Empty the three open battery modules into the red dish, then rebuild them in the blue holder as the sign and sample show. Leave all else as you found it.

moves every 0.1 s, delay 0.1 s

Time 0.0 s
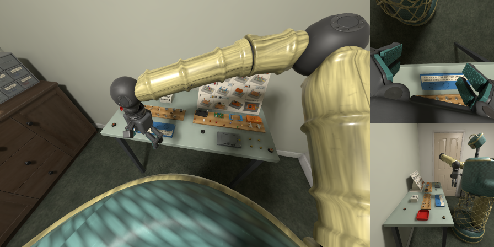C550 R464611321500600500412501548112e580526323 E529549

hold
R500496500
R500491500500500500497
R507492500499500501500
R517498501497501502492
R532504502495502504500
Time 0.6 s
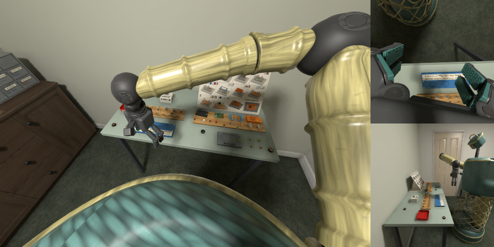C549 R467609321499600498413500549102e585526322 E529549

R545507503494503505493
R552508504493503506500
R552507504492503506493
R551508504492503506500
R549508504492503506492
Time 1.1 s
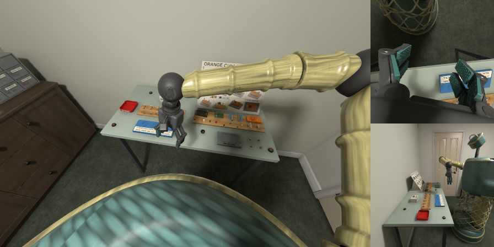C550 R494613323487598485416497554088e618540313 E529549

R551509504492503506500
R552509504492503505493
R551509504492502505500
R551509504492502506493
R551509504492503506500
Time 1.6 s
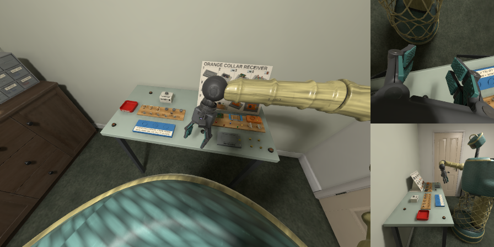C550 R522618324474592471419496558067e647556295 E529549

R551509504493503505493
R551510504493503505500
R551510504492503505494
R552510505492503505500
R551511505492502506493
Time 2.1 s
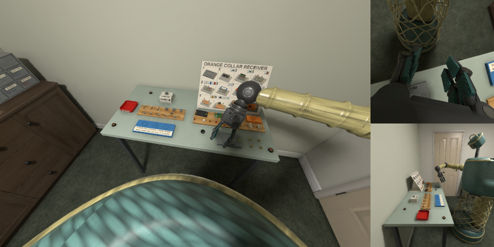C550 R550624327462584461423495564054e665568274 E529549

R550510504492502506500
R550510504493503505494e516519471
R551510504493503505500
R552511504492503505500
R551511504492502505500
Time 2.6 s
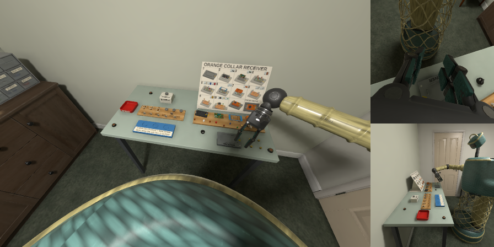C549 R576630329451573453427496568041e673577260 E529549

R550511505492502506500
R549511504493503505500
R549511504493503505500
R550511505493502505500
R550513505492502505500
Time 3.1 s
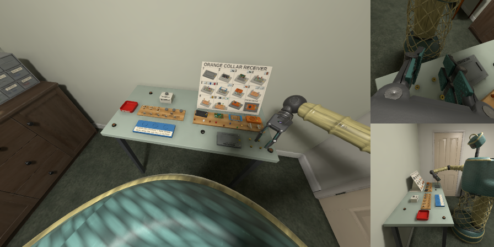C549 R607636331440558446432498573041e677584250 E529549

R543511504493502505500
R533507503495501504500
R518504502497500501500
R505501501
R499499501500500499500
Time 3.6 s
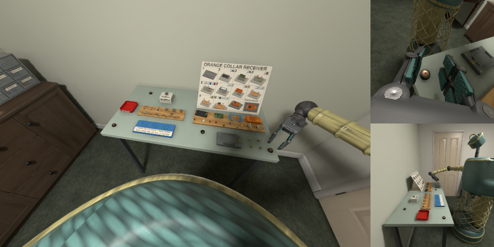C550 R623640332435550443434500575041e677586249 E529549

hold
R499500500500500500500
hold
hold
R498499501
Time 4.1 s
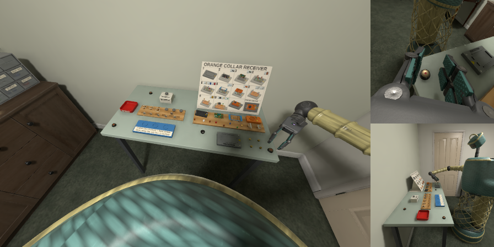C549 R622640332435550443434500575041e677586249 E529549

hold
hold
hold
R499510496500500500494
R499519492
R500518494
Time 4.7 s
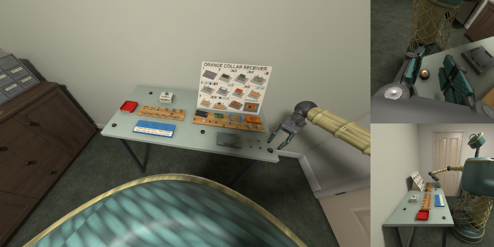C549 R622642332435550443434500575038e677587249 E529549

R500511498
R499506500
R499503500e500505499
hold
hold
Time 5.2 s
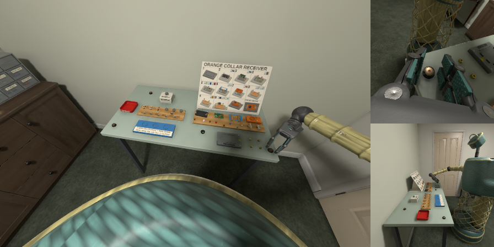C549 R622647330435550443434500575035e677590248 E529549

hold
R499499500500500500487
hold
hold
hold
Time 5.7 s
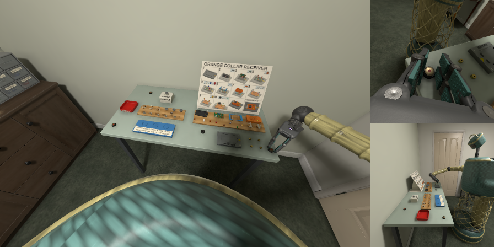C549 R622647330435550443434500575025e677590248 E529549

hold
R500500500500500500496
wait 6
R500500500
hold
hold
R500494500
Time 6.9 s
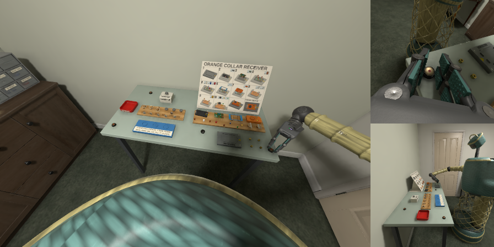C549 R622647330435550443434500575024e677590248 E529549

R499488500
R498481499
R496476497
R495466496
R494457495
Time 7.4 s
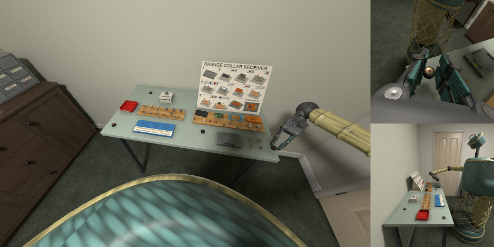C550 R621638329435550443434500575024e678586246 E529549

R493452495
R493451494
R493451494
R493452494
R493451494
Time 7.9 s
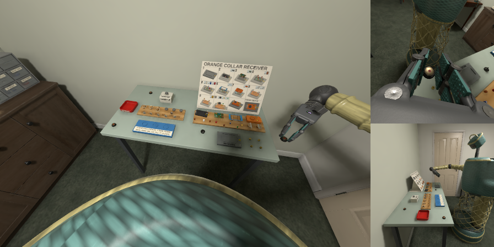C549 R618609326435550443434500575024e680573242 E529549

R493454495e500484498
R494463496e500489498
R496474497
R498486498
hold
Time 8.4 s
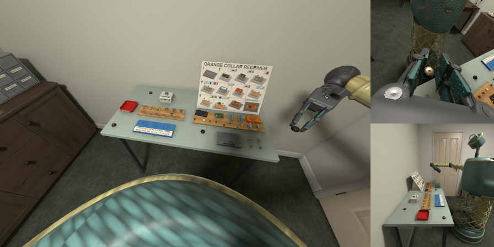C549 R615591324435550443434500575024e680567240 E529549

hold
hold
hold
B500500505
B500500514
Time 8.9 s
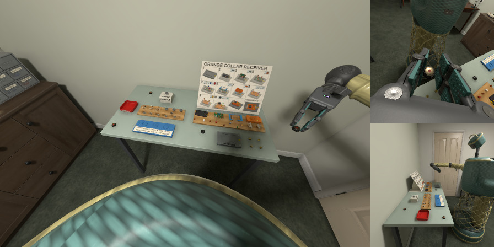C549 R615591324435550443434500575024e680567240 E529549

B500500524
R498500502 B500500532
B500500541
B500500550
B500500557
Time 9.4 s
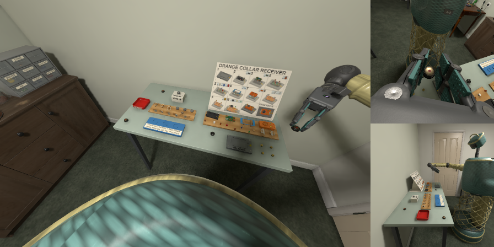C549 R615591324435550443434500575024e680567240 E529549

R498500501500499499500 B500500563
B500500569
B500500574
B500500576
B500500578
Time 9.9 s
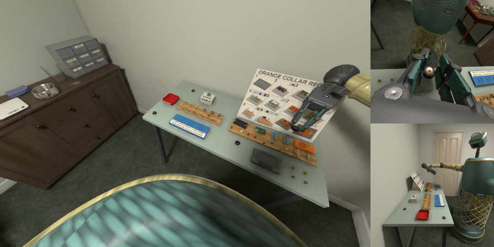C550 R615592324436550442433500574024e679567241 E529549

B500500580
B500500580
B500500577
R499499500 B500500575
B500500571
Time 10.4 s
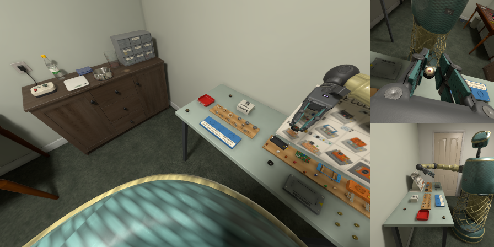C549 R615591324436550442433500574024e679567241 E529549

B500500566
B500500560
R500500499 B500500553
B500500545
B500500538
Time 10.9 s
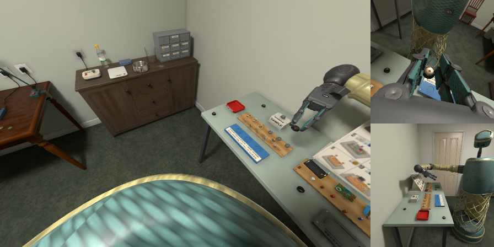C550 R615592324436550442433500574024e680567241 E529549

R500499499500501500500 B500500528
B500500518
B500500509
R500500499
R500500499
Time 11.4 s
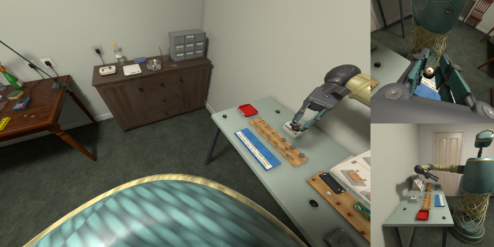C550 R615591324435550443434500575024e680567240 E529549

hold
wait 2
R499500500
R499504500e500505500
R500511500e500511500
R500517500e500517500
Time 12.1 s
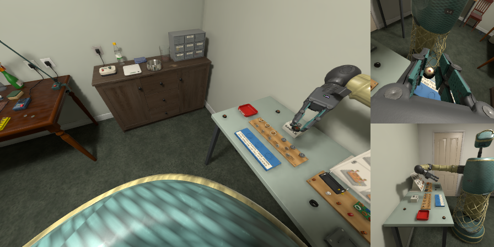C549 R615592324435551443434500575024e680567240 E529549

R500522500e500521500
R499527500e500524500
R499526500e500524500
R499523500e500523500
R499521500e500522500
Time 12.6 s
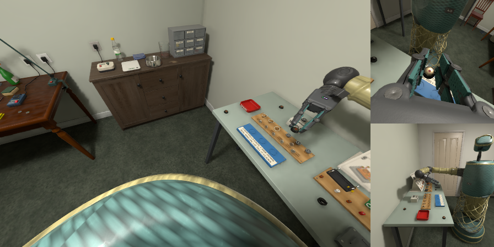C550 R615593323435550443434500575024e680568240 E529549

R499519500e500521500
R500520500e500521500
R500521500e500521500
R500521500e500521500
R499519500e500520500
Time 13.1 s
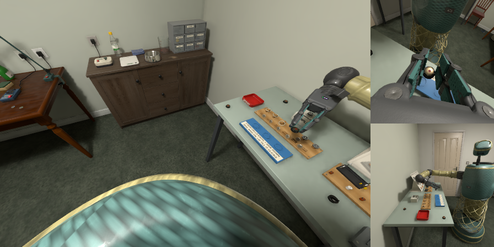C550 R615593323435550443434500575024e680568240 E529549

R499519500e500520500
R499517500e500519500
R499511500e500516500
R499504500
hold
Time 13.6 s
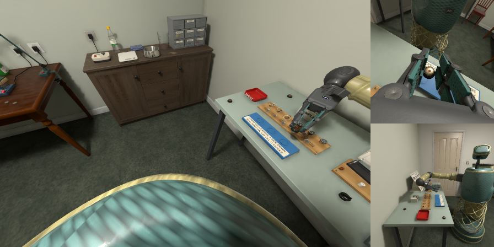C550 R615592323435550443434500575024e680567240 E529549

hold
R500501500
hold
E498499
E482495
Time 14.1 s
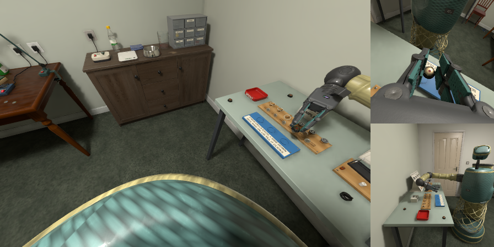C549 R615592323435550443434500575024e680567240 E529549

E452487
E419478
E396472
E390470
R499500500 E404473
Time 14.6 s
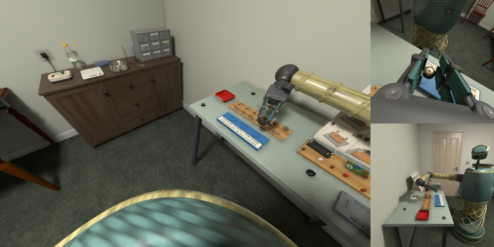C545 R584594350454550427415500553024e669569288 E512545

E434482
hold
hold
hold
hold
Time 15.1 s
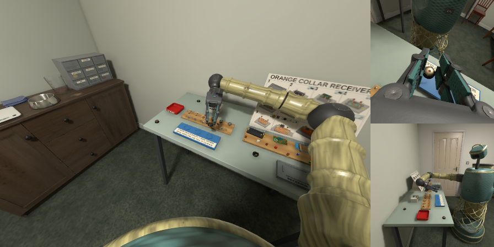C540 R536596369482550415402500521024e637572341 E492539

hold
hold
R500494500
R499489501
R494492507504501499500
R488499514508502497500
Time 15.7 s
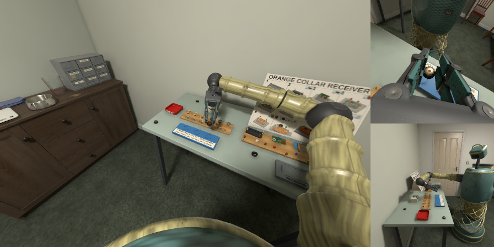C539 R535594370482550415402500520024e637571341 E492539

R482503522512502495500
R477504529515503494500
R475505532517504494500
R475506532518504494500
R475507531518504494500
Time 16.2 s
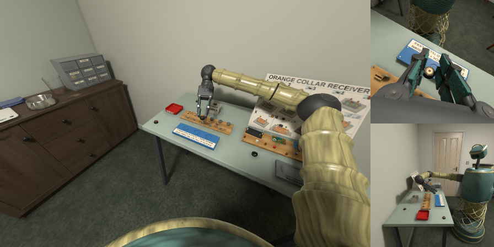C539 R524596384484572432404504526024e624563349 E492539

R475507531517504494500
R476507532517504494500
R475508533518504494500
R475508532518504494500
R474508532518503494500
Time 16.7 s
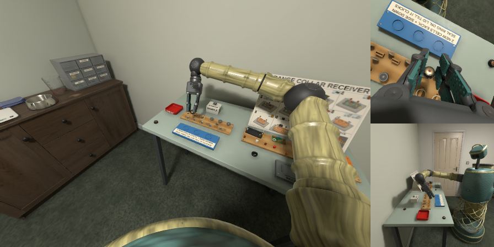C539 R511600402490591459406505534024e611556355 E492539

R475509533518503494500
R475509534518504494500
R475510534518504494500e474494507
R475511534518504494500
R474512534518504494500
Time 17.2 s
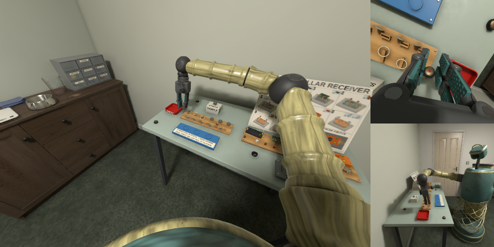C539 R498605421500599490409504542024e595550360 E492539

R475510534518503494500
R478510530517503494500
R481510525517503494500
R487509514517501493500
R493507503517500492500
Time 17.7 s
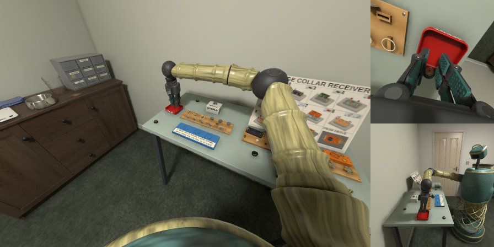C540 R486610436512597520412501548024e580546362 E492539

R497506497517500492500
R498506496516500492500
R498505496513500493500
R498504497510500495500
R499503497510500495500e493497500
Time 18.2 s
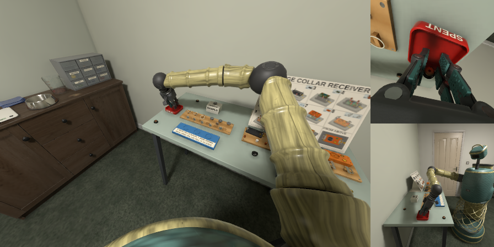C539 R484613436524586545412500547024e578541361 E492539

R498503497511500494500
R498502497512501493500
R497497496512501493500
R496482493510500494500
R495469490508500495500
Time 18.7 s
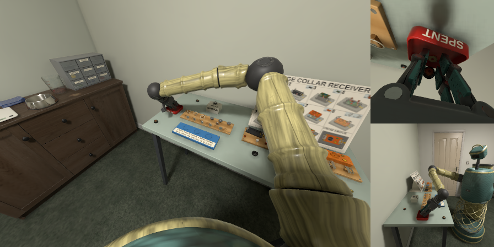C540 R483613434534570563412500548024e571535360 E492539

R497473492
R498487497
R500496501500500500500
R500499501
Re501504502
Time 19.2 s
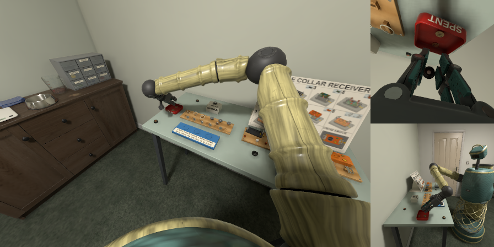C540 R482604431536565567412500548024e570530358 E492539

hold
hold
R502499496497500502500
R503499492493500505500
R506499488489501507500
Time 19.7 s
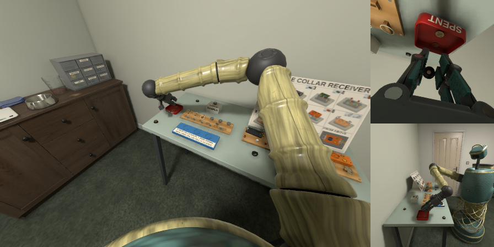C539 R483604430535568565412500548024e574532358 E492539

R507499485486501509500
R507498483485501510500
R508498484485501510500
R508499485485501509500
R508500484485501510500
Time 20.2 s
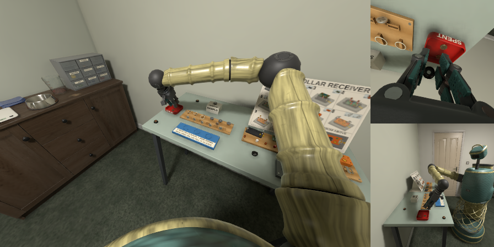C539 R487603422523587544413497550024e586535357 E492539

R508500484484501510500
R509499485484501510500
R509499485484501510500
R509500485484501510500
R509500486485501510500
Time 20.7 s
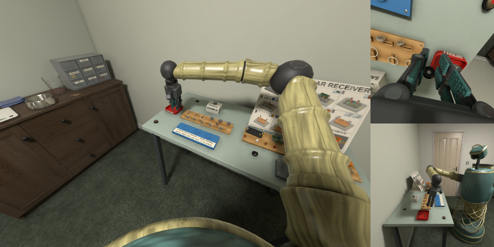C539 R491603414505598517415496553024e599542356 E492539

R509501486485501510500
R510501486484501510500
R510501487484501509500e519522498
R510502487485501509500
R509502487485501510500
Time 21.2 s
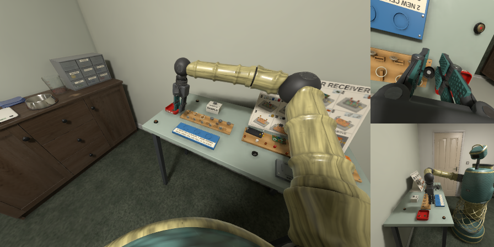C539 R496603406487599489417496556024e609552355 E492539

R510501487484501510500
R510502487484501510500
R511503488485501510500
R511503487485501510500
R511503487484501510500
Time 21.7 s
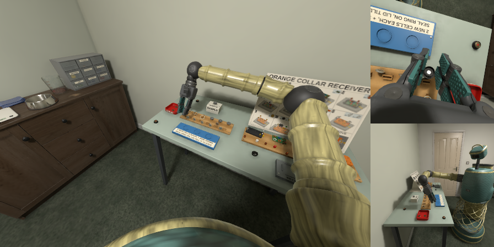C539 R502604399469587462419496558024e619564352 E492539

R510504488484500510500
R510505489485500510500
R510505488485501509500
R510505488485501509500
R510505489486501510500
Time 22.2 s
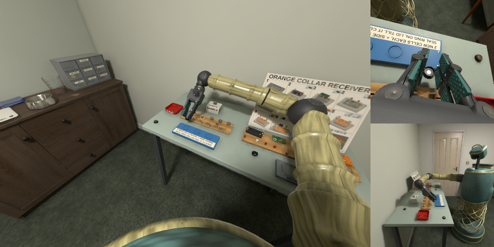C539 R508606393454566441421499561024e626576349 E492539

R508505491488501508500
R506503493491500506500
R502501496495500503500
R500500499
hold
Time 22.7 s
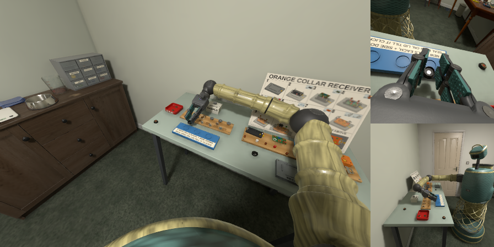C540 R511608389446550432421500562024e630582347 E492539

hold
hold
hold
R499500499
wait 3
R492502493
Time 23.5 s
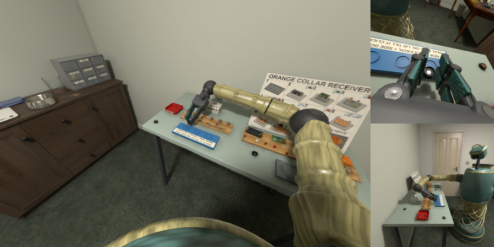C539 R511608389446550432421500562024e630582347 E492539

R486504487
R486506486
R490506489
R495506493
R499506498
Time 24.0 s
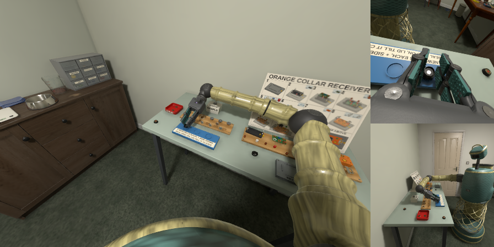C539 R506611383447550432421500562024e629583347 E492539

R500505500
R499503500500500500510
R499501500500500500509
hold
hold
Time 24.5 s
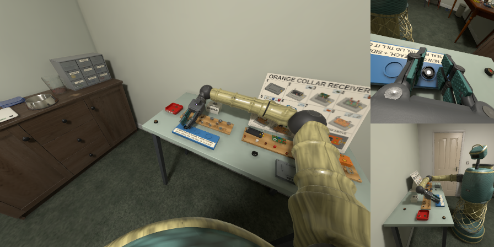C539 R505613383446549432421500562034e629584347 E492539

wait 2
R500494500
R498489500
R488489504500502500500
R475493509500505500503
R462497514500507500500
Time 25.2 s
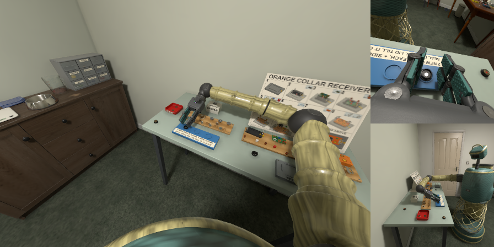C539 R503610384446550432422500563034e628582348 E492539

R453498517500509500500
R448500519500511500500
R449502519501511500504
R448503520501511500500
R448503519500511500500
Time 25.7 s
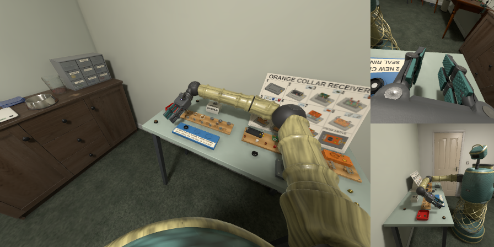C539 R476609394434550443435500576041e609582358 E492539

R456503516500510500500
R468502512500507501500
R483501506501504501500
R494501502
hold
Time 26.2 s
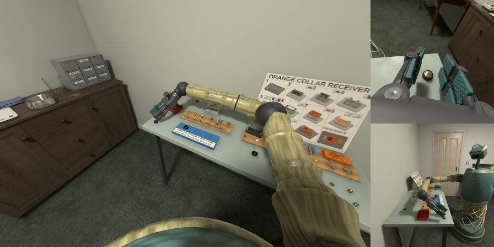C540 R459611401428550451444500583041e600582361 E492539

hold
hold
hold
R501500500
R502500500
hold
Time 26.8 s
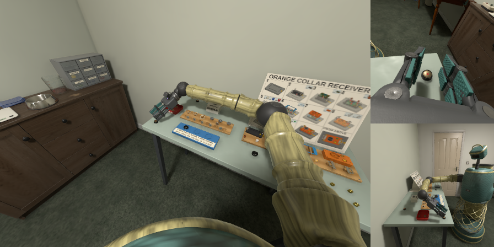C539 R459611401428550452445500583041e600582361 E492539

hold
hold
R498507499500500500495
R496513498
R497514499
R499510499
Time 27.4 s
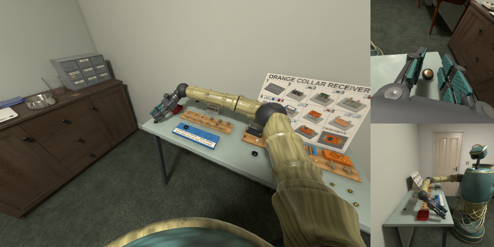C540 R459614400428550452445500583036e600584361 E492539

R500505499
R500502500
R500501500500500500486
hold
hold
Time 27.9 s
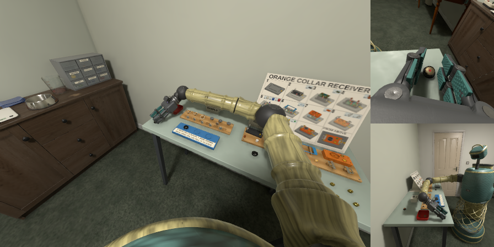C539 R459617400428550452445500583035e600585361 E492539

hold
R499500500
hold
R499500500500500500496
hold
R500500500
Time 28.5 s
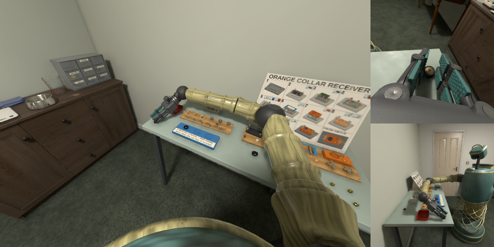C539 R459617401428550452445500583025e600585362 E492539

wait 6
R499500500
hold
hold
hold
R499494499
R500489500500500499500
R502489503503500497500
R505494508505499494500
R509495513508497490500
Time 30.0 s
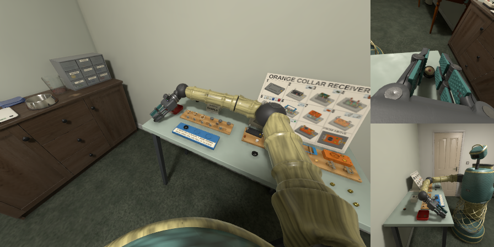C539 R459613401429552453445499583025e599582362 E492539

R511493517511496488500
R512493518513496487500
R512493518513496486500
R512495518512497486500
R512496517512497487500
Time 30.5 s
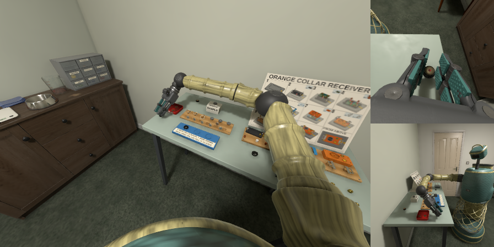C539 R466610411447576462438496578024e592564363 E492539

R513496517512497487500
R513496518512496486500
R512497518512496486500
R512497519513496486500
R513498519513496487500
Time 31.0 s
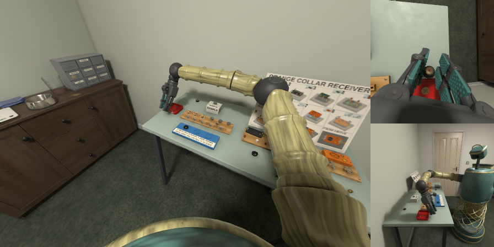C539 R473608421470593478432495573024e586551362 E492539

R514498519512496487500
R514500518512496486500
R513502518513497486500
R514504519513497486500
R514506519512496487500
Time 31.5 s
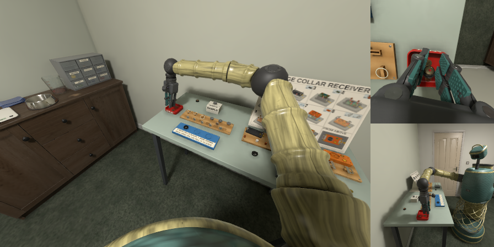C539 R481608432495600500426497567024e579542361 E492539

R512507517512496487500
R510507514513497487500
R505506507513498488500
R500506500514499488500
R497507497515500488500
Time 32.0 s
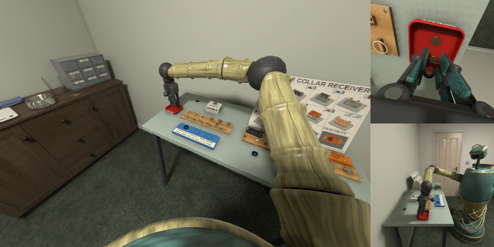C539 R486611439518596523422500562024e573535359 E492539

R496506496514500489500
R497505496511500491500
R498504497508500493500
R498504497508500493500
R498504497510500492500
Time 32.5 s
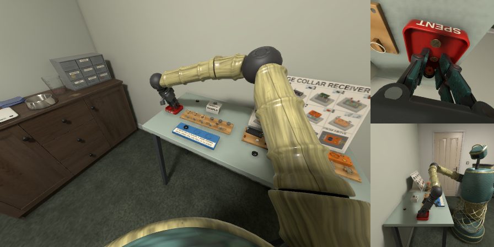C539 R485614437534584543422500562024e565529358 E492539

R497502496512500491500
R497497496511500491500
R494481493509500493500
R493469491507501495500
R495473493504501497500
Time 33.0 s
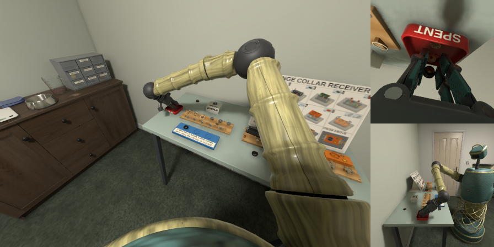C540 R483610435545568558422500562024e556521354 E492539

R499488497
R500497501
hold
hold
hold
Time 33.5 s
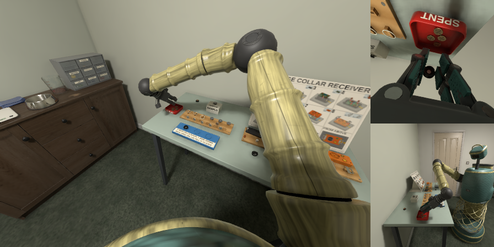C539 R482604434547566559422500563024e555520354 E492539

R503500495496500503500
R506499489493500506500
R511497484489500509500
R513498481486499511500
R513498480485499512500
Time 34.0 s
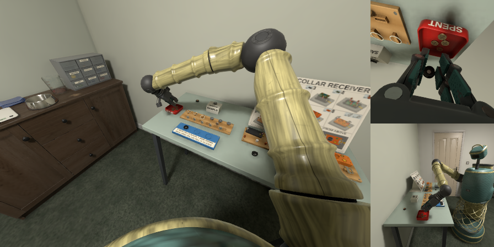C539 R485604428539577550422500562024e568520353 E492539

R513498479484500512500
R515499479484500511500
R515499480484500511500
R515499480484500512500
R515500480485500512500
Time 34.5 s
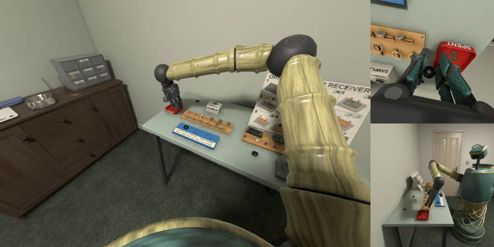C539 R493603417520595525421500562024e589525352 E492539

R516500481485500512500
R516500482484500512500
R516501482484500512500
R515501482484500512500
R515501482484500512500
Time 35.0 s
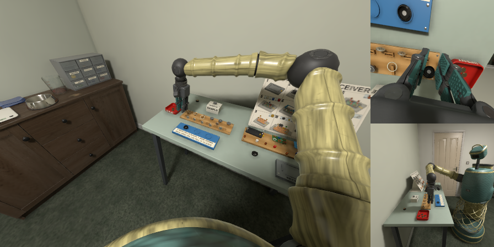C539 R500603408500600501421500562024e605532350 E492539

R516501482484500511500
R517502482484500511500
R517503483484500512500
R516503483485500512500
R516503483485500512500
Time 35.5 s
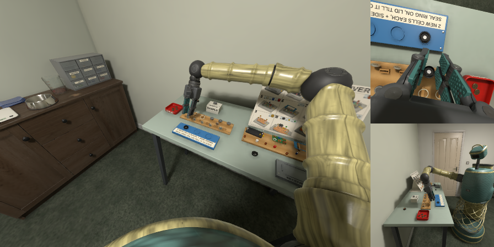C539 R509604398478594472421500562024e621544347 E492539

R516503482484500512500
R517504483484499512500
R517505483484499512500
R517506483484500512500
R517506483484500512500
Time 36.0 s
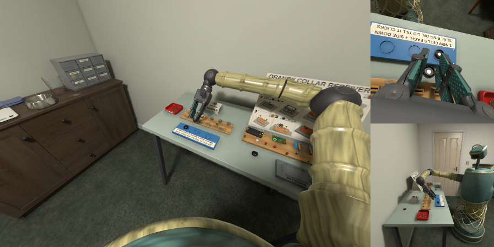C539 R519606387457572446421500562024e636561340 E492539

R516506484485500511500
R513505487488500509500
R510503490491499507500
R505502495495499504500
hold
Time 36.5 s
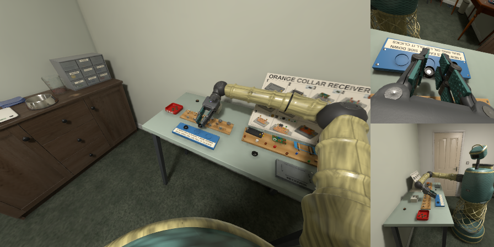C539 R527609380447550432421500562024e643570336 E492539

hold
R499499499
R498500498
R492501493
R485503487
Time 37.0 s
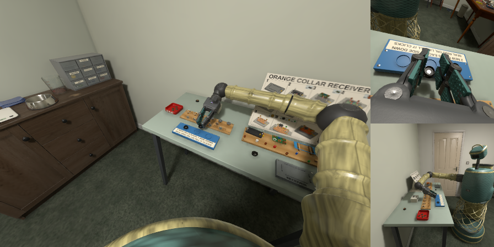C539 R527609380447550432421500561024e643570336 E492539

R485505486
R490506489
R495506494
R498506498
R499505499
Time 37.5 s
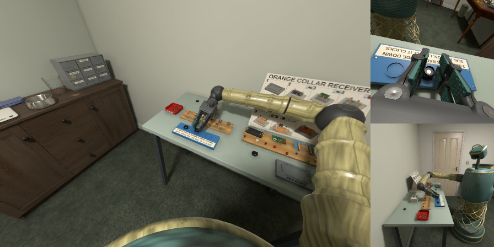C539 R521612374447550432421500561024e642571337 E492539

R500503500500500500510
R500501500500500500509
hold
hold
hold
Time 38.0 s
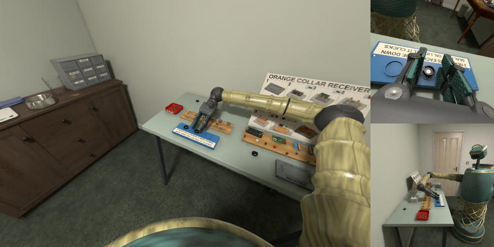C539 R521613375447550432421500561034e642571337 E492539

hold
R500494499
R500489501500501500500
R500490508500505499500
R501495516500509499500
R502496524500513499500
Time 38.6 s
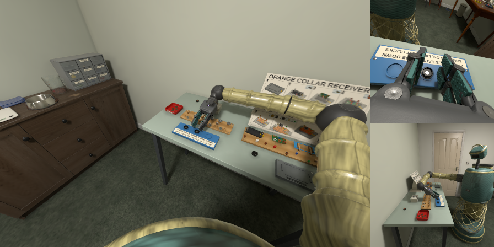C539 R521610376445550433423500564034e643570336 E492539

R503495531500516499500
R503494534500518499500
R502495534500519499503
R503496534501519498500
R503497534501519498500
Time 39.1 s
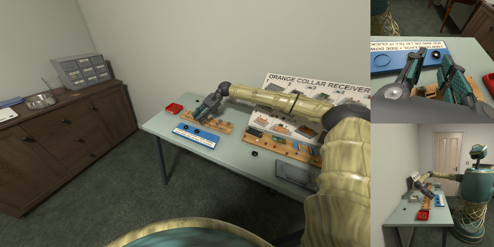C539 R523607394427552455448502586037e646568333 E492539

R503499534500519499500
R502500535500520499500
R502501535501520499500
R502501534501519498500
R503501534500519498500
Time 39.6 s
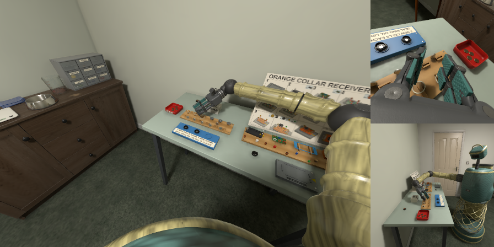C539 R524607414418554483482503598037e648566331 E492539

R502501534500519499503
R502501534501519499500
R502501535501519498500
R502500535501520498500
R502500535501520498500
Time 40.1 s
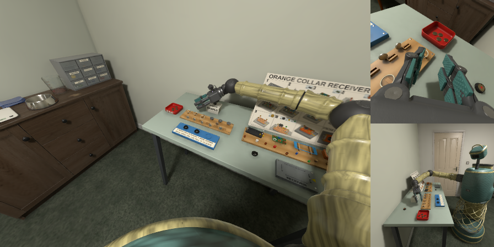C539 R526608431418556509513503599040e647563332 E492539

R502501535500520498500
R502502534500519499500
R501503534501519498500
R502502534501519498500e479468509
R501502534501519498500
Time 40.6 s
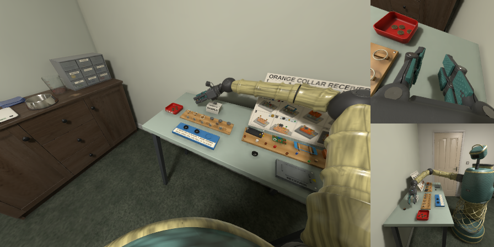C539 R528610450428559537548502588040e641554335 E492539

R501502533500518498500
R501502527500515498500
R501501520501512499500
R501500510501507499500
hold
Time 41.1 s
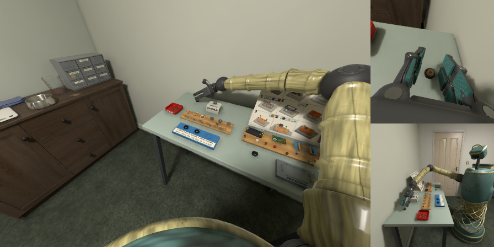C539 R529611466443560557571501570040e627538340 E492539

hold
R498500500
R497501500500500500495
R497507501
R499513501
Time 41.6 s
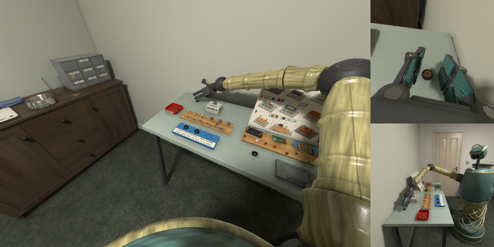C539 R529611467445560558572500569037e625535341 E492539

R499514501
R500510500
R500505500
hold
R499501500
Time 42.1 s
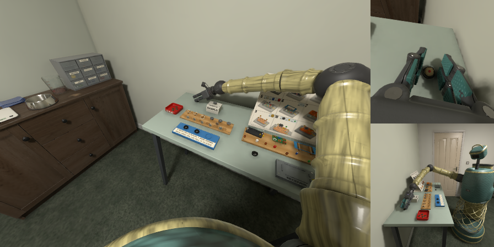C539 R528617467445560558573500569035e624539342 E492539

R499500499500500500487
hold
hold
hold
hold
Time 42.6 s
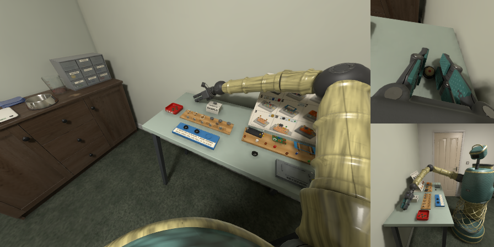C539 R528617467445560558573500569026e624539342 E492539

R500500500500500500494
hold
hold
R499494500
R498489499500500499500
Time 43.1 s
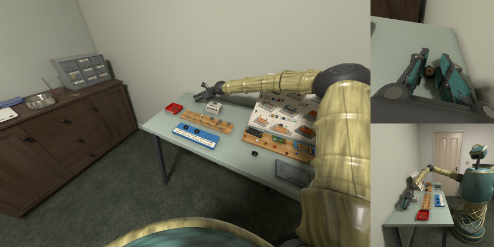C539 R528617467445560558573500569026e624539342 E492539

R495490496498498496500
R491494493497497493500e488485501
R487496490495495489500e480479503
R482495487493493486500e475479505
R480494486493492485500e472479506
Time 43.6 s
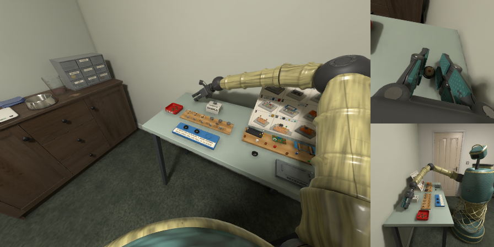C540 R525614465448568553569496572026e619532342 E492539

R481496486493492485500
R481495486493492484500
R481496485492492484500
R480497484492492484500
R481496485493492485500
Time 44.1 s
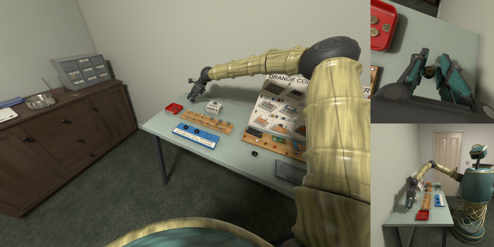C539 R514611456466588533553489584026e600521346 E492539

R481496485493492485500
R481497484493492484500
R481498484493492484500
R482498485493493485500
R482498484493493485500e458492503
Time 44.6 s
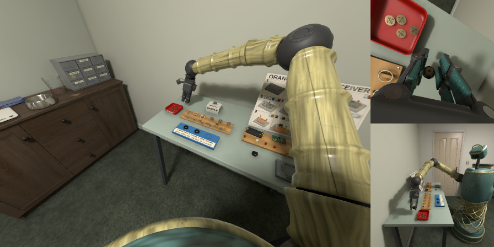C539 R504609448489598517536487593026e580516349 E492539

R482499484493492485500
R482500484493492484500
R483501484493492484500
R483503483492492484500
R483503483493492485500
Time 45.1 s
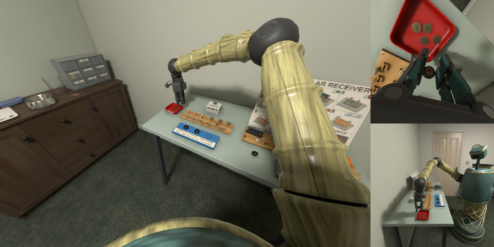C539 R494609439517599504518493598026e558514351 E492539

R484504484494493485500
R486503486494494484500
R489505491495496483500
R493506496497498482500
R495507499499500481500
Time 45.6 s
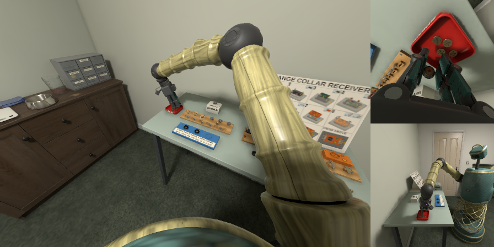C539 R487611432545589497506500600026e536519351 E492539

R495506500499500482500
R495506500499500485500
R497505500500500488500e471513498
R498504500500500488500
R497503500499500487500
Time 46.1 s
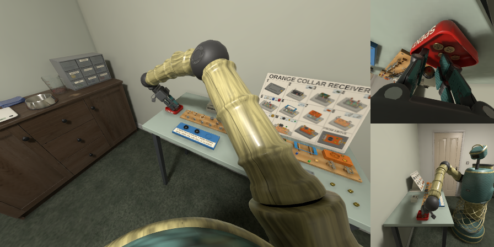C540 R485614432567574495506500600026e520526351 E492539

R496503501499500486500
R495499500499499485500
R491482500500499488500
R489469500500500491500
R493473500
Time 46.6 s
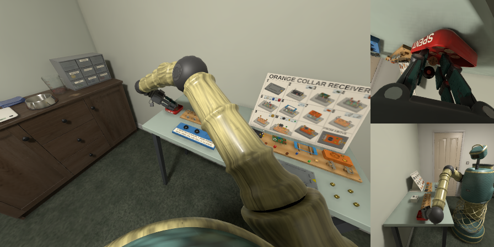C540 R482610432584554495506500600026e505535348 E492539

R498487500500500498500
R500496500
R500499500
hold
hold
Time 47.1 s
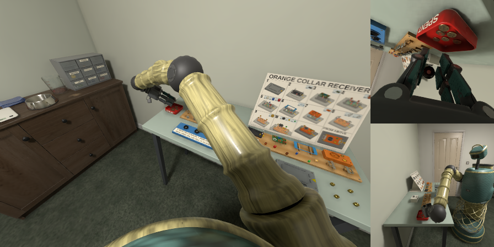C539 R481604432586551495506500600026e504535348 E492539

R504500495499499504500
R508499489497497508500
R512498483495496513500
R515498480494496516500e542459496
R516498479494495518500
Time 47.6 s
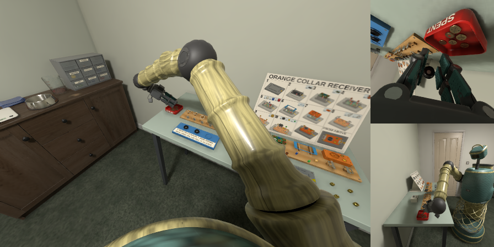C540 R485604426576565496500507600026e517520346 E492539

R516498477494495518500
R516498478493495518500
R517499479493496517500
R518498480494496517500
R518498479493495518500
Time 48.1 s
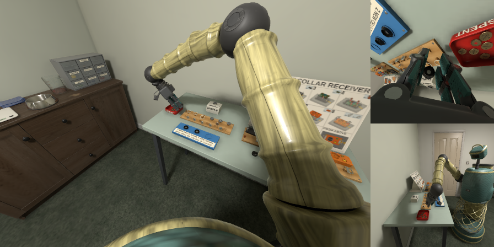C539 R495604414552585494486515598026e547505344 E492539

R519499478493494518500
R520500479493495517500e561495493
R520500479493495518500e562499493
R520500479493495518500
R521499480493495518500
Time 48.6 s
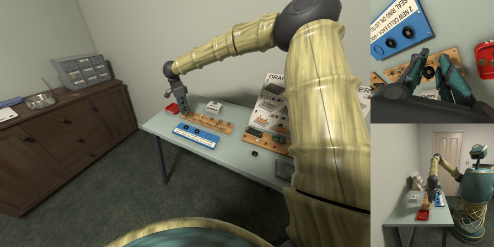C539 R505604402522597487470519593026e580503341 E492539

R522500480493495517500
R522501480493495517500
R522501480493494517500
R522501481494494518500
R522502481494495518500
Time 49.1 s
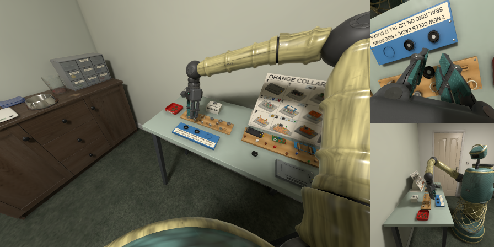C539 R517604391492597477454517587026e613514335 E492539

R523502480493495517500
R523503481493494517500
R522503482493494517500
R522504482493495516500
R522504482494495516500
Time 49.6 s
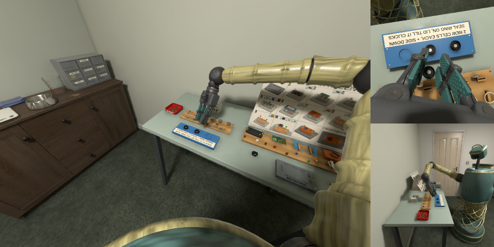C539 R529605380465586464441510580026e640532327 E492539

R522505482494494517500
R522505482493494517500
R522505483493495516500
R518504485495496514500
R513503489497497510500
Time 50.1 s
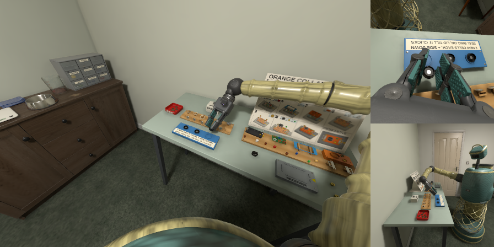C540 R540608372446569452433499574026e655547318 E492539

R506502494498498505500
hold
hold
hold
hold
R490501494
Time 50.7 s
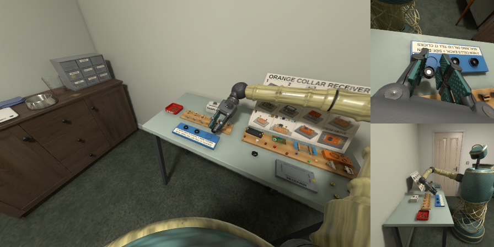C539 R542609370443564449431496573026e659552315 E492539

R481502488
R482504487
R488505490
R494506495
R498505499
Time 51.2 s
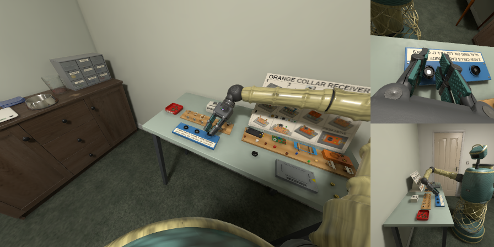C539 R535611364443564449431496573026e657551317 E492539

R499504500e498498501
R500503499500500500510
R500501500500500500508
hold
R499500500
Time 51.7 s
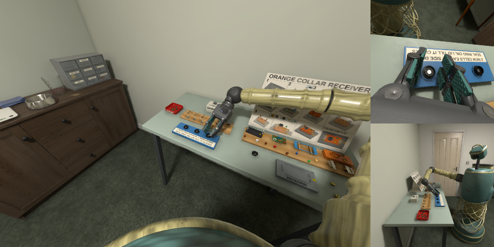C539 R535612364443564449431496573034e657551317 E492539

hold
hold
hold
R500494500
R499489501
R494491507499498500500
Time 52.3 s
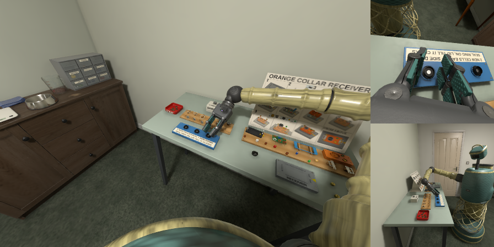C539 R535610365443564449431496573034e657550317 E492539

R489496515499496500500
R482498526498495500500
R477496534498493500497
R474496538498492501497
R472498540498492501500e456505540
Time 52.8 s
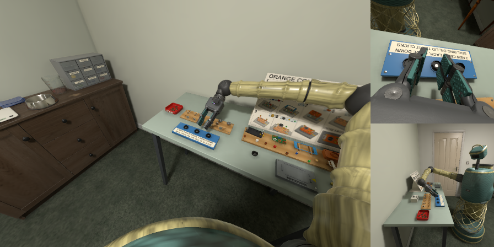C539 R526607380448562440424498564031e640547333 E492539

R473499539498493501500e458516538
R474499538498493501500e459525536
R475499537498493501500e457522533
R475500535498493500500
R479500528498494500500
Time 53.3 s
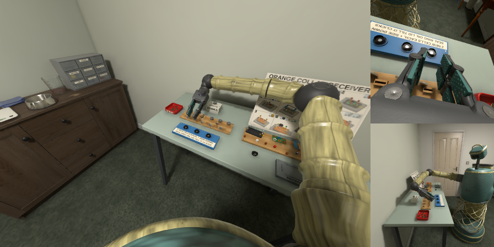C540 R513607399456558432416500554031e621556349 E492539

R486501519499496500500
R495500510
R498499502
hold
hold
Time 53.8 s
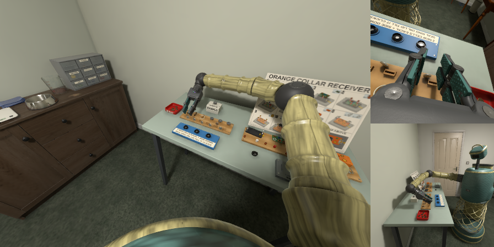C539 R508607406459557429413500550031e608558356 E492539

R500506500500493500496
R501511501500486500500
R499513501500490500500
R500510500
R501506499
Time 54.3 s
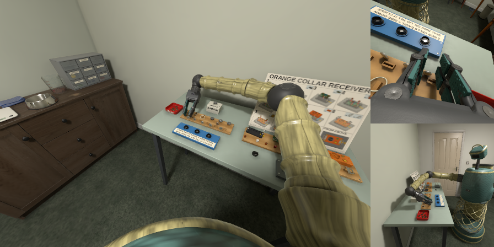C539 R508612406469557424408500538027e602561359 E492539

R500505500
hold
R499500499500499500500
R500499499500499500491
hold
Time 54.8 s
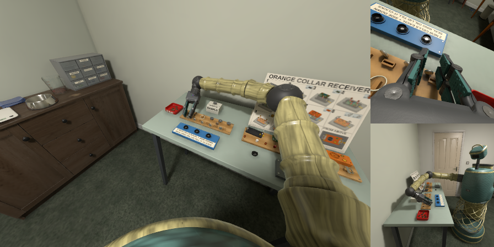C539 R508613406469557424407500537021e602561359 E492539

hold
R500500500500501500497
hold
hold
R499491500
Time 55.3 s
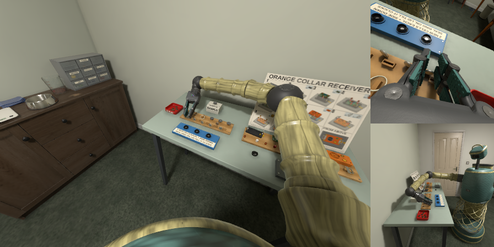C539 R508613406468557424408500538020e602561359 E492539

R499484499501499499500
R499487495504499498500
R498495491508500497500
R498498487512500496500
R498498484516500494500
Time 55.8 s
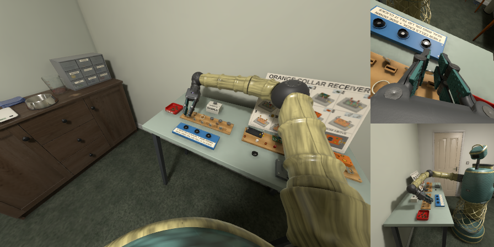C540 R507609403472566431407500538020e605555357 E492539

R498497482517500493500
R497498482517501493500
R497500482518501493500
R497500482518500493500
R497500482517500493500e507472486
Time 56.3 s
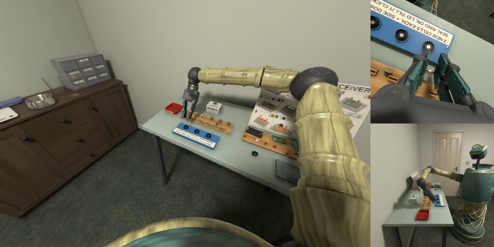C539 R506609393482589457408499538020e613541349 E492539

R497500482517500493500
R498501482517500493500
R498501483517500492500
R498502483517500492500
R497502483517500493500
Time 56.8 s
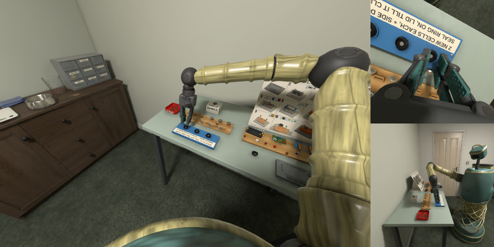C539 R505609384495599489407500538020e614526342 E492539

R498503483517500493500
R498504484516500493500
R498503487513500494500
R498502491509500496500
R499501496505500498500
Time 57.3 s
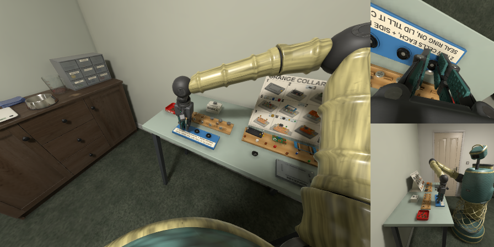C539 R504611376506599514407500538020e611516339 E492539

hold
hold
R500500499
hold
R497504501
R495508503
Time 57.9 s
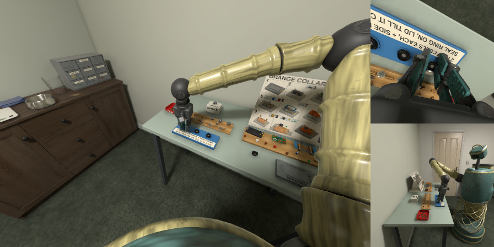C539 R504612376507598517408500538020e609515339 E492539

R496509502
R499506501
R501503500
R500502501500500500510
R500501500500500500506
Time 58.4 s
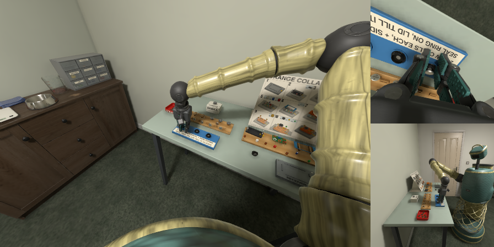C539 R503615377507598517407500538023e608516340 E492539

R500501500
hold
hold
hold
R500494500
R500490500
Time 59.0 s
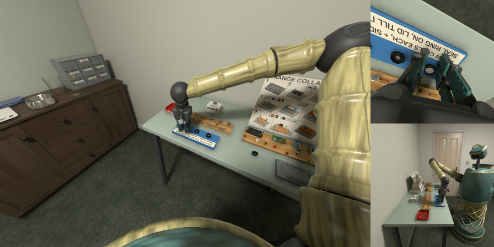C539 R503615377507598517407500538026e608515340 E492539

R501491502497501502500
R502495505494502504500
R505496509490503506500
R506495510487504508500
R507495511486505509500
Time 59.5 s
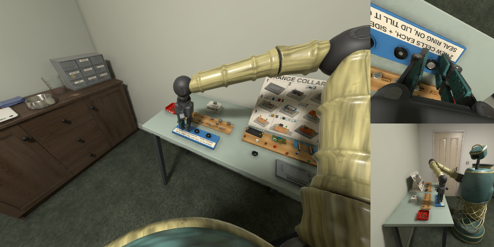C539 R504611379502600508409498541026e612518339 E492539

R507495512486505509503
R507496512486504509500
R507496512486504510500
R507497512486505509500
R508497513486505509500
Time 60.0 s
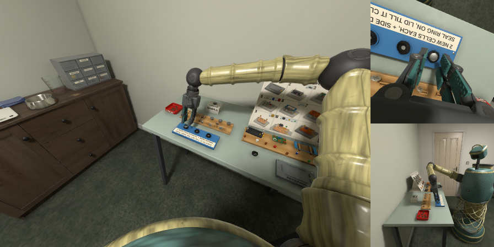C539 R508609385484597482413495549029e621531341 E492539

R507497513486505509500
R508498512486505509503
R508498512486504509500
R507498512486504509500
R507499512486505509500
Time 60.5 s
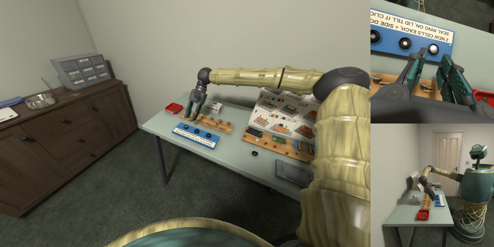C539 R513607392466585459419495558032e626543343 E492539

R508499512486505509500
R509500513486505509500
R508501513487504509500
R506500510489503507500
R504500506492503505500e502518503
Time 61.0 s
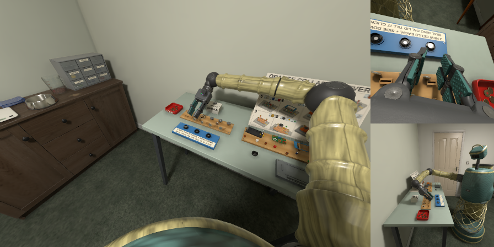C539 R517607399448564443425498566032e628555345 E492539

R501500502
R500500500499500501500
hold
hold
hold
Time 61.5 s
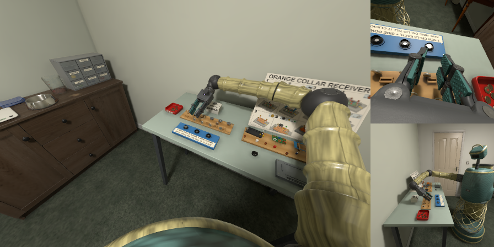C539 R518607401444557440427500568032e628560346 E492539

R500500500
R500503500500498500496
R500508499500495500500
R499512499500494499500
R500512500
R500509500
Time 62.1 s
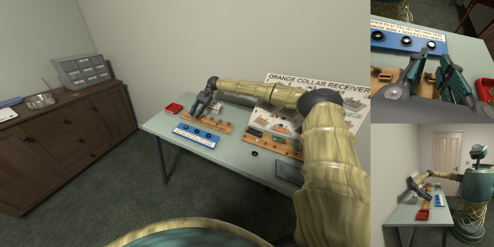C540 R518611401448557437422500563028e626561348 E492539

R500505499
R499503499
hold
hold
R499499500500500500490
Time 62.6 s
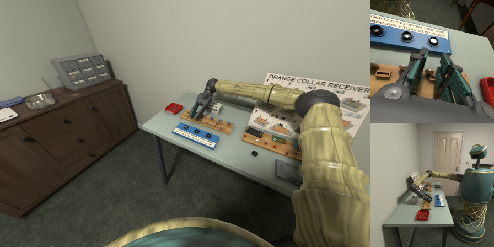C539 R519613401448557436422500563028e626562348 E492539

hold
hold
R500500500
hold
R500500500500500500497
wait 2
R500491499
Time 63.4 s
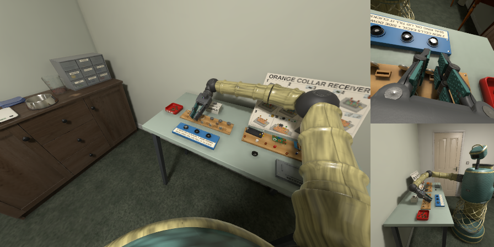C539 R519613401448557436422500563020e625562348 E492539

R499484499
R497487497503500498500
R495495493506500495500
R493498489510500491500
R491497486514500489500
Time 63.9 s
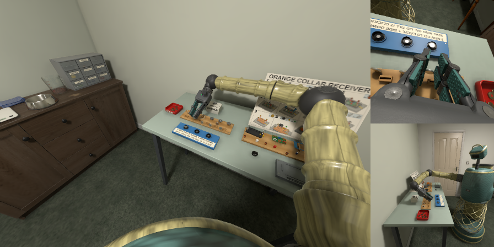C540 R517609399451564440422500563020e626558347 E492539

R490497486515500488500
R490498486514500488500
R490500486515500488500
R490500486515500488500
R490500485515500488500
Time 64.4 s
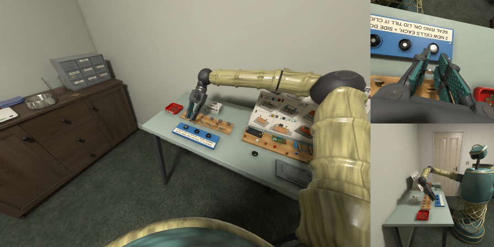C539 R511608391471589464422500563020e625541343 E492539

R490500486514500489500
R491501486514500489500
R491501486515500488500
R490502486515500488500
R490502487514500488500
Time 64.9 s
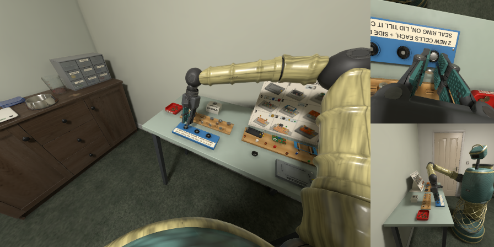C539 R507609384489599488422499563020e620529341 E492539

R491503487514500488500
R492504487514500489500
R493503489511500491500
R495502493508500493500
hold
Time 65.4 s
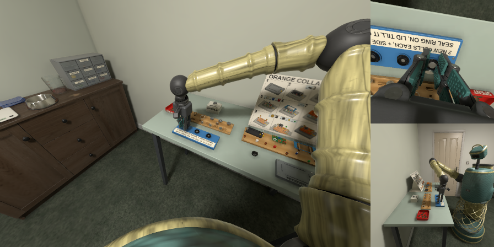C539 R503611378509599512422500563020e607515339 E492539

R499500499501500499500
hold
hold
R497504500
R495508501
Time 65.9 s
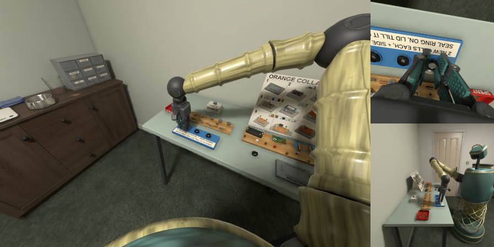C539 R502612377511598514422500563020e604513340 E492539

R497509501
R500507501
R501504501
R500502501500500500505
hold
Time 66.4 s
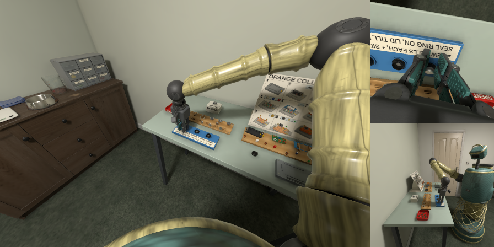C539 R502615378511598514422500563020e603514341 E492539

hold
hold
hold
hold
R500494499
R501490500
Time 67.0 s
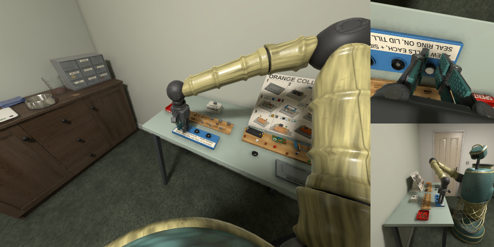C540 R502614378511598514422500563025e603514341 E492539

R503491501497501502500
R506495504494501505503
R511496507490501509500
R514494507487501512500
R515494508486501513500
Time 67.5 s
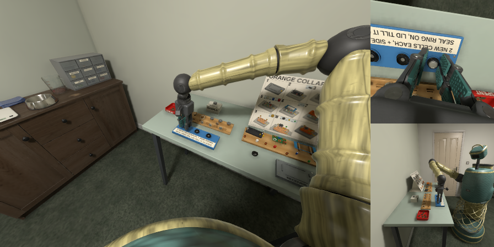C539 R506610380499600500423499564028e614520339 E492539

R515496508486500512500
R515496509486500512500
R516496509486501512503
R516497509486501512500
R516498509486501512500
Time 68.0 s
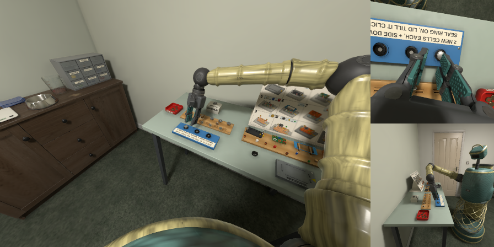C539 R514608385476594474424499565031e629536338 E492539

R516497509486501512500
R516497509486501512500
R516498510486501512500
R515500510486501512500
R515500509486501512500
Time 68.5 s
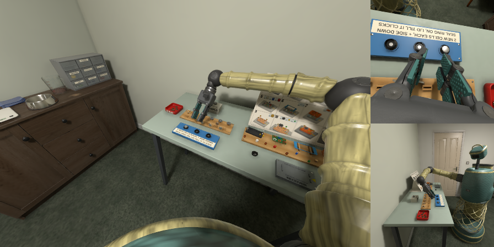C539 R524607390455575452426499567031e637550337 E492539

R515500508486501512500
R513501507488501510500
R509501505492500507500
R503500503
R500500500499500501500
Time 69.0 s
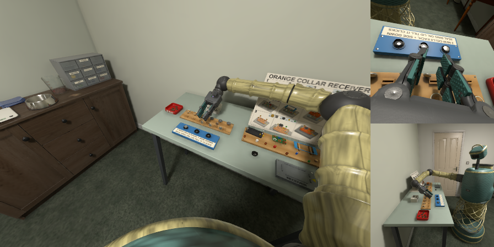C540 R530607394444558440427500568031e639559338 E492539

hold
hold
R499506499500500499496
R499511499500501499500
R499512499
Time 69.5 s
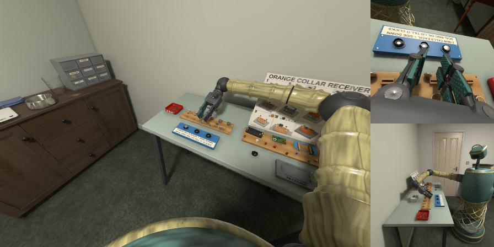C539 R530609393444558440427500568028e639559338 E492539

R500510499
R499508500
R499505500
hold
hold
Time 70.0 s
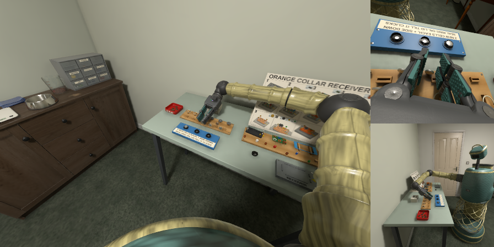C539 R529613393444557441427500569027e639561338 E492539

R500499500500500500490
hold
hold
R499500499
hold
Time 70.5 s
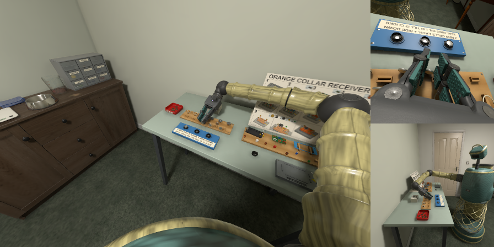C539 R530613393444557441427500569020e639561338 E492539

hold
hold
R500491500
R499484499
R498487496503500497500
R496495493506500494500
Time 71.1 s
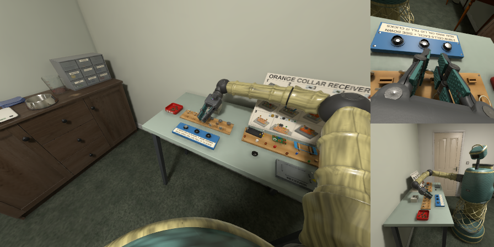C539 R529609393444558441427500569020e639559337 E492539

R494498490510500491500
R492498486513500488500
R492497485514500487500
R492498485513500487500
R492499485513500487500
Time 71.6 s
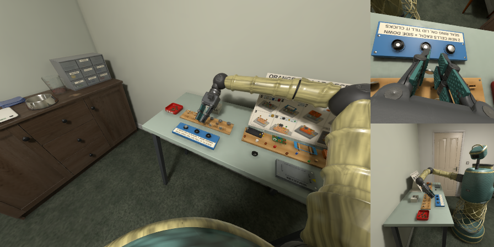C539 R526608387458579455427500569020e640548334 E492539

R492500485514500487500
R492500485514500487500
R492500485513500487500
R493501486513500487500
R493501486514500487500e485470497
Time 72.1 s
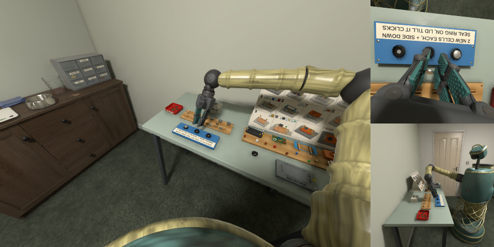C539 R522609378479595478427500569020e636534332 E492539

R493501485514500487500e482469498
R492502485513500487500e480471500
R493503486513500487500
R494504487513500488500
R494503489511500490500
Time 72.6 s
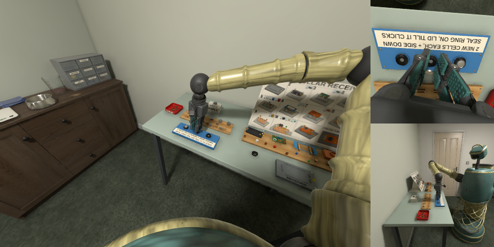C540 R518610371504600504427500569020e624518332 E492539

R496502492508500493500
hold
R500500499501500499500
hold
R498500500
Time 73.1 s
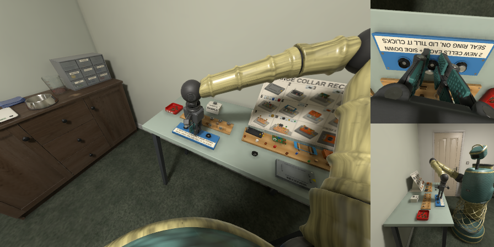C539 R517611368512598514427499569020e619514332 E492539

hold
R498504501
R497509502
R498509503
R499506502
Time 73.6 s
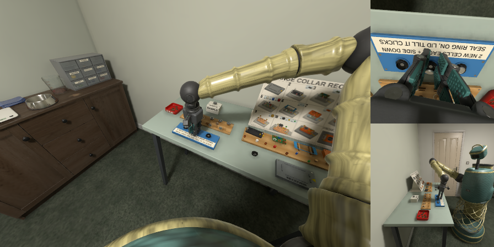C539 R516613369512598514427499569020e618515333 E492539

R500504500
R501503500500500500505
hold
R500500500
hold
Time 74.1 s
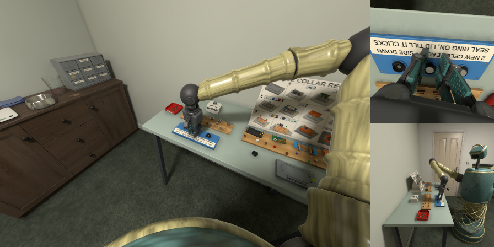C539 R516615369512598514427499569025e618516334 E492539

hold
hold
R500494500
R500490500499500500500
R502491501497500502500
R505495504495500505503
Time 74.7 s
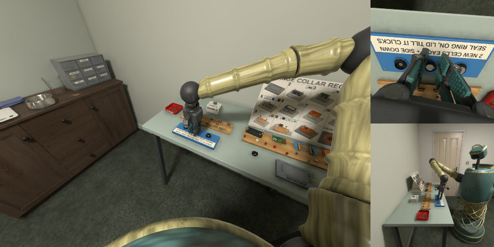C539 R517612370511599512427500569025e620515333 E492539

R509496507492500508500
R512495508489500510500
R513494509487500512500
R514495509487500512500
R514496509488500512500
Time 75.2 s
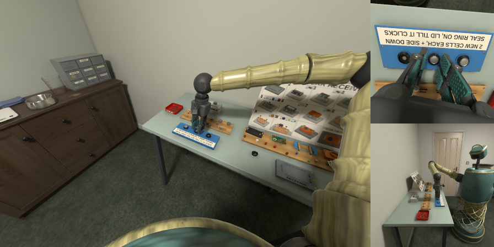C539 R522610373494600493427500569028e631524330 E492539

R513496510488500512500
R513496510487499512503
R514497510487499512500
R514498510487500512500
R514497510487500512500
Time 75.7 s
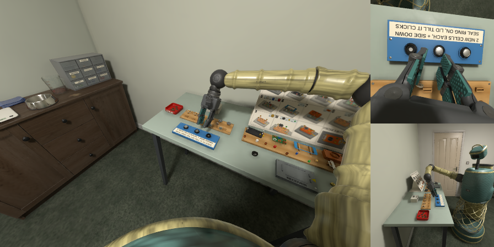C539 R531608379470590468427500568031e644541328 E492539

R514498510487500511500
R514499509488500511500
R513499510488500512500
R513500509488500512500
R510501507490500509500
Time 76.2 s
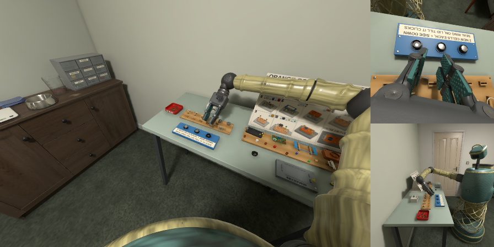C539 R539607385451571449427499568031e648552328 E492539

R507500505493500506500
R503499502
R500500501499500501500
hold
hold
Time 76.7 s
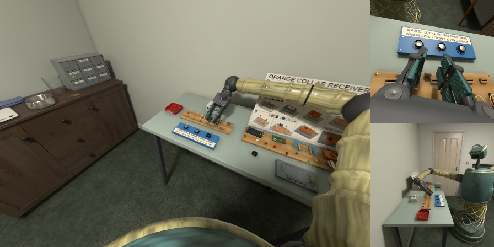C539 R541607386447564444427500568031e648555328 E492539

hold
hold
R499500499
R499499499
R499499499
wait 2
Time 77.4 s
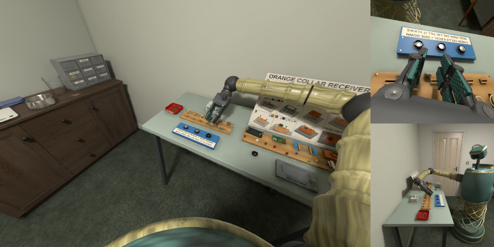C539 R540607386447564444427500568031e648555328 E492539

hold
R499506500500499499496
R499511500500498499500
R499513500500499500500
R499510500
R500507499
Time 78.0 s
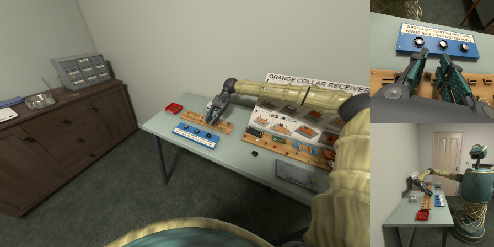C539 R540612386449564443426500567027e647556329 E492539

R499504500
R499502500
hold
R500499500500500500491
hold
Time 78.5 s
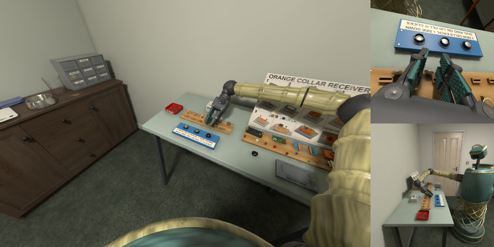C539 R540613386448564443426500567027e647557330 E492539

hold
hold
hold
R499500499500500500497
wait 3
R500492500
R499485499
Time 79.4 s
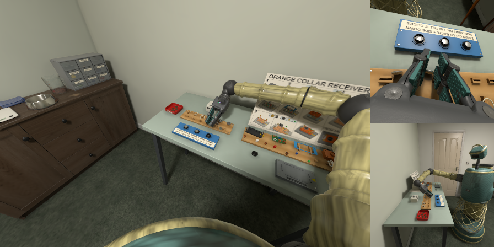C540 R540612386448564443426500567020e648557329 E492539

R497487497503500497500
R494495495506500495500
R490497493509500492500
R487498490511500490500
R486498489513500489500
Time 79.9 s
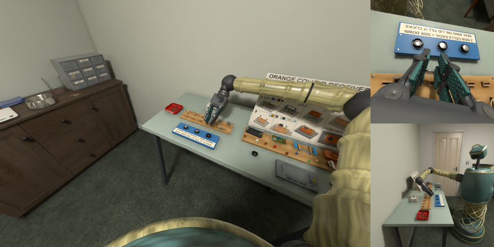C540 R536608383456576452426500567020e647550328 E492539

R486499488513500488500
R486499489513500488500
R486500489513500488500
R486500489513500488500
R486500489513500488500
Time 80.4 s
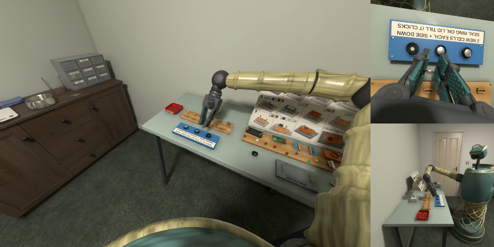C539 R529609377476593474426500567020e642538328 E492539

R486501489513500488500
R487502489513500488500
R487502490513500489500
R486502490513500489500
R487503490512500488500
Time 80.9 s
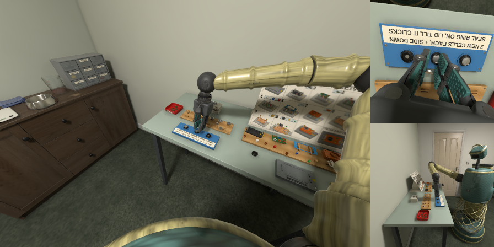C539 R522610372497600498426499567020e631524330 E492539

R488503490512500488500
R490503492510500491500
R493502494507500494500
hold
hold
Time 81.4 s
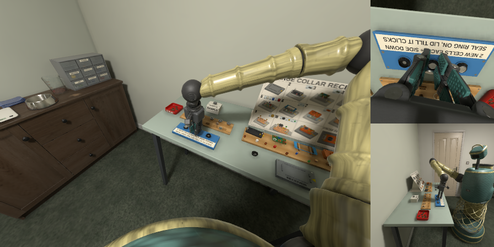C539 R518611368512598514426500567020e620514332 E492539

R499500500500500500500
hold
hold
R498504501
R496508502
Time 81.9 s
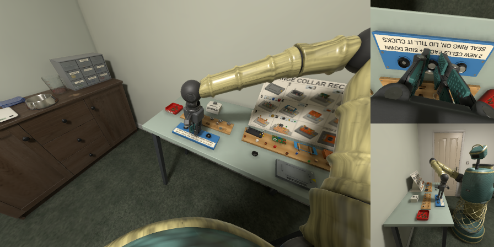C539 R517611368512598514426500567020e619514332 E492539

R496509502
R498506501
R500503501
R501502501500500500505
hold
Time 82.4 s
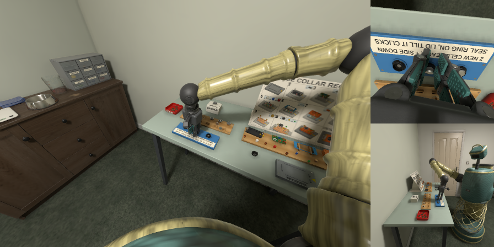C539 R516615369512598514426500567020e618515334 E492539

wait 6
R500501500
hold
R500500500
hold
hold
R500494500
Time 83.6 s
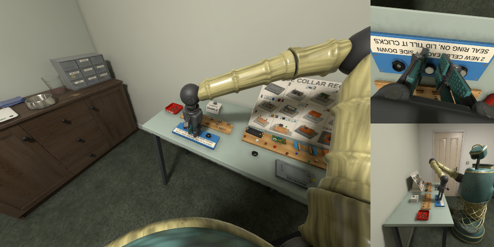C539 R516615369512598514426500567025e618515334 E492539

R500490500499500500500
R504491500497499502500
R508495502494498504500
R514496503490496506503
R517495503487495507500
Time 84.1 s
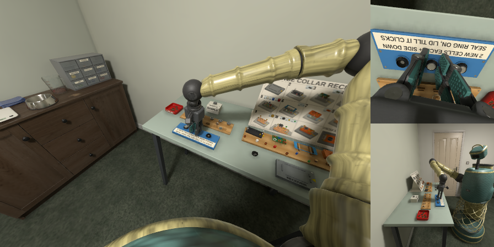C539 R519612370508599507424501565025e625519331 E492539

R519495504486494508500
R519495505485494508500
R519496505485495508500
R519496505486494508500
R519497505486494508500
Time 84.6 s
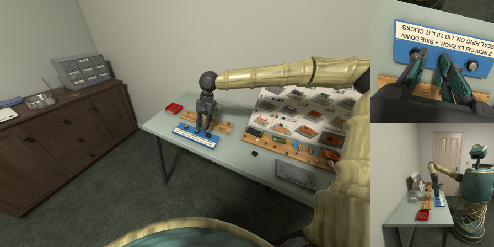C539 R529609372493598480417505556028e638532328 E492539

R519497505485495508503
R519498505485494508500
R519498506485494508500
R519498506486494507500
R518498505486494507500
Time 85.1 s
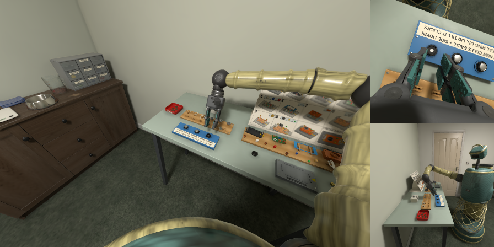C539 R540607375482586452411506544031e643542328 E492539

R518498505485494508500
R519500506485495508500
R519501506486495508500
R517500505487494507500
R514500504489495506500
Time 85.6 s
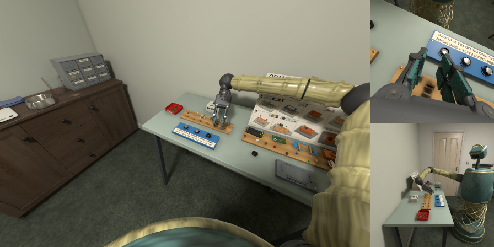C540 R550607378476569431406502535031e644549331 E492539

R510501503491497504500
R505500501495498502500
hold
hold
hold
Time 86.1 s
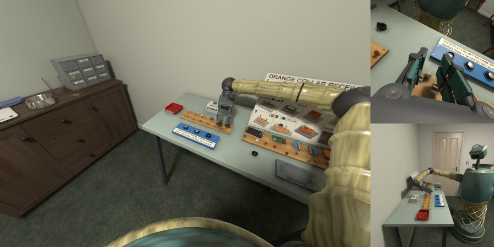C539 R555607380476557422404500529031e643553333 E492539

hold
R499506500500502500496
R498511500500504500500
R499512499500503500500
R500510499
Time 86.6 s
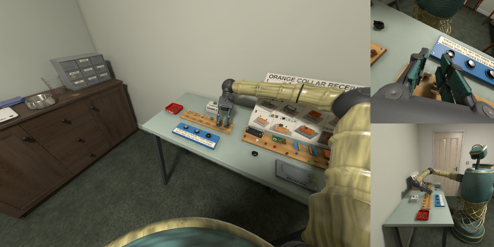C539 R555610380474557422405500532027e643554333 E492539

R500507500
R499504500
R499502500
hold
R500500500500501499491
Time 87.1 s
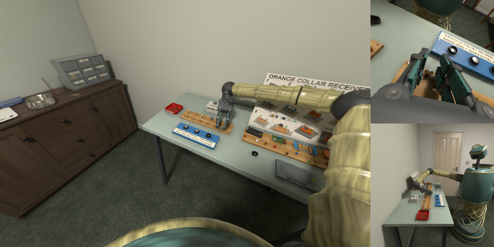C539 R554613380473557422406500533027e644555333 E492539

hold
hold
R499499499500500500497
hold
hold
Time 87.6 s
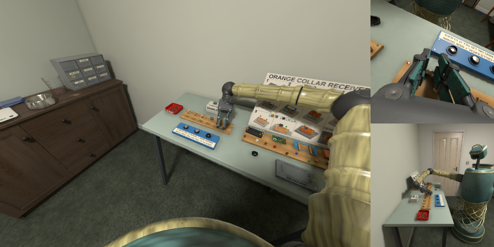C539 R554613379473557423406500534020e644555333 E492539

R500500500
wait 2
R499491500
R499484499501500500500
R497487497504500499500
R494494494508500497500
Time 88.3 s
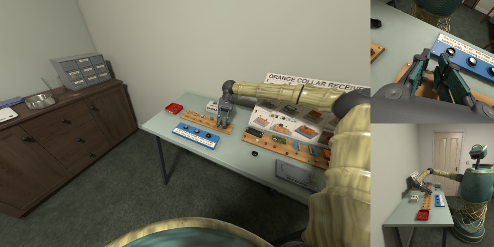C539 R554609379473558423406500534020e644553332 E492539

R491498491512500496500
R489498488516500494500
R488497487518500494500
R488498487518500494500
R488499488517500494500
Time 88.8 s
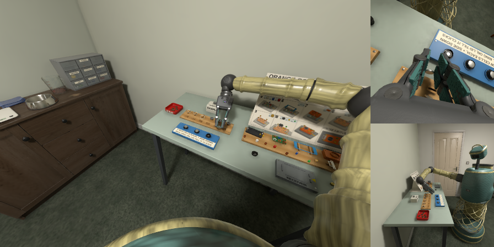C539 R549608374479579442406500533020e648546326 E492539

R488500488518500494500
R488500488518500494500
R488500488517500494500
R488501488517500494500
R488501487518500494500
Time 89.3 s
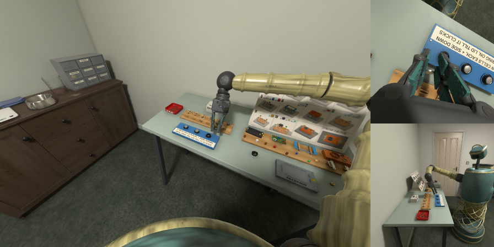C539 R543609367490595472406500533020e650539321 E492539

R488501488518500494500
R489502488517500494500
R489503489517500494500
R489504489517500494500
R491503491514500495500
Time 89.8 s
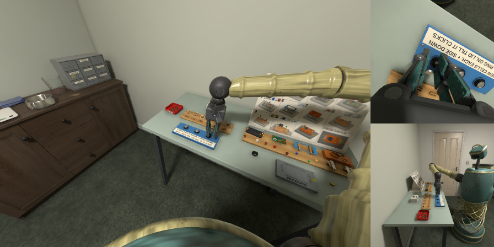C539 R537610361501600505406500533020e647531320 E492539

R493501494509500497500
R497501497504500499500
hold
hold
R499499500
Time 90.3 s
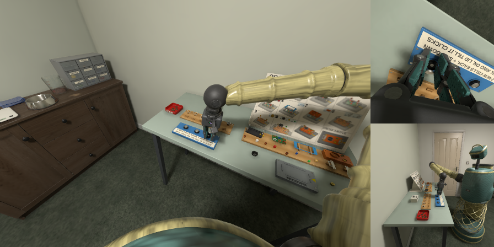C539 R534611359505598517406499533020e645528320 E492539

hold
hold
R497505501
R495509502500500499500
R496509502
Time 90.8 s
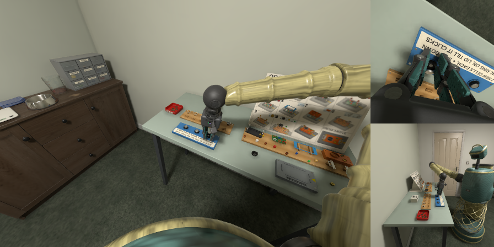C539 R533613359506598517406500533020e643528322 E492539

R499506501
R501504500
R500502500500500500506
hold
R500500500
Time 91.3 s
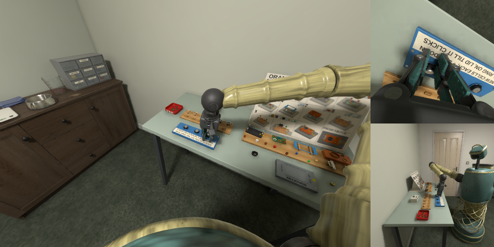C539 R533615359506598517406500533025e642529323 E492539

hold
hold
hold
R499494500
R500490500500501501500
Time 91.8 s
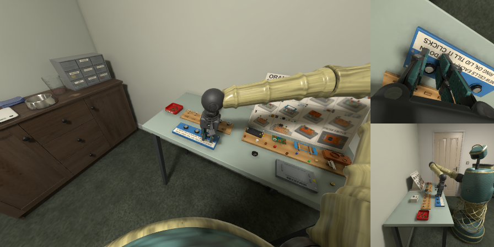C539 R533614360506598517406500533026e643528322 E492539

R501491503497502502500
R504495507494503503500
R506496512490504505500
R508495515487506507503
R509495516486507508500
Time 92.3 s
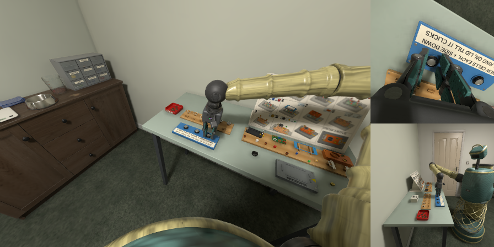C539 R536611364499600502408498540027e646532321 E492539

R509496517485506508500
R509496517485506508500
R510496517486507508500
R510497516486507508500
R509497516486506508500
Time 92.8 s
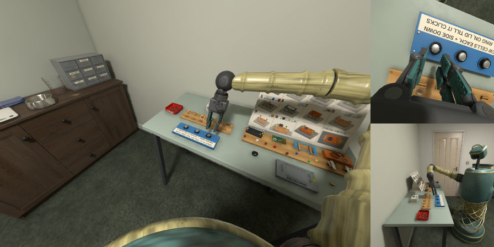C539 R541608374482595476415497552029e650540321 E492539

R509498517486506507503
R510497517486506507500
R510498517486506508500
R510499517486507508500
R510499518486507508500
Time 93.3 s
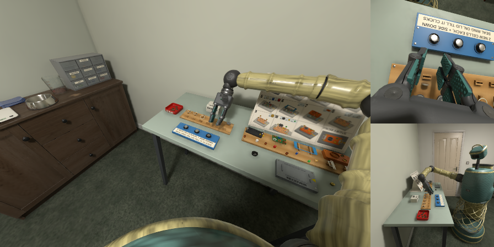C539 R547607383465582454422501562032e650547324 E492539

R510500517486506508500
R508501513489505506500
R505500509492504504500
R502499505496502502500
hold
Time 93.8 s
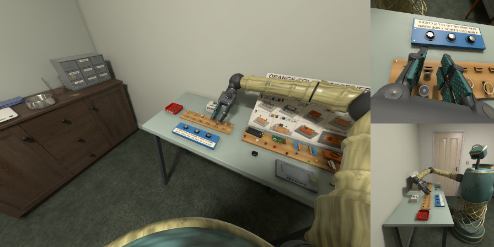C539 R551607390453568444427505568032e649552327 E492539

hold
hold
R500503499500496500496
R499506498500491500500
R499507498500489500500
R499506498500490499500
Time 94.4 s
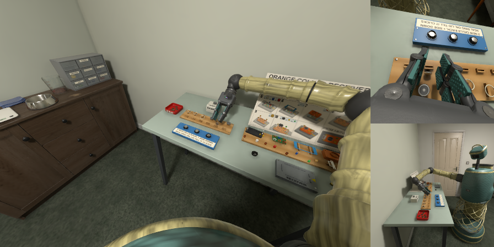C540 R551609389458568440421505561028e646552330 E492539

R500507499500494499500
R499509500
R500507499
R500504499
R499501500
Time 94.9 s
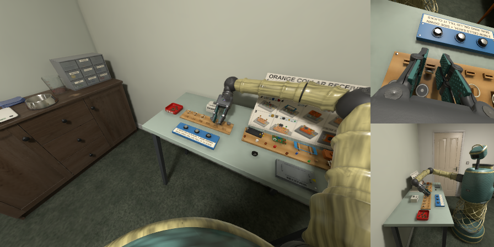C540 R551613389462568437417505556028e644553331 E492539

hold
R500500500500500500490
hold
hold
hold
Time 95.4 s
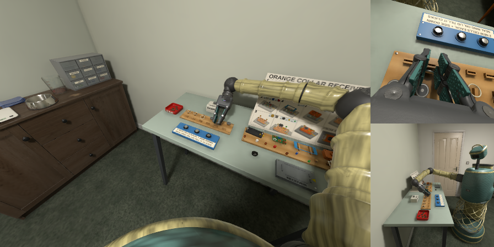C539 R551613389462568437417505556020e644553332 E492539

hold
R499499500500500500497
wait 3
R500492499
R499485498
R496487495504500498500
R493495491508499495500
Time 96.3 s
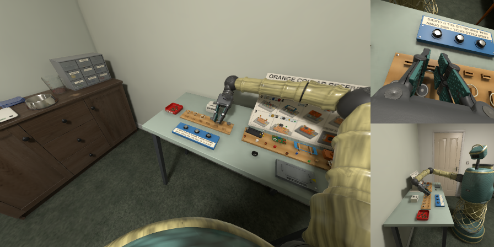C539 R551609389463569438417505556020e645551330 E492539

R491497485512499493500
R489498481514500491500
R488497480515500491500
R487498480516499491500
R487500480516499491500
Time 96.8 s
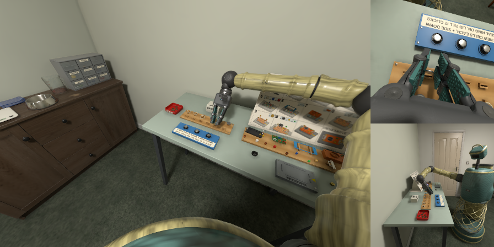C539 R545608380475587457417504556020e648543324 E492539

R488500480516500490500
R488500480516500490500
R488501480516500491500
R488501481516499491500
R488502481515499491500
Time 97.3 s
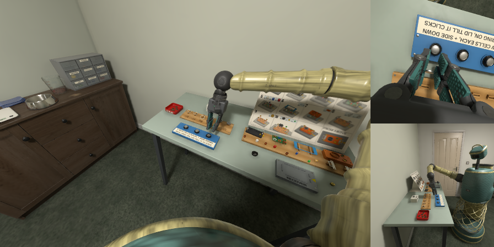C539 R539609369492599486417501556020e647533321 E492539

R488503481515500490500
R489503482515500491500
R490502485513499492500
R493502489509500494500
R496502494504500497500
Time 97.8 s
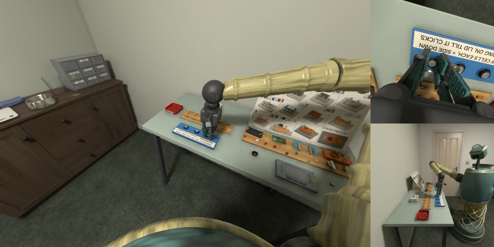C539 R533610360509599513417500555020e639523322 E492539

hold
R500500500500500500500
hold
R499500500
R498504501e499505504
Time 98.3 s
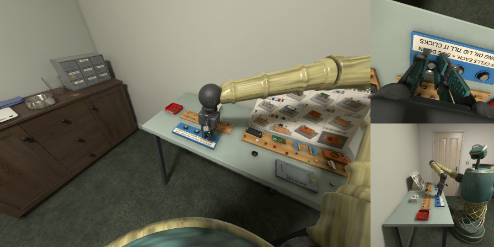C539 R533611359510598515417500555020e639522322 E492539

R497509502
R498510502
R500506501
R501503500
R500502500500500500505
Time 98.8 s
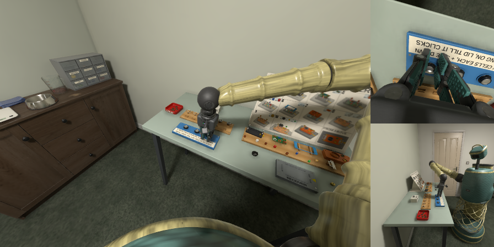C539 R532614360510598515417500555020e638524324 E492539

hold
R500500500
hold
hold
hold
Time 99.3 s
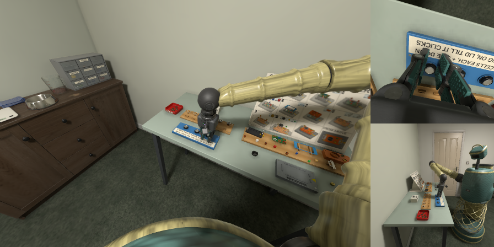C539 R532615360510598515417500555025e638524324 E492539

R499493500
R499488501500500500503
R496491508499500501503
R492496519499499501505
R487498532498499501500
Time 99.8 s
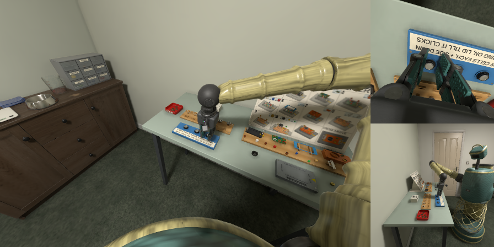C539 R531611363509599514417500555029e636523325 E492539

R483498540497499502503
R481498544497499502500
R481498545497498502503
R480499546497498502500
R480499547497499503503e474510523
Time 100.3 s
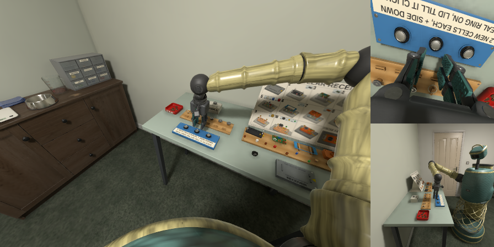C539 R523611383506599509415501553036e626524333 E492539

R480500547498499503500e475511522
R482500546498498502500e473510521
R481500545498498502500
R482501543498499502500
R486501534498499502500
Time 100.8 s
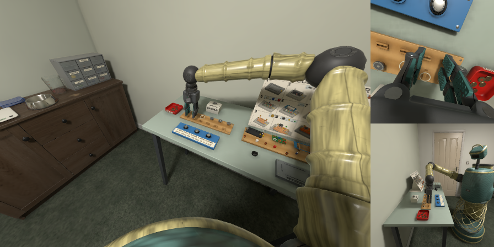C539 R512611408502600502414501551039e611529346 E492539

R490501524499499502500
R495500512
R498500503
R499499500
hold
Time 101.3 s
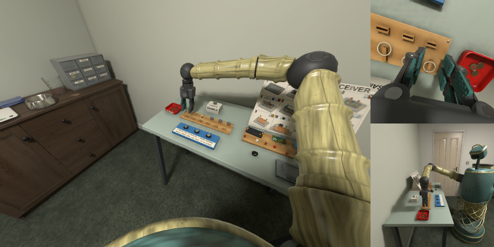C539 R508611419500600500413500550039e603532351 E492539

R500501500500500500497
R501505501
R502510501
R501511501
R500508500
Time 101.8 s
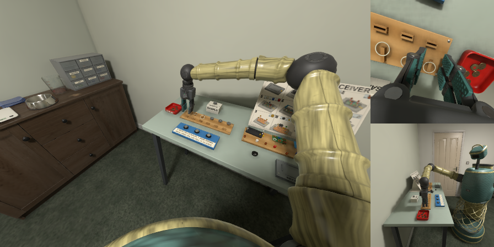C539 R508614420500600500413500550036e604534351 E492539

R500505499
R500503499
hold
R499500500500500500490
hold
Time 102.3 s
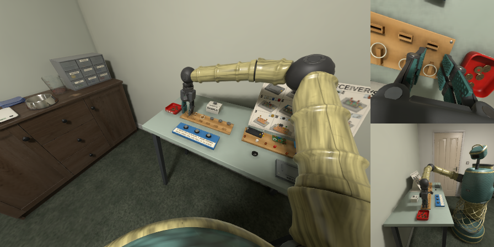C539 R508616420500600500413500550036e604535351 E492539

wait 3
R500500500500500500496
hold
hold
R500489499
R500480498
R499484490
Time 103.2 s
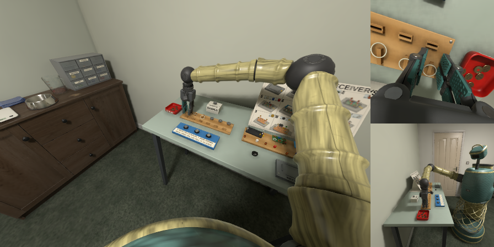C540 R508613420500600500413500550029e604533350 E492539

R497494480
R495499467
R495499457500500500500
R495498452
R494500451500500500500
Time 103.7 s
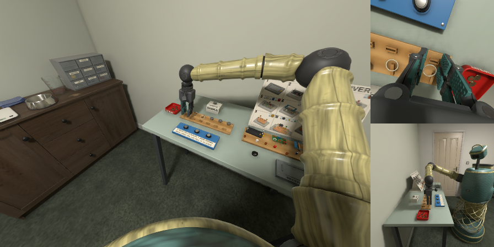C539 R506610404500600501413499550029e610528346 E492539

R494502452
R494502454
R496502462
R497502474
R498502487
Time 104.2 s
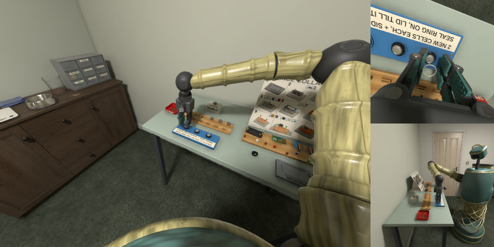C539 R504611380500600502413499550029e614524342 E492539

hold
hold
hold
R498505501500500500492
R498510501
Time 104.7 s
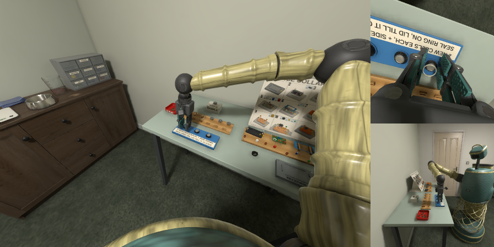C539 R503612379500600501413499550029e614525342 E492539

R498511501499500500500
R499508500
R500507500
R500507500
R500505500
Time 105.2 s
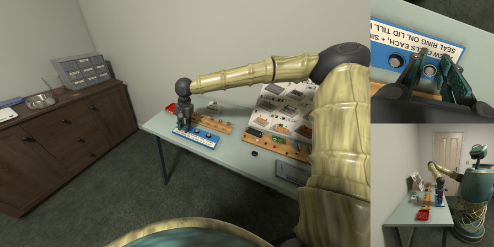C539 R503616379500600500413500550029e613526343 E492539

hold
R500503500
R500501500500500501510
R500500500500500501503
hold
hold
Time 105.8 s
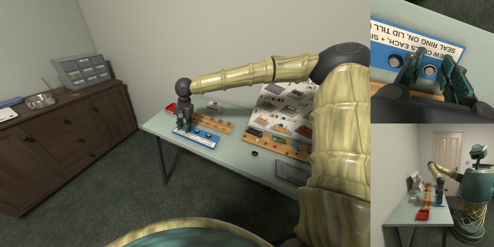C539 R503616379500600500413500550039e613526343 E492539

hold
hold
hold
hold
hold
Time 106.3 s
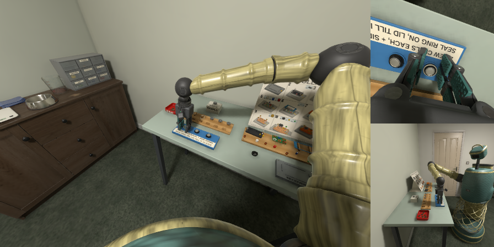C539 R503616379500600500413500550033e613526343 E492539

R499497501
R499495502500500499492
R499496501
hold
R499503501
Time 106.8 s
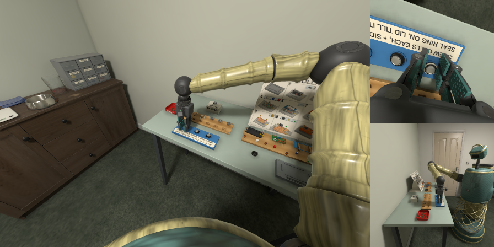C539 R503615379501600500414501550026e612525343 E492539

R498508500
R498511500
R498515500
R498515500499499501500
R499514500
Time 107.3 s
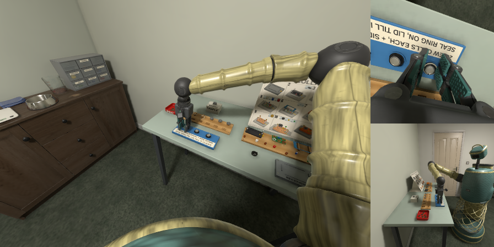C539 R503616380501600502414500550027e612526344 E492539

R499507500
R499500500497500501510
R498499500498500501506
R499500500
R500499500
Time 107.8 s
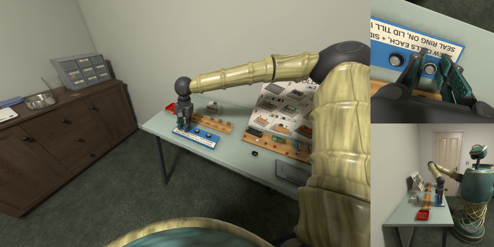C540 R503615379500600500414500550035e612526343 E492539

hold
hold
hold
R501499500500500499500
R501498500500500499492
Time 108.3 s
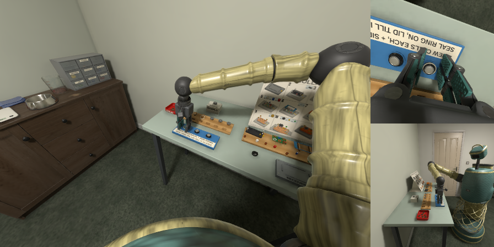C539 R503615379500600500413500550033e613526343 E492539

hold
hold
hold
R500501500
R500504500
R500507500
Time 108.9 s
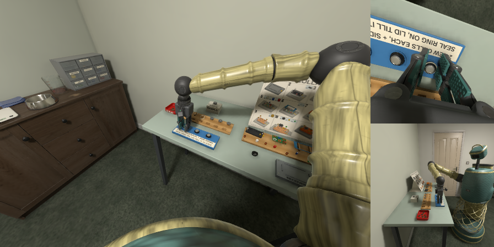C539 R503615379501600500413500550025e613526343 E492539

R500511500
R500515500
R500516500
R500514500498500500497
R500507500498500501508
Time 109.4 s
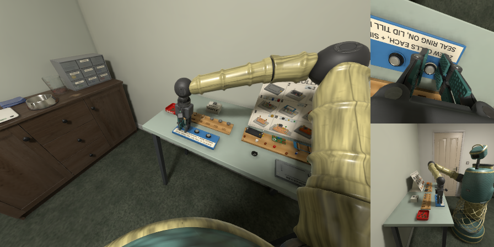C539 R503616380501600502413500550026e612526344 E492539

R500499500498500501510
R500498500498500500508
R499498499
hold
hold
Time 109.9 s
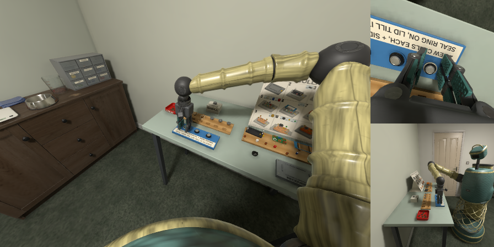C539 R503615379501600500413501550034e612525343 E492539

hold
R500493500
R501488502
R506490512
R511495525500500500504
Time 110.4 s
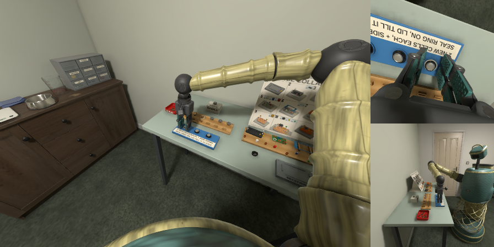C539 R504611381501600500413501550034e613525342 E492539

R517498538
R521498546500500500504
R522498549
R522499549
R519501541501500500500
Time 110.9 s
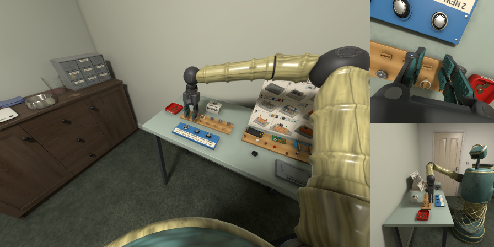C539 R515611405500600499413501550039e615530344 E492539

R515502531
R508501517
hold
hold
hold
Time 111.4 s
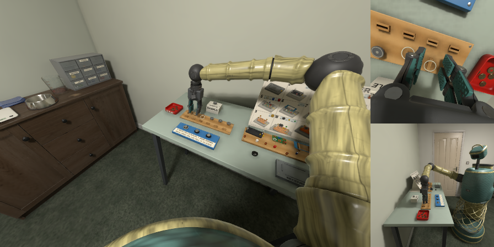C539 R519611414500600500413500550039e615532345 E492539

R499505500500500500497
R499510499
R499511499
R500508500
R500505500
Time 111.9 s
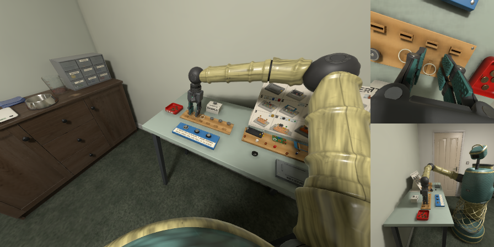C539 R519615414500600500413500550036e614533346 E492539

R500503500
hold
R500500499500500500491
hold
hold
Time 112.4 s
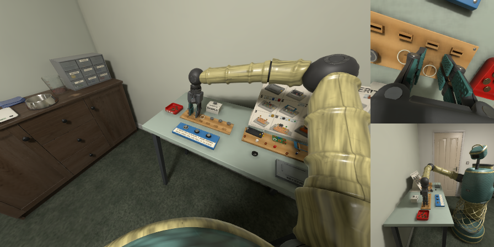C539 R519616414500600500413500550029e614534346 E492539

hold
hold
R499500500500500500496
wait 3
R500489500
R500480498
R500483489
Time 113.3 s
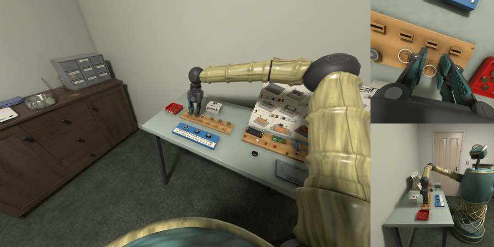C540 R519612414500600500413500550029e615532345 E492539

R499494477
R499499464
R499499454500500500500
R499499450
R499501450500500500500
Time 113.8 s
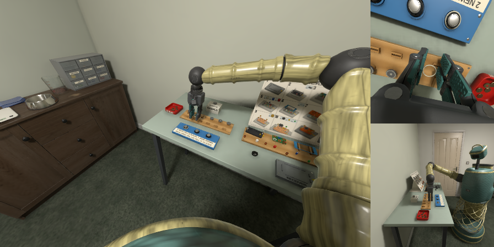C539 R519610393500600501413500550029e622528339 E492539

R499502451
R499502452499500501500
R499502460e511501492
R500502471
R500502485
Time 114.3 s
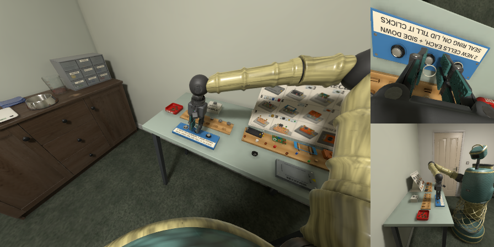C539 R518611371499600501413499550029e629526333 E492539

hold
hold
R499500500
R499500499500500500492
R499504499
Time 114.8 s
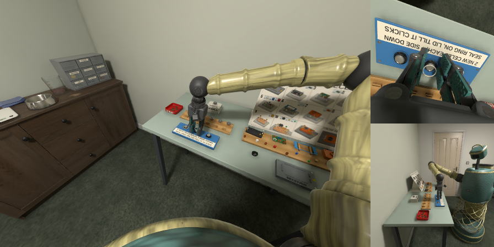C539 R518612369499600501413499550029e630527333 E492539

R498509500
R498510500
R499508500
R500507500
R500507500
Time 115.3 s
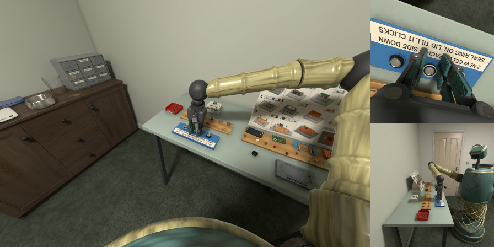C539 R518616370499600501413499550029e629528334 E492539

R500506500
hold
R500502500
R500500500499500500510
R500500500500500500503
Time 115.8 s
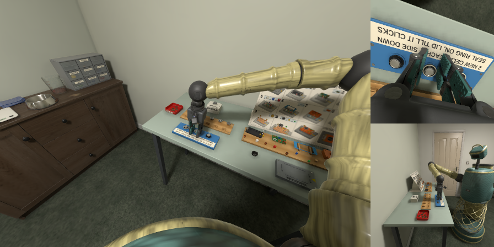C539 R518616369500600500413500550029e628528334 E492539

R500500500500500500500
hold
R499499500
hold
hold
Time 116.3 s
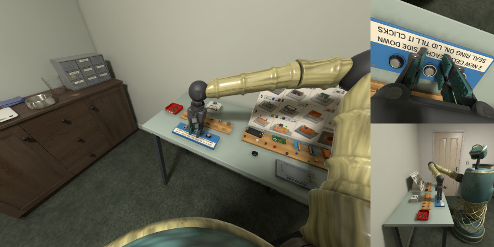C539 R518616369500600500413500550032e628528334 E492539

hold
hold
R501497501
R501495502500500500493
R501496501
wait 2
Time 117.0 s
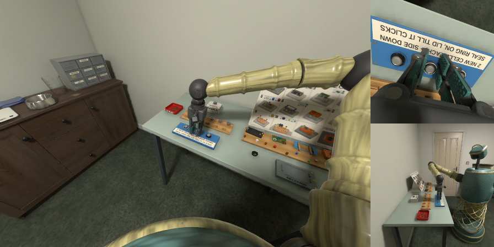C539 R518614370500600500413500550025e629527334 E492539

hold
R499503500
R499508500
R500513500
R500517500
R500517500
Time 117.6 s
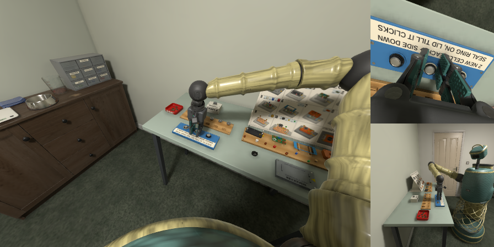C539 R518616371500600502413499550026e629528335 E492539

R500516500
R500508500
R500499500497500500506
R500498500
hold
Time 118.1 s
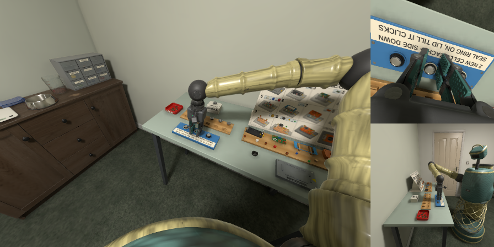C540 R518615370501600501414500550032e628527334 E492539

R500499499
hold
hold
R499493500
R500488502
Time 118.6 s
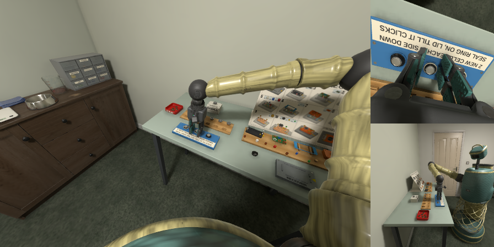C540 R518614370500600500413500550033e628527334 E492539

R503490510502500499500
R508495520504500498503
R512497533507500496500
R515497542509500495504
R516497546510500494500
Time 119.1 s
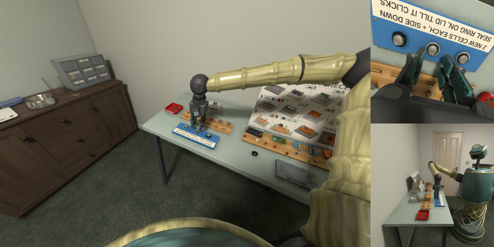C539 R523611384505599509413500550038e628525333 E492539

R517499547510500494500e495501504
R517500547510500495500
R517501545510500495500
R513500536508500495500
R508500525506500496500
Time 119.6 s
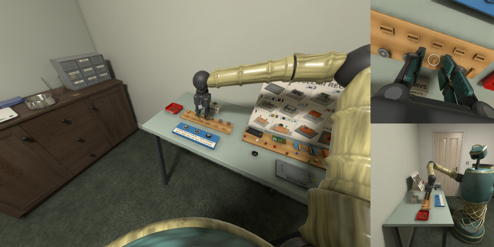C539 R532611407515596525413500550038e624525336 E492539

R504500514504500498500
R502500504
hold
hold
R499505500502494499500
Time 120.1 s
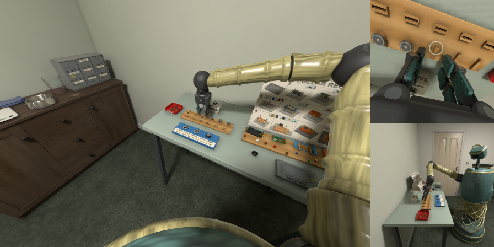C539 R534611411516595528413500550038e624525336 E492539

R499510500502489499500
R499510500501492499500
R499508500501497500500
R499505499
R500503500
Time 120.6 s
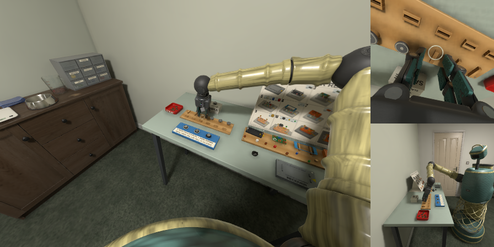C539 R533615411514594532408500540038e625527336 E492539

hold
hold
R499499499500500500488
hold
hold
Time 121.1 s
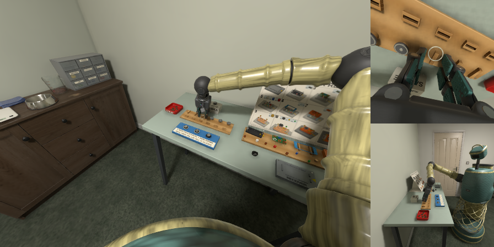C539 R533616411514594532408500540029e625527336 E492539

hold
R500500500
R500500500500500500496
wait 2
R499490498
R498481495
R499484488498500500500
R502493480495500501500
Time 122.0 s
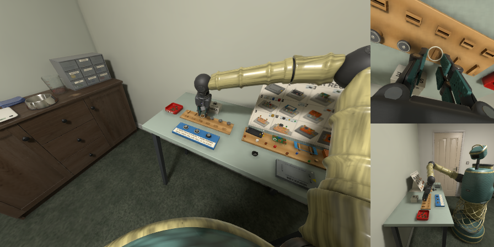C539 R533611410513594532408500540029e626525334 E492539

R505499468492500503500e518505490
R506500458490500504500e523507487
R506500453489500504500e523507485
R505500452488500504500
R505502453488500505500
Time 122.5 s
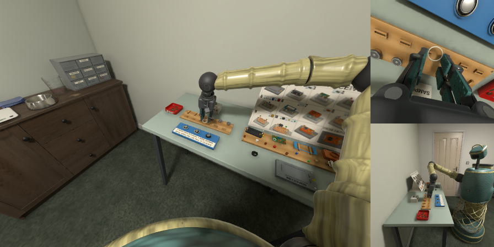C539 R536610389508598517408500540029e637528327 E492539

R505503455489500504500
R504503463491500503500
R502502474493500502500
R501501487
hold
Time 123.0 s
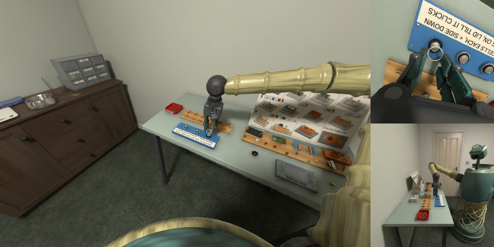C539 R538611370502600501408501540029e645530322 E492539

hold
hold
R499505499500500501492
R498510499500500502500
R498510500
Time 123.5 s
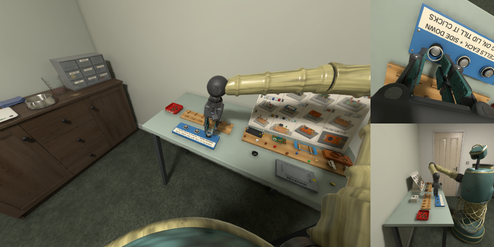C539 R538612370501600501408501540029e645531322 E492539

R499508500
R499507500
R500507500
R500506500
hold
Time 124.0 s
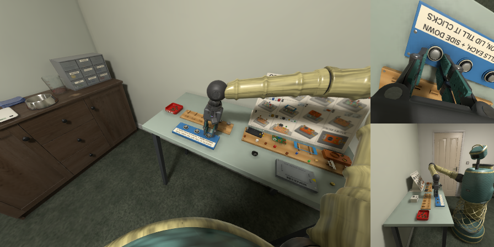C539 R537616370500600500408500540029e645533323 E492539

R500502500
R500500500500500500510
R500500500500500500504
hold
hold
R499499500501500500497
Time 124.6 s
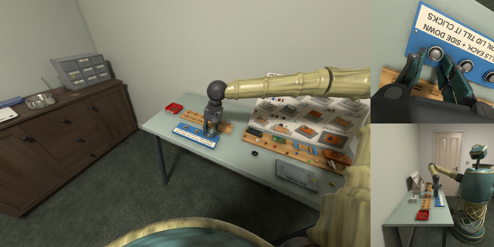C539 R537616369500600500408500540034e645533323 E492539

hold
hold
R499499500500500501508
hold
hold
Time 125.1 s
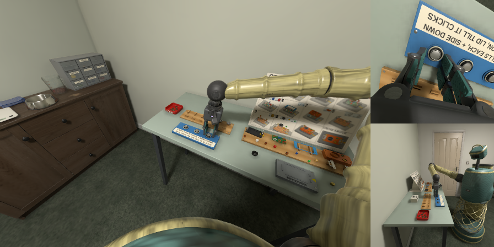C539 R537616369499600500408499540034e645533322 E492539

R498496500500500499500
R497493499499500499490
R498494498499501499493
hold
R501501500500500500500
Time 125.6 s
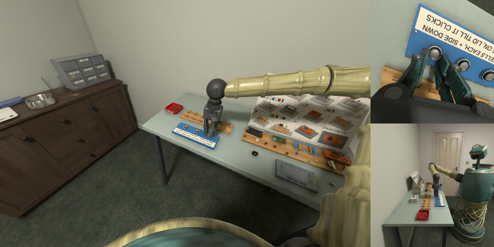C539 R537614369500600500408500540025e644531323 E492539

R500501500
R500504500
R499507500
R499512500
R500516500
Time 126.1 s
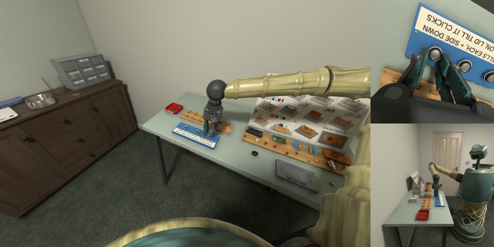C539 R537615369500600500408500540026e644532323 E492539

R500517500
R500515500
R499507500
R499499500501500500506
R499497499
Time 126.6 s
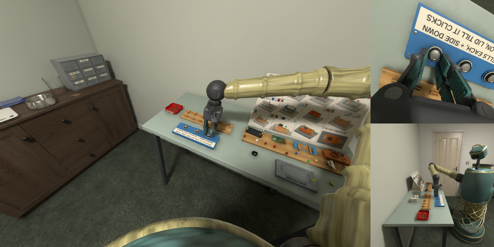C539 R537615369500600499408500540026e644532323 E492539

hold
R500498500
hold
R500500500
hold
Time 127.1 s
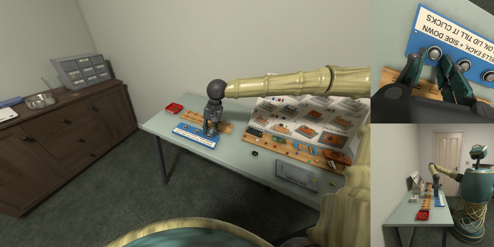C539 R537615369500600500408500540033e644532322 E492539

hold
hold
R500493500
R500488502
R503490511
R506495523
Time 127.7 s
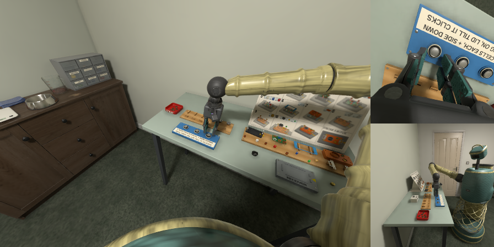C539 R538611371500600500408500540033e645531322 E492539

R510498537500501499500e496505508
R513499547
R514499550500501500500
R513500548
R511500539501501500500
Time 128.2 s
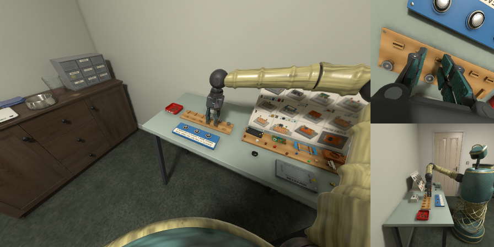C539 R544611395500600499409500542033e641534327 E492539

R508501529
R504501515
hold
R499499500
hold
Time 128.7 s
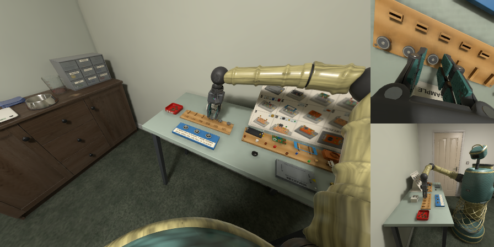C539 R547611403500600500409500542033e639534329 E492539

hold
hold
R499505500500500500497
R498510500
R499511500
R500508500
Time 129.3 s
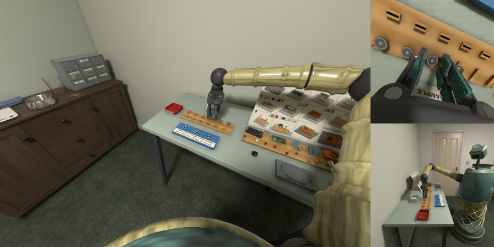C539 R546614403500600500409500542030e638535330 E492539

R500504499
R499501499
hold
R499499500500500500485
hold
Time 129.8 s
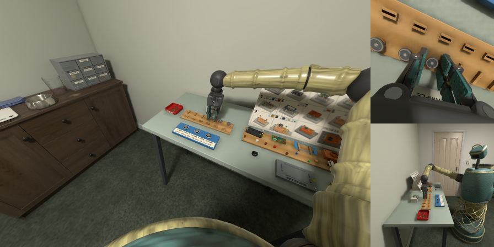C539 R546616403500600500409500542030e638536330 E492539

hold
hold
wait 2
R500495500
R498491499
R491492495
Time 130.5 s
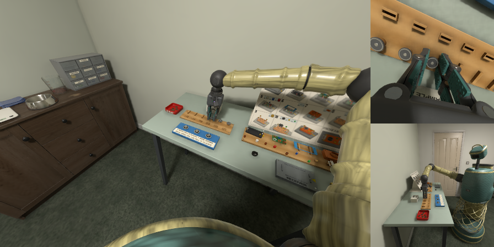C540 R546615403500600500409500542023e638535330 E492539

R481495491
R469496487
R459495483
R454495480
R452496478
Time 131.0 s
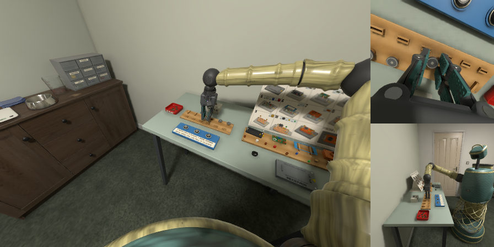C539 R534612398500600500409500542023e632531333 E492539

R454497479
R457499481
R465499485
R476500489
R489500494
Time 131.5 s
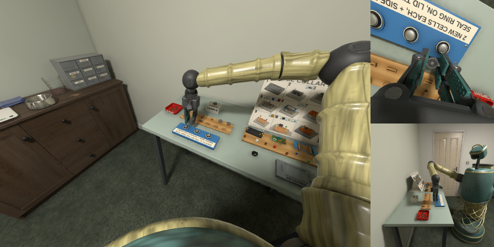C539 R509611387501600500409501542023e615524341 E492539

R496500498
hold
hold
hold
R501500500
R502500500
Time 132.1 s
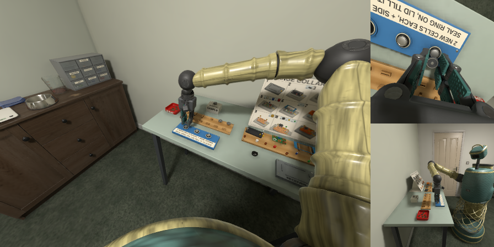C539 R507611386500600500409500542023e614524341 E492539

hold
hold
hold
R496503496
R493506492501500500500
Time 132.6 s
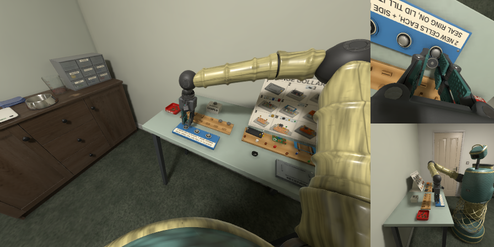C539 R507611385500600500409500542023e614524341 E492539

R494507492
R497506495
R499506498
R499505499
R499505499
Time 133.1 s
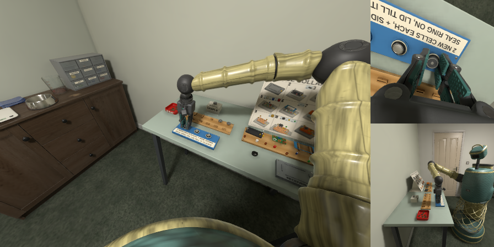C539 R505615383500600501409500542023e613525342 E492539

R500506500
R500509500
R500511501
R500514501
R500516501
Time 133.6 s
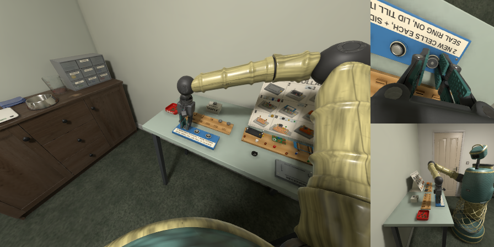C539 R505615383500600501409500542023e613525343 E492539

hold
hold
R499509501
R499502500500500500510
R500501500500500501509
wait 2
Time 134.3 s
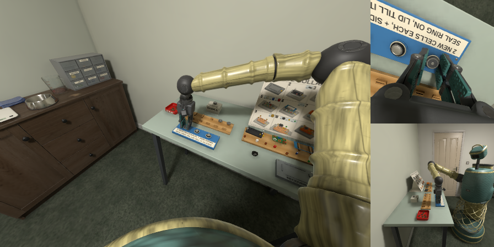C539 R505615383499600500409499542032e614525342 E492539

R500499500
R500499500
hold
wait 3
R499500500
hold
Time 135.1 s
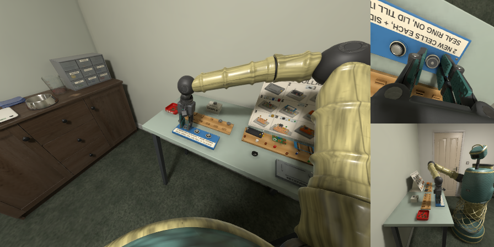C539 R505615383499600501409499542032e614525342 E492539

hold
hold
R499493499
R501488500
R510490502
R521496505
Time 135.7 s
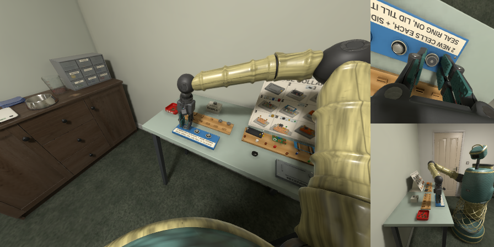C539 R506612383499600501409499542032e616524341 E492539

R533498509
R542497511500500499500
R546497512
R548499513500500499503e534514482
R550500513500500499503
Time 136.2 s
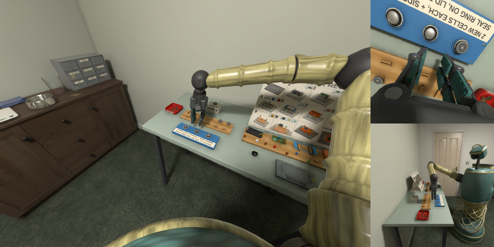C539 R527611389500600501409499542032e632529332 E492539

R550500513
R548499513
R545500513
R537501510
R527501506
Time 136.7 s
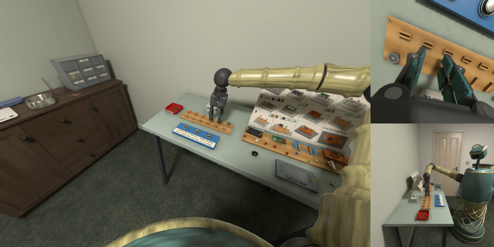C539 R553611396500600500409499542035e647536322 E492539

R513500503
R504499501
hold
hold
R499506500499500500495
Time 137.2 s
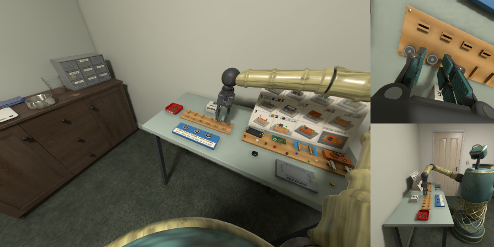C539 R558611397500600501409500542035e649537320 E492539

R499511501
R500511501500500500500
R500507500
R499503499
hold
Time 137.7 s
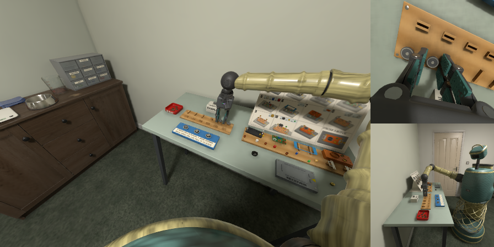C539 R558616397500600500409500542030e649538321 E492539

R499500500
R500500500500500500485
hold
hold
hold
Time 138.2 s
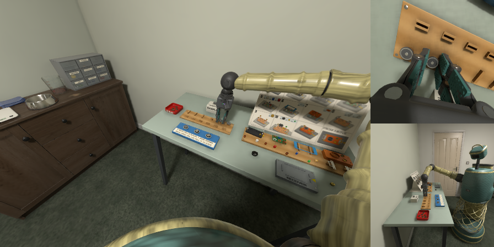C539 R558616397500600500409500542023e649538321 E492539

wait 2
R500495499
R498490498
R491491495
R482494491
R471496485
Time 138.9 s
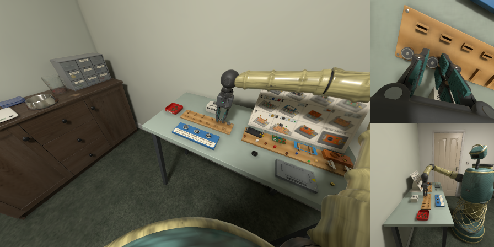C539 R556613396500600500409500542023e647536322 E492539

R462495479
R458495476
R457496476
R458498477e478491515
R460499478
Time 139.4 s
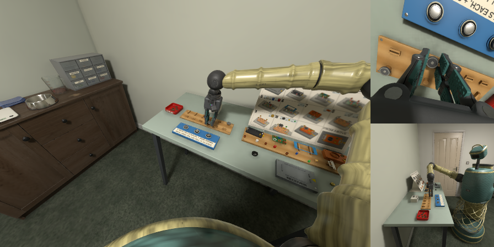C539 R535611384500600500409500542023e637529329 E492539

R468499482
R478499487
R489500493
R496500498
hold
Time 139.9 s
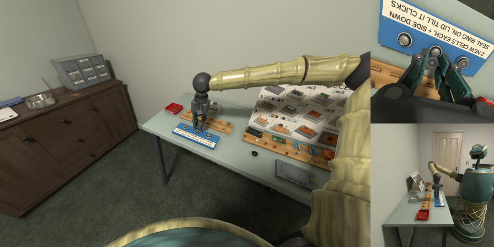C539 R522610377500600500409500542023e630526332 E492539

hold
R496504496
R494507492
R495508493
R498506496
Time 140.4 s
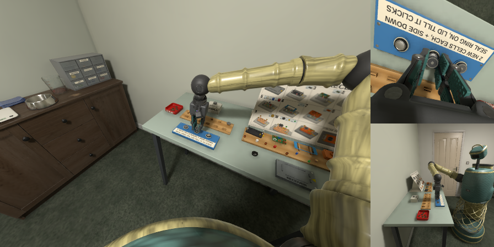C539 R521612375500600500409500542023e629527333 E492539

R499506498
R499505499
R500505500
R500506500
R500508500
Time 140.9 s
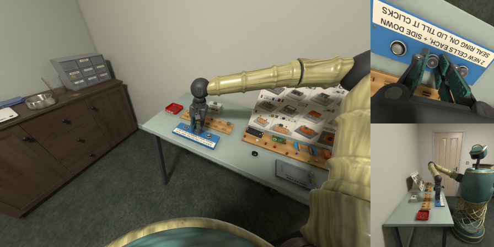C539 R520615374500600500409500542023e629527334 E492539

R500511500
R500513500
R500515500
R500516500
hold
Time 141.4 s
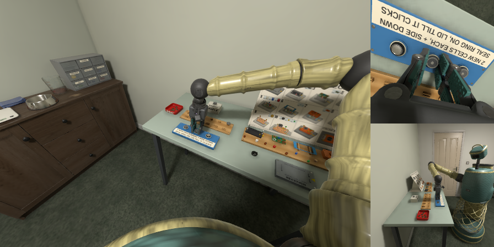C539 R520615375500600501409500542023e629528334 E492539

hold
R500508500
R500502500500500499510
R500500500500500500509
hold
hold
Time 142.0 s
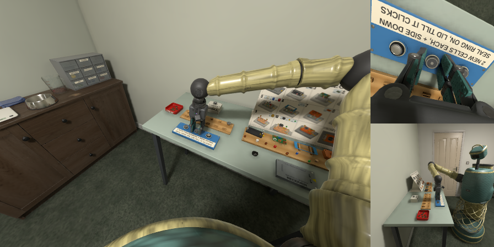C539 R520615374500600500409500542032e629527334 E492539

hold
hold
R500494500
R502488501
R509490503
R519495506
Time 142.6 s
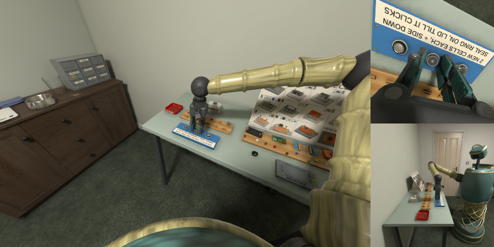C539 R521612375500600500409500542032e631527332 E492539

R532498511
R541498514
R544498515
R545498516
R544499515
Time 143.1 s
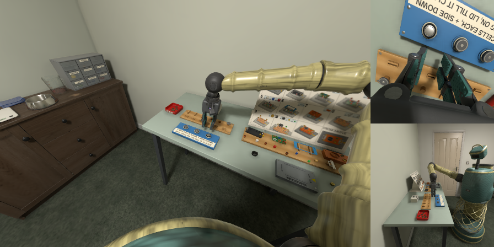C539 R539611381499600500409499542032e643531324 E492539

R544499514500500499503
R544500514
R542501514e520516484
R535501512
R524501508
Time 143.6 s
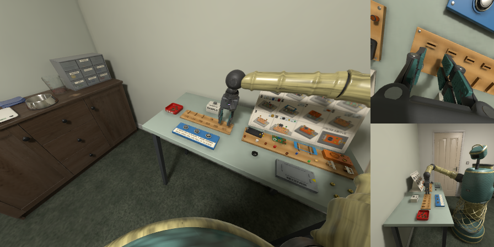C539 R563611389499600500409499542035e656539314 E492539

R511500504
R502500501
R499500500
hold
R499500500500500500495
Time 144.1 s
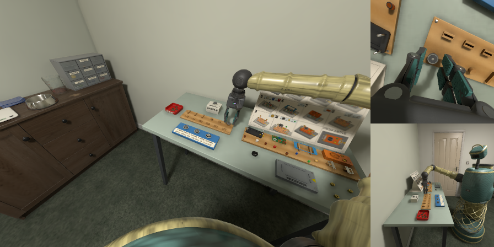C539 R570612391500600500409500542035e658541311 E492539

R498505499
R498511499
R499511499
R499508500
R499503500
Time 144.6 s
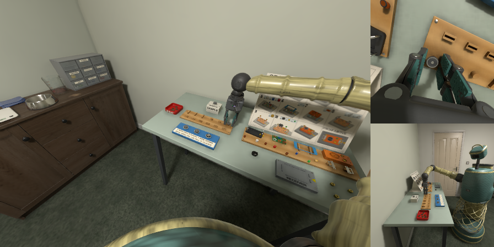C540 R569616391500600500409500542030e658542312 E492539

hold
R500499500500500500485
hold
hold
R499500499
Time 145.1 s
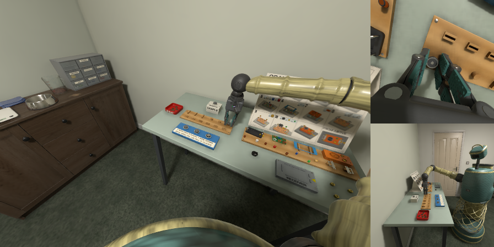C539 R570616391500600500409500542023e658543312 E492539

hold
hold
hold
R499495500
R498490499
R488491492
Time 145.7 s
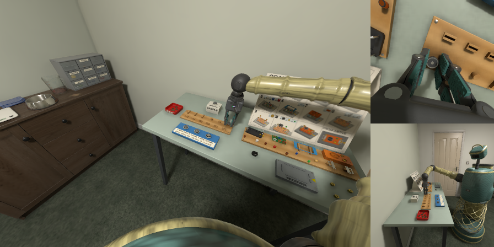C540 R569615391500600500409500542023e658542312 E492539

R476494484
R464495476
R457495470
R454495468
R455496468
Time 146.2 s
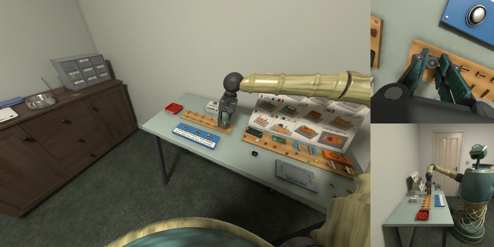C539 R552611379500600500409500542023e651535317 E492539

R462498474
R470500480e485493512
R484500489
hold
R499499500
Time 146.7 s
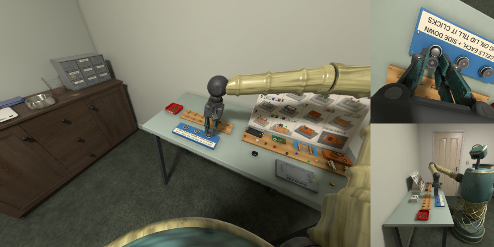C539 R537611368500600500409500542023e645531321 E492539

hold
hold
R500500500
R501500500
R501500500
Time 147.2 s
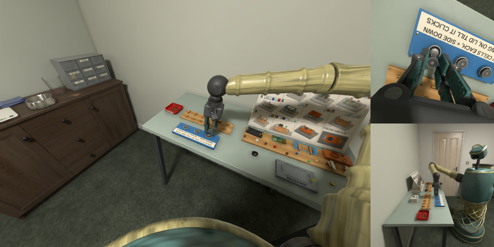C539 R537611369500600500409500542023e645531321 E492539

hold
hold
hold
R497503495
R494507490501500500500
R494508491
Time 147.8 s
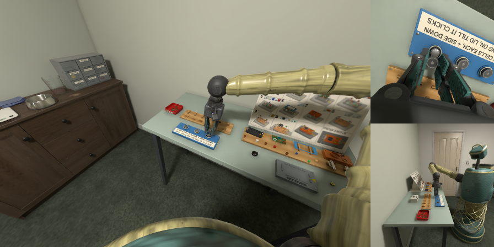C539 R537612367500600500409500542023e645531321 E492539

R497506495
R499505498
R500505499
R499506500
R499507500
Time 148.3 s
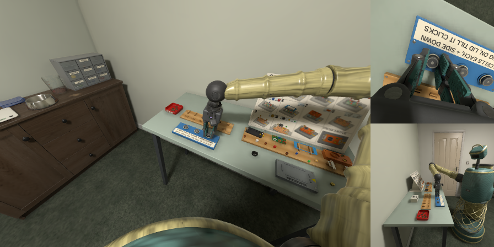C539 R536615365500600501409500542023e645532322 E492539

R500508500
R500511500
R500514500
R500516500
hold
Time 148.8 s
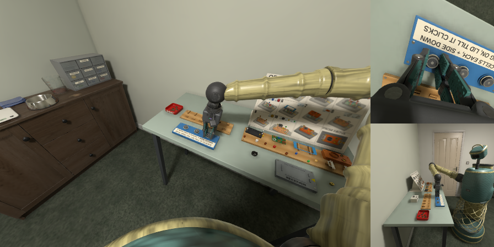C539 R536616366500600501409499542023e645532323 E492539

R500516501
hold
hold
R500508500
R500502500500500499510
R500500500500500499509
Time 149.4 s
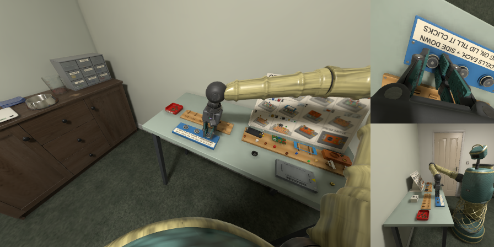C539 R535615365500600501409500542023e645532322 E492539

R500500500500500500500
hold
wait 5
R499500500
hold
hold
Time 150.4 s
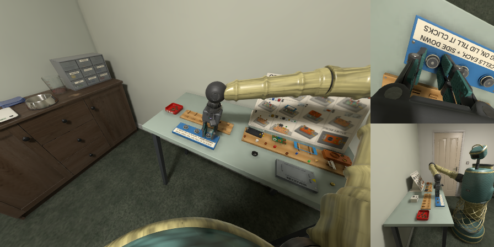C539 R535615365500600501409500542033e644531322 E492539

hold
R500493500
R500486500500500500504
R500483501
R501482503500500500510
R504475507
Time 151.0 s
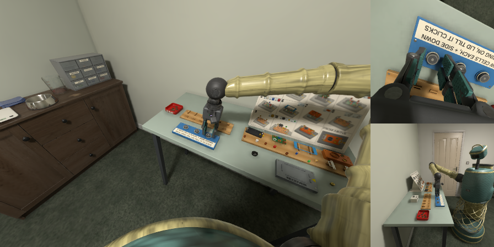C539 R536610366500600501409500542040e645529321 E492539

R505467509500500500511
R505461510
R505462509500500500505
R504471508
R503481505
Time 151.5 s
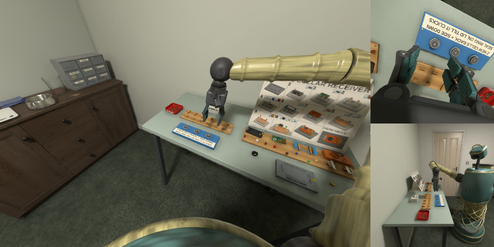C539 R539591371499600501409499542061e646524316 E492539

R501492502500500499500
hold
hold
hold
hold
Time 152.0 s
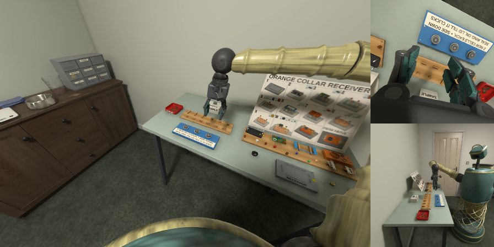C539 R539588372500600501409500542061e645523316 E492539

hold
hold
hold
hold
hold
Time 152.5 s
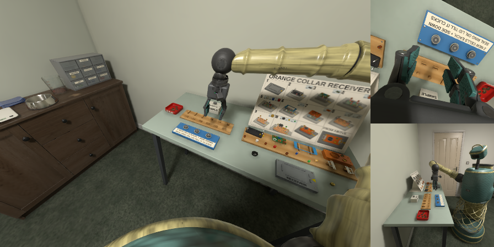C539 R539588372500600501409500542061e645523316 E492539

hold
hold
hold
hold
hold
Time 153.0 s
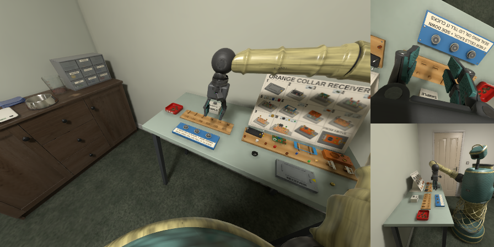C539 R539588372500600501409500542061e645523316 E492539

done
